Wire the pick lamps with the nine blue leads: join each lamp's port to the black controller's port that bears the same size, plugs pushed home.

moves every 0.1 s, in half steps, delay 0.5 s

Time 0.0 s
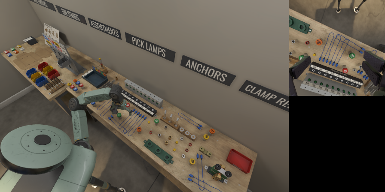C552 R450722384500600500403500526120e371703395

hold
B501502500
B502508500
B504516500
B506524500
B508530500
B509535500
B510539500
B510540500
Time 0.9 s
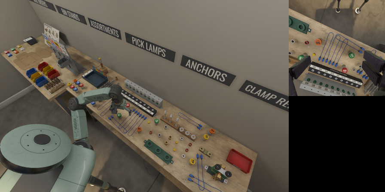C552 R449722385500600500403500526120e370703395

B510539500
B510536500
B509533500
B507527500
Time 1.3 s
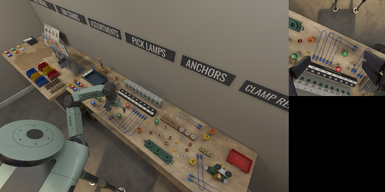C552 R437722392500600500403500526120e360703401

B505520500
B503512500
hold
hold
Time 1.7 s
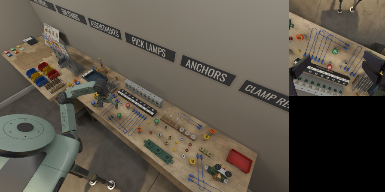C552 R422722400500600500403500526120e345703410

hold
hold
hold
hold
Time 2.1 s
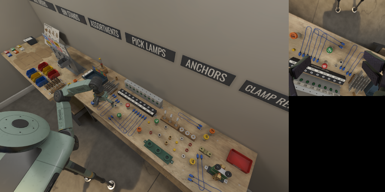C552 R415722404500600500403500526120e337703414

R504522487486490497460
R507544476469478492460
R511560463453466488460
R514566449438454486460
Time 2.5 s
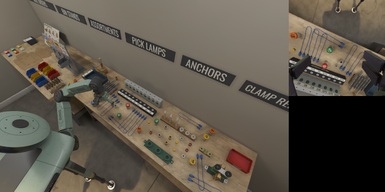C552 R416722404500600500403500526120e337703414

R518556442428444488460
R521540445425440491460e438588509
R522522452422438494460e432582498
R524506464421438498460
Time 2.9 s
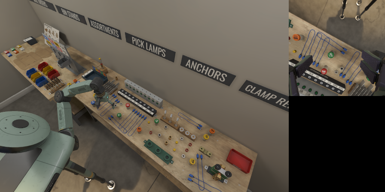C552 R417727401504599486401506515110e335707416

R524494479421438501460
R524488493419440502460
R523482508419442505467e436570471
R523480522417440508500e435562464
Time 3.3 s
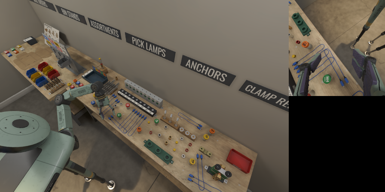C552 R420738389525580446405510471074e324724420

R519482538418444509500e439556460
R515486551417446511500e440550455
R509494562415448512500e442544451
R503502568415450512500e444536448
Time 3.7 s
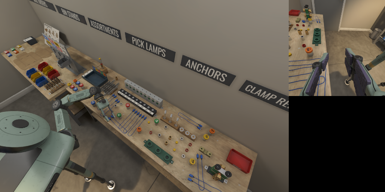C552 R425737385553543427427480435038e311741417

R495514574415452512500e446534444
R491522575417456511500e450524445
R487528568425462511500
R488530555439470508500
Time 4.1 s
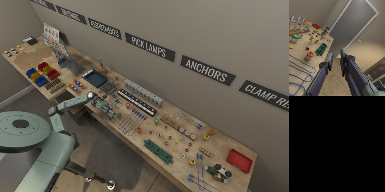C552 R429733394579507439458434437019e298752409

R490520533465482505500
R497508511
hold
hold
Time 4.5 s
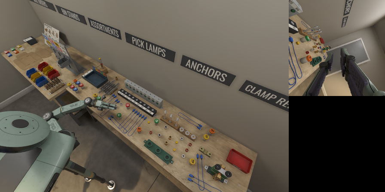C552 R428737409595487471480404478019e287759398

hold
R501498504499500501500
R507494513494496500500
R517488525487490502500
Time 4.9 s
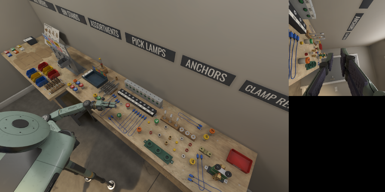C552 R427740415598485484484401498019e283760393

R524482538482484504500
R532478548477478506500e517452525
R537476559470474507500
R540482565466470509500
R542484569463464512500
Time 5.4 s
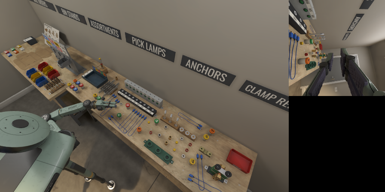C552 R428739416598485485485401499019e283759394

R540492567461460515500e540430534
R536500560461458517500e543424531
R529508553462458519500e548426528
R522514544463458520500e554428525
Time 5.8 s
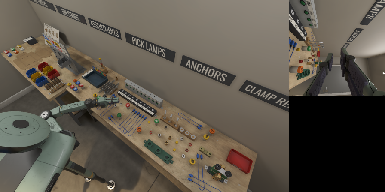C552 R434735425599488501488402514019e287751399

R514516531466458523500e555430521
R507520518469458523500e557430516
R500520506475460523500e554432511
R491516497479464521500e550440507
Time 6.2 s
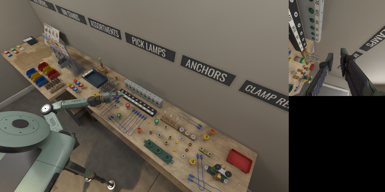C552 R443733439596503529491408537019e295736406

R487512490483470520500e545450502
R486510489486474517500e538458501
R489508489490480513500e528468500
R491506492493486510500e523478500
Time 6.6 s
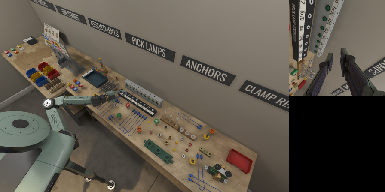C552 R446737446581527552491418556019e306722410

hold
hold
R499500501
R499498504497496500500
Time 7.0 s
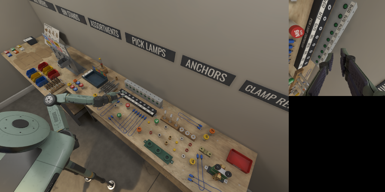C552 R444740445563544564488424564019e315711411

R499494516490488496500
R499490530477476492500e523510517
R496488541463462486500e536520527
R495492542452452483500e548522531
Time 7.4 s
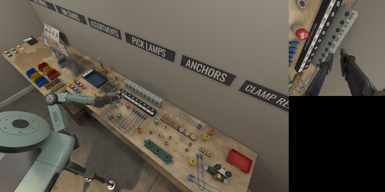C552 R443740444557549566487426566019e318709411

R493498535442446482500e557522531
R495504520436446485500e565524530
R497510503433446491500e570526529
R500512486435454498500e568522525
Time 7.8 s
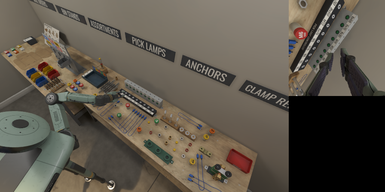C552 R442739447552553567479431570019e320709412

R501512476443464501500e558518518
R500506475456474502500e544514512
R500506480470484502500e531512508
R500502492487492502500
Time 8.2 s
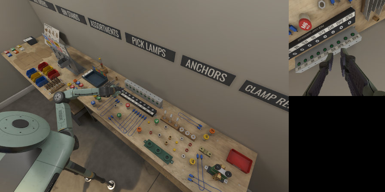C552 R441738454536573558446466577019e331714418

hold
hold
hold
R480510517499502501500
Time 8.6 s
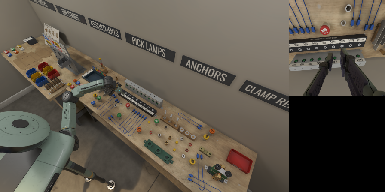C552 R441741450524592531425497567019e343718422

R459522536497502503500
R435538554494502506500
R423550564494502506500e446534501
R416560572493502504500e445538499
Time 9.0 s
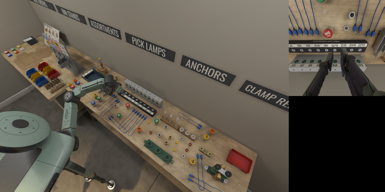C552 R441741449522594526423500564019e345719423

R412566573492502506500e449540498
R416572572493502507500e453542496
R420580567494502506500e460542498
R433586557496502504500
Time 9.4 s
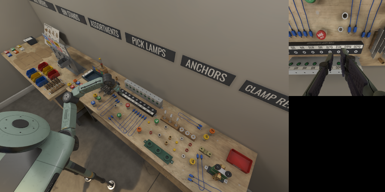C552 R434745456520595524424500565019e340723423

R442590547496502504500
R462578530
R483558514
R493532504
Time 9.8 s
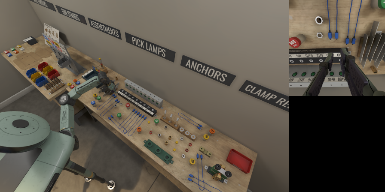C552 R416759471517597519425500566019e329731423

R499512501
hold
hold
hold
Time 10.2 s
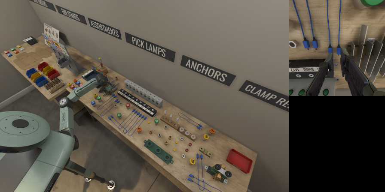C552 R404776481515598515426501567019e323741423

R500510500e501496501
R500520500499500501500
R499524499
R501522499
R500520500
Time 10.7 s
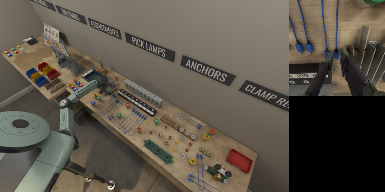C552 R403781481514598516426500567019e322744422

R500516500
hold
hold
R500500500
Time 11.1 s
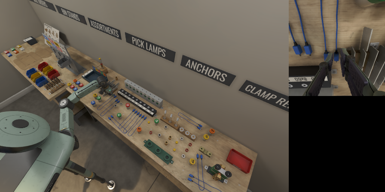C552 R403784481514598515426500567019e322745422

hold
R500500500500500500481
R500500500
hold
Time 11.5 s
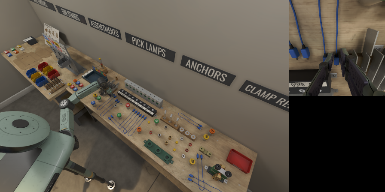C552 R403787481514598515426500567019e322746422

hold
hold
hold
R500496500
R501472499
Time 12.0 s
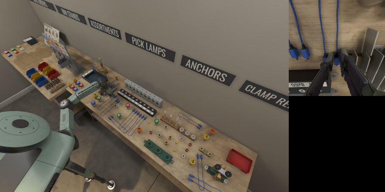C552 R403787481514598515426500567014e322746422

R504446499503504500500
R511426494513524498500e497462497
R517424491524550498500e482468490
R521438487535570501500e473484488
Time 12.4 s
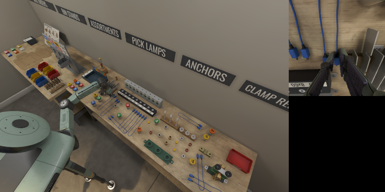C552 R403787481514598515426500567013e322746422

R522460486542580502500e464500485
R525478486550582507500e460514483
R525486486551580511500e459518482
R527492484555580515500e462520482
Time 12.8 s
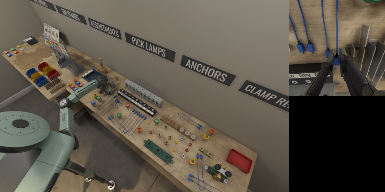C552 R404778481515597517430498572013e322742422

R528494486555574518500e464514482
R528496486560572522500e469516483
R528498486562570525500e470508482
R530502487565566528500
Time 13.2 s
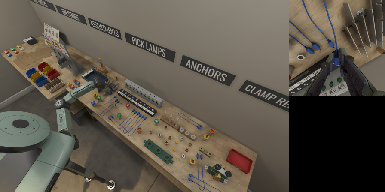C552 R409768478527590534477472593013e315741419

R530502487567560532500
R531502488570558535500
R531504491571552536500
R530506495574548539500
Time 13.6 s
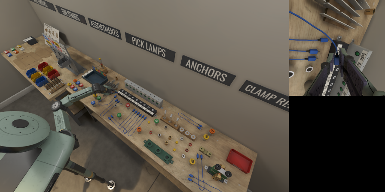C552 R415766475540577550531437571013e308744416

R531506497574544542500
R531506503577538545500
R533506510575532543500
R538508524568524539500
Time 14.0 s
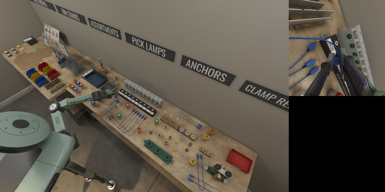C552 R421767472551559563567427514013e303744413

R544508535557518533500
R544506543534510519500
R536502541
R521500527
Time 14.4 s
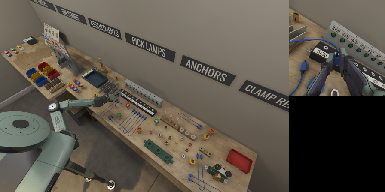C552 R428768472558538572580459457013e303743412

hold
R499498501
hold
hold
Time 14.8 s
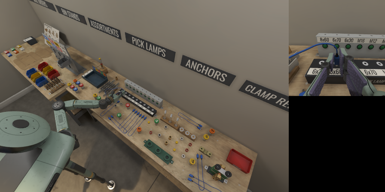C552 R436770478562522576578499437013e310744417

hold
hold
hold
hold
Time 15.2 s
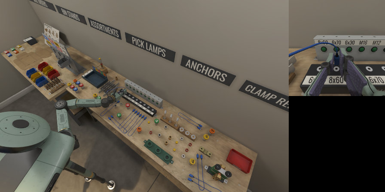C552 R439770481562521576578500437013e313745418

R500504500
R500508500501500499500
R499510499
R499512499504498499500
R500512500
R501514499
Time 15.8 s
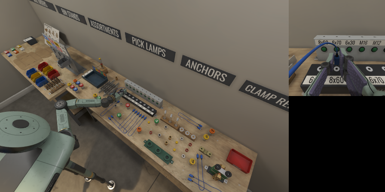C552 R439770481562521576578500437013e313745418

R500512500
R500512500
R500514500
R500516500
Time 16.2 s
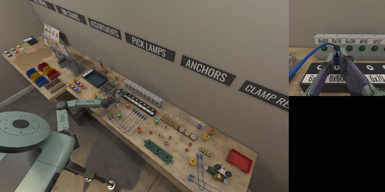C552 R439772481562520576578500437013e313748418

R500520500
R500522500
R501526501
R501526501
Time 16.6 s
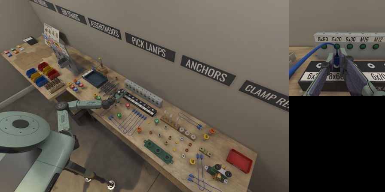C552 R439774481561519577578500438013e313751419

R501528501
R501532501
R501538501
R501504501499500501500
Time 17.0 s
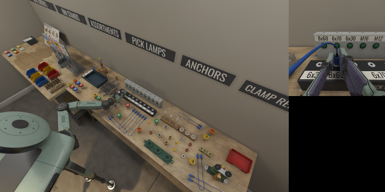C552 R439775481561517577578500438013e313753418

hold
hold
R501504501
hold
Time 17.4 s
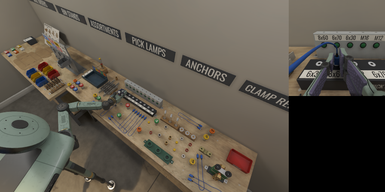C552 R439775481561516577578500438013e313755418

hold
hold
R501502501
R501500501
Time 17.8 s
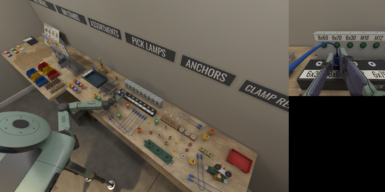C552 R439775481561516577578500438013e313754418

R501498501
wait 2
R501498501501500499510
R501498501501500499506
hold
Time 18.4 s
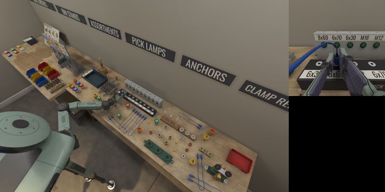C552 R439775481561517577578500438013e313754418

hold
hold
hold
R483498480493500499505
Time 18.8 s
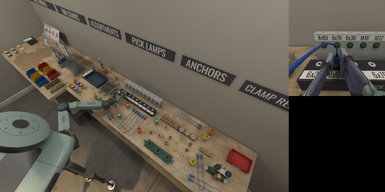C552 R439775481561517577578500438017e313753418

R469496464482500496500
R463490464456496491500
R467490473432492487500
R472490483421486487500
R477490489422482488500
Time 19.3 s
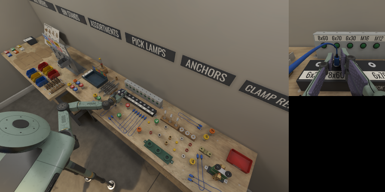C552 R439775481561517577578500438019e313754418

R477488497421476489500e513432493
R475488500416468494500e520472505
R473492502414462497500e533484515
R472492503411456502500e551480522
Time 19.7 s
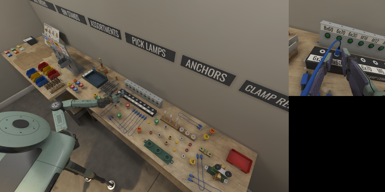C552 R431773474560539569580473446024e306742415

R469492506414450508500e564478526
R466496509418446515500e579478530
R466500512425444522500e589480529
R466506514432442526500e598486529
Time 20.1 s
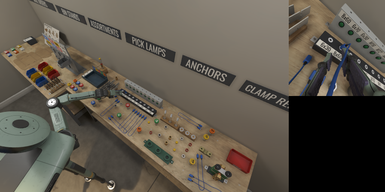C552 R426771474552570549584447487024e308728413

R470514513445446527500e589496523
R476524513465458522500
R485526507482474513500
R490518504
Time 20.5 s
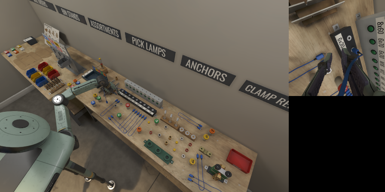C552 R419770476534593514581464546024e321724418

hold
hold
hold
hold
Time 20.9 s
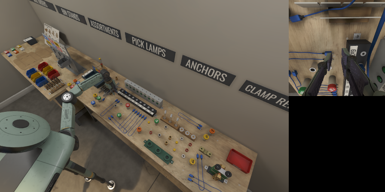C552 R414773478518598489562498578024e338723423

R490486499504516501500
R477472495508536500500
R460470489514560500500e467482488
R448480485517578500500e453486485
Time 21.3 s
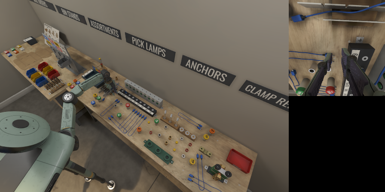C552 R413774479517598488560500580024e339724423

R438488484517590503500e445494482
R433494482517596503500e442500482
R431502482516598504500e442504482
R432506481513598507500e442508479
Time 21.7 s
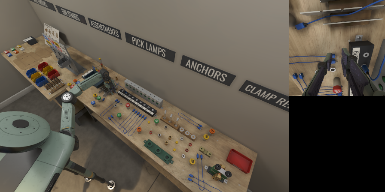C552 R410771478515598489573497568024e337723423

R436512482510594507500e450510482
R445516485507584507500e453514482
R456522491506568506500e465514488
R472524492503548503500
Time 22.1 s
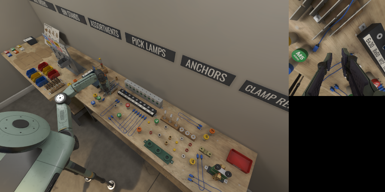C552 R397769475508600495599492510024e326721419

R487516496500524503500
R496506499
hold
hold
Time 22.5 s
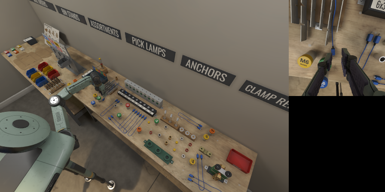C552 R384771471502600500585498448024e315723415

R500514503500484500497
R501530504500472500500
R500540503500478500500
R501538501500490500500e494514500
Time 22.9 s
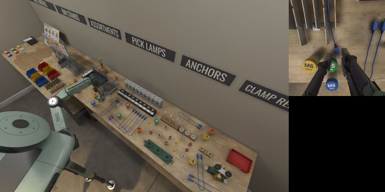C552 R382774471500600500576500435024e312725414

R500538500e499508501
R500534500e500510503
R500528500
R500520500
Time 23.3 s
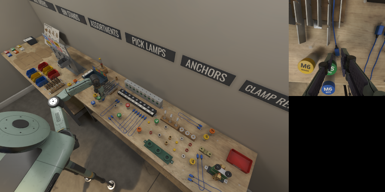C552 R382778471500600500583500445021e312727415

R500512500
hold
R500500500
hold
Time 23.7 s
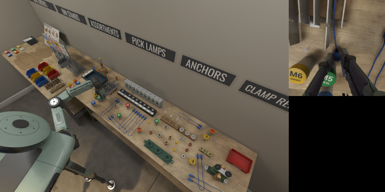C552 R382786471500600500585500447021e311729415

R500498500500500500479
hold
hold
hold
hold
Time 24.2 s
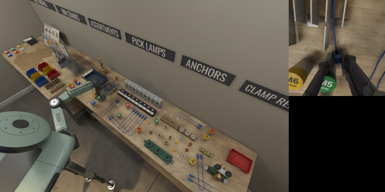C552 R382788471500600500585500447021e311731415

hold
hold
hold
R500498500
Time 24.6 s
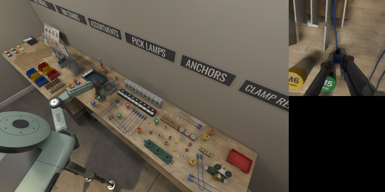C552 R382788471500600500585500447014e311731415

R500484500
R500466500
R501456499
R503456497
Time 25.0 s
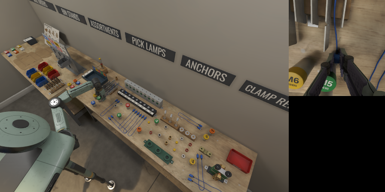C552 R382788471500600500585500447013e311731415

R508466486e506476497
R514476474
R519488466
R522498463
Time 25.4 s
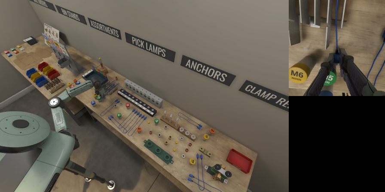C552 R382783471500600500585500447013e311730415

R522502463
R521506464
R517518472
R513532481e497506500
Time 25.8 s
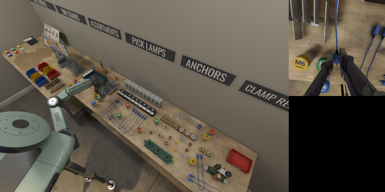C552 R384776467500600500585500447013e312725414

R506540491
R501540499
R499534501
R500526500
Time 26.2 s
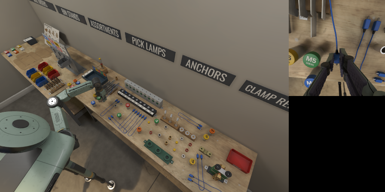C552 R388777460500600500585500447013e311725414

hold
R500504500
hold
hold
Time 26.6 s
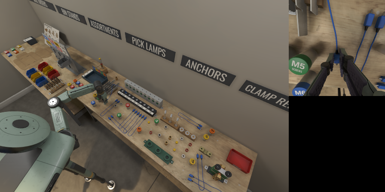C552 R389785458500600500585500447013e311728414

R500500500500500500510
R500500500500500500509
hold
hold
R500492500
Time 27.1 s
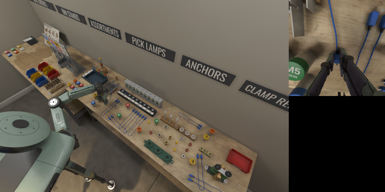C552 R389788458500600500585500447013e310730415

R500476500
R500462500e501480496
R500454500e503472494
R500456500
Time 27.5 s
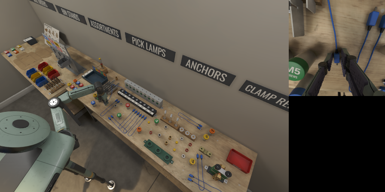C552 R389788458500600500585500447022e310730415

R500462500
R500474500
R500488500
hold
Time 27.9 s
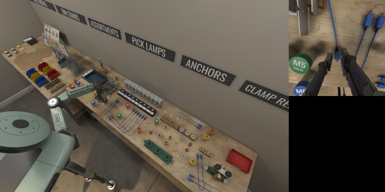C552 R389782458500600500585500447022e310728414

hold
R504510507497500503497
R507520513490498507500
R509528517479494513500
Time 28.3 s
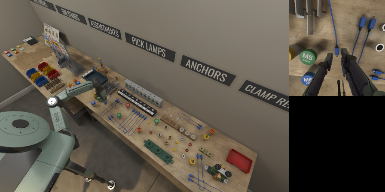C552 R389775458500600500585500447022e311724414

R507530515469492517500e570514535
R506534508476496513500e551516525
R503536503e520516511
R499532501e500512503
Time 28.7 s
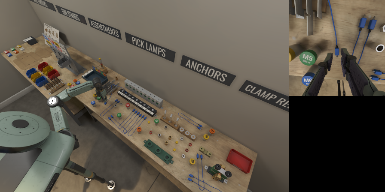C552 R390776459499600498585500447021e312724414

R500522500
R500512500
hold
hold
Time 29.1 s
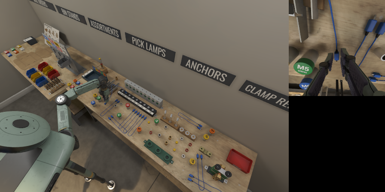C552 R391783461490598481587500450019e324727420

hold
R500500500500500500481
hold
hold
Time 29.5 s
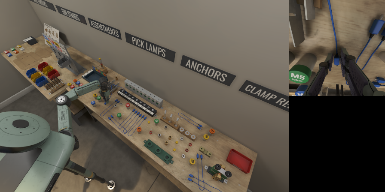C552 R391787462490598482587500450019e324729421

hold
hold
hold
hold
hold
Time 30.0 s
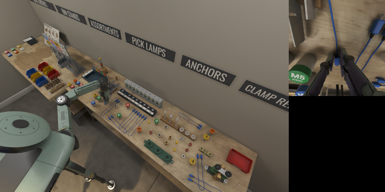C552 R391787462490598482587500450014e323729421

R501486501
R501460501
R509430506504500499500
R516404510510500493500e506454489
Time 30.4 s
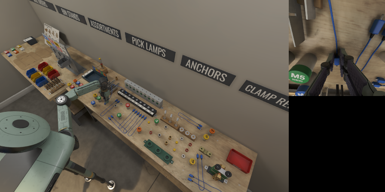C552 R391787462490598482587500450013e323729421

R528392520522502483500e496448482
R538388529535504473500e480452475
R551400539546506464500e466470475
R563418547556506457500e457510486
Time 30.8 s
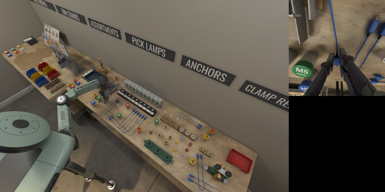C552 R391782462490598482587500450013e324728421

R574442556563506453500e452544495
R580466561567506451500e452554495
R583482567570506451500
R584494568570506451500
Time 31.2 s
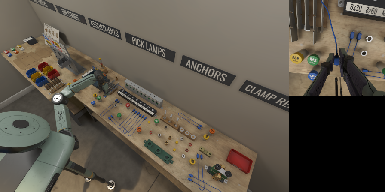C552 R398760467504600501585497448013e323718417

R584506571570504454500
R583516573567504457500
R581520571559504463500
R577520573544502473500
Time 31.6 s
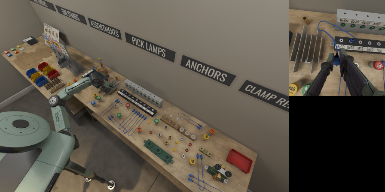C552 R414749478536583543581494442013e315723415

R567518569528500483500
R554514559
R534510539
R517506520
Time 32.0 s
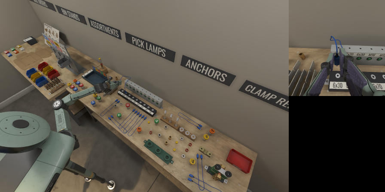C552 R431749493557540571578498438013e312741418

hold
hold
hold
hold
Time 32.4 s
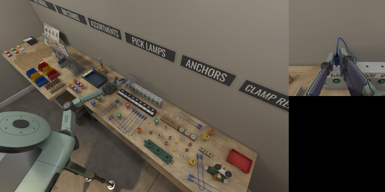C552 R444752506561522576578500437013e324756423

hold
R500502500
hold
hold
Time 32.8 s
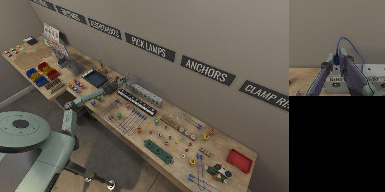C552 R445752508561522576578500437013e327756424

hold
hold
R500502500501500499500
R497506500503500497500
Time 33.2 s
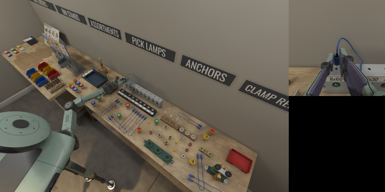C552 R445753508561522576578500437013e327756424

R497510500503500497500
R497512500503500497500
R500512500
R500512500
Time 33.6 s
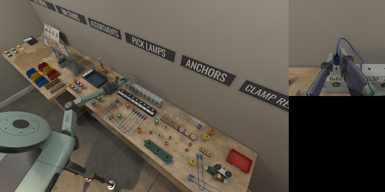C552 R445753508561522576578500437013e327756424

R500512500
R500514500
R500516500
R500518500
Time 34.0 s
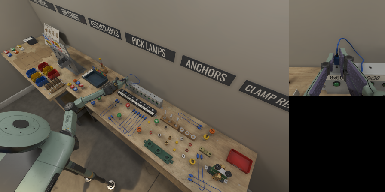C552 R444755508562519576578499437013e326759423

R500520500
R501524501497500503500
R501528501
R501528501
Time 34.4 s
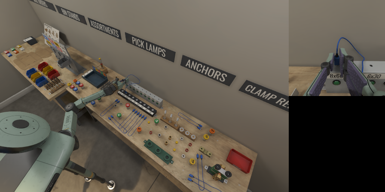C552 R444756508562518577578500437013e326762423

R501530501
R501534501
R501540501
R501544501
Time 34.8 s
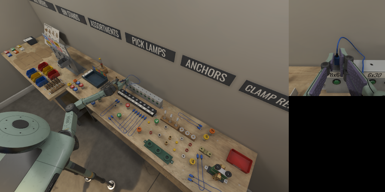C552 R444758507562517577578500437013e326764423

R501506504499500501500
hold
hold
hold
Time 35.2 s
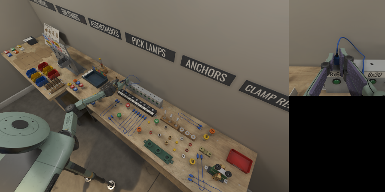C552 R444758507562516577578500437013e326765422

hold
hold
R503504503
R503502503
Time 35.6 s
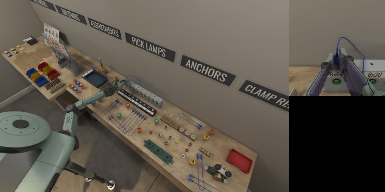C552 R444758507562516577578499437013e326765422

R503500503
hold
hold
R500500500500500500500
hold
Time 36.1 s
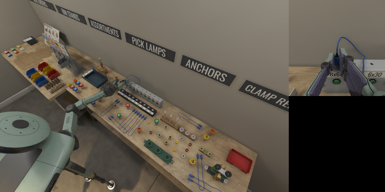C552 R444758507562516577578500437013e326765422

hold
hold
R500500500500500500510
R500500500500500500506
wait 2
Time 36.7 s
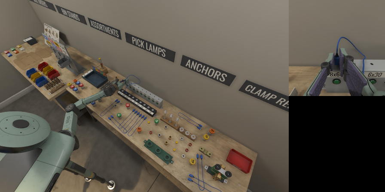C552 R444758508562517577578500437013e326764422

hold
hold
R486498480499500499500
R470496462494498494500
R461494454470492482500
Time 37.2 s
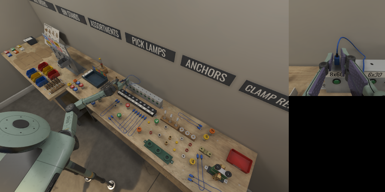C552 R444758508562517577578500437019e326764422

R463496455445486468500
R466496455429480461500
R468500458423474458500
R471502461422468460500
R474502461422462460500
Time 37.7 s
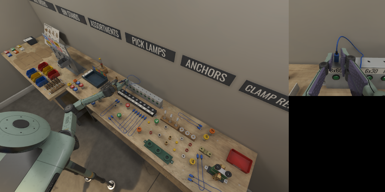C552 R441757504562517577578497438019e322765421

R476502462425456463500
R476506465428452465500
R476508465426446467500
R477510463429442470500
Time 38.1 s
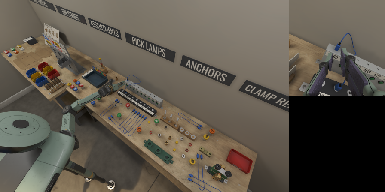C552 R434757495558536573579453460019e319766419

R477512463432438472500e534484514
R478514465435436475500
R478516465438432478500
R480518463440428484500e516468510
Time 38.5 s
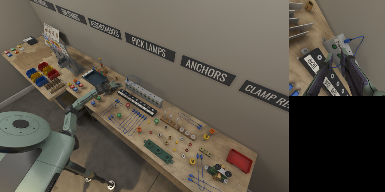C552 R428757487551558564565426516019e324767421

R478522465445426488500e489438506
R476524465449424489500e473416502
R477532463450420491500e473416499
R478538465455420495500
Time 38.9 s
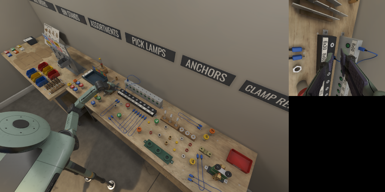C552 R423760480540577550531438572019e330765423

R481546470460422498500
R486556472467430499500
R490556482480454500500e480480495
R494550489490478499500e472478492
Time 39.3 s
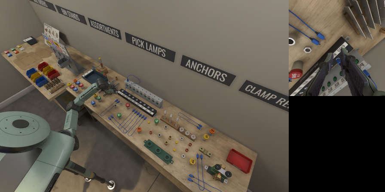C552 R419764472527590533480471594019e330755425

R494528497499492499500e482490496
hold
hold
hold
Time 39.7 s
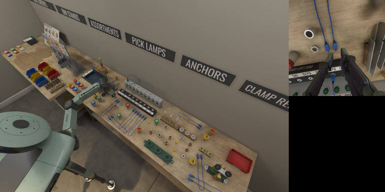C552 R415774466515597518432497573019e330753425

hold
R500502500
R499506499
R499516499
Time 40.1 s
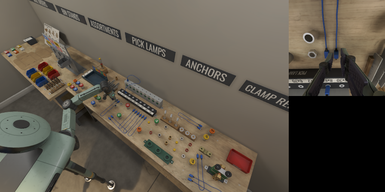C552 R414781464513598516424500565019e326750424

R500522497
R501524499
R500522500
R500520500
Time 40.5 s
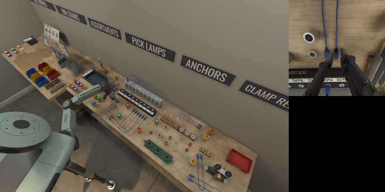C552 R414780464513598516425500566019e326750424

R500514500
hold
hold
R500500500500500500481
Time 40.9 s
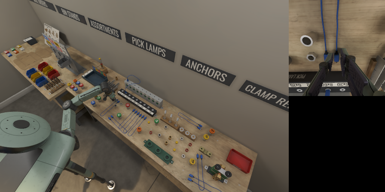C552 R414784464513598516425500566019e325752423

hold
hold
hold
hold
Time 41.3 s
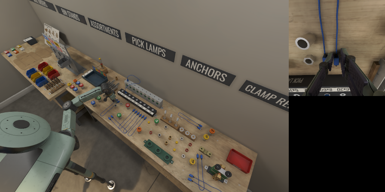C552 R414787464513598516425500566019e325754423

hold
hold
hold
R500496500
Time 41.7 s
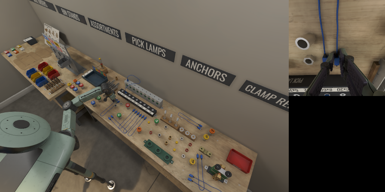C552 R414787464513598516425500566014e325754423

R500474500
R503448500501502499500
R510420501507516499500
R517404505513532498500e511446503
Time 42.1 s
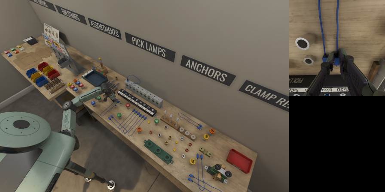C552 R414787464513598516425500566013e325754423

R524402510525552500500e506444500
R530414510535566501500
R533430510541574504500
R535440510547578507500
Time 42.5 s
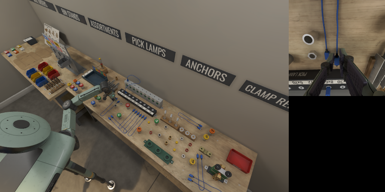C552 R414780464514598516426500567013e326752424

R537456511548576511500e490488496
R537464511551576514500e490492496
R538472512555574518500e490494496
R537480514557570519500e490498496
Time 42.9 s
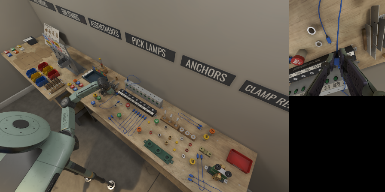C552 R419761465523593528458484589013e327742424

R540486514558566523500e487500496
R540490514562564528500e490496496
R541494515565560530500
R540498517567556532500
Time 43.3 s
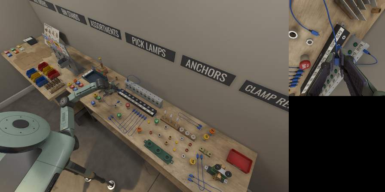C552 R427751468535583543512450586013e326739423

R543502519570552535500
R541504521570548538500
R543506522571544539500e504482499
R544508526573540540500
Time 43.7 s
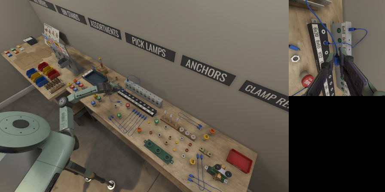C552 R436749471546568557555428542013e324738422

R546510531574534542500
R547512538573530543500
R553512549560520536500
R553512557543512525500
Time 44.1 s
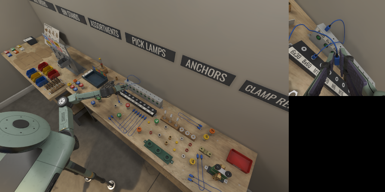C552 R445749475554549568578439482013e323737422

R549508556524506512500
R536504546
R520500528
hold
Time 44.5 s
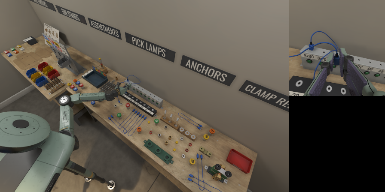C552 R454751481560529575580484442013e327734423

hold
R499500501500500500500
hold
hold
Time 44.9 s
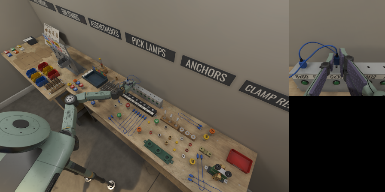C552 R464752492561522576578500437013e337735425

hold
hold
hold
R500498500
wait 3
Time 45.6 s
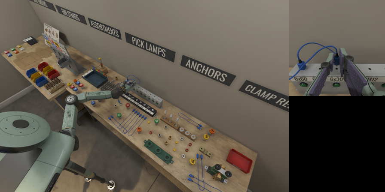C552 R464753492561522576578500437013e339735426

R500502500501500499500
R499506499503500497500
R499510499507500496500
R499510499508500494500
R499510499
R499510499503500497500
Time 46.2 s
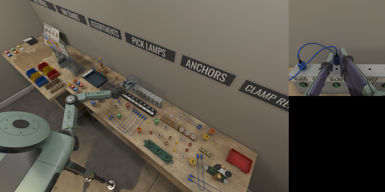C552 R464752492561522576578500437013e339735426

R500512500
R500514500
R500512500
R501516501
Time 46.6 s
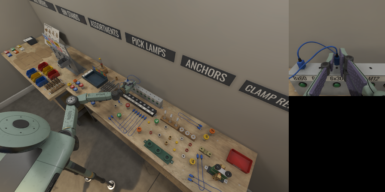C552 R464754492562517577578500438013e338740426

R501518501
R501522501
R501526501
R500528503
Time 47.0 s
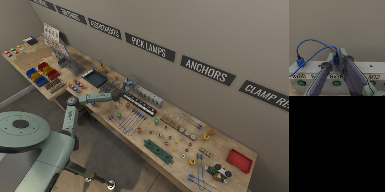C552 R464756492562515577578500437013e337743426

R500532503
R501536504
R501542504
R501546504
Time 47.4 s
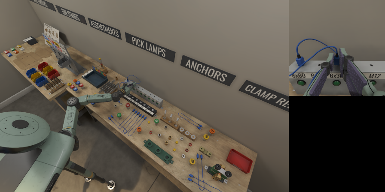C552 R464757492562513577578500438013e337745426

R501546504
R501506504499500501500
hold
hold
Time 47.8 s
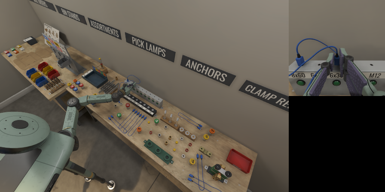C552 R464757491562512577578500437013e337747426

hold
hold
hold
R501504504
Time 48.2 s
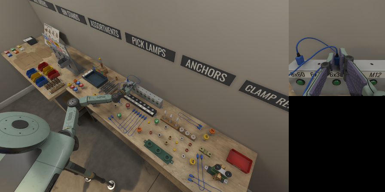C552 R464758492562511577578500437013e337748426

R501502504
R501500504
hold
R501498504
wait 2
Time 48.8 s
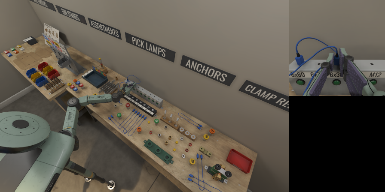C552 R464758492562512577578500437013e337747426

R500500500500500500500
hold
hold
hold
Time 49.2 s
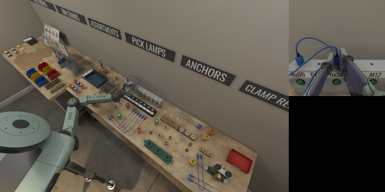C552 R464758492562513577578500437013e337746426

R500500500500500500510
R500500500500500500506
hold
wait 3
R483498480499500499500
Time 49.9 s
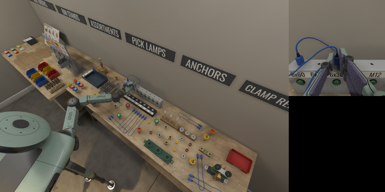C552 R464758492562513577578500437013e337746426

R466496461493500499500
R454494450469500500500
R450492448442500502500
R450494451426494504500e463404475
R452498458422490505500e479452485
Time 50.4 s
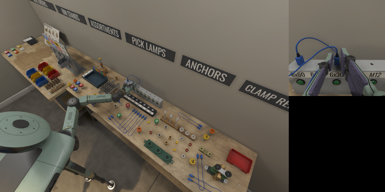C552 R464758492562513577578500437019e337746426

R454504464419486508500e497492497
R450508465415482512500e514492503
R446512464410474518500e531480505
R445518468411468522500e548472508
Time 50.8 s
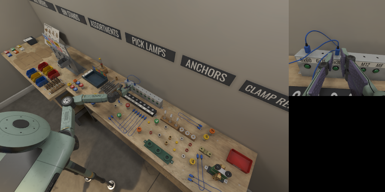C552 R455757483562528573578487439019e328737423

R442528471413464529500e560478511
R442538477418460535500e569486512
R442550479425458539500e574490511
R446566484437458539500e568502511
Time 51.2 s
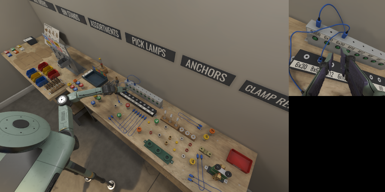C552 R444758475553568551585463462019e326731422

R457572489454466533500e550518509
R473568493475480520500e523526508
R487554496492492509500
R494526497
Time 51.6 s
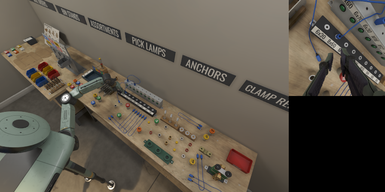C552 R432763469529595511595471507019e336727424

hold
hold
hold
R500510500500496500500
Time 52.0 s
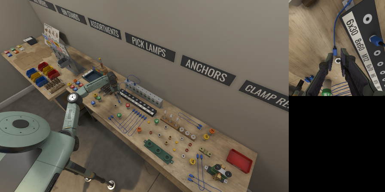C552 R423777467508598481594499535019e346730426

R499520499500494500500
R499526499499494499500
R500524497
R501520499500500500500
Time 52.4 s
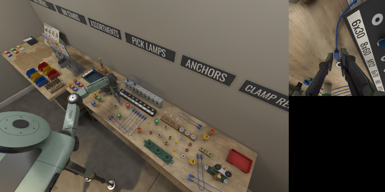C552 R423780467507598481593500536019e345731426

R500516500
hold
hold
R500500500
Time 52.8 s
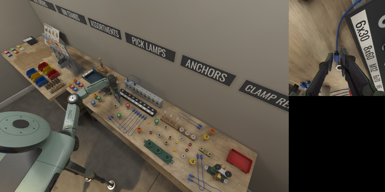C552 R422784466508598481592500539019e344733426

hold
R500500500500500500481
hold
hold
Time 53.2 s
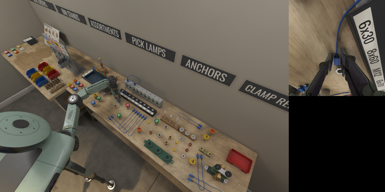C552 R422787466508598481592500539019e344735426

hold
hold
hold
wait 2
R500496500
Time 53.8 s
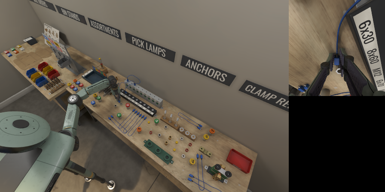C552 R422787466508598481592500539014e344735426

R500472500e503480497
R500444503503502497500e499466493
R497420506518512487500e466462486
R493412510537526474500e428464479
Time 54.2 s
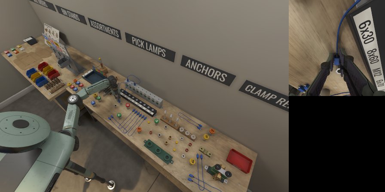C552 R422787466508598481592500539013e344735426

R490430513556538466500e389480470
R489458514570544463500e372508464
R492482517577546467500e374532460
R492492520583546472500e379544454
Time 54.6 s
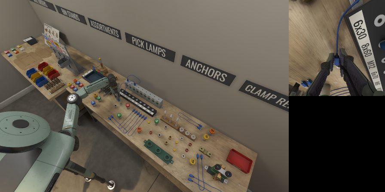C552 R423780467509598483593498538013e344731426

R493498521586540481500e396552454
R496504524588534485500e413562457
R503510525589528489500e437576467
R509512528586522495500e462598479
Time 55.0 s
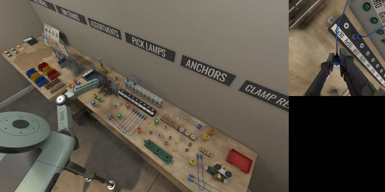C552 R421767470533593519594466503013e324727420

R520512539579514499500
R533514555569508501500
R542512558550502501500
R539510552
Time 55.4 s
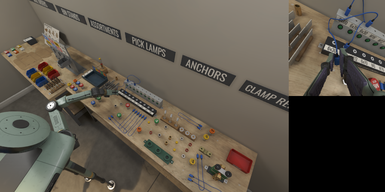C552 R419767474555562556583467455013e303737412

R524504535
R510502518500500500500
hold
hold
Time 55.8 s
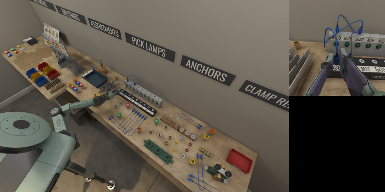C552 R425769483562526574577496437013e300758410

hold
hold
R500502500
R499504499501498499500
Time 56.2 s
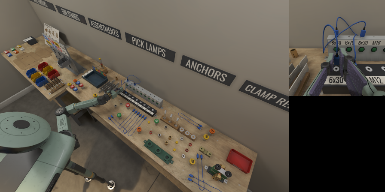C552 R429770489562521576577500437013e306764414

R499508499504498499500
R499510499506498497500
R499510499
R500512500501500499500
R500512500
R500512500
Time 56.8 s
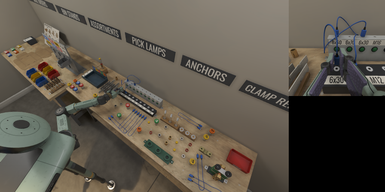C552 R429770489561521576578500437013e306765413

R500512500
R500514500
R499516501
R499520501
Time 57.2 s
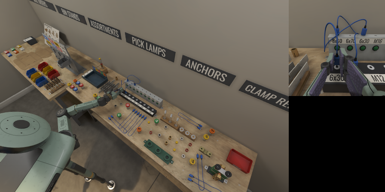C552 R429772489561518577578500438013e306769412

R499522501
R499526501
R499530501
R500534503
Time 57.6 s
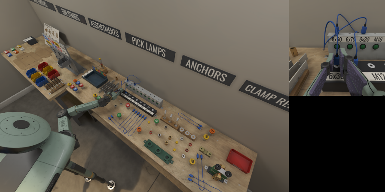C552 R429774489561517577578500438013e307772412

R500534503
R500536503
R500504503500500500500
hold
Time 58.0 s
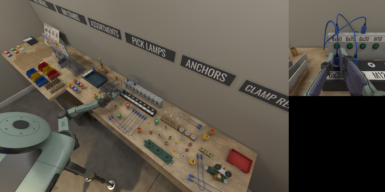C552 R429775489562515577578500437013e307774411

hold
hold
hold
hold
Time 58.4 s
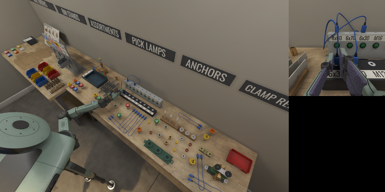C552 R429775488562514577578500437013e307776411

hold
R501500501
hold
R501498501
hold
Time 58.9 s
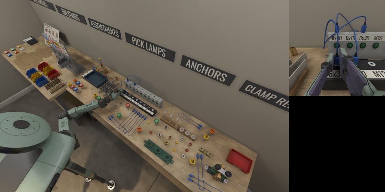C552 R429775489562514577578500437013e306775411

hold
R500498503500500500510
R500498503500500500506
hold
hold
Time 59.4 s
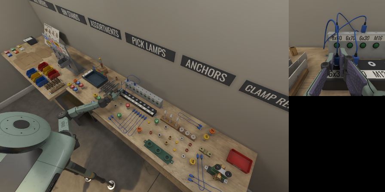C552 R429775489562515577578500437013e306775411

hold
hold
R483498478
R466492455
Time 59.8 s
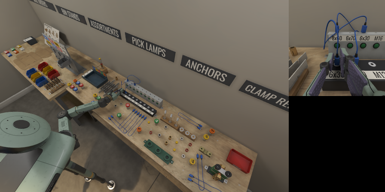C552 R429775489562515577578500437019e306774411

R453470440
R454444438
R474414447496500504500
R497396449490502507500e485380510
R522414429482504513500
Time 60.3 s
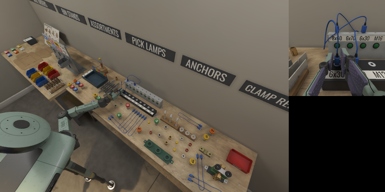C552 R428775488562515577578500437019e305774410

R534444399472506520500
R540470382465508527500
R541486375461508531500e547366509
R543494377459510536500
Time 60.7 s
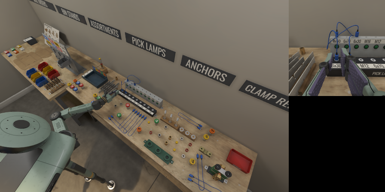C552 R419764476562516577578500438019e295765405

R545494377457514541500e582414525
R546494379458520546500e595448537
R546494379462526547500e612484551
R544494381464532546500e625500553
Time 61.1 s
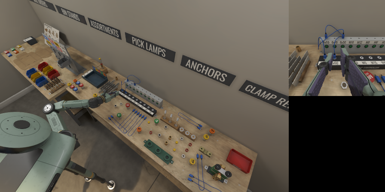C552 R425751457561538570576499435019e298736408

R545496377464536546500e638508548
R544498381469540540500
R545498377472544537500
R547498375478544531500
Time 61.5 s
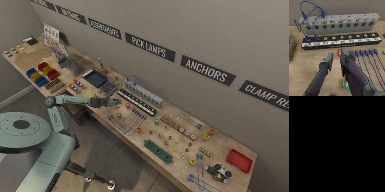C552 R434749431550572548569500428019e314717412

R545500374483544523500e612486495
R543500374493542513500e597482486
R540500377501540504500e592482481
R540500374506542500500e604504482
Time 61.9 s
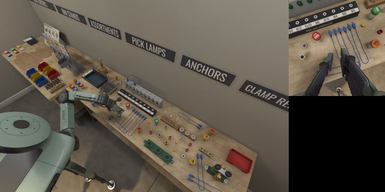C552 R442748406532593519549501413019e340717421

R540502374507540499500e611512475
R541502375506538497500e607500462
R541500375506538497500e600486450
R540498374506536500500e605492441
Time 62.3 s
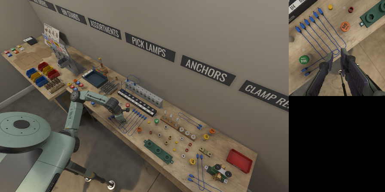C552 R451748379518598500520497402019e364714420

R538500375506534500500e611512435
R538500375504530499500e604508425
R538500375504526499500e588494416
R537500382504522499500e574488413
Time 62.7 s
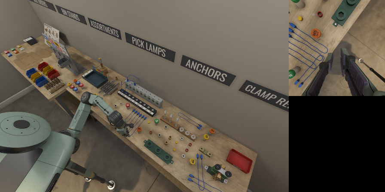C552 R459748353518598500491502400019e386713413

R536500389501518499500e563488413
R529500413499510499500e545492432
R521500436499504499500
R511500469
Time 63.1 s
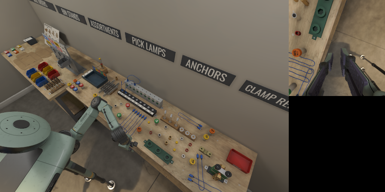C552 R467748326518598500466506406019e409713399

R504500490
hold
hold
B500499500
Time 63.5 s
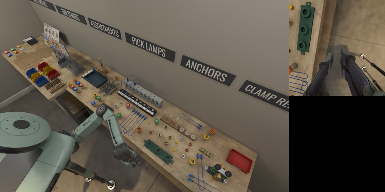C552 R474748303517598500454508411019e422710380

B500496500
B501492500
B501487500
B502483500
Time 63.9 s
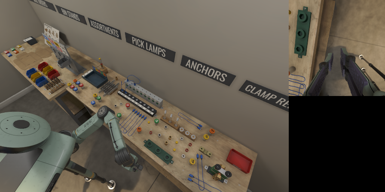C552 R475748299518598500454508411019e424710377

R500500500 B502479500
B502474500
B502470500
B502467500
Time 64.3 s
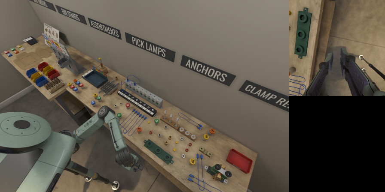C552 R477748299518598499454508411019e426710377

B503465500
B503462500
B504460500
B504458500
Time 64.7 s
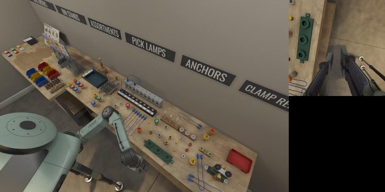C552 R485748297518598499454508411019e434710376

B504456500
B503455500
B503455500
B504455500
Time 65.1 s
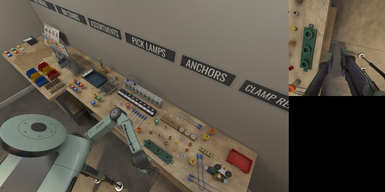C552 R500748295518598499454508411019e448710373

B504454500
B504455500
B504457500
B503458500
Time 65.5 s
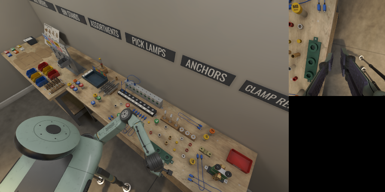C552 R518748291518598499454508411019e466710370

B503460500
B503463500
B503465500
B503468501
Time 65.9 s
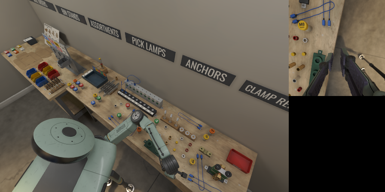C552 R537748288518598499454508411019e485710366

B502472500
B502476500
B502480500
B502484500
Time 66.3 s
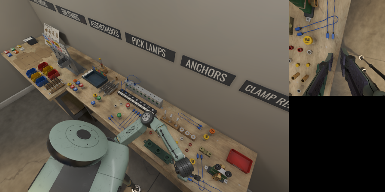C552 R553748285518598499454508411019e502710363

B501488500
B500492500
hold
hold
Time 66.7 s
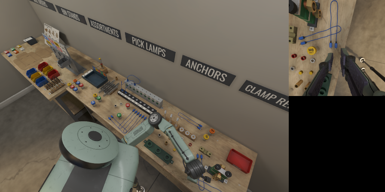C552 R565748283518598499454508411019e514710361

hold
R503522500504500513500
R506546503507502527500
R510576504510502538500
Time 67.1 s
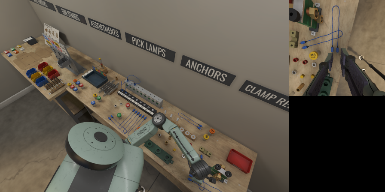C552 R571748282518598499455508411019e519710360

R510594504512502539500e542550457
R509602503510502535500e536552463
R506600503507500527500e528552474
R503582503504500513500e518542490
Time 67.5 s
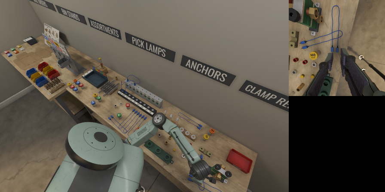C552 R570749282515599500454507411019e520711359

R501558501501500504500e508528500
R499530499e503514503
hold
hold
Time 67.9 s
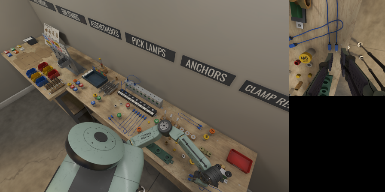C552 R573767283488599508452501412019e528721351

hold
hold
hold
hold
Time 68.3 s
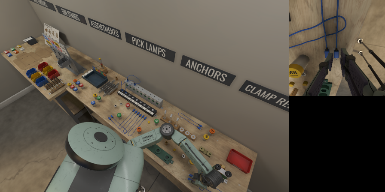C552 R573781283481598510452500412019e531728350

R503500500
hold
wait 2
R500508500e503496500
R499518499
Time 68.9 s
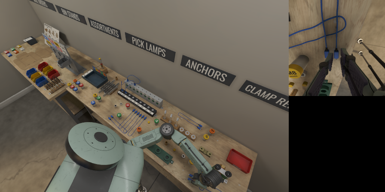C552 R573781283482598510452500412019e531728350

R499524499
R500526500
R500520500
R500516500
hold
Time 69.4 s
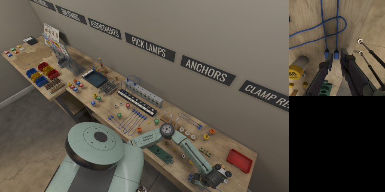C552 R573781283482598510452500412019e531728350

hold
R500500500
hold
R500500500500502500481
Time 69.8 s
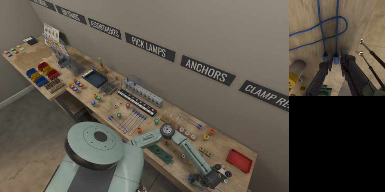C552 R573786283482598510452500412019e532730350

hold
hold
hold
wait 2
R500496500
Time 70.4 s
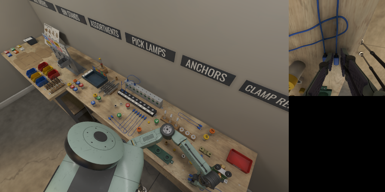C552 R573787283482598510451500413018e532731351

R500470500
R500436500e493466496
R499404501494500494500e486452506
R499382501487498490500e476446519
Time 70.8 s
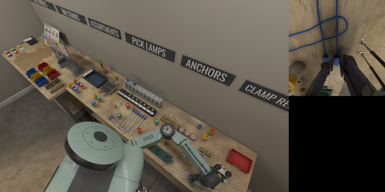C552 R573787283482598510451500413013e532731350

R497370506479498485500e468448536
R496368504474500480500e462450541
R496362504473502473500e458452546
R496362504473502471500e457454541
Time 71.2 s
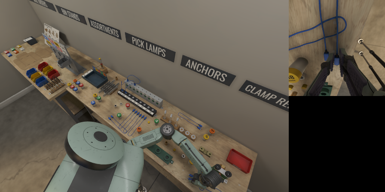C552 R573781283482598510451500413013e531728350

R496364504473500468500e456460539
R494364503476500465500e469480531
R494364503477498461500e475488529
R494364503477498458500e471482527
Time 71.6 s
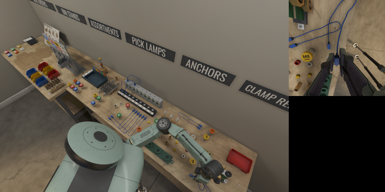C552 R573755284493600496451493413013e525717356

R494364503480496455500e476484519
R494364503483494452500e482486510
R496366499484492451500e483482506
R494362500484488448500e489484500
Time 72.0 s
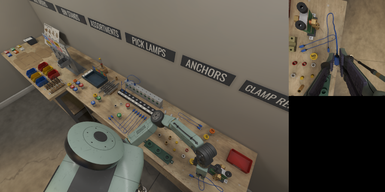C552 R571726284516596477448489415013e517709364

R494362500485486446500e493486496
R496366504487484445500e496488493
R492368520485480444500e486486503
R486378543487476448500e492496509
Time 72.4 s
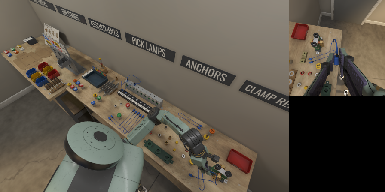C552 R570697285545582465447493415013e512705368

R477404578493470456500e480500526
R473434605497464466500
R467464628503458475500
R464488633508456483500
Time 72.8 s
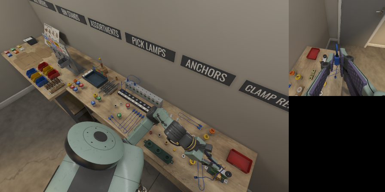C552 R569668286575555463454502411013e510701368

R463500638511454486500
R464502636510452490500e418500554
R466504640510450493500
R466502637510450493500
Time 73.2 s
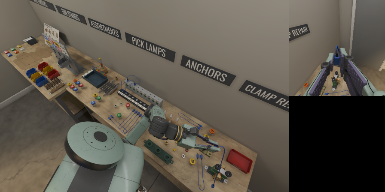C552 R564647300594525478475508403013e504700373

R466502637507450493500
R467504639506448494500
R467502639503450497500
R470502636501450499500
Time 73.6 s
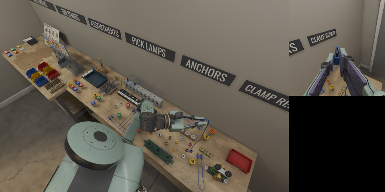C552 R557646328598514510508515401013e490701385

R470502636499452499500e455502515
R470500636496454499500
R470500639493456499500
R469500635490456499500
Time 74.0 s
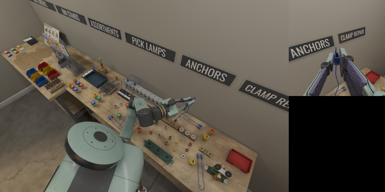C552 R550646357589508545543519412013e475702393

R470500636487458496500
R471498635486460494500
R471498629484464493500e507506501
R476498616484468490500e517506500
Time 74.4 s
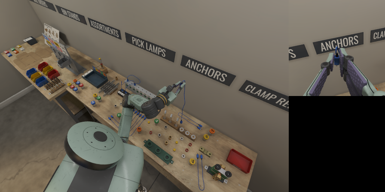C552 R543646386569508572570518431013e464703397

R481502599486474492500
R485500572490480493500
R495498537494490494500
hold
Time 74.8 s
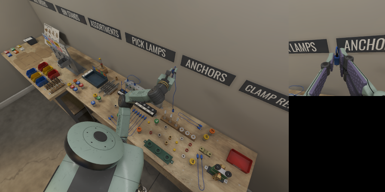C552 R537646415544514588588511454013e458702397

R503500500
hold
hold
B500501500
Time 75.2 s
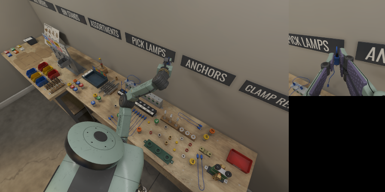C552 R532646436527521594596502472013e461702397

B499504500
B498508500
B498512500
B498515500
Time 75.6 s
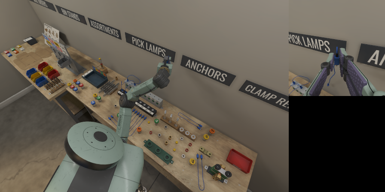C552 R532645437526522594596500473013e461702397

B497519500
B496522500
B495526500
B495528500
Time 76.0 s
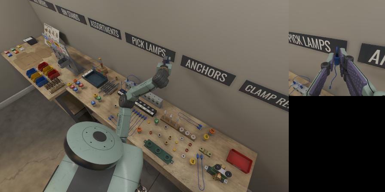C552 R531646437526522594596500473013e460702397

B495531500
B495533500
B494536499
B493539499
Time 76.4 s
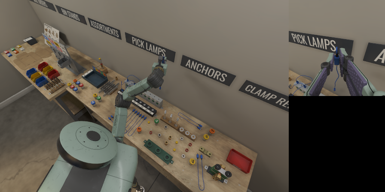C552 R523646438526522594596500473013e452702398

B493540500
B493542500
R499500501 B493543500
B492544500
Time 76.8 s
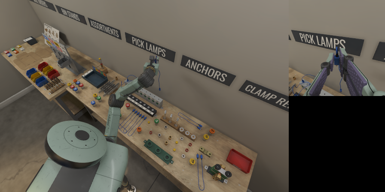C552 R511646439526522594596500473013e439702399

B492545500
B492546500
B492546500
B492547499
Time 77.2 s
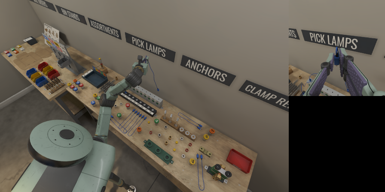C552 R494646440527522594596500473013e422702400

B492546499
B492546500
B492546500
B492545500
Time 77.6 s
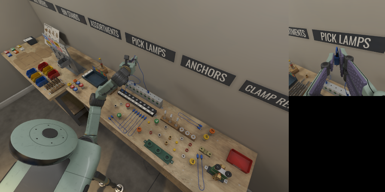C552 R474645442527522594596500473013e403702402

B492543500
B493541500
B494539500
B494538499
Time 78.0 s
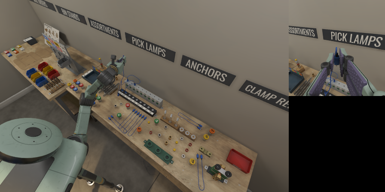C552 R455646444527522594596500472013e384702404

B494536500
R501500499 B494533500
B494530500
B495527500
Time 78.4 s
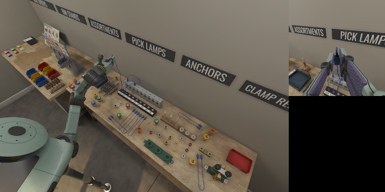C552 R436645445527522594596500472013e365702405

B496524500
B497521500
B497518500
B498514500
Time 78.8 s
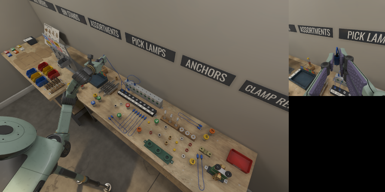C552 R421646447527522594596500472013e350702407

B498511499
B499507500
hold
hold
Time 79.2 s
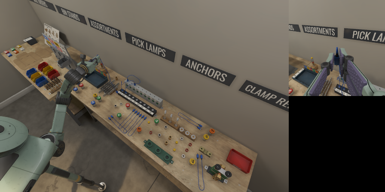C552 R411646448527522594596500472013e340702408

hold
hold
hold
hold
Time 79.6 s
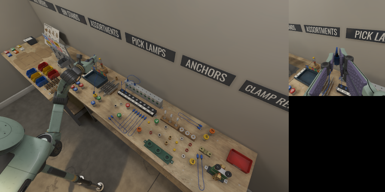C552 R406646448527522594596500472013e335702408

R500504500
R499526501
R497552500
R496580501
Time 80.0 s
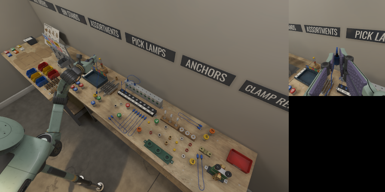C552 R406646448527522594596500472013e335702408

R494600503
R494614503
R493620504
R494622503e444550518
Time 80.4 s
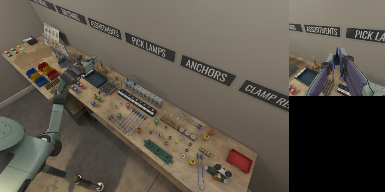C552 R406647448527522594596500472013e334703409

R497620503e415516504
R500620508e422512500
R510618518e455538506
R536602538497504500500
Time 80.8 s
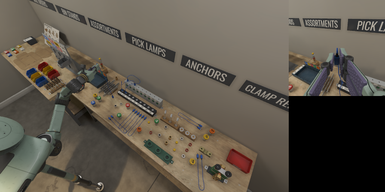C552 R405667448527521594596500472013e328717416

R559582554497508500500
R576564568499512501500
R580548573500518500500e530552510
R584546577500522500500e534554508
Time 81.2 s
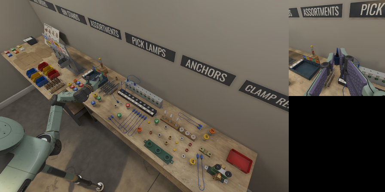C552 R404692449526521594596500473013e314725419

R582546577501524499500e528548505
R582552577501526499500e523542503
R576558571501526499500e523546503
R566574564501524499500
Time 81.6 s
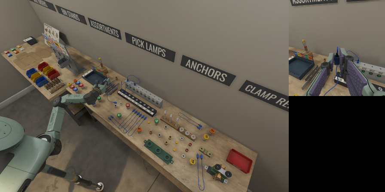C552 R415711460531522593595500469013e316734421

R553584552501522499500
R537606539503520500500
R524606529501516499500
R532582542
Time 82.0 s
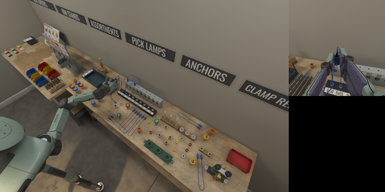C552 R432721475545523586589500454013e322744422

R546548559500504500500
R547524560
R535510548
R517500525
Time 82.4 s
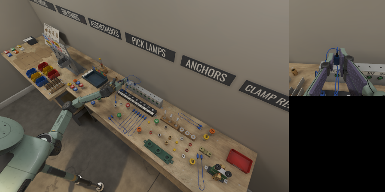C552 R444739486558522578580500441013e325756422

hold
hold
hold
hold
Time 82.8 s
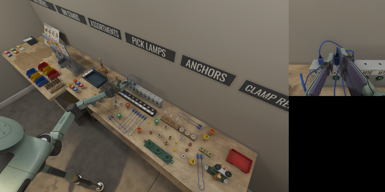C552 R452752497561522576578500437013e332760421

hold
R501500501499500501500
R501500501496500504500
R503502500493500507500
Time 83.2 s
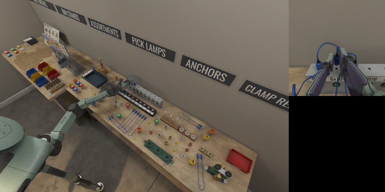C552 R454752500561522576578500437013e335759421

R500502500493500507500
R500502500492500506500
R501502501492500506500
R501502501494500506500
R500502500494498506500
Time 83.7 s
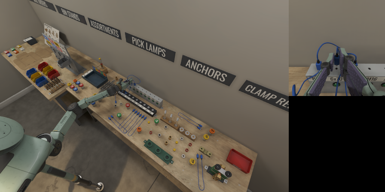C552 R455753500561524575578500437013e335758421

R500506500
R500510500497500503500
R499514501
R500512500
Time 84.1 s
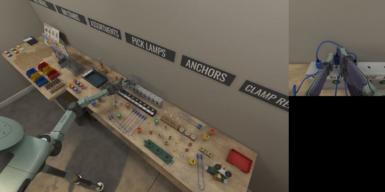C552 R455753500560531574578500437013e337755421

R501512501
R501514501
R501520501
R501524501497500500500
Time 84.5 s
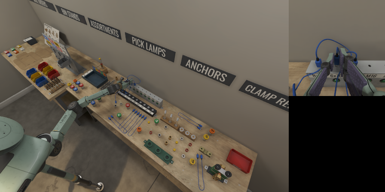C552 R455754500558535573578501437013e338753421

R501530501
R501534501
R501540501
R503544503
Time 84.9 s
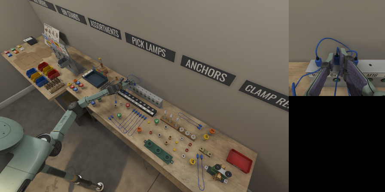C552 R455755500559534574578501437013e338754421

R503506503500500500500
hold
hold
hold
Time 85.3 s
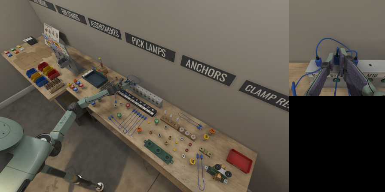C552 R454755500559531574578501437013e337756421

hold
hold
R500498500
R500496500
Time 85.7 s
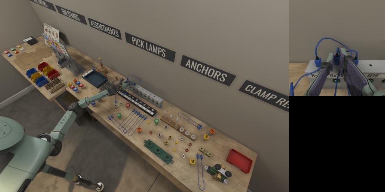C552 R455756500559531574578501437013e337756421

R500494500
R500492500500500500500
hold
hold
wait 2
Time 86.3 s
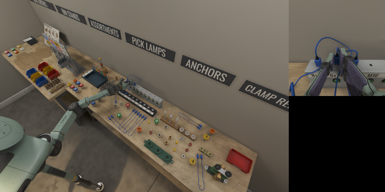C552 R455756500559531574578501437013e337756421

hold
R497502500
hold
hold
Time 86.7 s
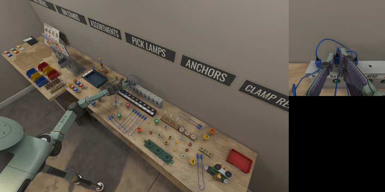C552 R455755500559531574578501437013e337755421

hold
R500498500
R500494500
R500488500
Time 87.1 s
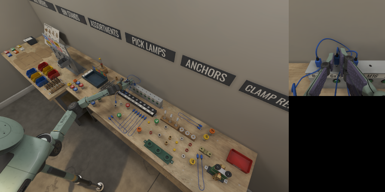C552 R455755500559531574578501437013e337755421

R500482500
R500476500
R500472500
R500470500
R500472500
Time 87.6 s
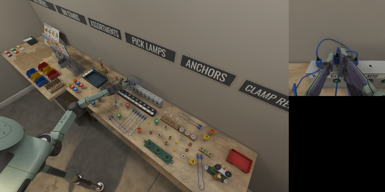C552 R454754500559531574578501437013e337755421

R500482500
R500494500
hold
hold
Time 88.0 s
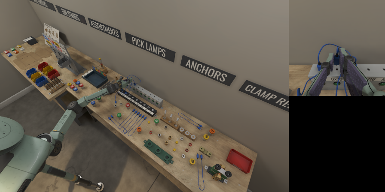C552 R454749500559531574578501437013e337752421

R501512499503500497500
R500526497506500494500
R500534497507500493500
R500528497507500493500
R499516499
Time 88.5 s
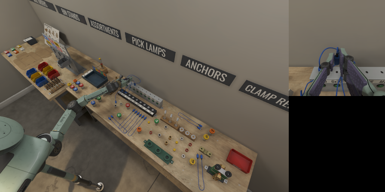C552 R454746500559531574578501437013e338750421

hold
hold
hold
R501504501
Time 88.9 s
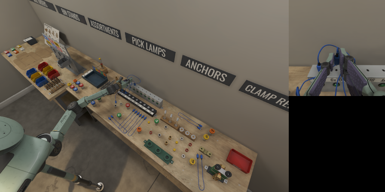C552 R455750500560527575578500437013e336755421

R501508501
R500512500
R500512500
R500512500
R500512500
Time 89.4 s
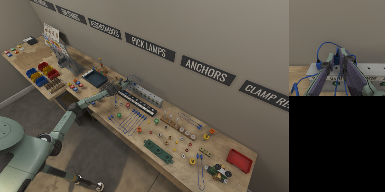C552 R454752500561525576578500437013e335758421

R500514500
R500514500
R500516500
R500518500499500501500
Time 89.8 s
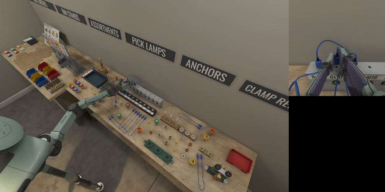C552 R454754500561525576578500437013e335759421

R500520500
R501524501
R501526501
R501530501
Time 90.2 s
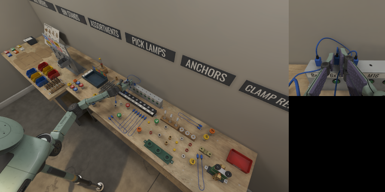C552 R454756500561524576578500438013e335760420

R501534501
R501538501
R501542501
R503546503
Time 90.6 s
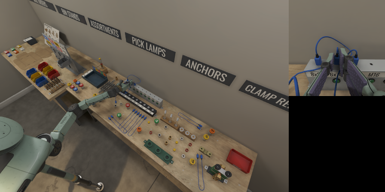C552 R454757500561523576578500437013e335761420

R503506503500500500500
R503506503499500501500
hold
hold
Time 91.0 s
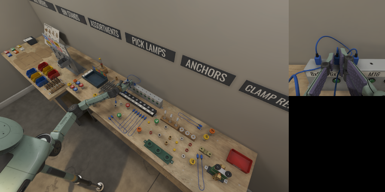C552 R454758500561521576578500437013e335763420

hold
R503506503
hold
hold
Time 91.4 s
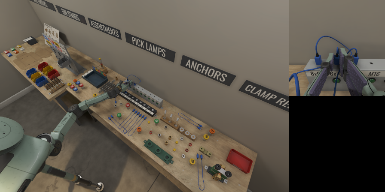C552 R454758499561521576578501437013e334763420

R503504503
R503502503
R503500503
hold
R503502503
hold
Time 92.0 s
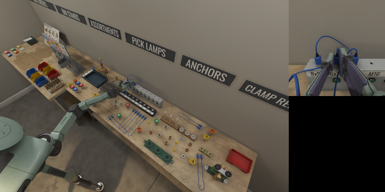C552 R454758499561521576578501437013e334763420

hold
hold
R503504503
R503506503
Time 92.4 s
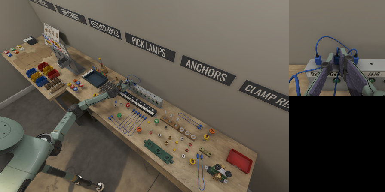C552 R454757499561522576578501437013e334762420

R503510503
R503512503
R503514503
R503516503
R503518503
R503522503
R501524504
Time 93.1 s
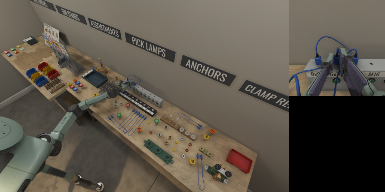C552 R454757499561521576578501437013e334763420

R503526506
R504528504
R504530504
R504530504
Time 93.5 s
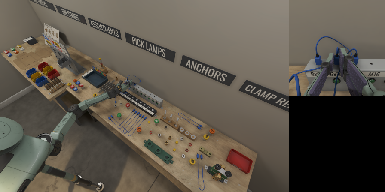C552 R454757499561520576578501437013e334763420

R504532504
R503536506
R503538506
R504540504
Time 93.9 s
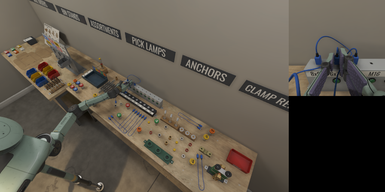C552 R454758499561519577578501437013e334764420

R504542504
R504544504
R504548504
R504550504
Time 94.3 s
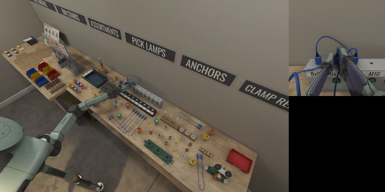C552 R454758499562518577578501437013e334765420

R503508503499500501500
hold
hold
R503508503
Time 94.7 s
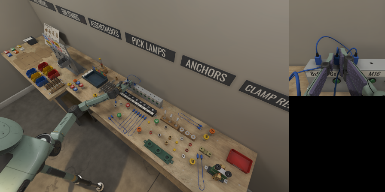C552 R454758499562517577578501437013e334766420

hold
R503508503500500500500
hold
R503506503
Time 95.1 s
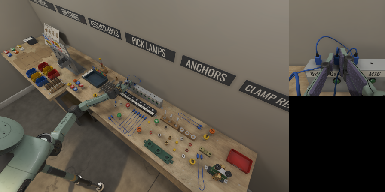C552 R454758499562517577578501437013e334765420

R503504503
R503502503
R503500503
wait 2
R500500500500500500500
hold
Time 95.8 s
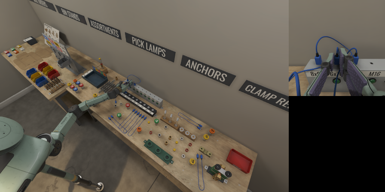C552 R454758499562517577578501437013e334765420

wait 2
R500500500500500500510
R500500500500500500506
hold
R500502500
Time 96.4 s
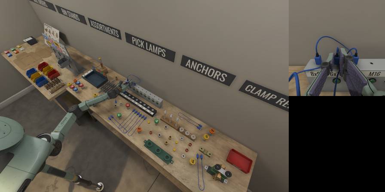C552 R454758499561518577578501437013e334765420

hold
hold
hold
R493478490
R481456476
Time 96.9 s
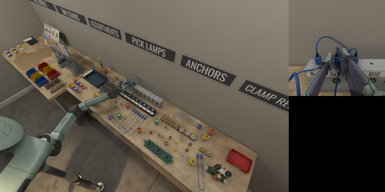C552 R454758499561518577578501437019e334765420

R457448450490502507500
R440460427475506517500
R430464417458508529500
R430460417447510537500
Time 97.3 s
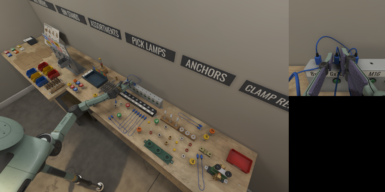C552 R454758499561518577578501437019e334765420

R436442431437508542500
R437432447430504540500
R434444450423494533500
R427468449417480531500
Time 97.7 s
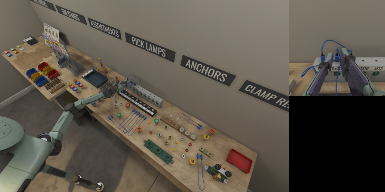C552 R446749490561527574577500436019e324758422

R430506454420468531500
R440538461424458532500
R463572478431450533500
R483594492441446535500
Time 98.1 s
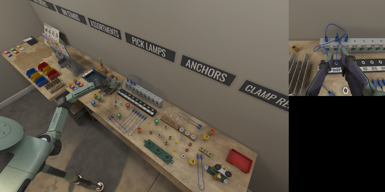C552 R431738476551569551575494434019e322735421

R496612499452442535500
R501618501466444529500
R501618501482454519500
R499612501493468510500e478562520
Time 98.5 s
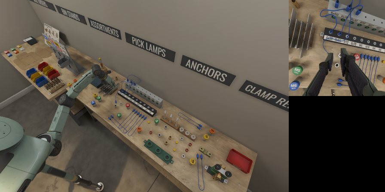C552 R417738467526596511589480459019e335724418

R499592501499482504500
R500566500
R501534499
R500512500
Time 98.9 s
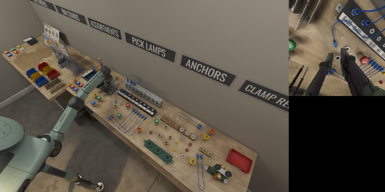C552 R415760466506598482600494503019e354729414

hold
hold
R500510500
R499518499
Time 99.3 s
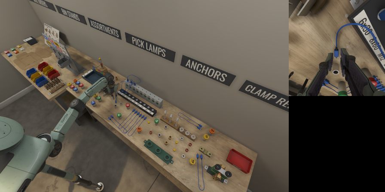C552 R415779466504598480598500518019e350740417

R499524499
R499524499
R499520499
R500516500
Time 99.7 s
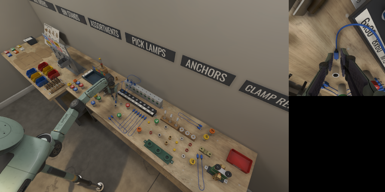C552 R415781466504598480598499518019e349741418

hold
R500504500
hold
hold
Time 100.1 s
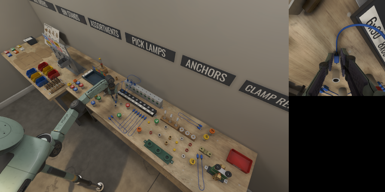C552 R415785466504598480598499518019e347744418

R500500500500500500481
hold
hold
hold
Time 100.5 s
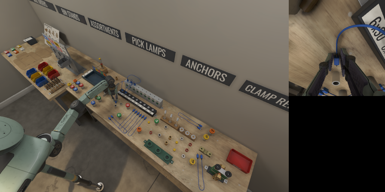C552 R415787466504598480598499518019e347746419

hold
hold
hold
hold
R500494500
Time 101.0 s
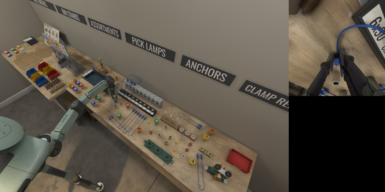C552 R415787466504598480598499518014e347746419

R501472501
R506444500501502499500
R518420493515510487500e473464505
R530414487531522471500
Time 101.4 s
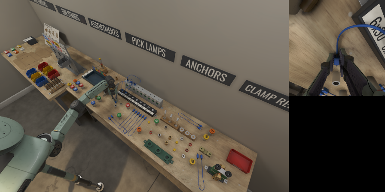C552 R415787466504598480598499518013e347746419

R538434484546532461500
R545458482555538455500
R553480480563540458500
R558488478573540459500
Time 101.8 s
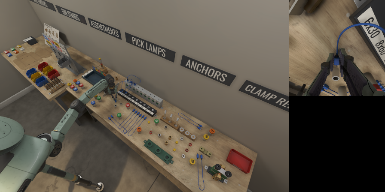C552 R415782466505598480598499517013e348743418

R563498478582538462500
R566504481586536466500e441560495
R569508486589530475500
R571510493593524479500
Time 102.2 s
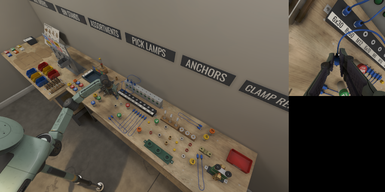C552 R423768463527596507596473493013e331743422

R572512509583516483500
R575516526572510486500
R568514539548504491500
R554508542
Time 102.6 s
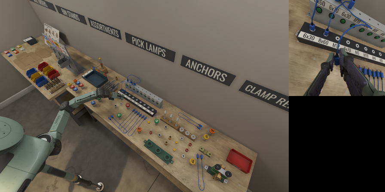C552 R435767459556571543580466450013e317755422

R531502531
hold
hold
hold
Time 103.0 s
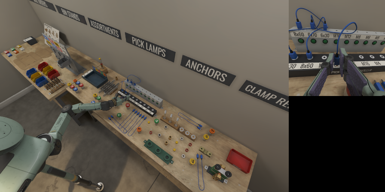C552 R450769460570530565569494428013e319767420

hold
hold
R500502500501500501500
R500506500504500499500
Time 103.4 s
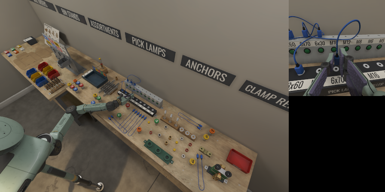C552 R458769466571522567569499427013e325769420

R499508501506500497500
R499512501504502496500
R499510499504502496500
R500510500
R500512500
R500514500
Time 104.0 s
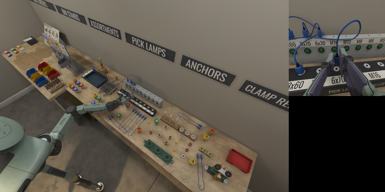C552 R458770466571521567569500428013e325769420

R500512500
R500516503
R500518503
R500520503
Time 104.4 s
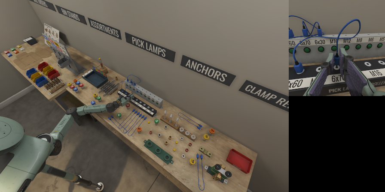C552 R458772466572517567568500427013e324773419

R500522503
R500526503
R500530503
R500534503
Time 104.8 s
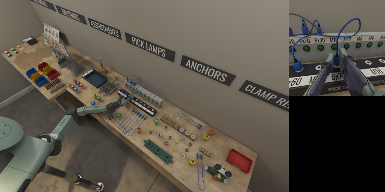C552 R458774466572517567568500427013e324775418

R500532503
R501536501
R501542501
R503506503499500501500
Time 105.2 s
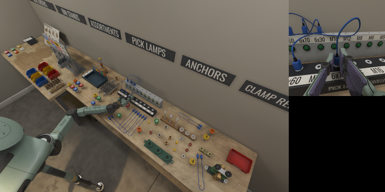C552 R458775466572515567568500427013e324776418

R501506501499500504500
hold
R500506503
hold
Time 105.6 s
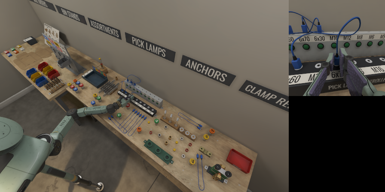C552 R458775466573515567568500427013e324777417

hold
R500504503497498503500
R500502503
R499500501
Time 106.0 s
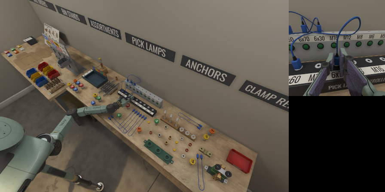C552 R458775466572516567568500427013e324776418

R499498501
hold
hold
R499498501501500501510
R499498501501500501506
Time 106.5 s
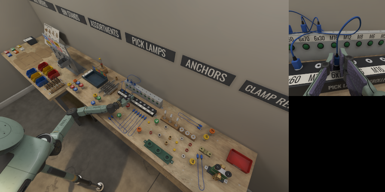C552 R458775466572517567568500427013e324775418

hold
hold
hold
hold
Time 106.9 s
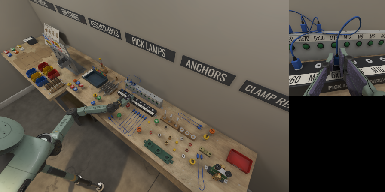C552 R458775466572518567568500427013e324775418

hold
R483498480500500500497
R463494464
R447476451493500504500
R446454450483500514500e458448512
R463426464469500526500e488402521
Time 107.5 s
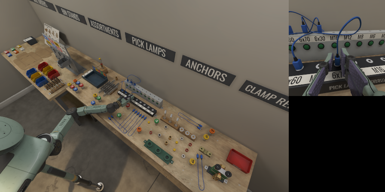C552 R458775466572518567568501427019e324774418

R484410479457498530500e523372522
R495414473439488519500
R495432456427474504500
R494458446422460491500
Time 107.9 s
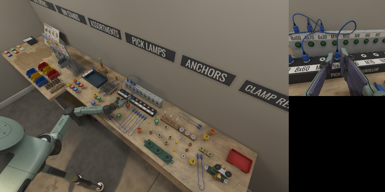C552 R450772458571522567568500427016e318774418

R495474448425450485500
R495484451429440484500
R495490453433436482500
R492496453439432480500e542494494
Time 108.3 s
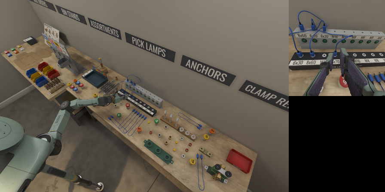C552 R446755452562554557573486433016e320753422

R494498455443428478500
R494498455449424475500
R494502455453424474500e520506497
R492500456457424469500e497484500
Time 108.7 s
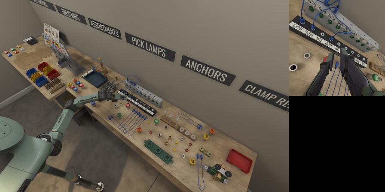C552 R444749441550575543586453480016e333747421

R491498455459422468500e480468503
R491498455459422468500e487472502
R492502453459422468500e492476500
R492500451460420467500e489472500
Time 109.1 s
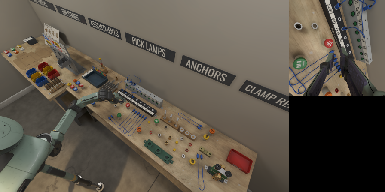C552 R443749432544583535571444544016e341748420

R491502449459422468500e492480500
R491500446459422468500e496478499
R491500444460424469500e496476499
R489498439463428469500e496464496
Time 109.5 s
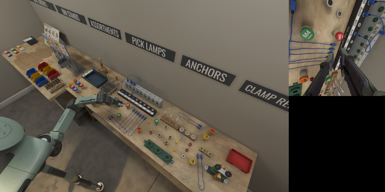C552 R441749422543584534521454586016e339744420

R491500438466436472500e501472496
R489500442474452481500e501474496
R491500452484470487500e500470494
R495500470491486494500e496474496
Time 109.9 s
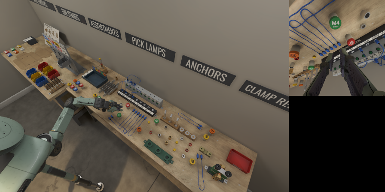C552 R439749411543584535461483590016e338739420

R498500487
hold
hold
R500500500500500500500
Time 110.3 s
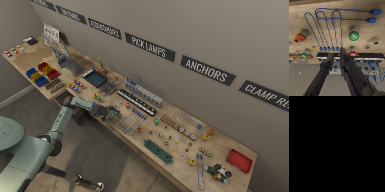C552 R437749399543583535427509568016e338733419

B502496500
B505488500
B509479500
B512472500
B515466500
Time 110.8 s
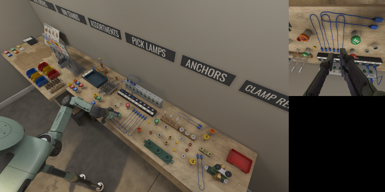C552 R436749396543584534425512565016e337729419

B516463500
B517462500
B516463500
B514468500
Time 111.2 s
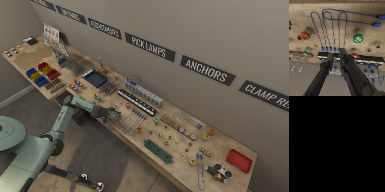C552 R441749397543583534425512565016e342729419

B511474500
B508481499
B504490499
hold
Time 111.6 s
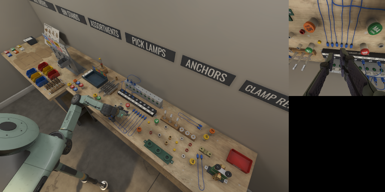C552 R457749399543584534425512565016e358729422

hold
hold
hold
hold
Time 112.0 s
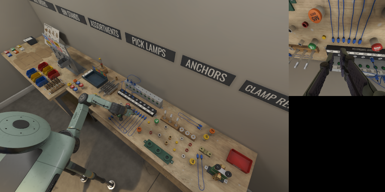C552 R470749401543584534425512565016e371729424

R501502501499500501500
R513518513493500510500
R527538526488500521500
R543564539482500530500
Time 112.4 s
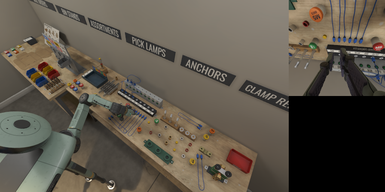C552 R470749401543584534425512565016e371729424

R549586545478498534500
R543600542481498531500e559534488
R534600533485500524500e547536489
R520584520492500514500e524536495
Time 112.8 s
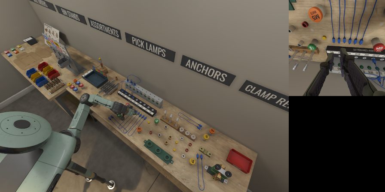C552 R472751403539587532424511565016e373730424

R510566510e508530500
R503534503500500500500
R501512501
hold
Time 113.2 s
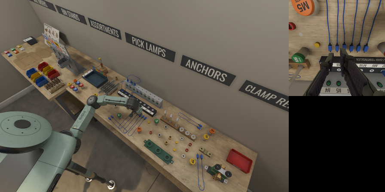C552 R481769411517597519422502563016e386735421

hold
R499508499
R499518499
R499524499
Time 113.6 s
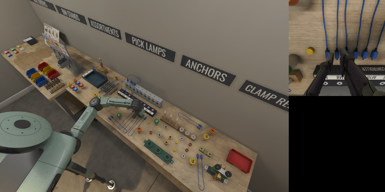C552 R483781413513598516422500563016e389741420

R500524500
R500520500
R500516500
R500508500
hold
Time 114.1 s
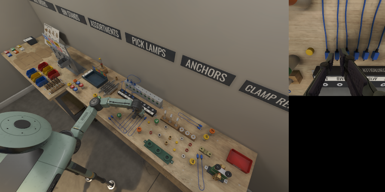C552 R483782413513598516422500563016e389742421

hold
R500500500500500500484
hold
hold
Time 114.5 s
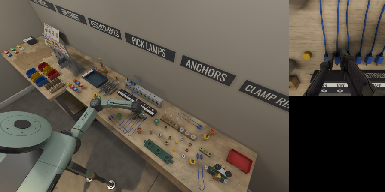C552 R483787413513598516422500563016e389745421

hold
hold
hold
R500496500
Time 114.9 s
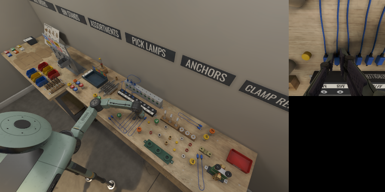C552 R483787413513598516422500563014e389745421

R499474501
R499446504501502499500
R496418513507514498500e493454499
R493404521516532498500e487442499
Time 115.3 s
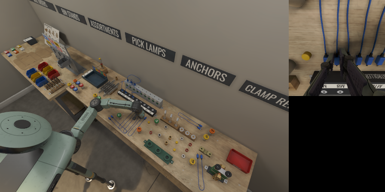C552 R483787413513598516422500563013e389745421

R491404530525552500500e475442500
R486414537534568502500e463450503
R485430541540576505500e455462506
R485442544545578508500e448468508
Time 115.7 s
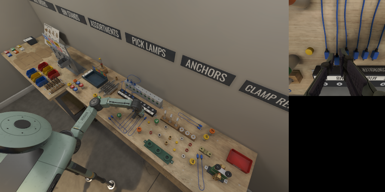C552 R483779413514598516423500564013e389742421

R485454547551578511500e444470506
R485466547553574515500e441478506
R484474548554572519500e442482505
R484480551557570522500e441484504
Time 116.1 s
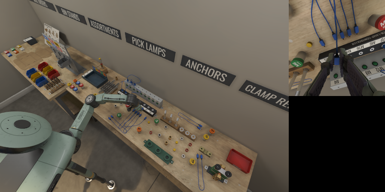C552 R481760420523593528455485588013e384731421

R484484551560568525500e439486502
R485490553563566527500e439484499
R487494551564560532500
R488498553567556534500
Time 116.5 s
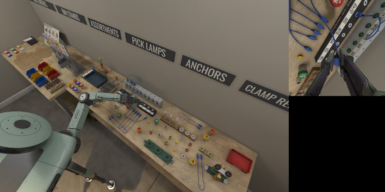C552 R478751430536582544508450586013e373725422

R491500552568552536500
R494504552570548537500e460498498
R497506552570544540500e473512502
R501508557573540543500e479502499
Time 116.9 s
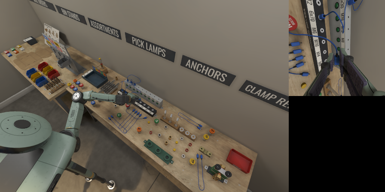C552 R475748441547567557553427543013e360722423

R507510559574536544500e490510502
R515510559573530543500e500516506
R526514565560522536500e520512505
R536512569547514526500e537508505
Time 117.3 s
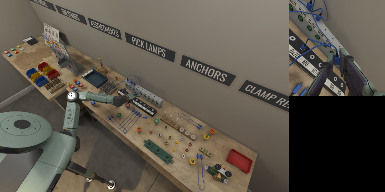C552 R473749452555549568576438483013e351719422

R538508562526506514500
R535504548
R520500525
R507498510
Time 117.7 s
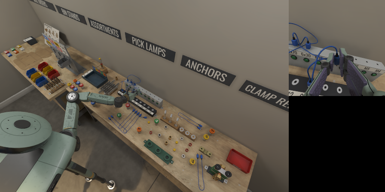C552 R476751464560529574580483442013e349721423

hold
R500500500
hold
R499502499503500497500
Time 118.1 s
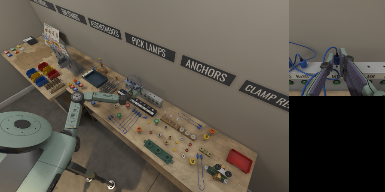C552 R483753476561522576578500437013e356723424

R500506497504500496500
R500510497506500494500
R500510497506500494500
R499510499
R499512501
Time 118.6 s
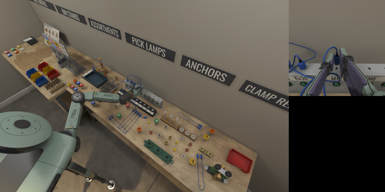C552 R483752476561522576578500437013e357724424

R500512500
R500512500
R501512499
R501514499
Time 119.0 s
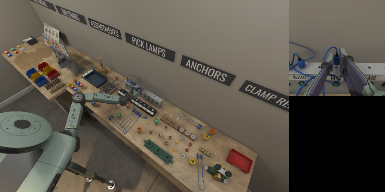C552 R483754476562517577578499437013e356727425

R501518499499500501500
R500520500
R500524500
R500526500
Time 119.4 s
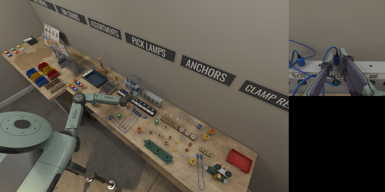C552 R483756476562516577578499437013e356730425

R500530500
R500532500
R500534500
R501538499
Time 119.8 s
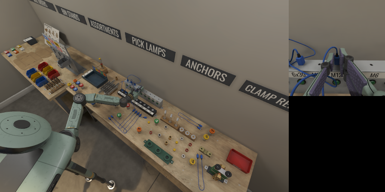C552 R483757476562515577578500438013e356731426

R501544499
R503506503499500501500
hold
hold
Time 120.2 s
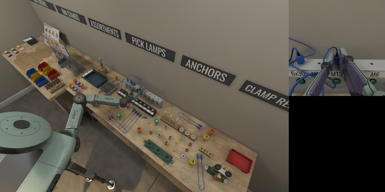C552 R483758476562514577578499438013e356733426

hold
hold
hold
R501504501
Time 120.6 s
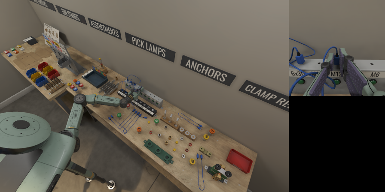C552 R483758476562512578578499438013e356734426

R501500501
hold
R501498501
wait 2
R501498501501500499510
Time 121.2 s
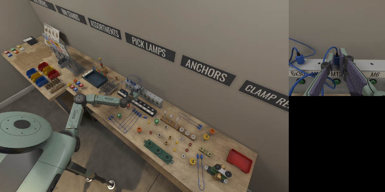C552 R483758476562513577578500438013e356733426

R501498501501500499506
R501498501
hold
hold
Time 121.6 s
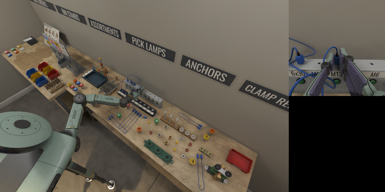C552 R483758476562514577578499438013e356732426

hold
R484500479497500500500
R470498457490500496500
R462494444466496486500
R465494441437492478500
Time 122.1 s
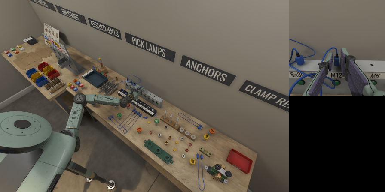C552 R483758476562513577578499438019e356732426

R472496440420486473500
R481498439413478472500
R492502439412472476500e513500501
R499506438415466479500e528500502
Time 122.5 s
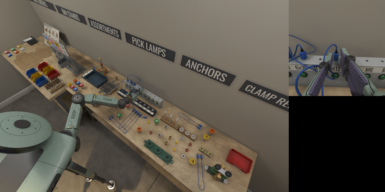C552 R479757470562516577578494438019e353732426

R505508435415458481500e544504504
R510510435418454487500
R517514430419450491500
R522518426422444494500
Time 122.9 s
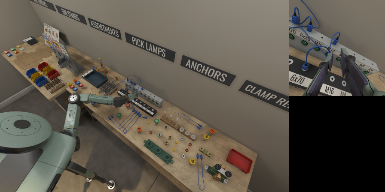C552 R474757458559546566579450464019e347731425

R527524426428440500500e583506495
R530526429434440505500e583500489
R533534426438438509500
R534542425439434514500
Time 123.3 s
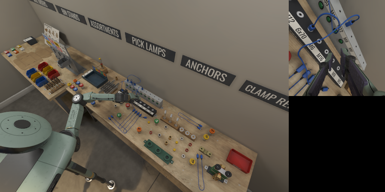C552 R475758445549574546574437523019e355732426

R534554433451438516500
R530562443459444516500
R521560462476464510500e531526491
R511552480492482503500
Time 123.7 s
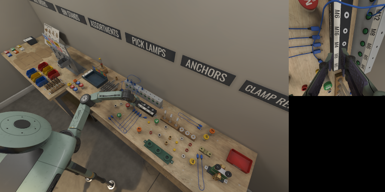C552 R480763429533592521552464578019e372734425

R503530491499494499500
R500512497
R501500501500500500500
hold
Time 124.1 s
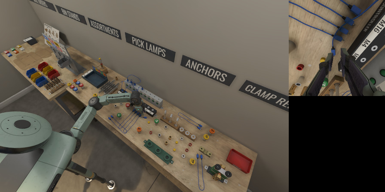C552 R487775416518598499515498599019e388739421

R500500500
R499502501
R500510500500502497500
R500520500500504497500
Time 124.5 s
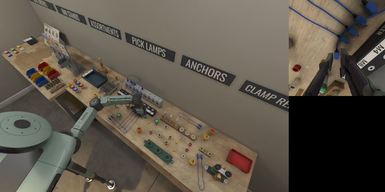C552 R487780414518598498511500599019e389742421

R499524499
R499524499
R500520500
R500518500
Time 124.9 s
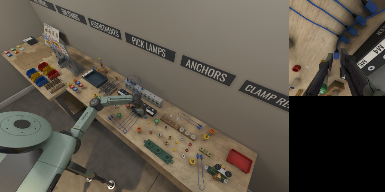C552 R488781414518598498511500599019e389742421

R500510500
hold
hold
R500500500499500499481
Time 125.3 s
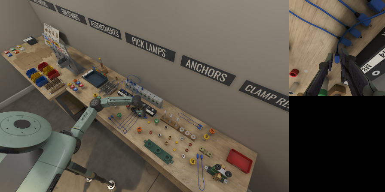C552 R487785414519598498512500599019e388745421

hold
hold
hold
hold
hold
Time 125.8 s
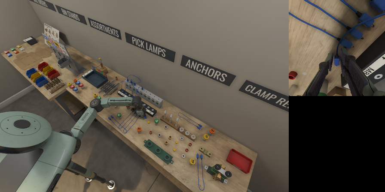C552 R487787414519598498512500599019e388747421

hold
hold
R499494501
R497470503
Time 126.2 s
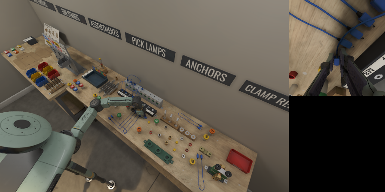C552 R487787414519598497512500599013e388747421

R493444507504504499500e497466500
R478426520517520494500e475456506
R459420536531540488500e441458515
R444436549544556487500e414468520
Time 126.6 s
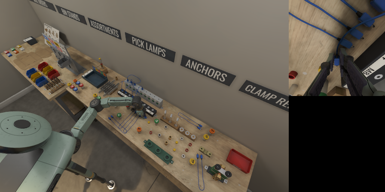C552 R487787414519598497512500599013e388747421

R436458557554566488500e397480520
R433478560561570492500e386498517
R432486562564568495500e381502510
R432494562566562500500e381502502
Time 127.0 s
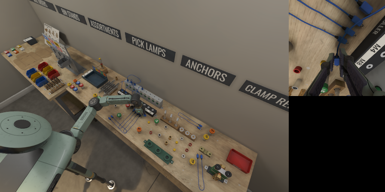C552 R486778416521598501518495598013e385741422

R430498566569560506500e381502493
R432500567572556512500e384498485
R433502569577554516500e388500478
R437504567578548520500e398500473
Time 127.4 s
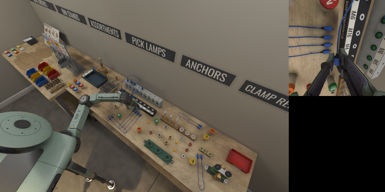C552 R473767427536590524556459572013e365737426

R444504566580542524500e410498472
R451508567584538529500e427494471
R461510568584532531500e445498477
R484510571575524529500e476506490
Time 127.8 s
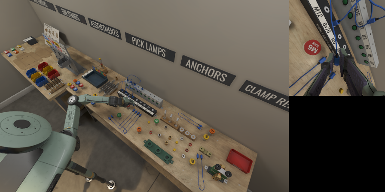C552 R458766441549574546578439515013e340737425

R504510573564516526500
R522506566538508515500
R529502553514502505500
R520500531
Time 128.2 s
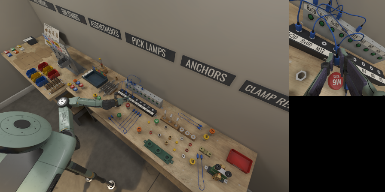C552 R447767456557549566582461457013e321737420

hold
R501498501
hold
hold
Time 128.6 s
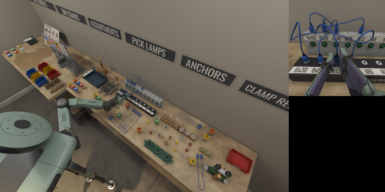C552 R446770470560528575578499438013e320738419

R500504500501500499500
R501510501
R501514501
R501512501
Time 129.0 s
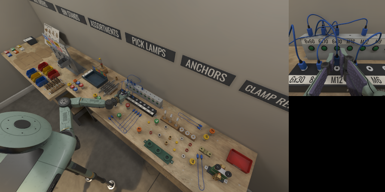C552 R449770474560527575578500438013e323739421

R500510500
R500512500
R500512500
R500512500
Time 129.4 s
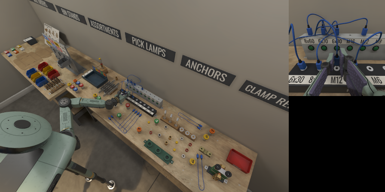C552 R449771474560526575578500438013e323740421

R500514500
R501516501
R501520501
R501522501
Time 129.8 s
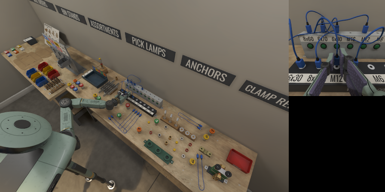C552 R449773474560526575578500438013e324742421

R501526501
R501524501
R501528501496502501500
R501534501
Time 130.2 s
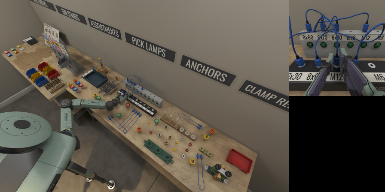C552 R449774474560525576578500438013e323744421

R501538501
R501504501499500501500
R501504501496500504500
hold
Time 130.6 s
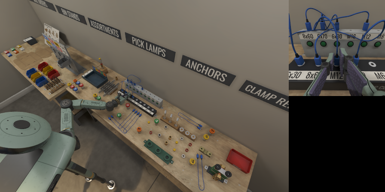C552 R449775474560524576578500438013e323746421

hold
hold
hold
R501504501496500501500
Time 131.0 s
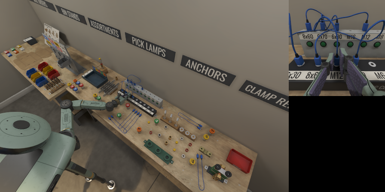C552 R449775474561523576578500437013e323747421

R501502501
R501500501
R501498499
hold
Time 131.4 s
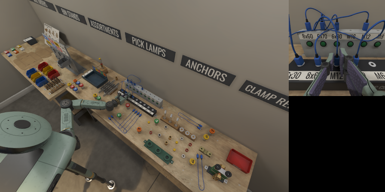C552 R449775474561524575578500437013e323745421

hold
R500498500500500500510
R500498500500500500506
hold
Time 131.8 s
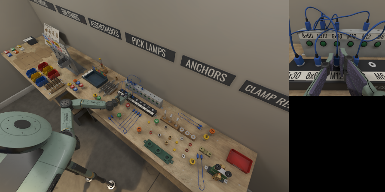C552 R449775474561526575578499437013e323744421

hold
hold
R500500500
hold
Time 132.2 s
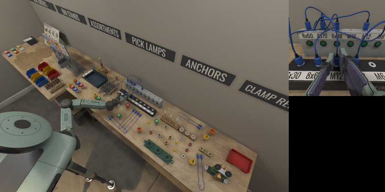C552 R449775474561526575578499437014e323744421

hold
R484498479
R468496458496498499500
R462490444477492486500
R470486445454484472500
R482486452436474463500
R495484459426466459500
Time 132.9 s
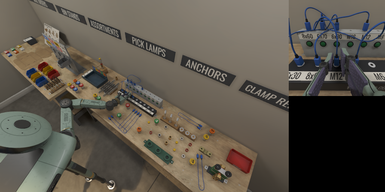C552 R449775474561526575578499437019e323744421

R507484467424460457500
R514486469426456459500
R518486467427452460500e554520522
R521488467432448464500
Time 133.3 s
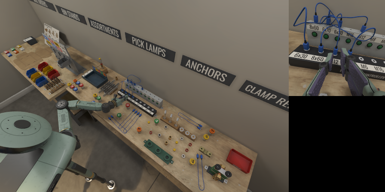C552 R442773463559535573581476446019e316744418

R525488466432442467500
R528494463435440470500
R529492461437436473500e582502519
R529492459440432475500
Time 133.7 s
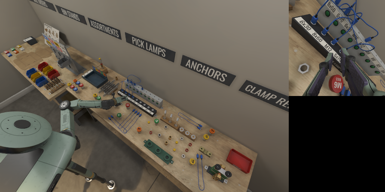C552 R443769456552556565576435495019e321749420

R531494457443428478500
R532498456446424481500e574482507
R531502457447422485500
R529502461452420489500
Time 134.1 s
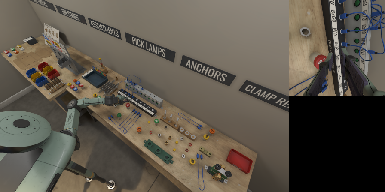C552 R449767448542574552548433556019e336753425

R526508464453416491500
R521518473459416494500
R514534483466420495500
R510550490472430498500
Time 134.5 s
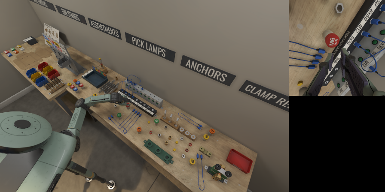C552 R455766439530588538499461592019e353751427

R506558494484456499500
R503554497493480499500
R500534500
hold
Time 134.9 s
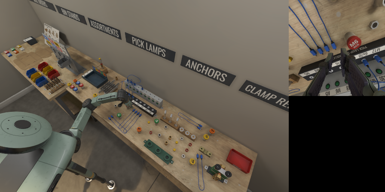C552 R460769432518596522444492582019e368752426

hold
hold
hold
R500510500503500500500e496496501
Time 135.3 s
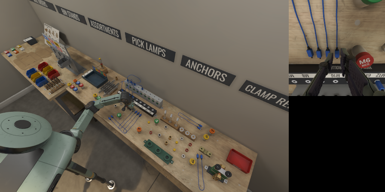C552 R461780431513598515423500564019e372760425

R500520500503498500500e490498502
R500524500e486494503
R499524501e486494503
R499522501e489492503
R500516500e493494502
Re496494501
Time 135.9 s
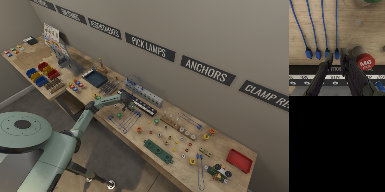C552 R461781431513598516423500564019e371761425

R500504500
hold
hold
R500498500500500500481
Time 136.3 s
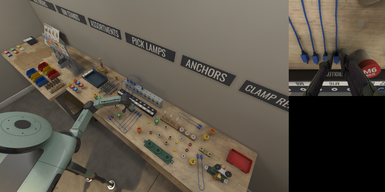C552 R460786431513598517423499563019e369760426

hold
R500500500
hold
hold
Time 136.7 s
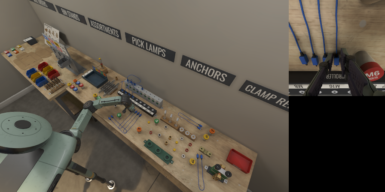C552 R461787431513598517423500563019e368759426

hold
hold
hold
R500496500
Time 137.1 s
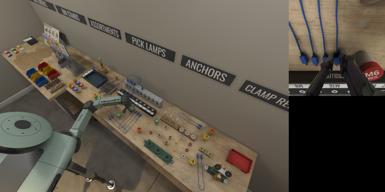C552 R461787431513598517423500563014e368759426

R500474500e500462503
R501446501503504500500e492420506
R503424503511526500500e482408505
R503424503523550500500e483428500
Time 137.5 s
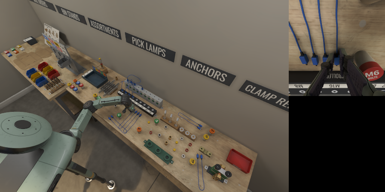C552 R461787431513598517423500563013e368759426

R504440504533570501500e476452499
R504460504541582504500e466474500
R507472504548584508500e466480500
R507486504550582512500e465480499
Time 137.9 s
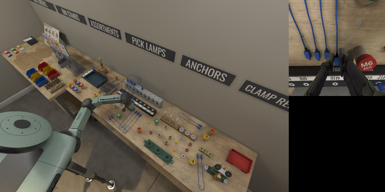C552 R461780431514597518424498566013e367751426

R509492506554580516500
R507494507557576519500e470496499
R506496506558572523500
R507500507563572527500
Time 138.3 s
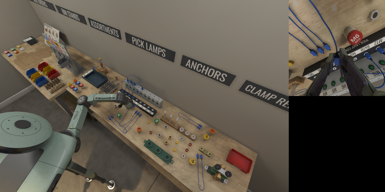C552 R462768432525591532466477591013e362740427

R509498508565566530500
R509502508566562533500
R510502510568556536500e483450489
R511504511571554539500
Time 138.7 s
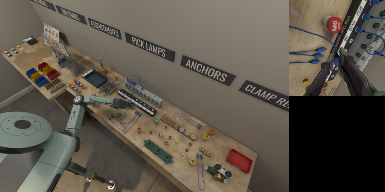C552 R463766433538579549522441578013e355737426

R513504513573550543500
R513506515574544544500e507470493
R516506518576540546500e517484497
R520508522576534546500e520500503
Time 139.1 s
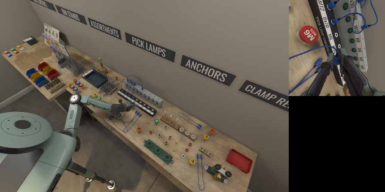C552 R465767435549562562563426524013e350732425

R529508534568528541500e524520507
R536510543557520533500e530520507
R537506548534510519500
R533502543
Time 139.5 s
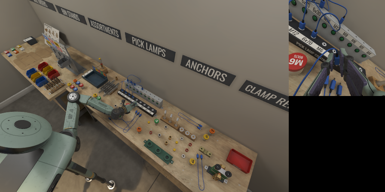C552 R468768438556542571580452464013e350722423

R522500527
R507500513
hold
hold
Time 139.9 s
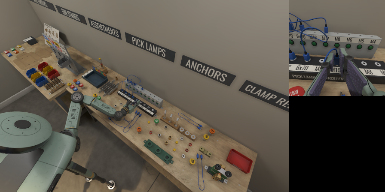C552 R474770445561523576578498438013e355724424

hold
hold
R500504497501500499500
R499508496504500499500
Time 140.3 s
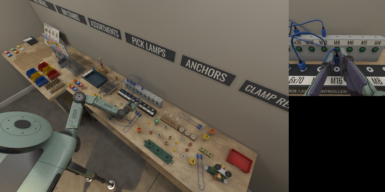C552 R478770450561522576578500438013e358725424

R499510496506500497500
R500510497506500497500
R500512497
R500512500
R500512500
R500512500
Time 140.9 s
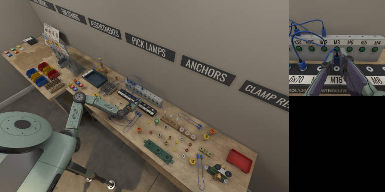C552 R478770450561521576578500438013e358726424

R500512500
R500516500
R500518500
R500522500
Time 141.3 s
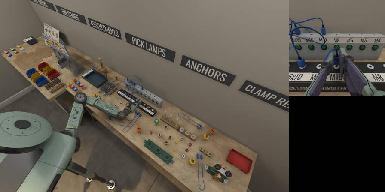C552 R478773449561518577578500438013e359728425

R500526500
R500530500
R501532501
R501536501
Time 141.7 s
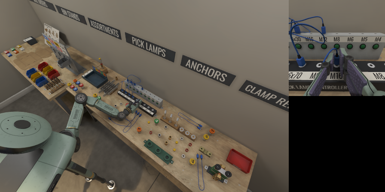C552 R478774449561517577578500438013e359730425

R501540501
R501504501500500500500
hold
hold
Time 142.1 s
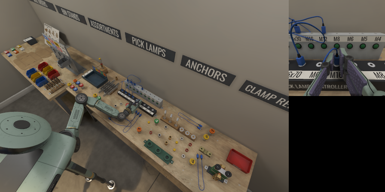C552 R478775449561515577578500438013e360732426

hold
hold
hold
R501502501
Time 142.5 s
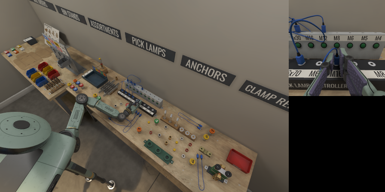C552 R478775449561514578578500438013e360733426

R501500501
R501498501
R501496501
hold
R501496501
hold
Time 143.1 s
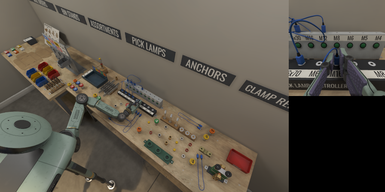C552 R478775449561515578578501438013e360732426

hold
R500500500500500500500
hold
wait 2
R500500500500500500510
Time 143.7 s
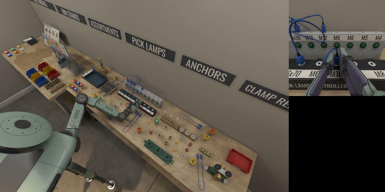C552 R478775449561516577578501438013e360732426

R500500500500500500506
hold
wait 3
R486496480494500497505
R471492464483500495500
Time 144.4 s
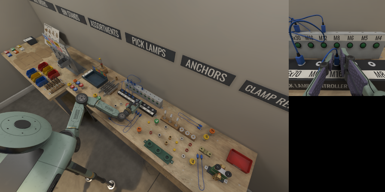C552 R478775449561516577578501438019e360732426

R468488458455496489500
R474486464426492484500
R483486469409484481500
R485486475402476483500e472500498
R493488479405470489500e496498499
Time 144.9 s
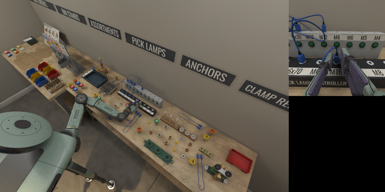C552 R476775447561517577578498438023e359732426

R495488479407462493500
R500492477411456500500
R500494477411450506500
R503496477415444513500e568504502
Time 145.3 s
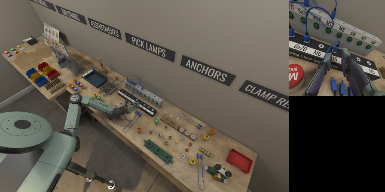C552 R471772440559549564581460456024e349731425

R504498476420440520500e575498498
R505504477428440525500e581498495
R505512480438444526500e572500492
R504522484456456522500e551506494
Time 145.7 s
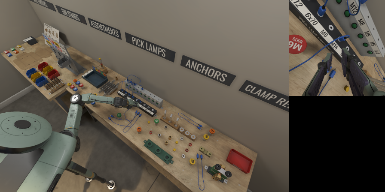C552 R470770435546581536584447513024e351732426

R503528489475468515500
R500520494490484507500
hold
hold
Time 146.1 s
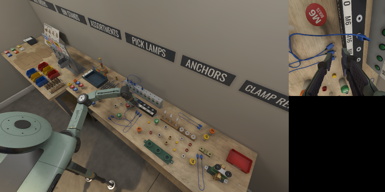C552 R470770431525597501571481568024e366733425

hold
hold
R500488500500484503493
R499478499500464506500
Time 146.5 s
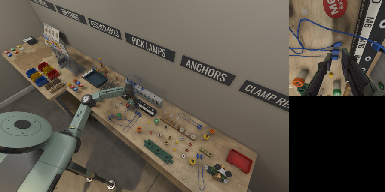C552 R471774429517598488557500582024e373735424

R499480496502442507500
R496490496502424510500e498466493
R496498496503414508500e498464493
R494502494503406508500
R496510493504404504500e501472493
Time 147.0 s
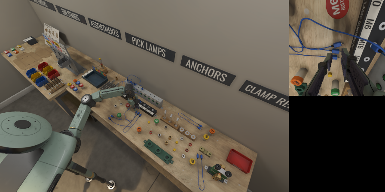C552 R471773429516598490550501586021e373734424

R496514496504404501500e500472492
R494516494506406497500e501476493
R494520494507406496500e504480493
R496524496506410494500e506484494
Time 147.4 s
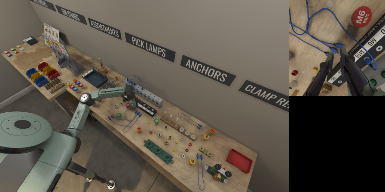C552 R470771428513599500497500600017e373727423

R496524496507418493500e508488494
R497526497504436493500e506496497
R499526499503458494500e503502500
R499516499501478496500
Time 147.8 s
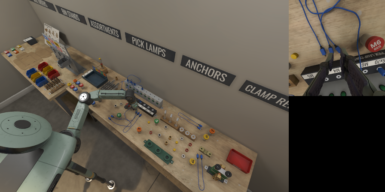C552 R469774427509599512434497575017e373722421

hold
R500500500
hold
R500500500500502506506
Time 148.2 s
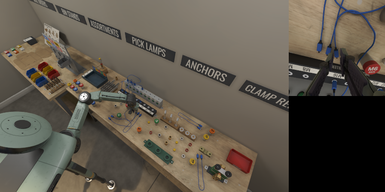C552 R468779426505598519405499532017e375720420

R499502501509502531500
R499502501515500556500
R501506499516500558500
R500512500512500545500e591506460
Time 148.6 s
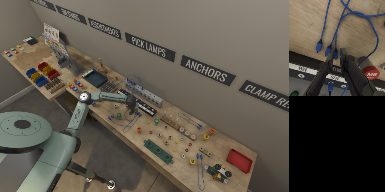C552 R468781426505598520403500526017e375720420

R499516501507500524500e549508478
R500514500e518506493
R500510500e503502500
hold
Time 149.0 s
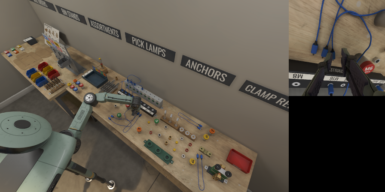C552 R468781426481595526407474526023e386719417

R504504499
R510506498
R514508497
R515508496
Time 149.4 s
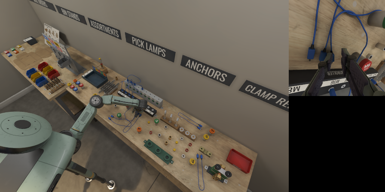C552 R468784426467589531412459524023e398720411

R515508496
R515506496
hold
R504504499499500499500
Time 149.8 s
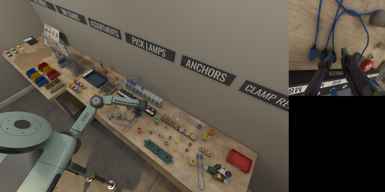C552 R469784426467589531412459524022e399720411

R497504500497500494500
R492504503496500485500
R489504503494500475500
R489504503491500466500e423490534
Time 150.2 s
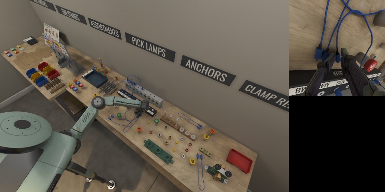C552 R472785425467589531412459524020e402722410

R492502503491500463500
R492502503490500465500
R493502502491500469500
R493504502493500476500
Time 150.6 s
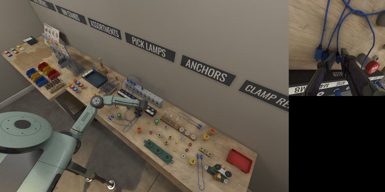C552 R471786426473592529409466525021e399722412

hold
R499502501499500496500
hold
hold
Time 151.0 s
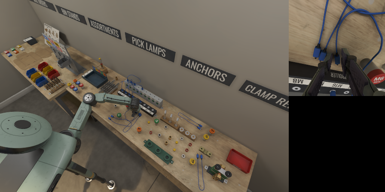C552 R469787426497597522404491526023e383721419

R500500500500500500477
hold
hold
hold
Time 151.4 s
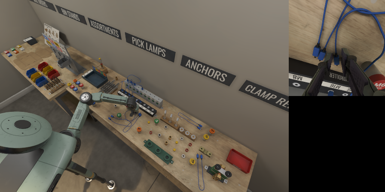C552 R468787426506598520404500526023e375723421

hold
hold
hold
hold
R500496500
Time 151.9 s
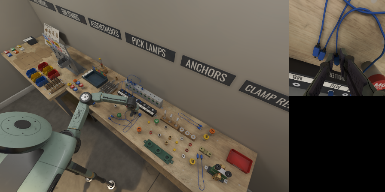C552 R468787426506598520404500526014e375723421

R500474500
R499448504500504500500e497472492
R497420511504518501500e491476494
R495406517510534501500e484486499
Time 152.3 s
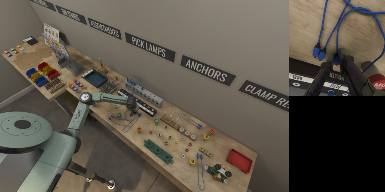C552 R468787426506598520404500526013e375723421

R493406527520556503500
R492418531528572505500e467490502
R492430534534582508500e465500505
R491446535537582511500e460496503
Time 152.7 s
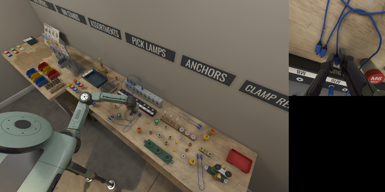C552 R468782427506598520404500528013e375720421

R489456537541582515500e459500505
R491464535544580518500e461516509
R491474538546578522500
R491478541548576525500
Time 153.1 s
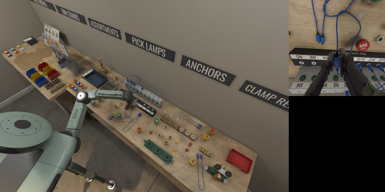C552 R467763431513595529421493560013e370717420

R492482540551572528500
R492486540554570530500e452488495
R492492540556566532500e453498496
R494494541558564535500e458520503
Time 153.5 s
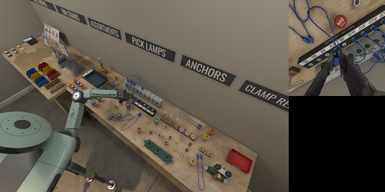C552 R465753439526586543468465588013e361718422

R495498543560560536500
R496502544563556539500
R496502544566552541500e465496493
R499504544567550543500e470514499
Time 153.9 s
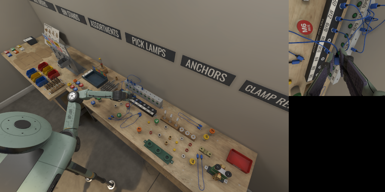C552 R464749447537574556523434571013e352718422

R502508544566546544500
R505510547569540544500
R511508549574536547500e493508502
R518510551570530546500e504518507
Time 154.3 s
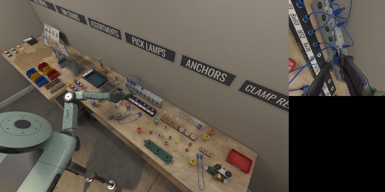C552 R463749456548558566563425520013e343720422

R528512560557524539500
R536510566543516528500
R539506560523508514500
R533504546507502504500
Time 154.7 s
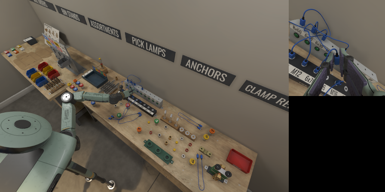C552 R463750466556539573580453464013e339720421

R520500525
hold
hold
R500500500
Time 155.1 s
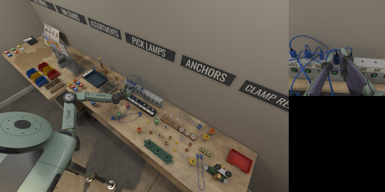C552 R469752478561523576579497438013e343723422

hold
hold
hold
hold
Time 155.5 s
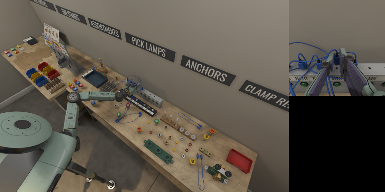C552 R473753484561522576578501437013e348724423

hold
hold
hold
R501502501499500501500
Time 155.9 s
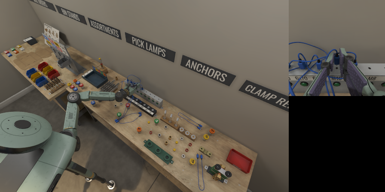C552 R473753484561522576578500437013e348724423

R501506501497500503500
R501508501494500503500
R501508501494500503500
R501508501
R501510501499500501500
R500514500
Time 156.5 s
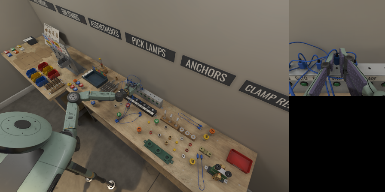C552 R473753484561522576578500437013e348724423

R500514500
R500514500
R500514500
R500518500
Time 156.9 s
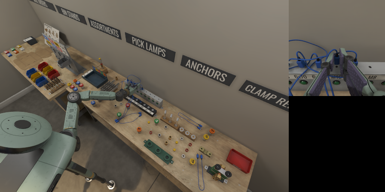C552 R474754484561526575578500437013e349723423

R499520501
R500524503
R500528503
R501528501
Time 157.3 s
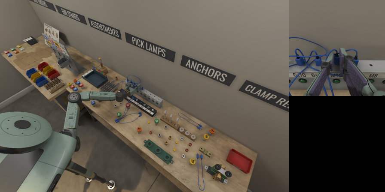C552 R474756484560526575578500438013e349725424

R501530501
R501534501
R501538501
R501544501
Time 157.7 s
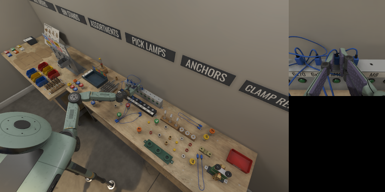C552 R474757484561525576578500437013e349726424

R503506503497500503500
hold
hold
R501506501
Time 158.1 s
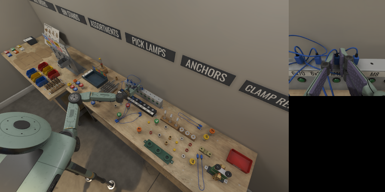C552 R474758484561523576578500438013e349728425

hold
hold
R501504501494500503500
R501502501
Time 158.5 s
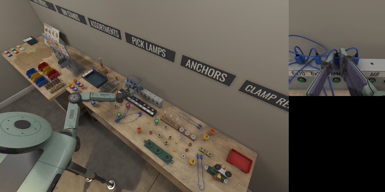C552 R474758484560524576578500438013e349727424

R500500500
R500500500
hold
hold
R500500500501500501510
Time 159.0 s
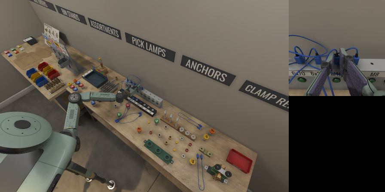C552 R474758484560525576578499438013e349726424

R500500500501500501506
hold
R500500500
hold
hold
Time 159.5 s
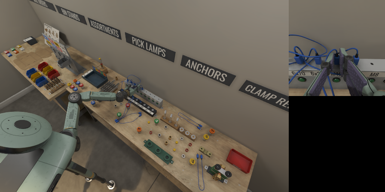C552 R474758484560526575578499438013e349726424

R484498479499500499500
R468498458490498496500
R461496445467492485500
R464494440442486474500
R472496440425478469500
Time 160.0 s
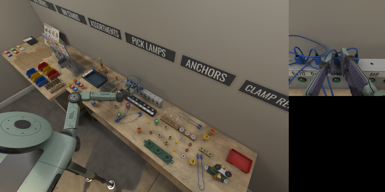C552 R474758484560526576578500438019e349725424

R479498441419470469500
R489502439415464470500e501494499
R494506441416458474500
R501508439419454480500
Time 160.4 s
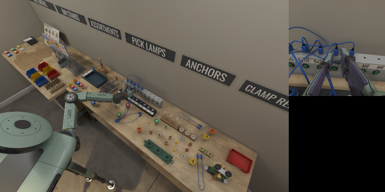C552 R468757476559534573580485442019e343724423

R506510439422450483500
R513514438426444487500e551502508
R516518435428440491500e558500506
R520522433431438497500e564498503
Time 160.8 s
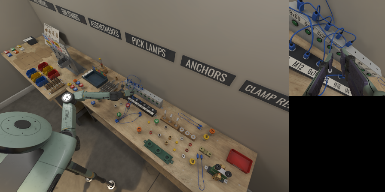C552 R463757464555560559581444482019e339722422

R524528432434434500500e568500502
R526532433439432505500
R529540433444432509500
R529554439449434512500
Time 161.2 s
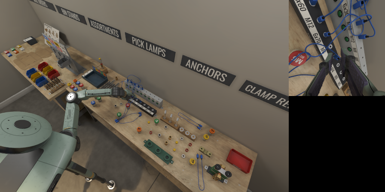C552 R465760451544581538569442544019e347724423

R525562449461442512500e554522499
R518562464476460507500e533522501
R510550481490480502500e511518503
R503532491e500514503
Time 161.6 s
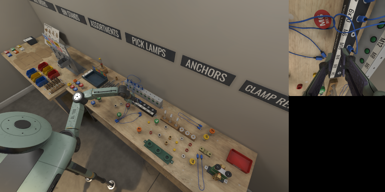C552 R469766436530594514535475590019e360724424

hold
hold
hold
hold
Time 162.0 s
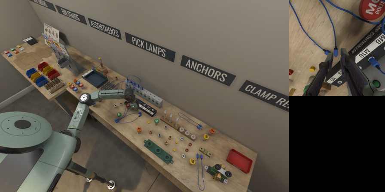C552 R474778427521598500502500600019e371728424

hold
R500510503
R500520503501502501500
R500526503
R500524500
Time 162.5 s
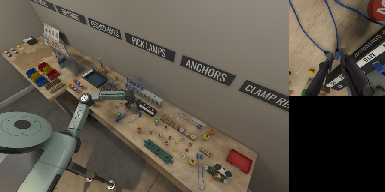C552 R474780426521598500501500600019e371730424

R500520500
R500516500
hold
R500504500
hold
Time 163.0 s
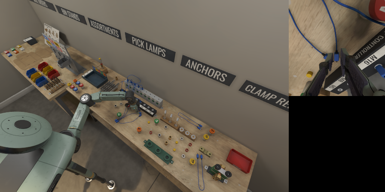C552 R474784427521598500501499600019e372732424

hold
R500500500500500500481
hold
hold
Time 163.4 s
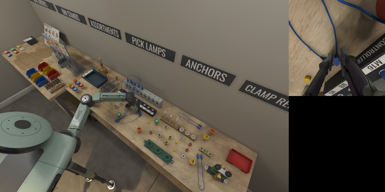C552 R474787427521598500501499600019e371734425

hold
hold
hold
hold
hold
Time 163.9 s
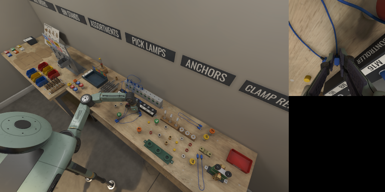C552 R474787427521598500501499600014e371734425

R501486501
R501460501
R503428503504506499500e503460491
R506404506513518496500e500448489
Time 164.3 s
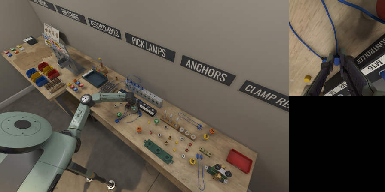C552 R474787427521598500501499600013e371734425

R509396511525534491500e494448489
R512398514539550488500e483452489
R514410517551562488500e477456489
R516430518558566492500e474466492
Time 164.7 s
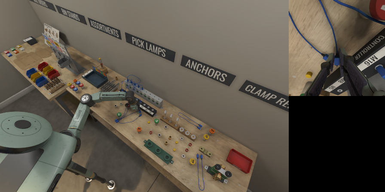C552 R474782427521598500502499600013e372733424

R517448522562566496500e480492500
R519460524566566500500e482506505
R519474524569562506500
R522482524574558510500
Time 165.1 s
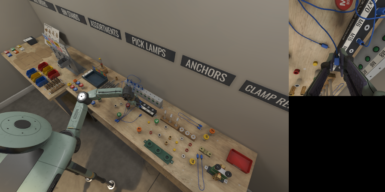C552 R476761429530594514529477593013e370722422

R523488525578554514500e487508504
R523496528579550519500e493510504
R526502531578544523500e497516506
R527506535580540527500e504512504
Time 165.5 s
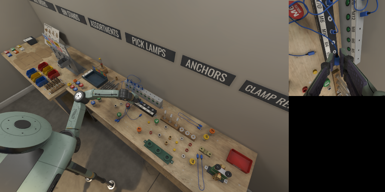C552 R480750434544582537564443551013e366719421

R530510538581534529500e514502500
R536512543584528531500e523514503
R543512550574522530500e534522502
R549514562557512525500
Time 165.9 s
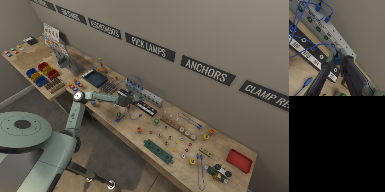C552 R485748440554560559579440488013e364719422

R549510564536506515500
R543506556516502507500
R529502539
R512500517
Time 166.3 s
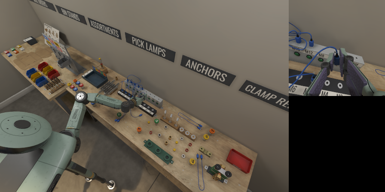C552 R492750448560533573580479443013e366721422

R501500504499500499500
hold
hold
hold
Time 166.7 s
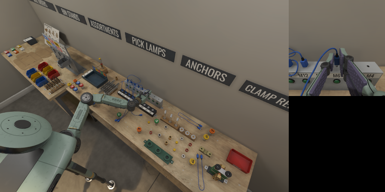C552 R502752460561522576578501438013e375725422

hold
R500504500503500497500
R501508499504500496500
R500510497506500494500
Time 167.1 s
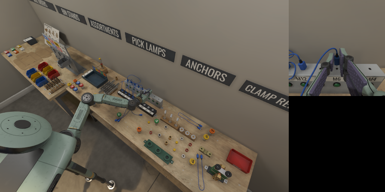C552 R503752461561522576578500438013e376725422

R500508497507500496500
R499510499
R500512500
R500512500
R500512500
R501514501
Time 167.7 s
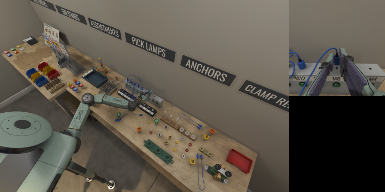C552 R503754461561519577578500438013e376727422

R501516501
R501518501
R501522501
R501526501
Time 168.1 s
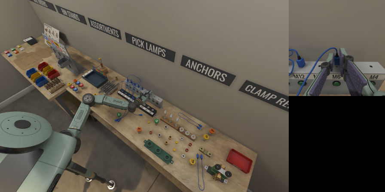C552 R503756460561516577578500438013e376729423

R500530503
R500534503
R500538503
R503542503
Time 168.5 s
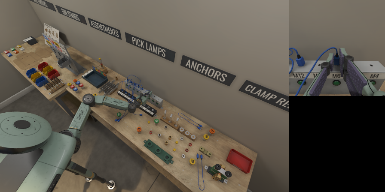C552 R503757460562515577578500438013e377731423

R501540501
R503506503500500500500
hold
hold
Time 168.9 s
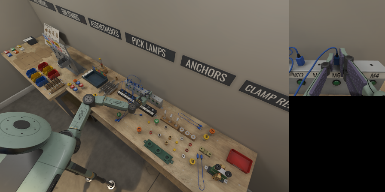C552 R502757460562513578578500438013e377732423

hold
hold
hold
R503504503
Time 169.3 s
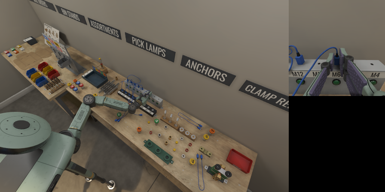C552 R502758460562512578578500438013e377733423

R503502503
R503500503
R503498503
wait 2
R500500500500500500500
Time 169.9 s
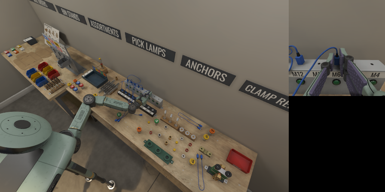C552 R503758460562513578578500438013e377733423

hold
hold
hold
R500500500500500500510
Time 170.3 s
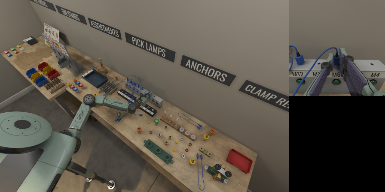C552 R503758460562513578578500438013e377732423

R500500500500500500506
hold
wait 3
R486498480499500499500
R470494459491500494500
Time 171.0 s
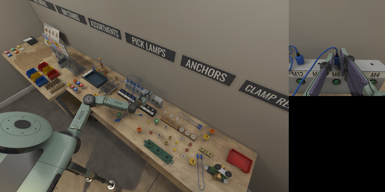C552 R503758460562513578578500438019e377732423

R460492447466496486500
R460494447439492477500
R461498448420486470500
R464500454413480469500e473524507
R470502457413474472500e490524504
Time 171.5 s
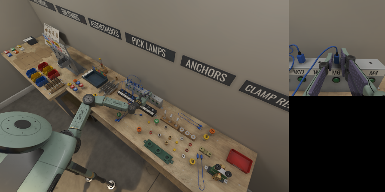C552 R501758458562514577578499438019e376732423

R473504457412466473500e506528503
R475508459415460479500
R477510461418456484500
R477514461419450488500
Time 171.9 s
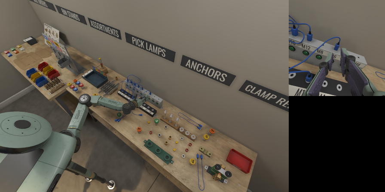C552 R492757447561537571579461453019e368734425

R477518461419444491500e531520497
R480522461425440497500
R481526462428436502500
R483536463434434508500
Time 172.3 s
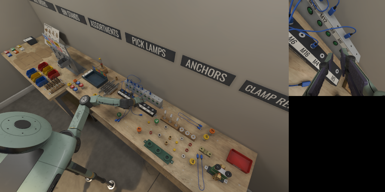C552 R486758439554565553574434506019e367740426

R483544463437432511500
R485552466446434512500
R485562472455440515500e506502500
R491564480473460510500
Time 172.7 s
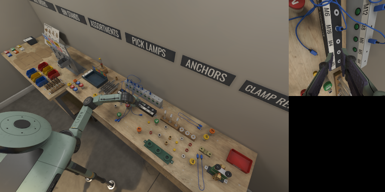C552 R481761430540587529555452568019e374744425

R494554492489478506500
R499534496
R499512499500498500500
hold
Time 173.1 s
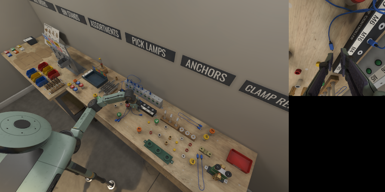C552 R478771423525597505516491598019e381751423

hold
hold
hold
R501510501
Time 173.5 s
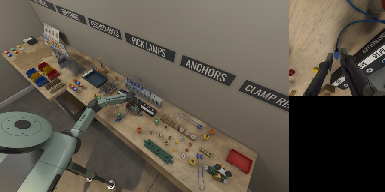C552 R477781421520598500502500600019e380753424

R501520501499502499500
R500526500
R499524501
R500520500
R500518500
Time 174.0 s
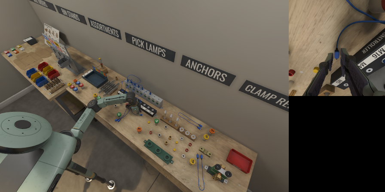C552 R477780421521598500502500600019e380753424

hold
hold
R500500500
hold
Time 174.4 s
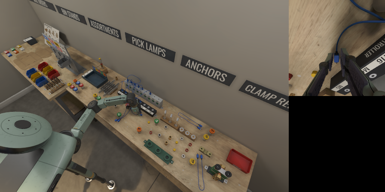C552 R477785421521598499503500600019e379756424

R500500500500500500481
hold
hold
hold
hold
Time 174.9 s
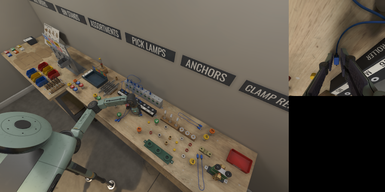C552 R477787421521598499503500600019e379758424

hold
R500496500
R499474501
R497448503503504500500e504466501
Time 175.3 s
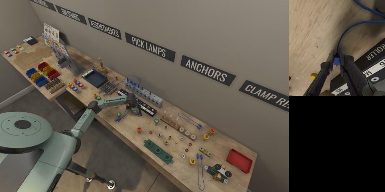C552 R477787421521598499503500600013e379758424

R492426509516518498500e496448507
R487418516531536494500e480446506
R482434521548554494500e461454509
R479460524559564496500
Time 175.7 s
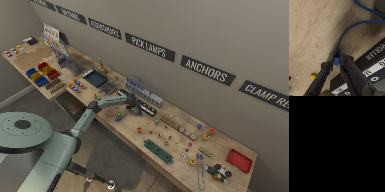C552 R477786421521598499503500600013e379757424

R478476529565566502500
R476486530567564506500
R476492530567560515500
R475496531571560519500e445464499
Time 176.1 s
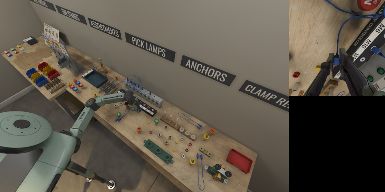C552 R475771424525596510520485597013e378748425

R478500531571554524500e450458496
R478502534573550529500e453456494
R482502536573546534500
R485506538574540539500
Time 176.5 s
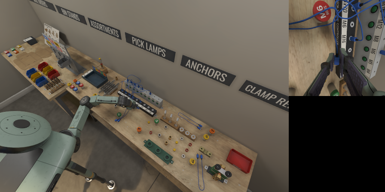C552 R470767430535585539559448561013e367743426

R491508541576534543500
R496510544574530544500
R506510554563522542500
R518508562549512533500e532472492
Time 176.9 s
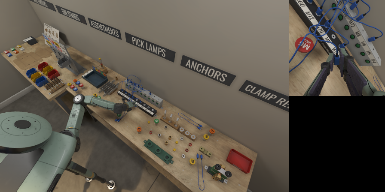C552 R466767437541564564583444502013e356735426

R524506562529506519500e528486497
R522502552
R512500531
hold
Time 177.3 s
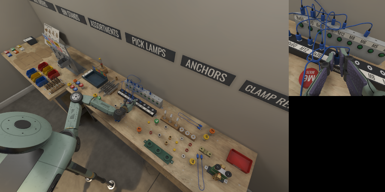C552 R464769446544537582590482460013e354725424

hold
hold
R501502499
R503508500
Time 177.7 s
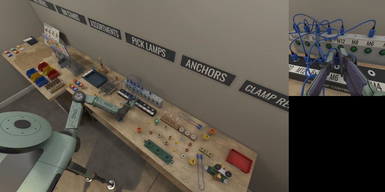C552 R469770457543528586589501455013e359722423

R503512500
R503512500
R501512499
R500512500
R500512500
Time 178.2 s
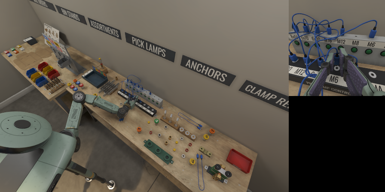C552 R469770458543528586589500455013e359722423

R501512499
R500514500
R500516500
R500520500
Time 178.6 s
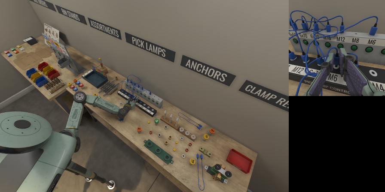C552 R470773458543528586589500455013e360724424

R501522499
R501526499
R501528499
R500528500
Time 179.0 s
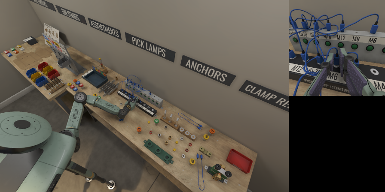C552 R469774458543527586589500455013e361725424

R501534501
R501538501
R503504503499500501500
R503504503
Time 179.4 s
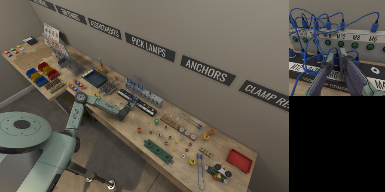C552 R469775457543525586589500455013e361726424

hold
hold
hold
hold
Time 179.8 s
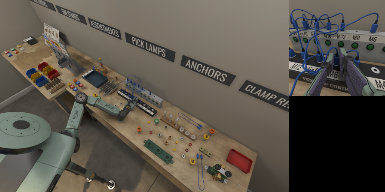C552 R469775457544523587589500455013e361728425

R503502503
R503500503
R503498503
R503496503
hold
R501496501501500499500
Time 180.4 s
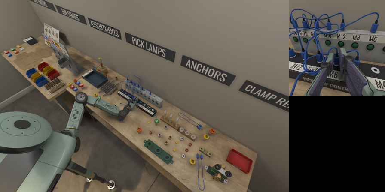C552 R469775457543524587589500455013e361727424

hold
hold
R501496501501500499510
R501496501501500499506
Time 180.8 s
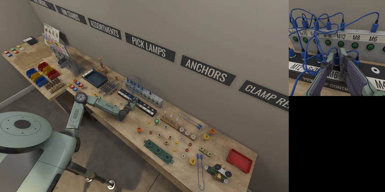C552 R469775457543525587589500455013e361727424

hold
hold
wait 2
R490498476497500503497
R477494452487500507500
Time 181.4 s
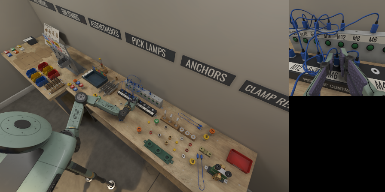C552 R469775458543525587590500455018e361727424

R467488442464500520500e460498501
R464482443440500533500e453518505
R461480443426502542500e468520505
R460480441421504544500
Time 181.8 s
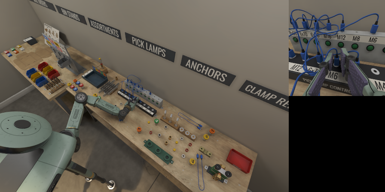C552 R469775457543525587590500455018e361727424

R455478434419504544500
R449478426417506542500
R444484420419506541500
R441492423424506538500e521504501
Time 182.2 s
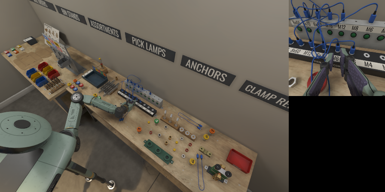C552 R462772445536556574589502455016e354727425

R451508438441504529500e508490497
R467520457463502517500e499494499
R483520478483500509500e496504501
hold
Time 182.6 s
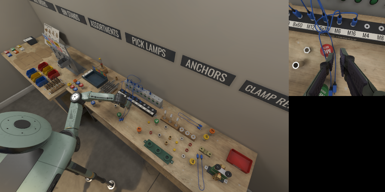C552 R452768432514595529587503450016e355726424

R499502499
hold
R500502500
R496510507503498497500
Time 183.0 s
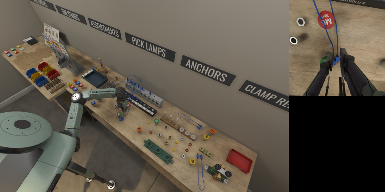C552 R443770420497600495585500448016e356726424

R490520516508494494500
R488528521511492494500
R489532520
R495534511503498497500
R496536504e490512502
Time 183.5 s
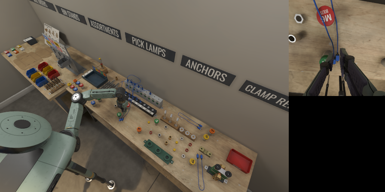C552 R443771420496600494585500448016e356726425

R496538501
R493536504
R496532504
R497528503
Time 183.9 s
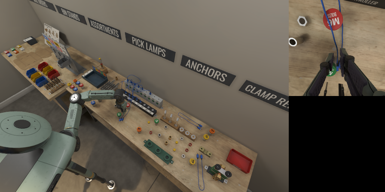C552 R440777424500600499587500451016e352729425

R500520500
R500508500
hold
hold
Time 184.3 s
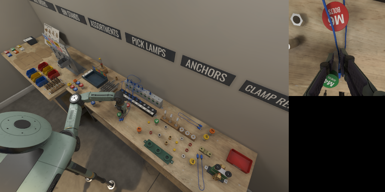C552 R439784425500600499588499452016e350732426

R506500494500500500510
R513500490
R520500483
R525500480e525490500
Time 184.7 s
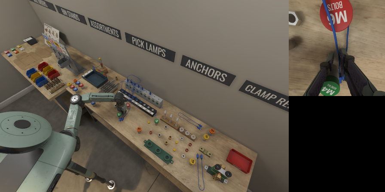C552 R439788425500600499587499452016e349735426

R528500477
R527500478
R528500477
R527498478
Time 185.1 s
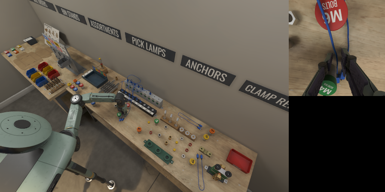C552 R441788423500600499587499452026e350735426

R522492480
R514482483
R507472487
R501468493
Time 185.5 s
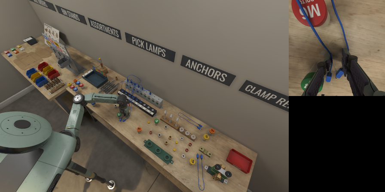C552 R446788419500600499588500452026e356733426

R499466496e501478496
R497466494e503474494
R500466494
R500470494
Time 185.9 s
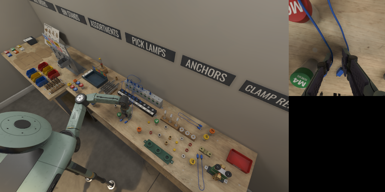C552 R450785415500600499587499452026e361733426

R500482497
R499494499
hold
R500500500
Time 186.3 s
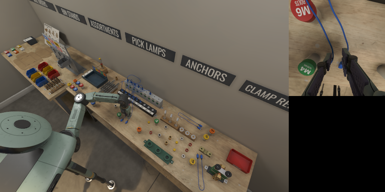C552 R450778413500600500588500452026e361729425

hold
R500500500500500500493
R500506492499498501500
R503514480494496503500
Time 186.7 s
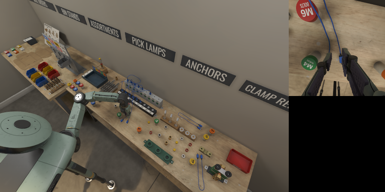C552 R450775413500600499588499452026e361727424

R504524473485490507500
R504530473473480513500
R503534483473480513500
R503540491483486509500e510528504
R500536497493494504500e503518503
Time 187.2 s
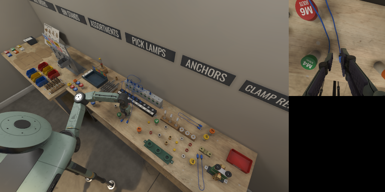C552 R450775412500600499588500452019e361727424

R500530500e501510501
R500518500
hold
hold
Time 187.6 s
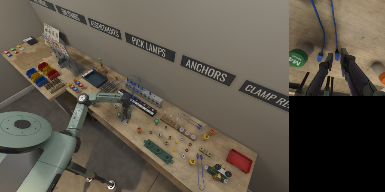C552 R451782407493598482593500463019e366733425

hold
R500500503500500500481
hold
R500500500
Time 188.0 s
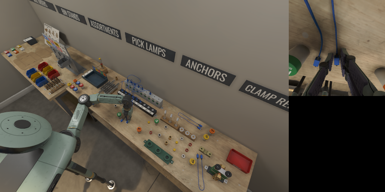C552 R451787407492598481593501464019e366735426

hold
hold
hold
R500498500
R501482501
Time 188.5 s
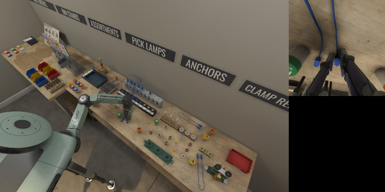C552 R451787407492598481593501465014e366736426

R503456503
R513430504510502493500e501460493
R527414510524506481500e497442489
R543424516542510468500e487442487
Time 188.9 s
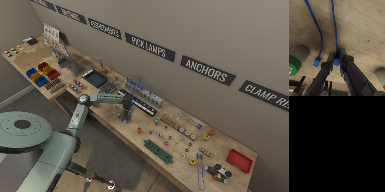C552 R451787407492598481593501464013e366736426

R558448523557512458500e477452489
R568472527569514452500e479462490
R575484529573514451500e486468492
R577496533576514454500
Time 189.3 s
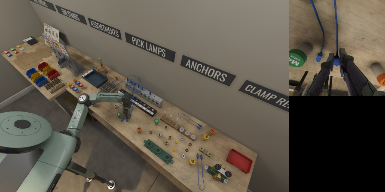C552 R452779408494598483593499464013e366731425

R577504536576512456500
R580512538579512456500
R578514543579510459500
R576516548567506465500
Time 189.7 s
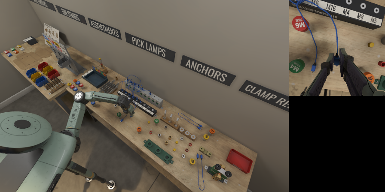C552 R463767412521596520588490454013e364721422

R570514554552504475500
R557512556532502484500
R542508549
R525504535e510506498
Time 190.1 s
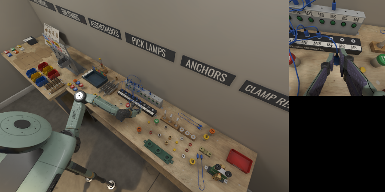C552 R480767420551561561581492441013e368718421

hold
hold
hold
hold
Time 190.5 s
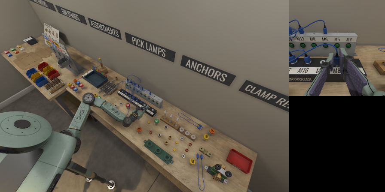C552 R494769430561523575578500437013e380725421

R500506500501498499500
R500510500503498500500
R500512497504498499500
R499512499
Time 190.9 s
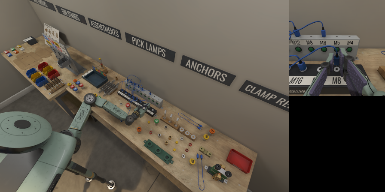C552 R497770434562522576578500437013e381726421

R500512500
R501512501
R500512500
R500514500
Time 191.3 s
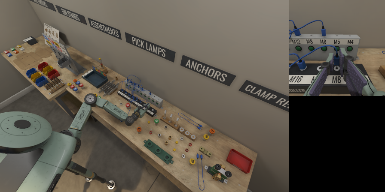C552 R497771434561521576578500437013e382727421

R500516500
R500520500
R499524501
R500526503
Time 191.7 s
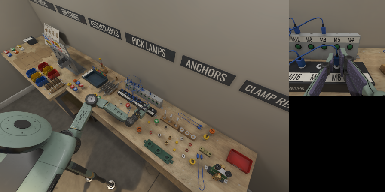C552 R497773434561520577578500438013e383729421

R500530503
R500534503
R500538503
R500536503
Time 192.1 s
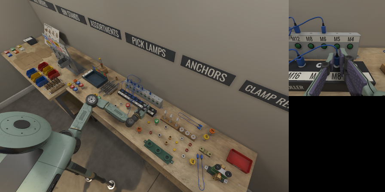C552 R497774434561518577578500438013e383730421

R500540503
R503504503499500501500
hold
hold
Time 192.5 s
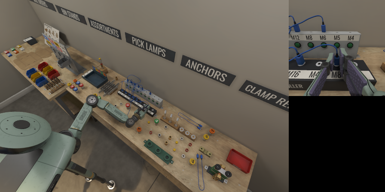C552 R497775434561517577578500438013e383732421

hold
hold
hold
R501502501
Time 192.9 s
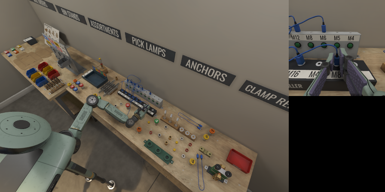C552 R497775434561516577578500438013e383732421

R501500501
R501498501
hold
R501496501
R501496501501500499500
hold
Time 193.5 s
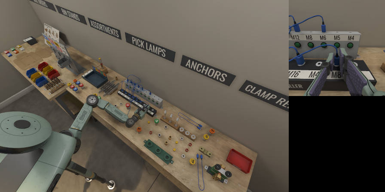C552 R497775434561517577578500438013e383732421

hold
R500500500500500500500
hold
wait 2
R500500500500500500510
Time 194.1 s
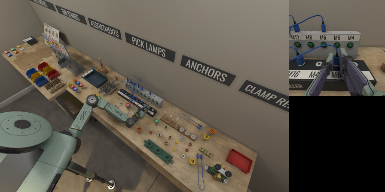C552 R497775434561518577578500438013e383731421

R500500500500500500506
hold
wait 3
R483496480497500503500
R465492461490498510500
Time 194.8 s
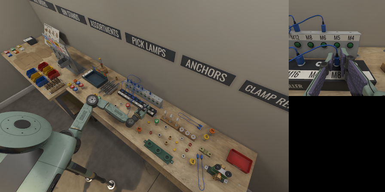C552 R497775434561518577578500438019e383732421

R453488454471496527500e465502510
R443486458448494547500e461512512
R433490463436494560500e465496508
R426492464433496563500
R415494464433496560500
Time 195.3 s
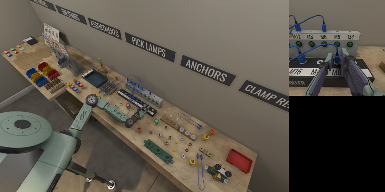C552 R495775431561520577578500438019e382731421

R400498465430496560500e483476497
R389504462430496558500e480486500
R385508463436498555500e476490502
R386516468441498549500e469486500
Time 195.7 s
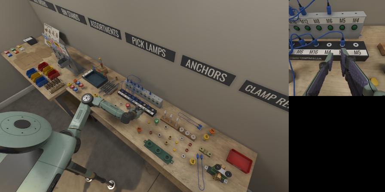C552 R483773423543564564580506440019e375730423

R392522470445498545500e466488500
R416528477462498530500e470506505
R445532485478500517500e473508505
R472526492e484500502
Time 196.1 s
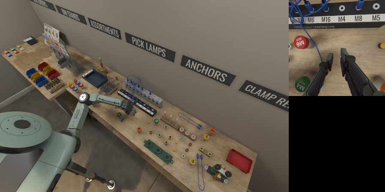C552 R462773416508596526578510438019e371726423

R489510497
hold
R500500500
hold
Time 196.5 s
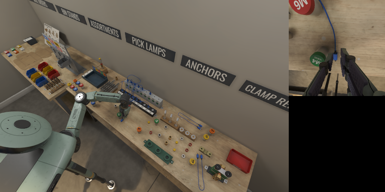C552 R442778411482598494576510435019e364725424

hold
R500510500499498501500
R500520500497498503500
R500526500497498503500
R500526500
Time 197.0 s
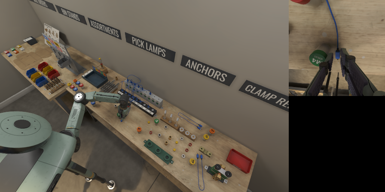C552 R440780410480598492575510435019e362725424

R500522500
R499518499
hold
hold
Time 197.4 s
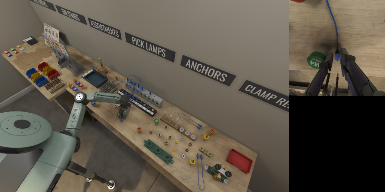C552 R440783410479597490576510436019e363726424

hold
R500502500500500500481
hold
hold
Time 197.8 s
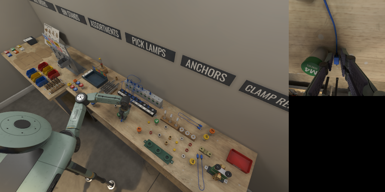C552 R439787410478597490576510436019e363729425

hold
hold
hold
hold
hold
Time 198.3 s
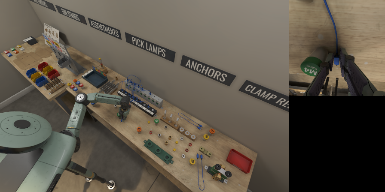C552 R439787410479597490576510436014e363729425

R500486503e501484496
R501458504
R509426508506500497500
R517402517511500491500e501448484
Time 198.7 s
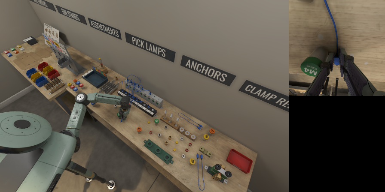C552 R439787410478597490576510436013e363729425

R530392529522502483500e497436480
R540390542536502471500e487434476
R553402557546502461500e478444479
R565422568556502454500e479482493
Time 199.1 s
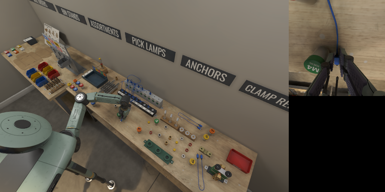C552 R440783410478597490576510436013e363727424

R573444577560504450500e479516507
R578466584561504445500e482546519
R580482589563504444500e478550520
R583498589563504444500
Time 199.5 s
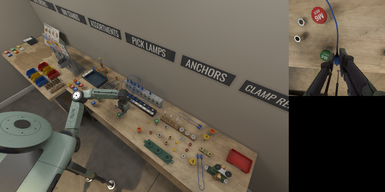C552 R445762416491599506577511437013e362715420

R582508588559506445500
R582516591557508447500
R578522587547508454500
R575524584538506464500
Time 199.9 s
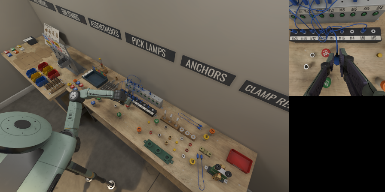C552 R460749432524586544579508439013e358715421

R565518574524504478500
R552514561
R533508541
hold
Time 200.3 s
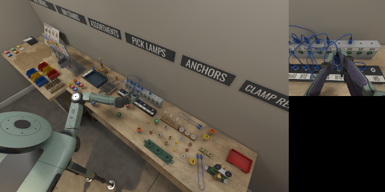C552 R477749451552546571580503440013e357727425

hold
R500504500
hold
hold
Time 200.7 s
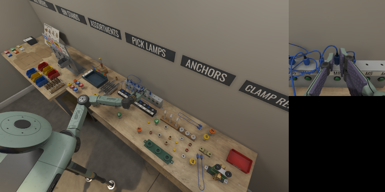C552 R491752466561523576578500438013e364739426

R501504499501500499500
R503508500
R503512500
R501512501
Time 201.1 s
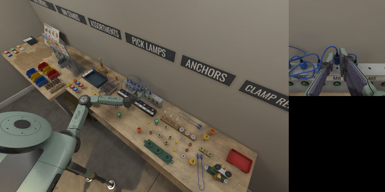C552 R493752468561523576578500438013e365739426

R500512500
R500512500
R500512500
R501512501
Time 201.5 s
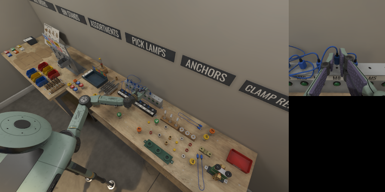C552 R493753468561522576578500438013e365740426

R501516501499500499500
R501518501
R501522501
R501524501
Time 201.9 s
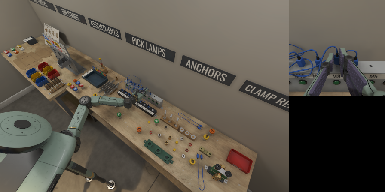C552 R493756468561522576578500438013e365742426

R501528501
R501532501
R503534503
R503534503
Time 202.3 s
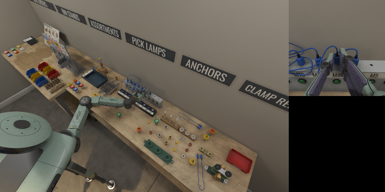C552 R493757468561521577578500438013e365743427

R503538503
R503544503
R503506503499500501500
hold
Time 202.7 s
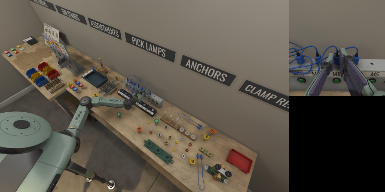C552 R493758468561519577578499438013e365745427

hold
hold
hold
hold
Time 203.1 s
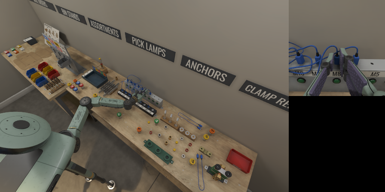C552 R493758468562517577578499437013e365746427

R503504503
R503502503
R501500501
R501498501
hold
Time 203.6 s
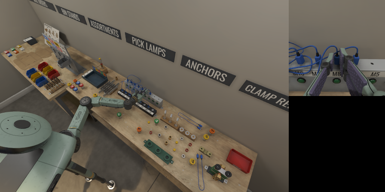C552 R493758468561519577578500438013e365745427

hold
R501498501501500499510
R501498501501500499506
hold
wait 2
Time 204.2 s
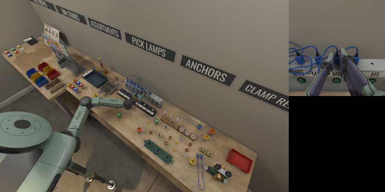C552 R493758468561519577578499438013e365745427

hold
R484498479
R465498455
R445494430
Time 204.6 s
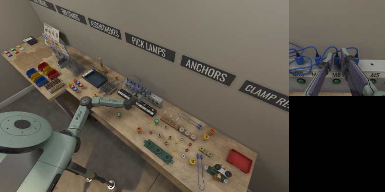C552 R493758469561519577578499438019e365745427

R434492416499500501500
R436478408489502509500
R449466403478506517500
R484466393466508523500
R517478382458508526500
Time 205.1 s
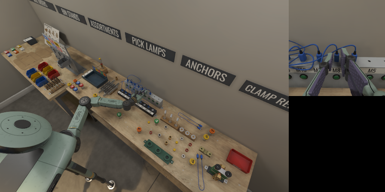C552 R490758464562518577578499437019e362745427

R535488381444498515500e581460492
R534490391431484500500e589488492
R531492402423470490500e590506490
R530494409422460486500e590516487
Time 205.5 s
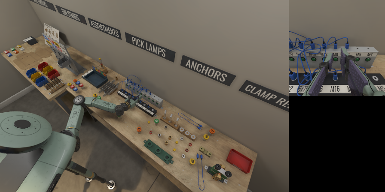C552 R477753446562527574577499436019e352739427

R529498416425450486500e586514483
R524498423429442484500
R524498426432434484500
R523498430439432485500e559488477
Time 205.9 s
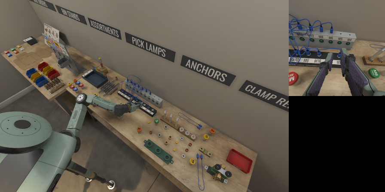C552 R481750422557559557578482440019e366731425

R523498430442426485500e549474475
R520496433447424485500e536466477
R520500430450420482500e538474475
R520500433457420481500e541486475
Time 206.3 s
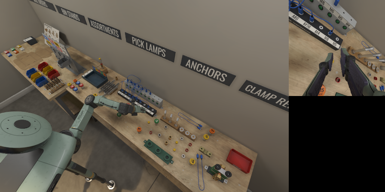C552 R487749404548579537587452489019e384734422

R520500430460416481500e542488474
R519500432462416479500e535472473
R519500429462414479500e535472470
R520500430462416479500
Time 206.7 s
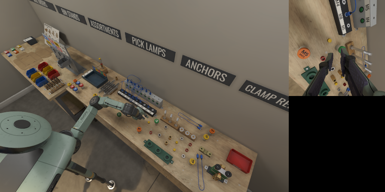C552 R491749390541588524571453553019e395731416

R520500428462416479500
R520500428463418481500
R522500423463416481500e549500458
R524500418463416478500e547492454
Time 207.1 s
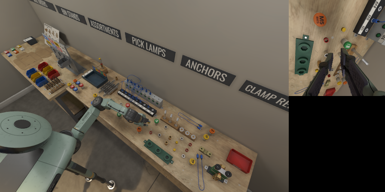C552 R495749375539589522520469593019e403726411

R524500415464416479500e540472450
R524500412466422481500e540472444
R526498405467428482500e547486437
R526500408473440485500e549500436
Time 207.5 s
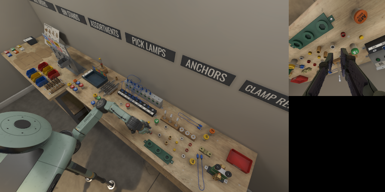C552 R499748360539590521460496591019e412725404

R523500419480460489500e540498441
R516502440490480493500
R508500469
R503500489499498499500
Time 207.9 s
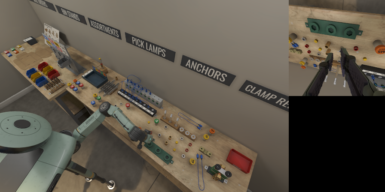C552 R504749342539590521417524550019e422721392

hold
hold
hold
hold
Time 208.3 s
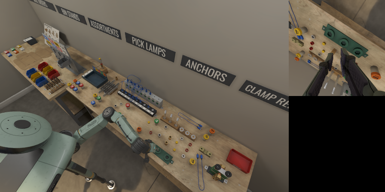C552 R509749326539590521409536519019e430721380

B500497500
B501493500
B501487500
B502481500
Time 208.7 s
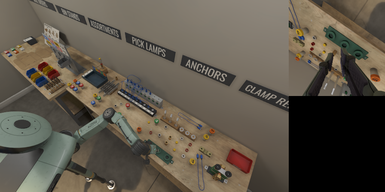C552 R509749324540589520409537518019e431721379

B502476500
B503472500
B503468500
B503464500
B504461500
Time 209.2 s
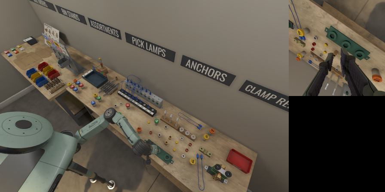C552 R511748324540589520409537518019e433721379

B504458500
B504457500
B504456500
B504457500
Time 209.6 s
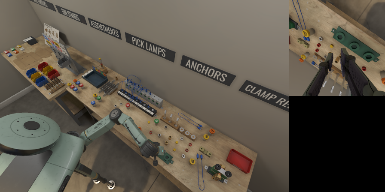C552 R523748322540589520409537518019e444721377

B504456500
B504458500
B504459500
B504461500
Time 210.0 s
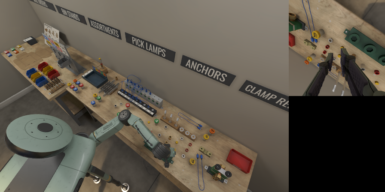C552 R540749319540589520409537518019e462721374

B504464500
B503468500
B502473500
B502478500
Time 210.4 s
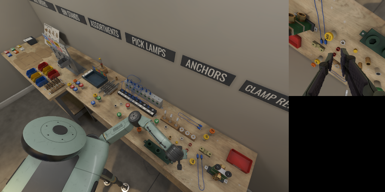C552 R558749316540589520409537518019e479721371

B502483500
B501488500
B501493500
hold
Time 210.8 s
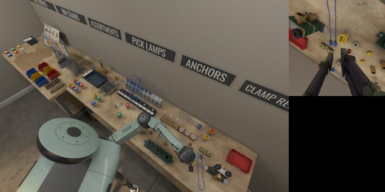C552 R573749313540590520409536518019e495721368

hold
hold
hold
hold
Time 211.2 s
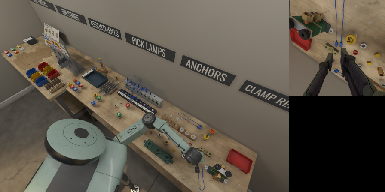C552 R581749312540590520409536518019e502721367

hold
R513518510499500513500
R524542521500500525500
R536572529501500537500
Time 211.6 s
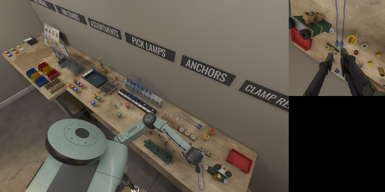C552 R581748312540589520409537518019e503721367

R539588532501500540500
R536600529501500537500e535544447
R530602524499502530500e526540456
R517586514500502517500
R507562507500500506500
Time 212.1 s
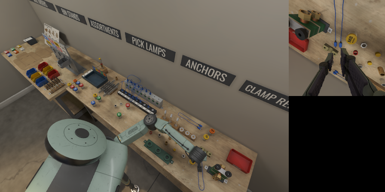C552 R584752314532593520406528518019e505723364

R503534503
hold
hold
hold
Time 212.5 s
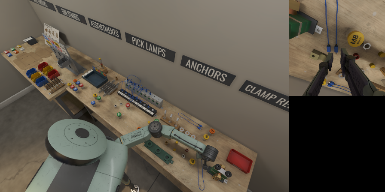C552 R591772320506598520402503518019e512731354

hold
R499510499
R499520499
R500524500
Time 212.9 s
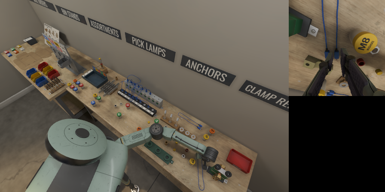C552 R592781321504598520402500518019e513736353

R500524500
R500520500
R500516500
hold
hold
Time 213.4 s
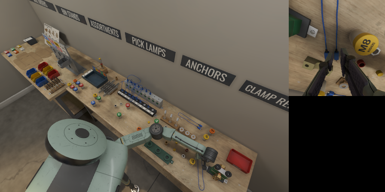C552 R592782321504598520402500518019e513737354

hold
R500500500500500500481
hold
hold
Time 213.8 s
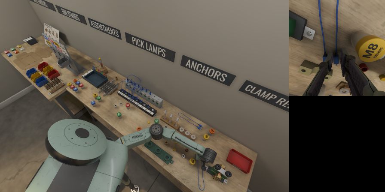C552 R592787321504598520402500518019e513739354

hold
hold
hold
R500496500
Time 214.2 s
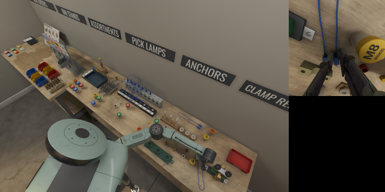C552 R592787321504598520402500518015e513739354

R500470500
R500436500500502500500
R499400499494514494500e487446507
R497380503489528489500
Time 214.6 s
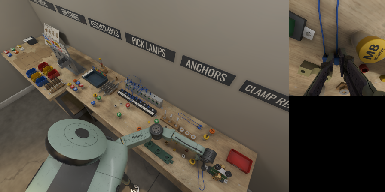C552 R592787321504598520402500518013e513739354

R496368504484544482500
R496368504484554479500
R496364504490562473500e461454551
R496366504494568469500e462458547
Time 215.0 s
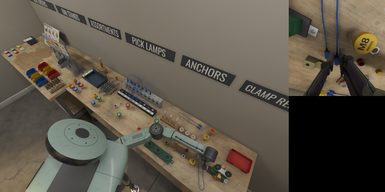C552 R592778321504598520402500520013e513736354

R496374504500570466500e461462543
R496380504505570463500
R496382504514570457500
R494386503521570456500
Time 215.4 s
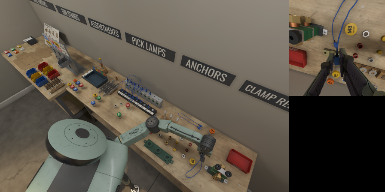C552 R591751321522597505415517550013e507725361

R496386501526570453500
R496390501532566450500e473482524
R496394501537562447500e471482524
R497394503543558444500e472486523
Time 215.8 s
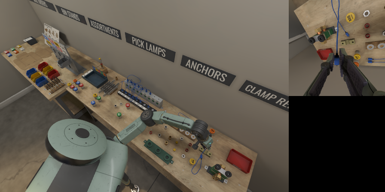C552 R590724322545589489456533584013e499717371

R499398501546554444500
R499398501550550443500
R497398503554544441500
R496398501559540440500
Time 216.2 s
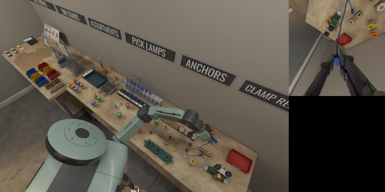C552 R589700323565573478512519597013e494714376

R493400507564534440500e480488512
R490402519566528441500e475484515
R479408538570520445500
R470422557574512452500
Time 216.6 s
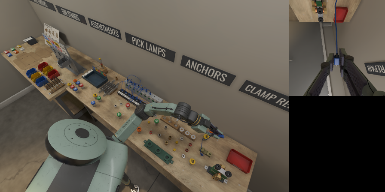C552 R589678323581551471547474584013e489711380

R460442573581506459500
R455460587584502468500
R452480593586496478500e454502536
R449494595587492485500e457504533
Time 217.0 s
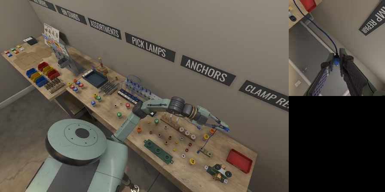C552 R587657326591528468541423549013e485708382

R449498598588490490500e445500533
R446500601585490496500e433490532
R444500607586488500500
R442500608585486504500
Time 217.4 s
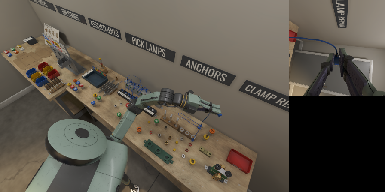C552 R578646342596518478517402494013e476706388

R442500611581482509500e437494519
R442500614575482512500e449502518
R439500617568480516500e448502516
R437500623561478518500
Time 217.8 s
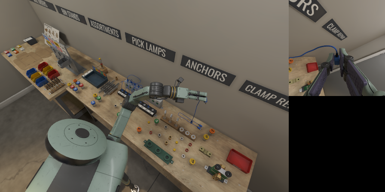C552 R567646363598519496512423438013e465707396

R437500623545476516500
R442500614528476514500
R455500593513478507500
R464500571503482503500
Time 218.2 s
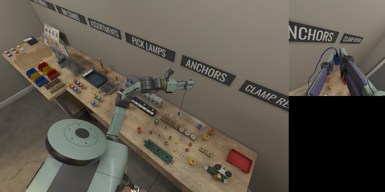C552 R555646386596520519525469408013e452706401

R481500537
R493500513500496500500
R500500500
hold
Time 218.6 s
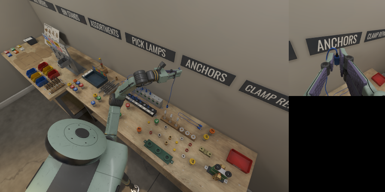C552 R543645411589522541542499409013e440706403

hold
hold
B500501500
B498505500
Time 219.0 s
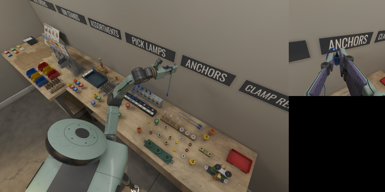C552 R539646418586522546547500412013e436706404

B496510500
B493516500
B491522500
B488528500
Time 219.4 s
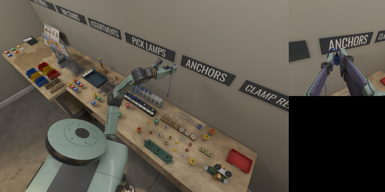C552 R539646418586522546547500412013e436706404

B486532500
B485535500
B484538500
B483541500
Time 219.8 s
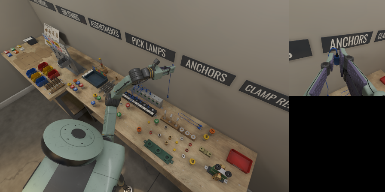C552 R534646417586522546547500412013e432706404

B482543500
B482544500
B482543500
B482543500
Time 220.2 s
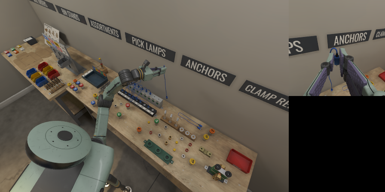C552 R520645415586522546547500412013e419706402

B483541500
B483540500
B485536500
B487531500
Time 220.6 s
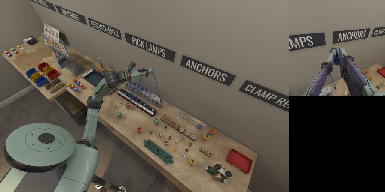C552 R500646413586522546547500412013e400706399

B489527500
B490523500
B492518500
B495512500
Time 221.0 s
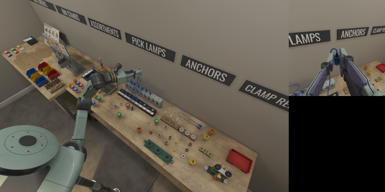C552 R482645410586521546547500412013e381706397

hold
hold
hold
hold
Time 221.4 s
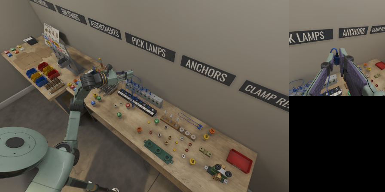C552 R470645409586521546547500412013e368706395

hold
hold
R500528500500498500500
R500558500500496500500
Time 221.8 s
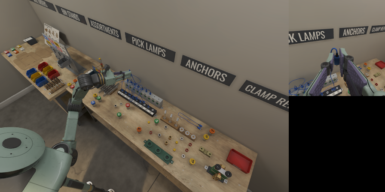C552 R468646408586522546547500412013e365706395

R501590501500494500500
R501608499499492501500
R501624499499488501500
R501626499499484501500
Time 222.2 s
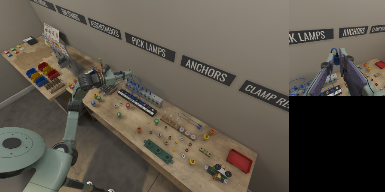C552 R468646408586522546547500412013e365706394

R501626499499484501500
R504628499500482503500
R517624505500482503500
R533616515500482500500
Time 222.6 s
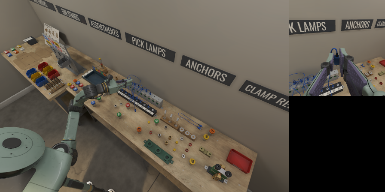C552 R468666408583521551552500415013e360717400

R560598530500482500500
R581576546499482501500
R594560552499484501500
R600556555500486500500
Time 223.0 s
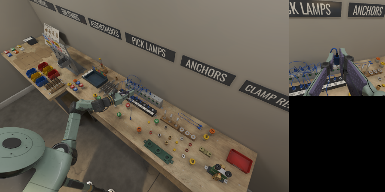C552 R469692408576522561562500422013e356730404

R600556555501488499500
R597562552501490499500
R587576548
R573588543
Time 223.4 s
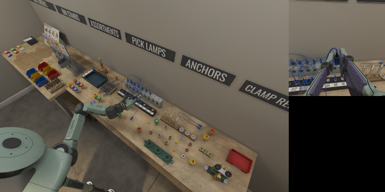C552 R482712415568522570572500431013e364737404

R549604533
R530612526500500500500
R536592541
R549562562
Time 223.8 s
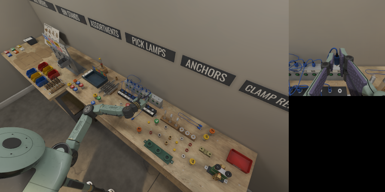C552 R503724426561522576578500437013e381740402

R548530563
R536512549
R520500525
R507498510
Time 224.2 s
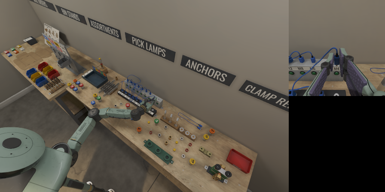C552 R513746433561521576578500437013e388751400

hold
hold
hold
hold
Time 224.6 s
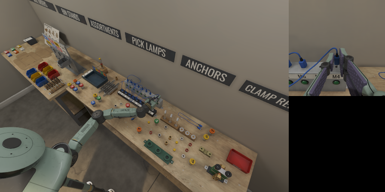C552 R522753444561522576578500438013e395754397

R501496501
hold
hold
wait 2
R500504500501500499500
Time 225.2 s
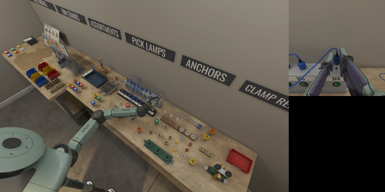C552 R522752445561522576578500437013e396754396

R499510499503500497500
R497512500503500497500
R497512500503500497500
R499512499
R500512497
R500510500
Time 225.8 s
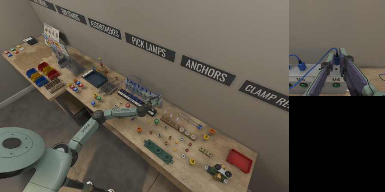C552 R523752445561521576578500437013e396754396

R500510500
R500514500
R500516500
R500518500
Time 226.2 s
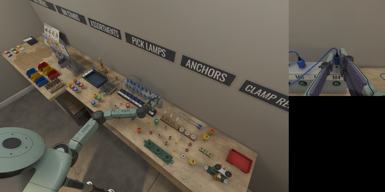C552 R522755445562519577578500437013e395757396

R501522501
R501524501
R501528501
R501532501
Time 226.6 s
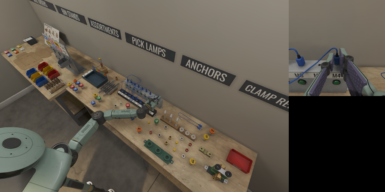C552 R522756444562518577578500437013e395758396

R501532501
R501536501
R501540501
R501546501
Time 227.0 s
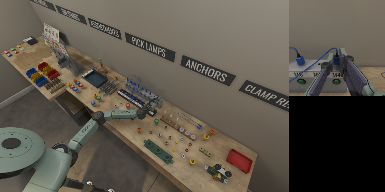C552 R522757444562516577578500437013e394759396

R503506503499500501500
hold
hold
hold
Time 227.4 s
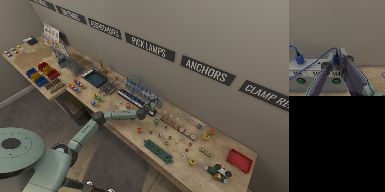C552 R522758444562515577578499437013e394760396

hold
hold
R503504503
R503502503
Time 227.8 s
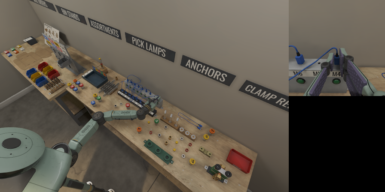C552 R522758444562515577578499437013e394760396

R503500503
R501498501
hold
hold
R501498501501500499510
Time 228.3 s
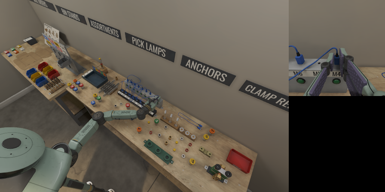C552 R522758444562516577578499437013e394760396

R501498501501500499506
hold
hold
hold
hold
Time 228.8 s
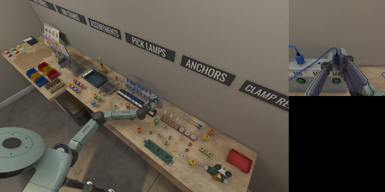C552 R522758445562516577578499437013e394759396

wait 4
R491480489
R478460473
R457454447
R440466424
R427472412
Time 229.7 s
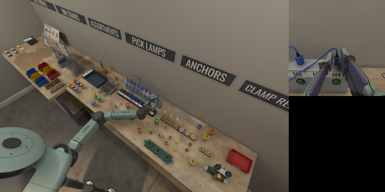C552 R522758445562515577578499437019e394760396

R418468412499500501500
R413452432493500507500
R407438452486498517500
R400444465475498534500
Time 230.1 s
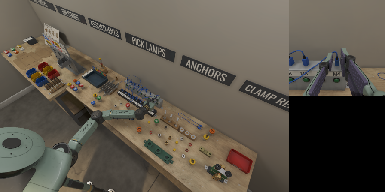C552 R517751439562515577578499437019e390758398

R398466468464502551500
R398484470454506561500
R403496473449508567500e486414495
R416520477443510570500e484396487
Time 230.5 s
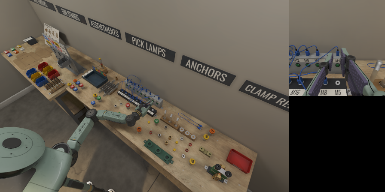C552 R501744422562518576578499437019e379756402

R430542480439512569500e486392480
R455570489436514566500e514416477
R479590499436514560500e551458479
R497604506437512553500e578500483
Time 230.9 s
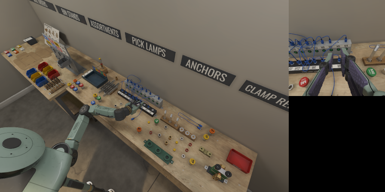C552 R479736415552553567575510435019e372742404

R504612507443508547500e590518482
R506610506459504533500e571532488
R504604504475500520500e545532494
R500586503487498510500e518528501
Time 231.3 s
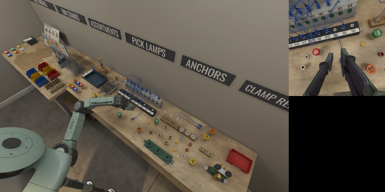C552 R465744412520592534562515423019e370723401

R500562503e500524506
R499534501e494516506
Re494506503
hold
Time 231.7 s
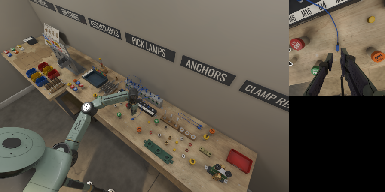C552 R465766413487599495554502416019e386725397

hold
R500510497500504500500
R500520497499508501500
R500526497
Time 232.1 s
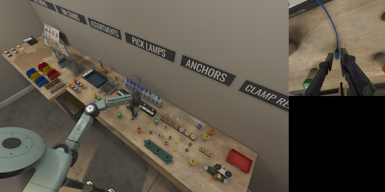C552 R465781413483598489555500416019e389730398

R501524499
R500520500
R500516500
hold
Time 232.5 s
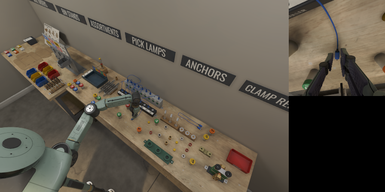C552 R465781413483598489554500416019e388730398

hold
hold
R500500500500500500481
hold
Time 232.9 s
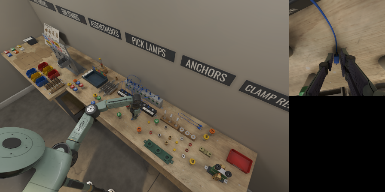C552 R465786413482598489552500414019e389733398

hold
hold
hold
hold
hold
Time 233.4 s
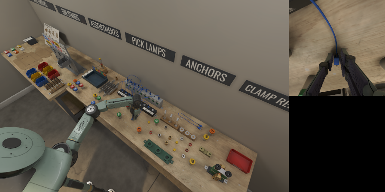C552 R465787413482598489552500414019e388734398

hold
R500496500
R500476500
R501450501503500497500e500466494
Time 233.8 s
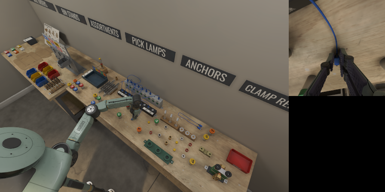C552 R465787413482598489552500414013e388734398

R504424507514498488500
R509412514528494480500
R516428521543488464500
R520452528557484450500e404454510
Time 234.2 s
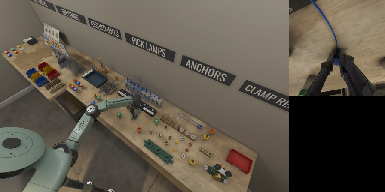C552 R465787413482598489552500414013e388734398

R520474534563484441500e393466510
R523488534563484438500
R527500538561486434500
R530506541560490433500
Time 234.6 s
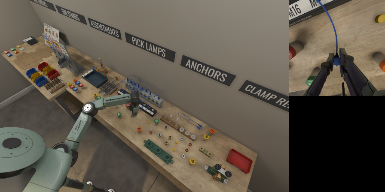C552 R466773414490599499553505416013e385725398

R530510541551494436500e461536512
R533514541547496437500
R539514546540498447500
R547514557532498456500
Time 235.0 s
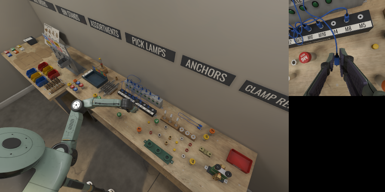C552 R471766421525588541567515427013e365718400

R548512560522498471500
R539508552511500486500
R523504534
R510502515
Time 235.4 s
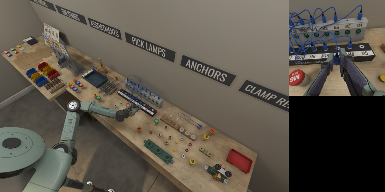C552 R477767429554547570577507436013e356726403

hold
R500502503
hold
R501504501
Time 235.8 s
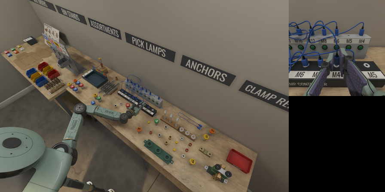C552 R486769440561522576578500437013e360740405

R500508500
R500512500501498501500
R500512500
R501512501
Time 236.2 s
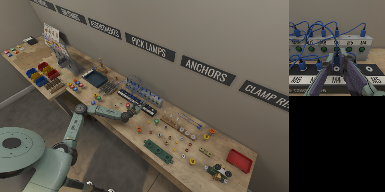C552 R488770442561522576578500437013e361741405

R501512501
R500512500
R499512501
R499514501
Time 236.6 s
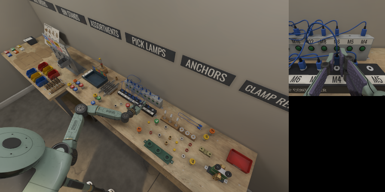C552 R488771442561522576578500437013e362742405

R499516501500500500500
R499520501
R500522503
R500524503
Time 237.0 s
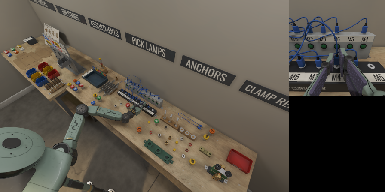C552 R488773442561522576578501438013e362743405

R500524503
R500528503
R500532503
R500538503e503504500
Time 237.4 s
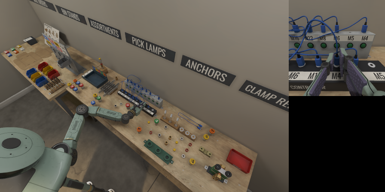C552 R488774442561520576578500437013e362745405

R500542503
R503506503497500503500
hold
R501506501496500504500
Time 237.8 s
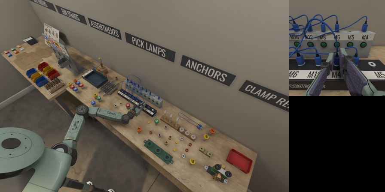C552 R488775442561519577578500438013e362746405

hold
R501506501
hold
R501506501497500503500
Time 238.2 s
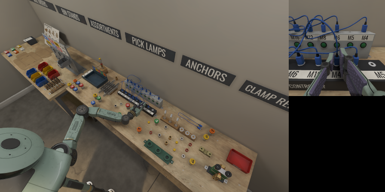C552 R488775442561518577578500438013e362746405

R500504503
R500502503499500504500
R500500500
R500498500
hold
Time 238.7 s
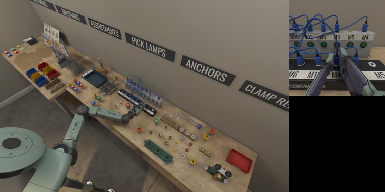C552 R488775442561520577578500438013e362745405

hold
R499498501500500500510
R499498501500500500506
hold
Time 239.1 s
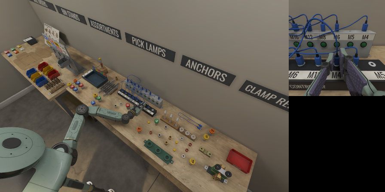C552 R488775442561521576578500438013e362744405

hold
hold
hold
R484500479
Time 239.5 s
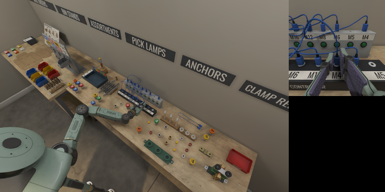C552 R488775442561521576578500438017e362744405

R468494458497500500500
R457474444487500496500
R455450445472500489500
R467422465452498484500
R483404486437496481500
R496396493426492478500
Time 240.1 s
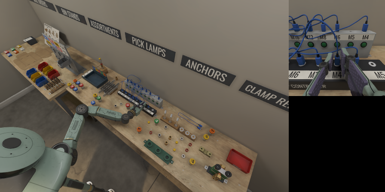C552 R487775441561522576578501437019e361744405

R504402490422488480500
R512410476419482483500
R519424457416478486500
R525444437415474490500
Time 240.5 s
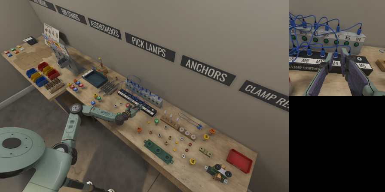C552 R478766431562532571578483439019e352739405

R530462426417470497500
R536480417418464504500e585474487
R537490413422462508500e583476483
R538496409431464511500e578480481
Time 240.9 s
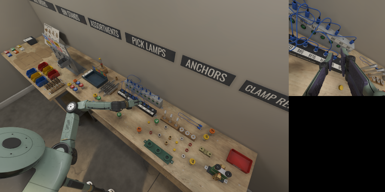C552 R478745428563557552577446466019e352731404

R534500413446470512500e568492482
R530500426465480510500e552492484
R522500443480488506500
R511500469
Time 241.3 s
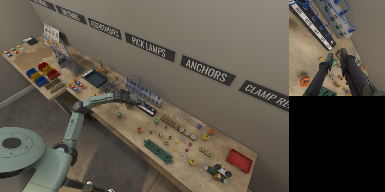C552 R484736414557579523577439520019e368726402

R504500490
hold
hold
hold
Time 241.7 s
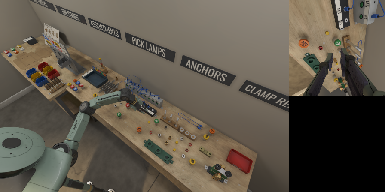C552 R491735396547588500572461557019e382723398

B501498500
B501494500
B502489500
B504485500
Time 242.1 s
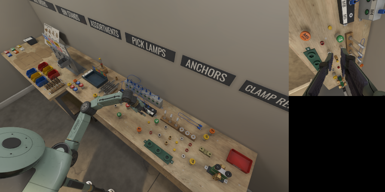C552 R493735392546589498571464560019e384723397

B505481500
B506477500
B507474500
B508470500
B508467500
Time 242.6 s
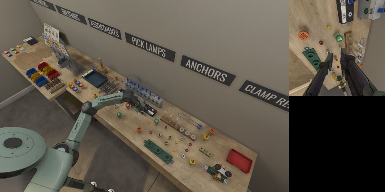C552 R495735392546589498571464560019e386723397

B509463501
B510461500
B511459500
B511458500
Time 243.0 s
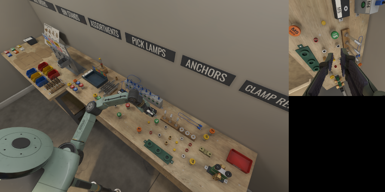C552 R505735392546589499571464560019e396723397

B511456501
B511455500
B511455500
B511455500
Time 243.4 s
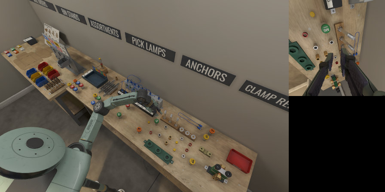C552 R520735392546589499571464560019e411723397

B512455500
B512456500
B511456500
B510458501
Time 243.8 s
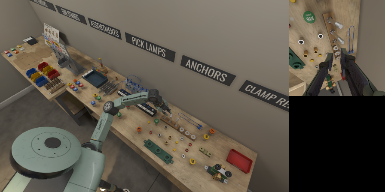C552 R539735391546589499571464560019e430723397

B510460500
B510462500
B509466500
B508469501
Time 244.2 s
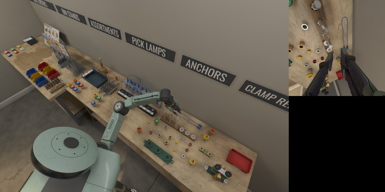C552 R558735391546589499571464560019e450723396

B507472500
B506475500
B505480500
B504484500
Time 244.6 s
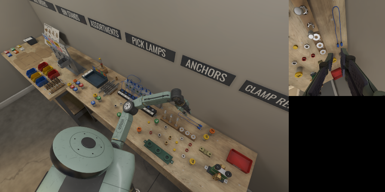C552 R576735391546589499571464560019e467723396

B503488500
B502492500
hold
hold
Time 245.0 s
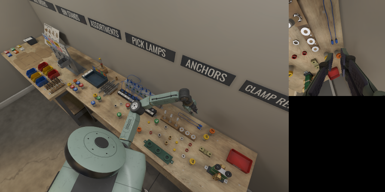C552 R588736391546589499571464560019e480723396

hold
hold
hold
R511520497494496509500
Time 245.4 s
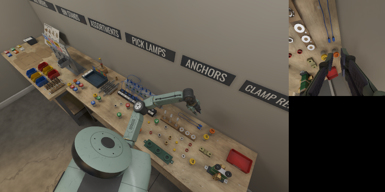C552 R594736391546589499571464560019e485723396

R524546493487494519500
R537574488485490527500
R542594488485488530500
R542608485485488530500e576530468
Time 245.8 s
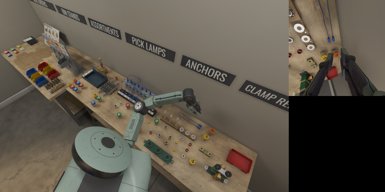C552 R594735391546589499571464560019e485723396

R538616487486490526500e568534471
R528614491490490521500
R520604494495492514500
R511582497497496506500
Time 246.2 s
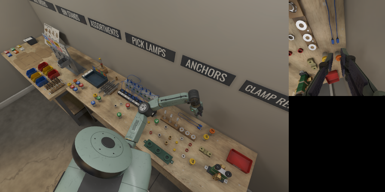C552 R599746389533594493572479567019e494725393

R507560499499498501500
R501530501
R500510500
hold
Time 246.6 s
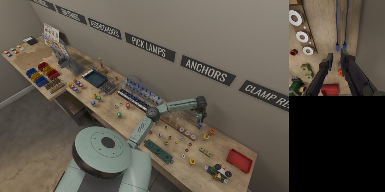C552 R606770387517598486568499573019e508732387

hold
R500510500
R499518499
R499524499
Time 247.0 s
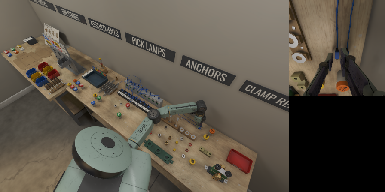C552 R607781387515598485567501574019e510740387

R500524500501500499500e494506506
R500522500
R500514500
R500508500
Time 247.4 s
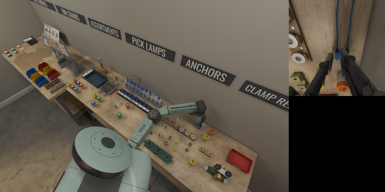C552 R607782387515598486567500574019e510740387

hold
R500500500
hold
R500500500500500500481
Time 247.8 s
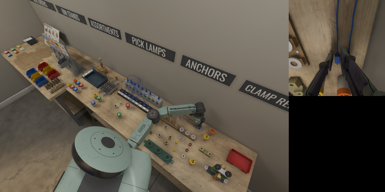C552 R607786386516598486568499574019e509742388

hold
hold
hold
hold
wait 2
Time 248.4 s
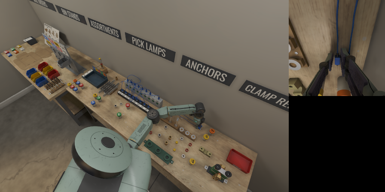C552 R607787387516598486567499574017e509742388

hold
R500496500
R500472500
R500442500500502500500
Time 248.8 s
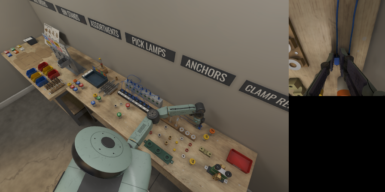C552 R607787386516598486567499574013e509742388

R497408500501510490500
R497386500503520477500e475454512
R496372501505528469500e455454517
R494366500508534463500e454460519
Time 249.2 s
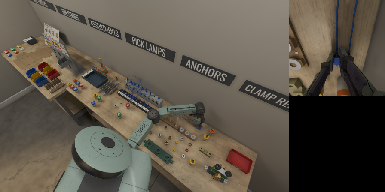C552 R607786387516598486567500574013e509742388

R494366500512538459500e454464519
R494370500516540457500e454470516
R497372500524540456500e459474513
R496372499528540454500e459482513
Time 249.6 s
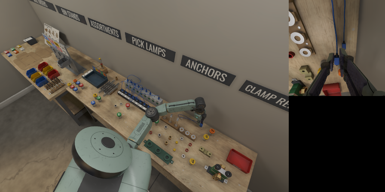C552 R607767387524596486574491567013e507735389

R494374500535540456500e466478509
R494374500541540456500e469476506
R497376497546536456500e470478505
R497378497550532457500e475480503
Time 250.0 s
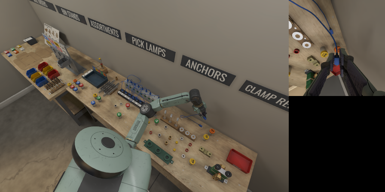C552 R606739387548587485582462542013e497727392

R497378500556530460500e479478499
R497378500560528461500e484474496
R499380499560522464500e486474495
R499380499563520464500e487474493
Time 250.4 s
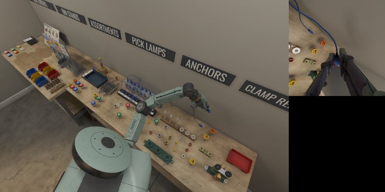C552 R605712386570571489572430505013e490722394

R494376500566516464500e487472493
R486380506565510468500e486474492
R468386519563504472500e474472495
R447398535562498480500e458474498
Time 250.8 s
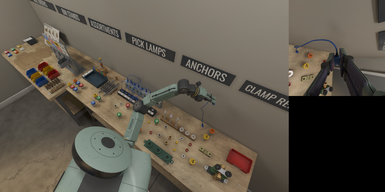C552 R604686386586551497546420461013e485717394

R421422552561492489500e438476504
R405452563557486502500e425482505
R395478570550480512500e417486505
R389492576543476516500e412488501
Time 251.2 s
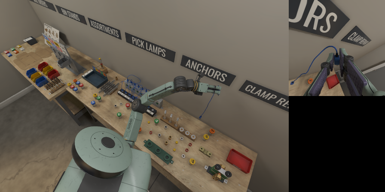C552 R602661387596528506522440423013e483711392

R395498570531476517500e419490497
R405500566521478515500e431492494
R421500555509480511500
R441500540501486507500
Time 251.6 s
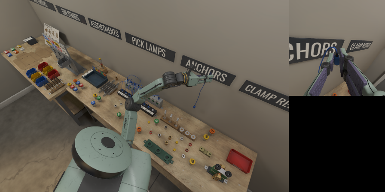C552 R585646398596517522526476406013e471706392

R469500523500492503500
hold
R500502500
hold
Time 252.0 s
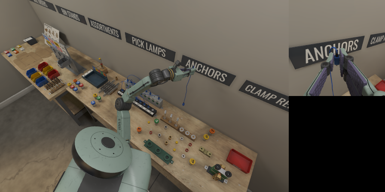C552 R563645413589520541542500409013e454704392

R499500501
hold
B499502500
B497506500
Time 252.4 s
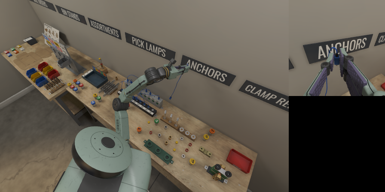C552 R558645417586522546547501412013e450704392

B494512500
B492517500
B490521500
B487525500
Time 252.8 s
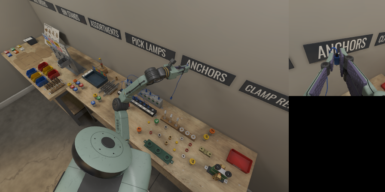C552 R558646417586522546547501412013e449704392

B485529500
B483533500
B482536500
B481539500
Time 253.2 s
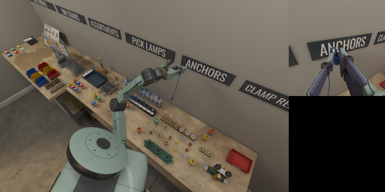C552 R552646416586522546547501412013e445704391

B480541500
B479542500
B478545499
R499498499 B477545499
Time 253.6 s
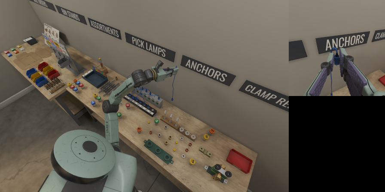C552 R538646413586522546547501412013e432704388

B478544500
B478544500
B479544500
B479543500
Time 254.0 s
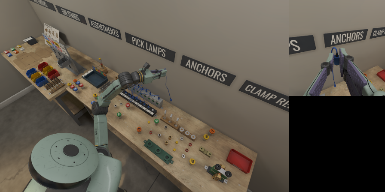C552 R519646409586522546547501412013e413704385

B479540500
B481537500
B483534500
B485531500
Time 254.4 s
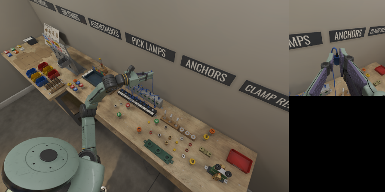C552 R499646405586522546547501412013e393704380

B487526500
B489522500
B491518499
B493513500
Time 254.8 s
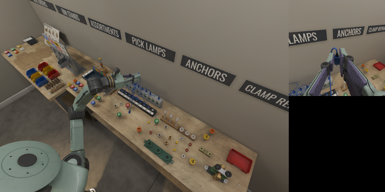C552 R480645401586522546547501412013e374704377

B496508500
hold
hold
hold
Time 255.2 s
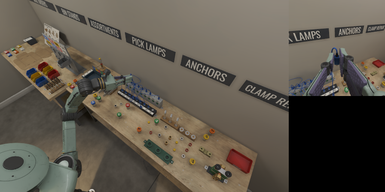C552 R469646399586522546547501412013e362704374

hold
hold
hold
hold
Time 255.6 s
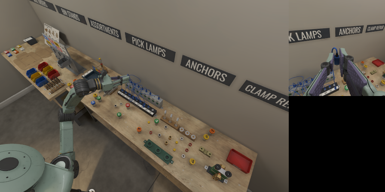C552 R466645398586522546547501412013e357704373

hold
R500528500500498500500
R500558500500496500500
R500590503500494500500
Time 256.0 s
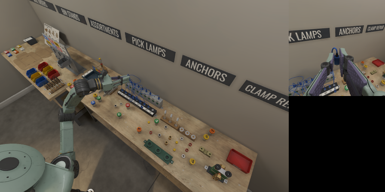C552 R466646398586522546547501412013e358704373

R499610501499492501500
R499624501499488501500e456558516
R500632500499484501500e458554512
R501632499499482501500e466550509
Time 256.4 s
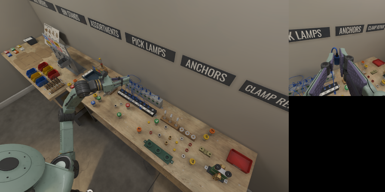C552 R466649398586522547548501412013e357705374

R503626500499482501500
R514622508499482501500
R530620515499482501500
R556606526499482501500
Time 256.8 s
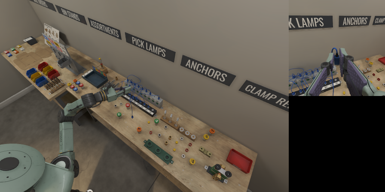C552 R466672398582522553554501416013e349717378

R578592537500482500500
R588580544500484500500
R590580543500486500500
R580590539500488500500
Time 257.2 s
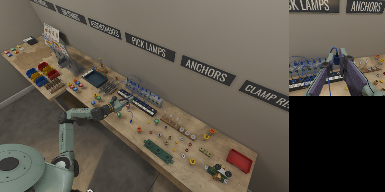C552 R467699399574522563565500424013e344727380

R566602533500490500500
R544616523500494500500
R524622515
R516626515500498500500
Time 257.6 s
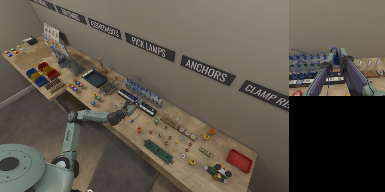C552 R484718407566522572573500432013e358733384

R519620521
R532602539
R543576556
R545554557
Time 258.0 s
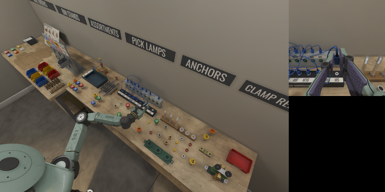C552 R496741412562522576577500437013e371743385

R535534545
R519514524
R506502511
hold
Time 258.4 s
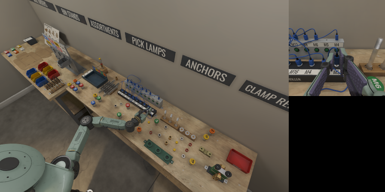C552 R501764419561522576578500438013e374757384

hold
hold
hold
hold
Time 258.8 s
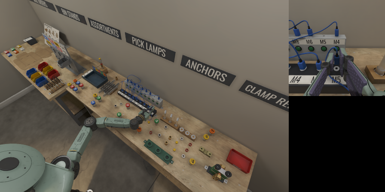C552 R508770426561522576578500437013e380760383

R500498500
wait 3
R500502500
R499506499
R499512499
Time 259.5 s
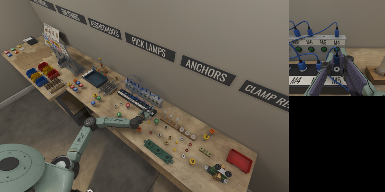C552 R507770427561522576578500437013e380760383

R499512499
R500512500
R500512500
R500512500
R500512500
R500514500
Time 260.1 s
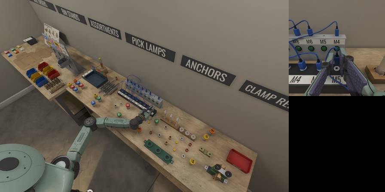C552 R507771426561522576578500437013e379761383

R500516500
R500518500
R500522500
R500524500
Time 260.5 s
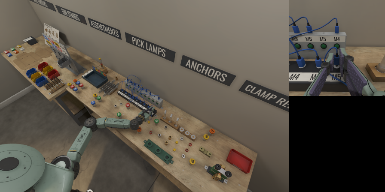C552 R507773426561522576578500437013e379762383

R501528501
R501532501
R501536501
R501540501
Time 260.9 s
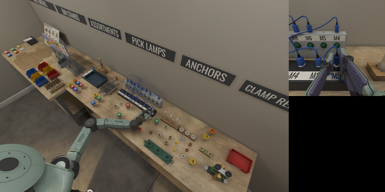C552 R507774426561521576578500437013e379764383

R501538501
R501542501
R503506503500500500500
R503506503499500501500
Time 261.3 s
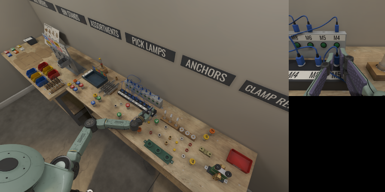C552 R507775426562519576578500437013e379765383

hold
hold
hold
hold
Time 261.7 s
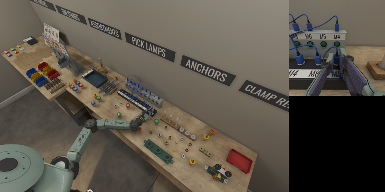C552 R507776426562518577578500437013e379766382

R503504503
R503502503
R503500503
R501498501
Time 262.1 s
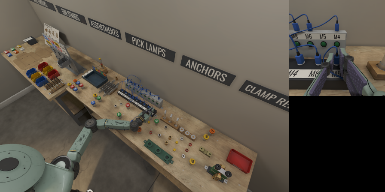C552 R507776426561519577578500437013e379766382

hold
hold
R501498501501500499510
R501498501501500499506
hold
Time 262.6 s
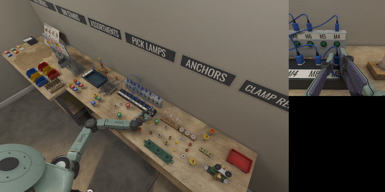C552 R507776426561519577578500437013e379765383

hold
hold
hold
hold
hold
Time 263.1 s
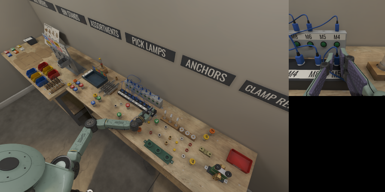C552 R507776426561519577578500438018e379765382

R500502500
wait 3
R491476489499500501505
R480452475496500504500
R461438454478498517500
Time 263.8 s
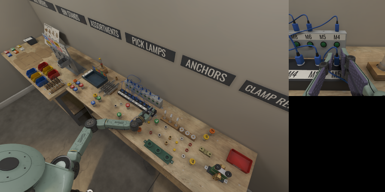C552 R507776426562519577578500437019e379766382

R448440441458498532500
R450426446443498545500e518410504
R459416465434498553500
R466418475430500558500
R461422476430502558500
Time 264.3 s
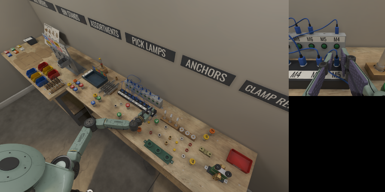C552 R505771424561520576578500437023e378763383

R449444472431504556500
R436466468433506557500e581414454
R435490470440508550500e564430457
R446510475452506537500e546464470
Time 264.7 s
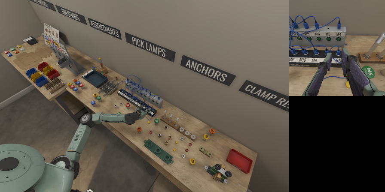C552 R495757415548561563579500439024e380745384

R452530481461506532500e535478478
R456542482466508529500e522472480
R467566488475508520500e503496497
R483592495486506509500e485530519
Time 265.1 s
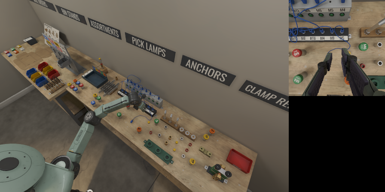C552 R485745409515597522577503436024e396725377

R493598499493504504500
R499574499499502501500
R501536499
hold
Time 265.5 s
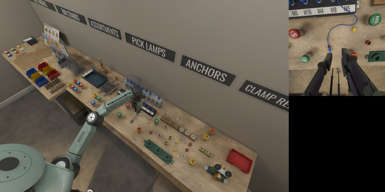C552 R474750405490599491572501431024e403718371

hold
hold
R490510504500498500495
R479522507
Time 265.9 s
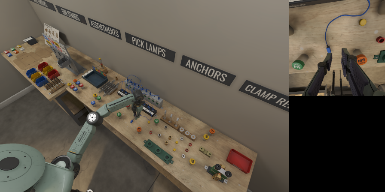C552 R472767404485598485570500428024e401724375

R469532512500494500500
R466536512500490500500
R465540513500480500500e455514518
R468542510499472499500e458514518
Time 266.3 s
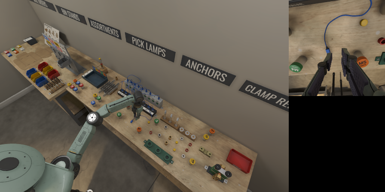C552 R472768404486598486570500428024e400725375

R477544509499474501500e468518510
R490544504499482501500e485522507
R499536501500490500500e492518506
R497528500e494516506
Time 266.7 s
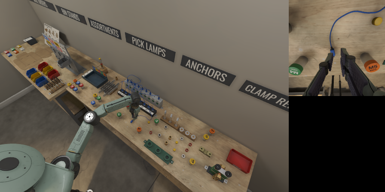C552 R466775406486598485574500433019e393728379

R500514500e496508501
Re500502500
hold
hold
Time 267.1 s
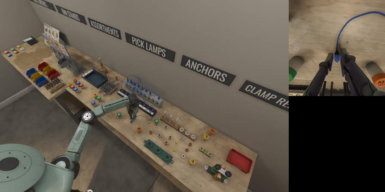C552 R462784408489598483584500446019e387732381

R500500500500500500481
hold
hold
hold
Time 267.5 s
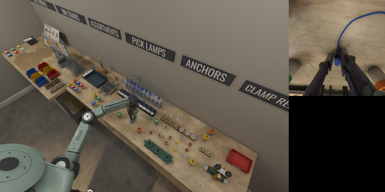C552 R462787408489598483584500446019e386734382

hold
hold
hold
hold
R500496500
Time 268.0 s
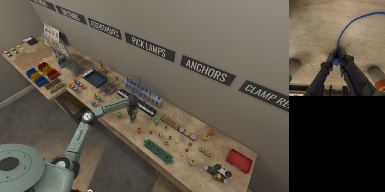C552 R462787408489598483584500446014e386734382

R501474501
R503446503
R510416507506500494500e507458490
R519396512514502488500e500442486
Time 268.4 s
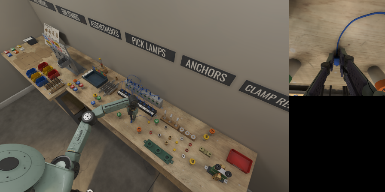C552 R462787408489598483584500446013e386734382

R530386524529502478500e486434486
R541392532541502470500e470440488
R554408542553504460500e453452494
R566426550559506454500e446484504
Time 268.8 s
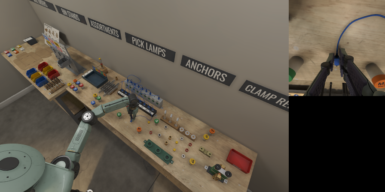C552 R462782408489598483584500446013e387731381

R572450558564504451500e445510511
R579470565570504448500e448522513
R579490565570504451500e459530513
R582500568570504451500e475540514
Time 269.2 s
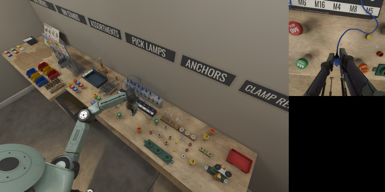C552 R468760412503600501584498445013e384719378

R577512567564504454500
R576520568560504458500
R574522570549504467500
R570520571534502477500
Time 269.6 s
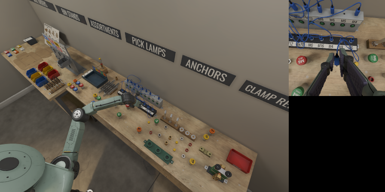C552 R482748424535583543581496441013e375718380

R559516566521500487500
R542512552
R523508531
R507506513
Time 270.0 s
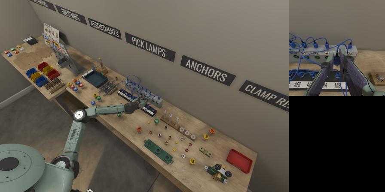C552 R499749438557541571578498438013e374729383

hold
hold
hold
hold
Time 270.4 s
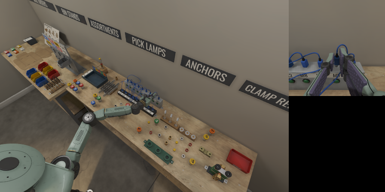C552 R511751451561522576578500437013e386739382

hold
R501502501
hold
hold
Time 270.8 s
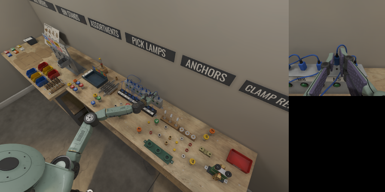C552 R512752453561522576578500437013e388740382

hold
R500502500
R500506500501500499500
R499510499
R499512499501500499500
R499510499
R500512500
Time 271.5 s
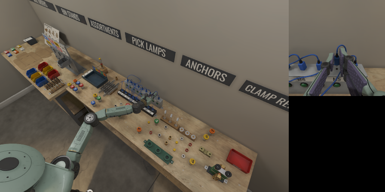C552 R513752453561522576578500437013e388740382

R500512500
R500512500
R500514500
R500516500
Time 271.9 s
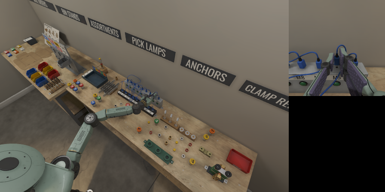C552 R512754453561521576578500437013e387742382

R500520500
R500522500
R500526500
R501528501
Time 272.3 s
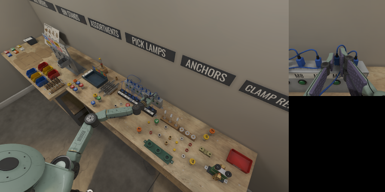C552 R512756453562520576578500437013e387743382

R500528500
R501532501
R501538501
R501542501
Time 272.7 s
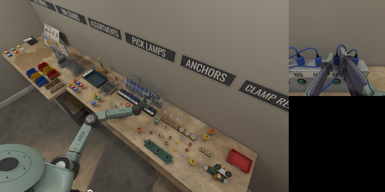C552 R512757453562519576578500437013e387745383

R503506503500500500500
R503506503496500504500
R503506503496500504500
hold
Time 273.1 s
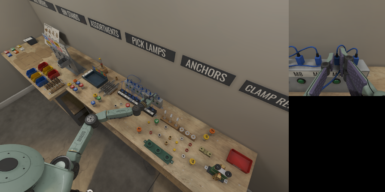C552 R512758453562518577578499437013e387746383

R501508501
hold
hold
R500506500497500503500
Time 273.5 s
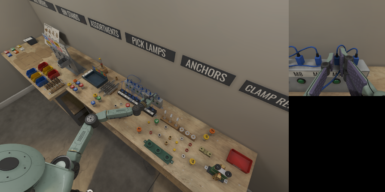C552 R512758453562519576578500437013e387746383

R500504500
R500502500
R500500500
hold
hold
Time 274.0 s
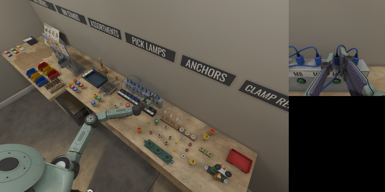C552 R512758453562519576578499437013e387746383

hold
hold
R500498500
R499498499
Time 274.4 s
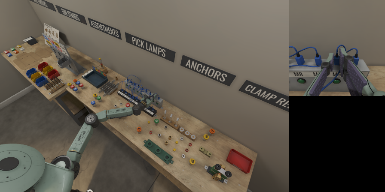C552 R512758453561520576578500437013e387745383

hold
hold
R499498499500500500510
R499498499500500500506
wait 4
R484498482500500500531
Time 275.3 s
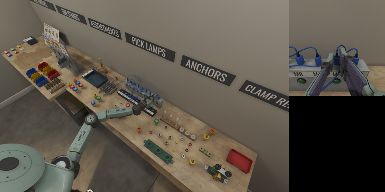C552 R512757453561520576578500437015e387745383

R468496461
R448490441497500503500
R434484430492500506500
R421476423485500513500
R416472423479500516500
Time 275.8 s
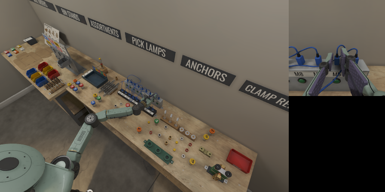C552 R512757453561520576578500437019e387744383

R411468425476500519500
R410466429476500519500
R406462431480500517500e423428476
R406458433483500514500
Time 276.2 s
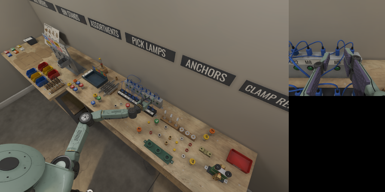C552 R502755442561523576578500437041e375742385

R412460442486500512500
R420464450489500509500
R437472461493500507500
R454478472496500504500
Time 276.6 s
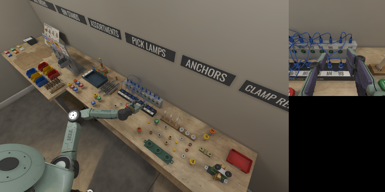C552 R484749426557541571578500437050e358729383

R476490485
hold
R500500500
hold
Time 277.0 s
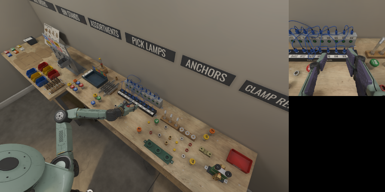C552 R465741414554552566578500437050e342718377

hold
hold
R492504523503500497472
R484508548507500493500
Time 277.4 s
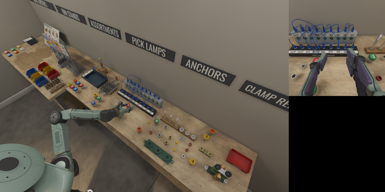C552 R459738410553554566578500437050e337717375

R476516577511500491500e466540500
R473520594514500488500e465546499
R469522606515500487500
R469524612515500487500
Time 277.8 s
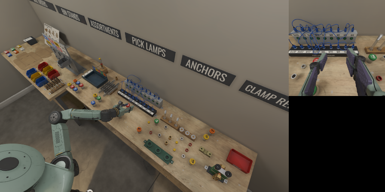C552 R459738411553554566578500437050e337716375

R469526615514500488500
R470528616514500488500
R473528616514500488500
R476528619515500490500
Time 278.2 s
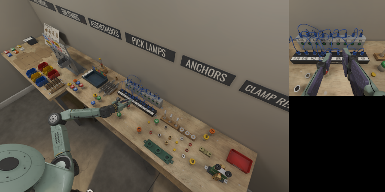C552 R454741428556544570578500437024e331724375

R482530619514500491500
R486530618510500493500
R494528609506500494500
R503526598
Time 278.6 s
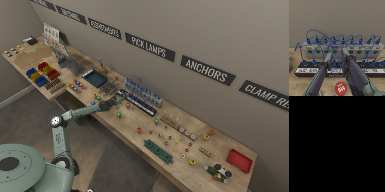C552 R448746452560533573578500437022e327736376

R510522576
R513516552
R510508527
hold
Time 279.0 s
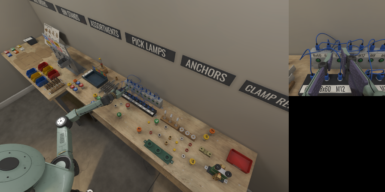C552 R445753477561523575578500437022e332745379

hold
hold
R501500499
R501500496 B502500500
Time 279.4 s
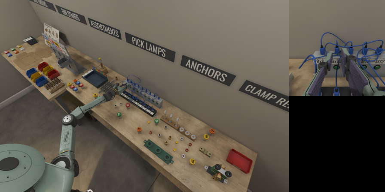C552 R447757491562522575577500437022e342743382

R500500489 B505501500
R500500483 B508502500
R500500480 B511503500
R500500477 B512503500
R498500473 B514503500
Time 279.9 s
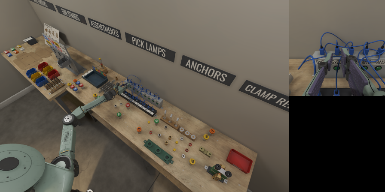C552 R447758491562522576578500437022e344744382

R500502469 B515503500
R498500470 B515503500
R500502472 B515503500
R500500472 B515503500
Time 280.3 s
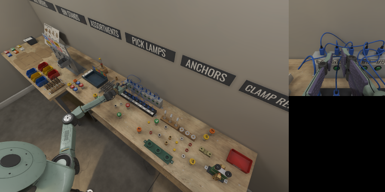C552 R447757491561522576578500437022e342745385

R500500475 B514503500
R500500475 B512502500
R500500477 B510502500
R498500484 B508502500
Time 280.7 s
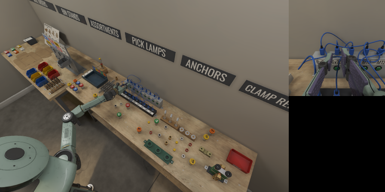C552 R447757491561522576578500437022e338748390

R500500489 B505501500
B502500500
hold
hold
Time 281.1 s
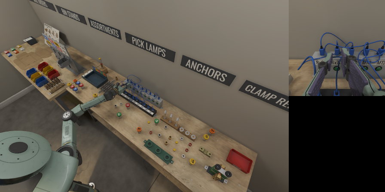C552 R447758491562522576578500437022e335750395

hold
R490496487
R480490478
R478480479
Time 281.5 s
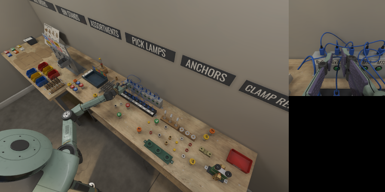C552 R447757491562522576578500437022e334751397

R490470487
R503470503
R513476518
R522488527
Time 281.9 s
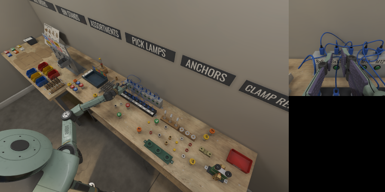C552 R446757490562522576578500437022e333751396

R524500529
R520514525
R512528517
R506532508
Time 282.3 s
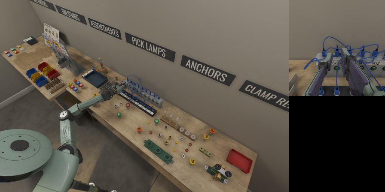C552 R445751488561522576578500437022e330747395

R501526501
R500516500
hold
hold
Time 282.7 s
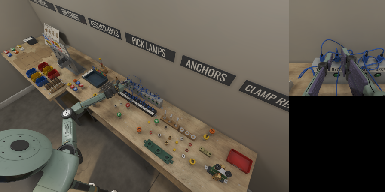C552 R449752494562522576578500437022e336745397

hold
R507500507
R514500514
R517500520503498500500
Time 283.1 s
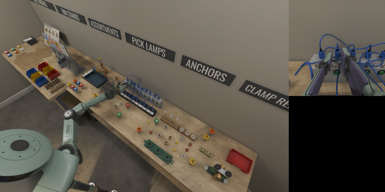C552 R449757495562522576578500437022e337750398

R516500518
R514500517
R512500514
hold
R501502504
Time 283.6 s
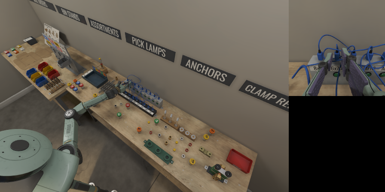C552 R451757496561522576578500437022e339749398

hold
hold
R500500500500500500478
hold
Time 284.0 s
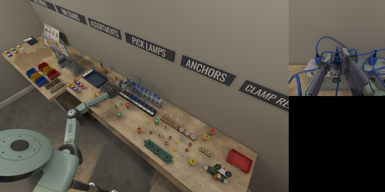C552 R454757500561521576578500437022e343749400

hold
hold
hold
hold
hold
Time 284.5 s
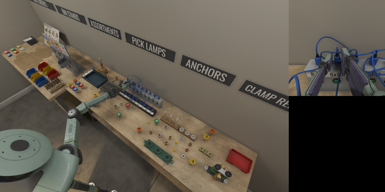C552 R454757500561521576578500437020e344750400

hold
hold
hold
R501498501
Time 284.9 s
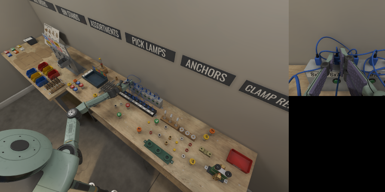C552 R454757500561521576578500437013e344750400

R501494501
R501486501
R500478500
R500470500501500499500
R500472500
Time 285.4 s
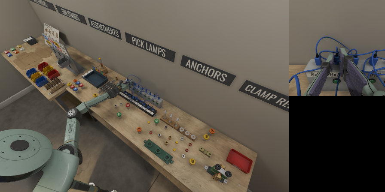C552 R454757500561521576578500437013e344750400

hold
hold
hold
R497506497
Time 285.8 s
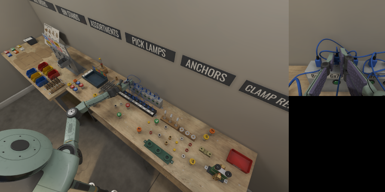C552 R454754500561522576578500437013e344747400

R494514494501500499500
R499516501503500497500
R507512513503500497500
R514506520
R516500518
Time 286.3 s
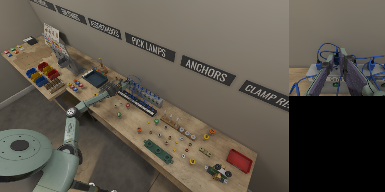C552 R454752500561521576578500437013e344745400

R516496518
R512492517
R504486507
R494484497
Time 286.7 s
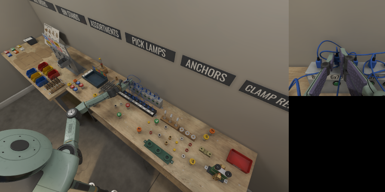C552 R454755500561520576578500437013e344749400

R489488489
R486492486
R486496483
R487498482
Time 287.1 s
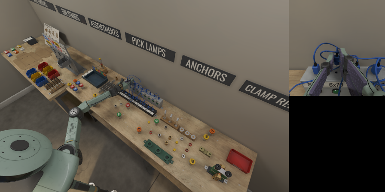C552 R458755504562519576578500437013e349747401

R491500489
hold
R499502499
hold
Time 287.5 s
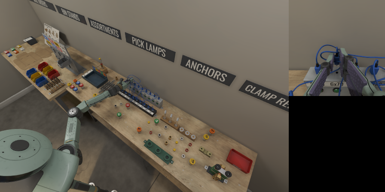C552 R456752502561519577578500437013e346746400

R500500500
hold
R506502508
R512506514
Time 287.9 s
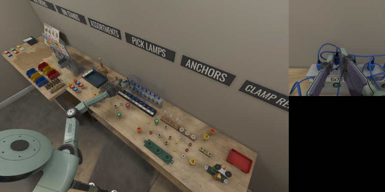C552 R454752500561519577578500437013e343747400

R512512514
R507516507
R497514497
R490508487500502500500
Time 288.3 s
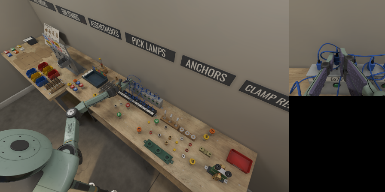C552 R454752500561519577578500437013e343747400

R486502483
R484500482
R486500480
R486500480e479516493
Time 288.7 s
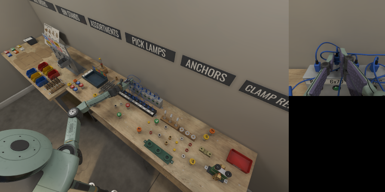C552 R456755502561519576578500437013e346748400

R486500480e477514492
R484502482
R486500483
R487504485
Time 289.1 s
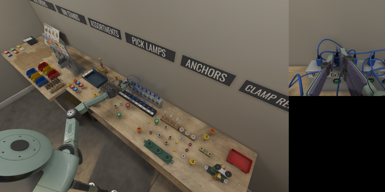C552 R453755498562519576578500437013e342749399

R493512490
R496520496
R497524500
R499522501
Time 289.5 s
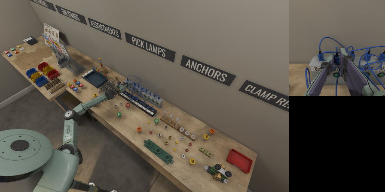C552 R450755494562519576577500437013e337752398

hold
hold
R500494500
R500486500
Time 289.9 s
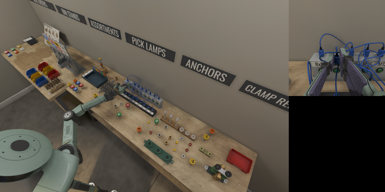C552 R448758492562519576577500437013e335754397

R500476500
R500470500
R501470501
R504474504
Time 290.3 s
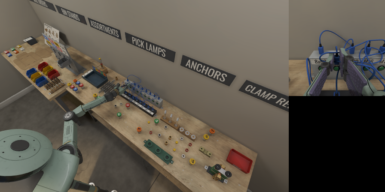C552 R448760493562519576577500437013e335756397

R509482511
R514492520
R519498524
R520502522
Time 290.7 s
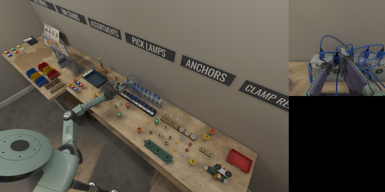C552 R448755493562519576577500437013e335752397

R517502520
R513502518
R507502510
hold
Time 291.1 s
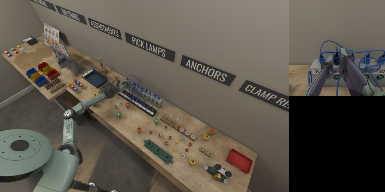C552 R450752496562520576577500437013e337748398

R500500500
hold
hold
R500504500503500497500
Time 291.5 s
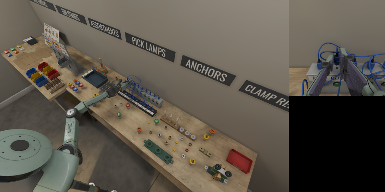C552 R454753500562520576577500437013e343747400

R500510497504498496500
R499514499504498496500
R499510499
R500510500
R500512500
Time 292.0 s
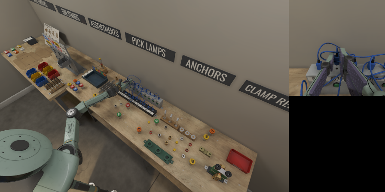C552 R454753500562519576577500437013e343747400

R500514500
R500512500
R500514500
R500518500
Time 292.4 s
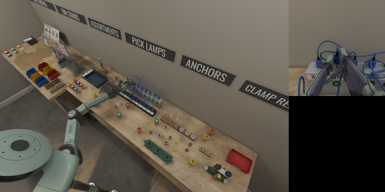C552 R454755499562516577578500437013e343753399

R500520500
R501524501
R501526501
R501526501
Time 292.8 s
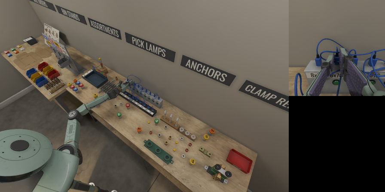C552 R454757499562515577578500437013e343755399

R501530501
R501534501
R501540501
R501544501
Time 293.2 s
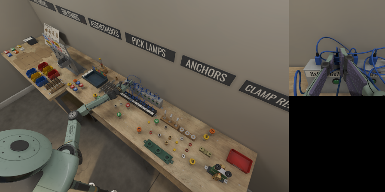C552 R454758499562514577578500437013e343758399

R503506503497500503500
hold
R501506501
R501506501499500501500
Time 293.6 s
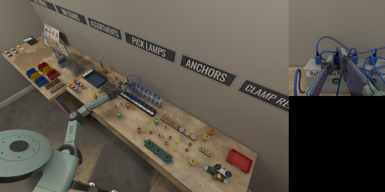C552 R454758499562513577578499437013e343759399

hold
hold
R501504501497500503500
hold
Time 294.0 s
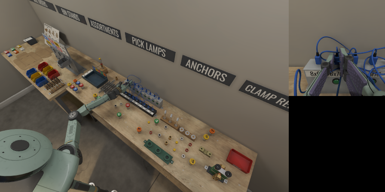C552 R454758499562514577578499437013e343758399

R501500501
hold
R501500499
hold
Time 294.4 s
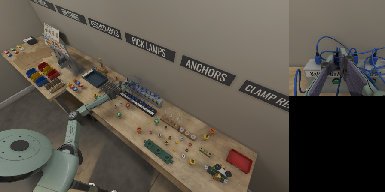C552 R454758499562514577578499437013e343758399

hold
R500500500500500500510
R500500500500500500506
hold
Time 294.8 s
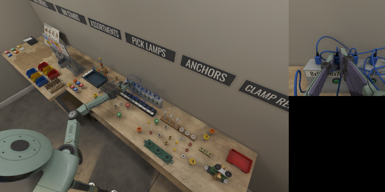C552 R454758499562516577578499437013e343756399

hold
hold
hold
R490496485500500500505
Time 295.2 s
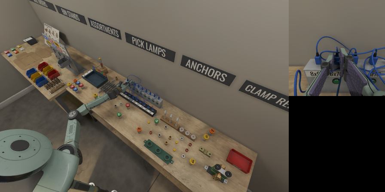C552 R454758499562516577578500437016e343756399

R476492468
R464486457
R463484455
R463484452
R461482451
R461482454
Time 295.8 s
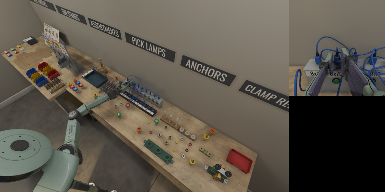C552 R453758498562516577578500437019e342756399

R463482452
R468484458
R476486468
R487492485
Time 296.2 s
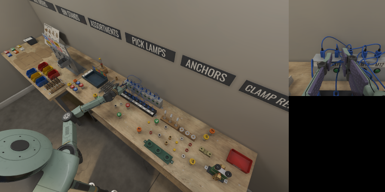C552 R445755489562516577578499437024e331757395

R496498496
hold
hold
R487498482500500500526e487504490
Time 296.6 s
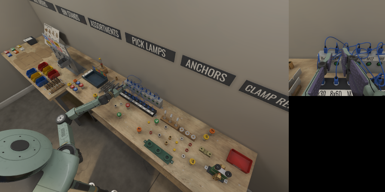C552 R438751479562515577578500437024e321755390

R474494461497500503500e464496476
R462484438487500510500
R462476424476500519500
R466468409469500526500
R475464400464500529500
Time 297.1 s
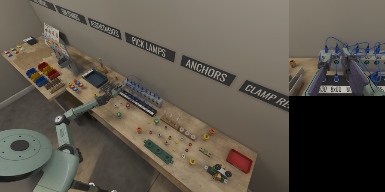C552 R436750477562516577578500437024e319755389

R483466403469502526500
R490468410476502519500e495430468
R493474427485500513500e496482487
R498480448492500506500
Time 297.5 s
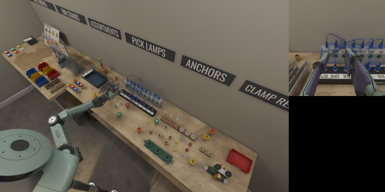C552 R429748466561525575578500437045e310744383

R500490472
R500494492499500501500
hold
R501500501
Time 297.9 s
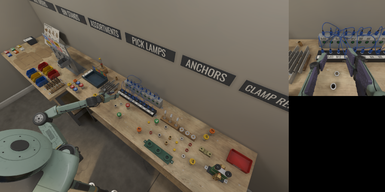C552 R425741446554550567578500437050e307719374

hold
hold
R512502517501500499471
R526504536503500497500
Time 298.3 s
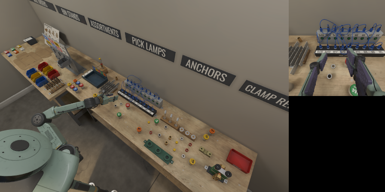C552 R424738439553554566578500437050e306718373

R539508555506500494500
R545510563510500493500
R546510567513500490500
R549510570514500488500
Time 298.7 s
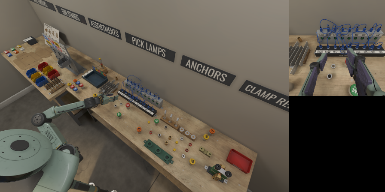C552 R424738439553554566578500437050e306718373

R550510571517500486500
R550510571520500486500
R550512571520500486500
R550512571520500486500
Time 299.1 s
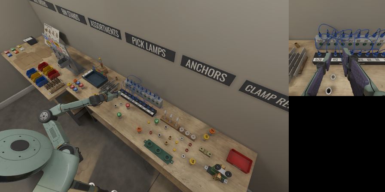C552 R433739450555549568578500437024e313721380

R550512571517500486500
R550510569513500490500
R550510566508500494500
R546508562
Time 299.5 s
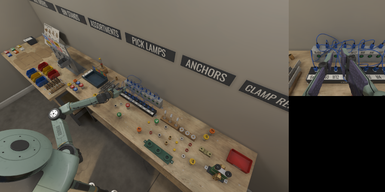C552 R443742465559535573578500437021e322731389

R537504550
R529504539
R516512521
R504520510
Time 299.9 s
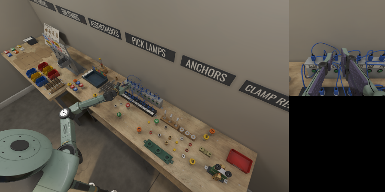C552 R454744480562523575577500437021e333742396

R500526503
R499528501
R500530500
R500528500
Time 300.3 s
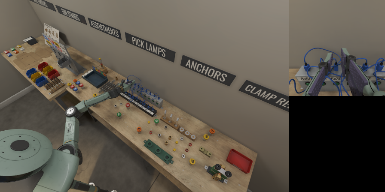C552 R462746489562522575577500437021e344743400

R503528503
R506524508
R509516511
R510510513
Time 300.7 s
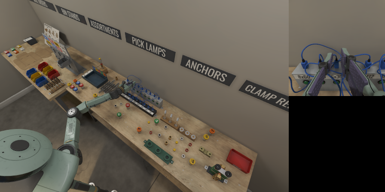C552 R462751490562522576577500437021e345746400

hold
hold
R503502503
hold
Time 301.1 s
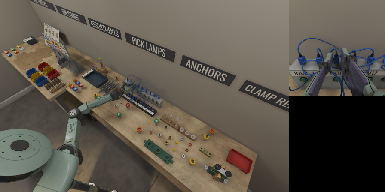C552 R463756491562522576577500437021e346751400

hold
R506492503
R509480506
R510472507499498499500
R509470506
R504482504
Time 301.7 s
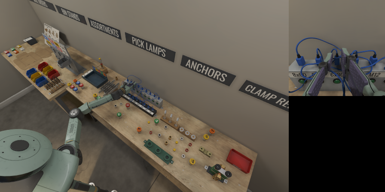C552 R464757492562522576578500437021e348751401

hold
hold
hold
R500500500500500500489
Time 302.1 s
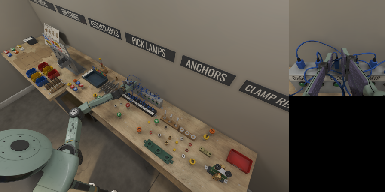C552 R465754493561522576578500437021e349748401

hold
hold
hold
R500498500500500500497
hold
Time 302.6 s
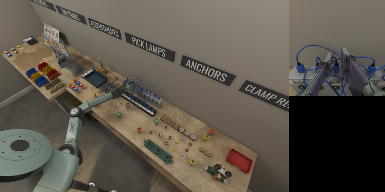C552 R465752493561522576578499438021e350747401

R501500499
R500500500500500500505
R500504500
R499508501
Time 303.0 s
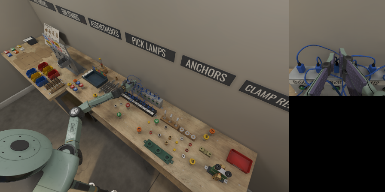C552 R465752494561522576578500438009e350747401

R499512501
R499514501
R499516501
R497520503
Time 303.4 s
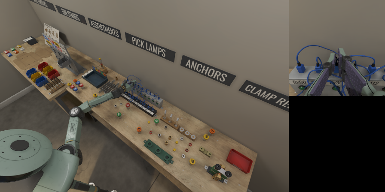C552 R465751494561522576578499438009e350747401

R497524503
R496528504497500503500
hold
R497524506
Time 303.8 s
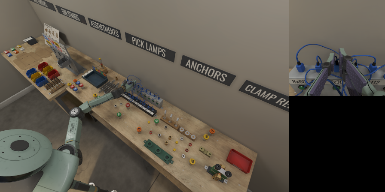C552 R465752494561521576578500437009e350748401

R497520506
R497516506
hold
hold
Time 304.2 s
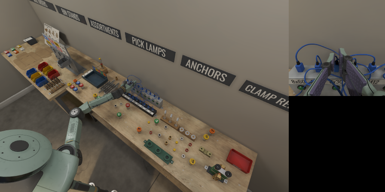C552 R465753493562520576577499437010e350749401

hold
R497510503497498503508
R499504501
R500498503
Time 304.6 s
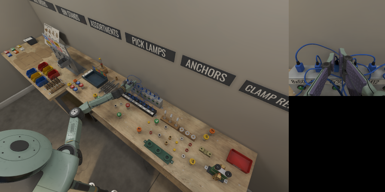C552 R465753493562520576578499437010e350749401

R503494500
hold
hold
hold
R494500492500500500503
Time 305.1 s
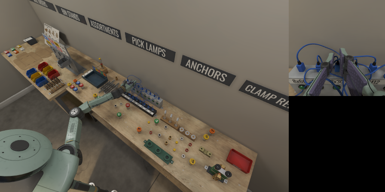C552 R465752494561521576578499438016e350748401

R487502485
R487510485
R491518492501500501500
R496524496
R500522500
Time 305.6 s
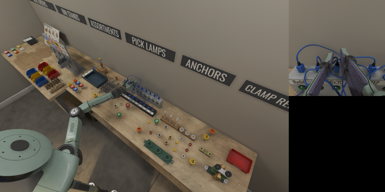C552 R465752494561522576578499438018e350747401

R506516506500502500500
R509512511
hold
hold
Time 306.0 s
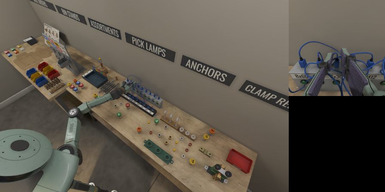C552 R463754491561522576578500438021e347749401

R501502501
hold
R503500503
R504490504
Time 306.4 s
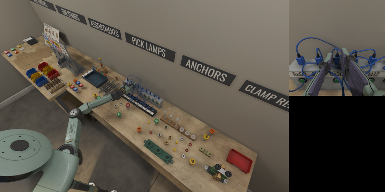C552 R464757492562522576578500437021e348751401

R507480507
R507474507
R507470507
R503472506
R501470501
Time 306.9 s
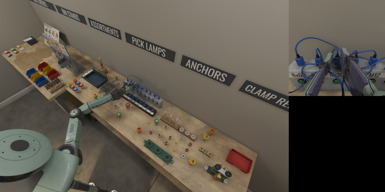C552 R464757492561522576578500437021e348751401

R500470500500498500500
R501470501
R504476507
R504480510
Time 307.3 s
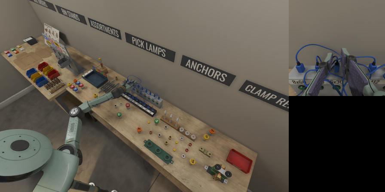C552 R465752494561522576578500437021e350746401

R504488507
hold
hold
hold
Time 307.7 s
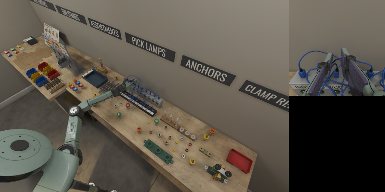C552 R466746494561522576578500437021e351742401

hold
hold
R504510504
R507518507
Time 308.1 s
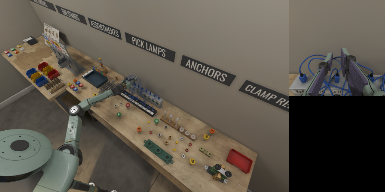C552 R466743495561522576578500438021e353739401

R506526506
R501524501
R497526500
R496524499
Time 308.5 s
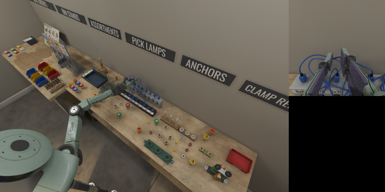C552 R466743495561522576578500438021e353740401

R493520493499502499500
R491514486
R487510482
R487510482
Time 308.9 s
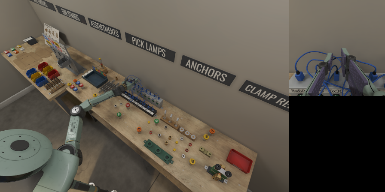C552 R467749496561522576578500438021e354743402

R490516487
R494520494
R499522499
R500518500
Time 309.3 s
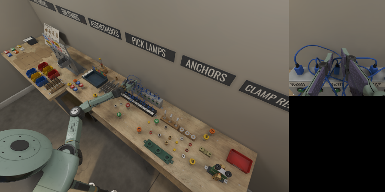C552 R466752494562522576578499437021e351746401

R501512501
R500506500
hold
hold
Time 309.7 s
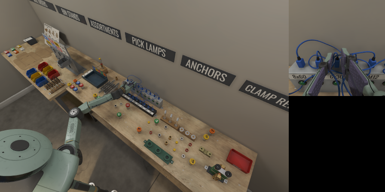C552 R464756492562522576578499437021e348749401

R494498492500500500497
R487496485
R483496480501498501500
R484496479
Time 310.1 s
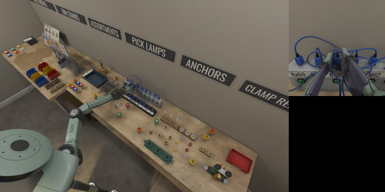C552 R464758492562522576578499437021e348751401

hold
hold
R507502510
R516502518
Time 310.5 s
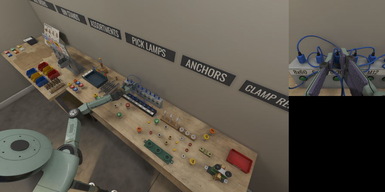C552 R462757490561522576578500437018e346751400

R519502521
R514502517
R507502510
hold
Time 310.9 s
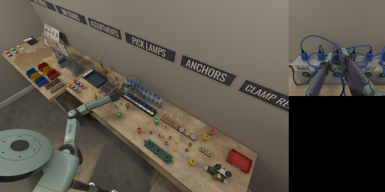C552 R461757488561522576578500438018e343751400

hold
hold
R499500501501500499482
hold
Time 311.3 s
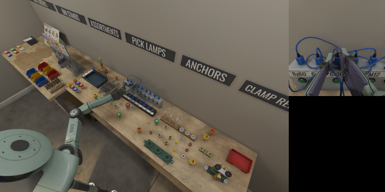C552 R464757492561522576578500437018e348751401

hold
hold
hold
hold
hold
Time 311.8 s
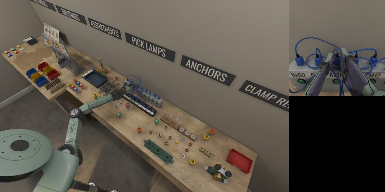C552 R464757492561521576578500437015e348751401

hold
hold
hold
R500502500
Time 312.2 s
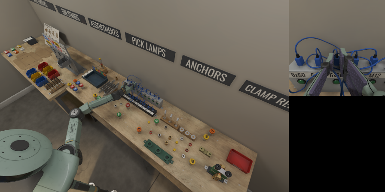C552 R464757492561521576578500437013e348751401

R500504500
R500506500
R500508500499500501500
R500510500
R500514500
R500516500
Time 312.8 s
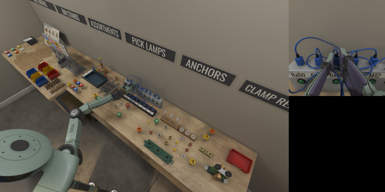C552 R464757492561521576578500437013e348751401

R500518500
R500520500
R500524500
R500526500
R500528500
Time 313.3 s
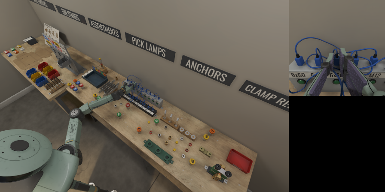C552 R464757492561520576578500437013e348752401

R500530503
R501532501
R501534501
R501536501
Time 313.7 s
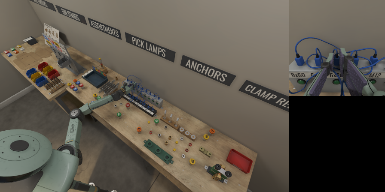C552 R464757492561519577578501437013e348753401

R501538501
R501542501
R501506504500500500500
hold
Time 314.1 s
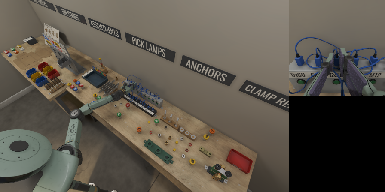C552 R464758492562519577578500437013e348754401

hold
hold
hold
hold
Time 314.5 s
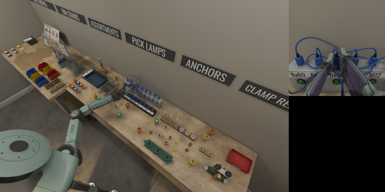C552 R464758492562518577578500437013e348755401

R503504503
hold
R503502503
R503500503
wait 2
R500500500500500500500
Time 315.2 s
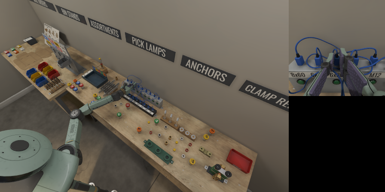C552 R464758492562518577578500437013e348754401

hold
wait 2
R500500500500500500510
R500500500500500500506
hold
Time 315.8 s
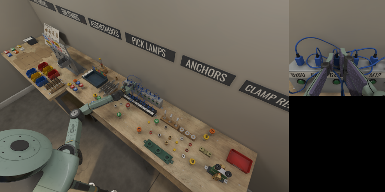C552 R464758492562519577578500437013e348754401

hold
hold
hold
R487498482500500500531
R473496462
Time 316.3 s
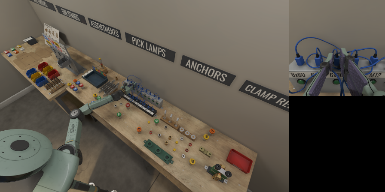C552 R464758492562519577578500437019e348754401

R454490438497500503500
R445486424492500506500
R441478412485500513500
R441472403478500517500
R442468399476502519500
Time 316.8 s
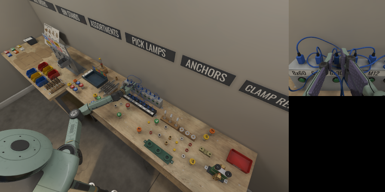C552 R462757490561519577578500437021e347754400

R443466398476502519500
R446462397478500517500e448416453
R452460400480500514500e457430453
R456460407486500512500e460440452
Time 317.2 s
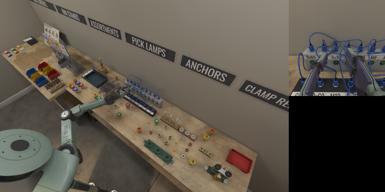C552 R451754474560528575578500438050e332748396

R461462414489500509500e464448454
R471470433492500506500
R480478449
R490488473497502503500
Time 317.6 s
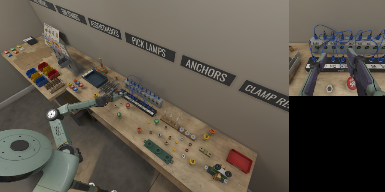C552 R439746453556546569578500437050e319729387

hold
R500500500
hold
hold
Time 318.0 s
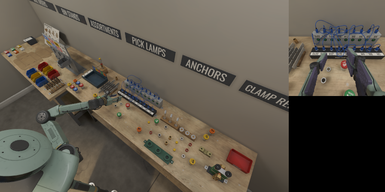C552 R431739436553553566578500438050e311719378

hold
hold
hold
hold
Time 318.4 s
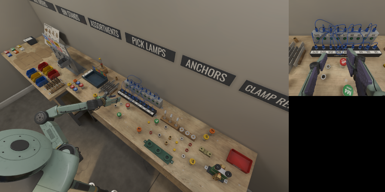C552 R430738434553554565578500437050e310718376

hold
hold
hold
hold
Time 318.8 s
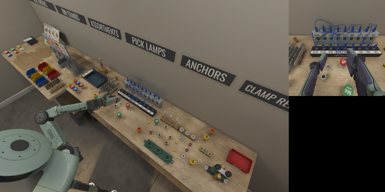C552 R430738434553554565578500437050e310718376

hold
hold
hold
hold
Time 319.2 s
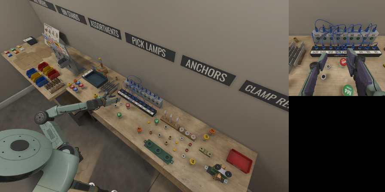C552 R430738434553554565578500437050e310718376

done
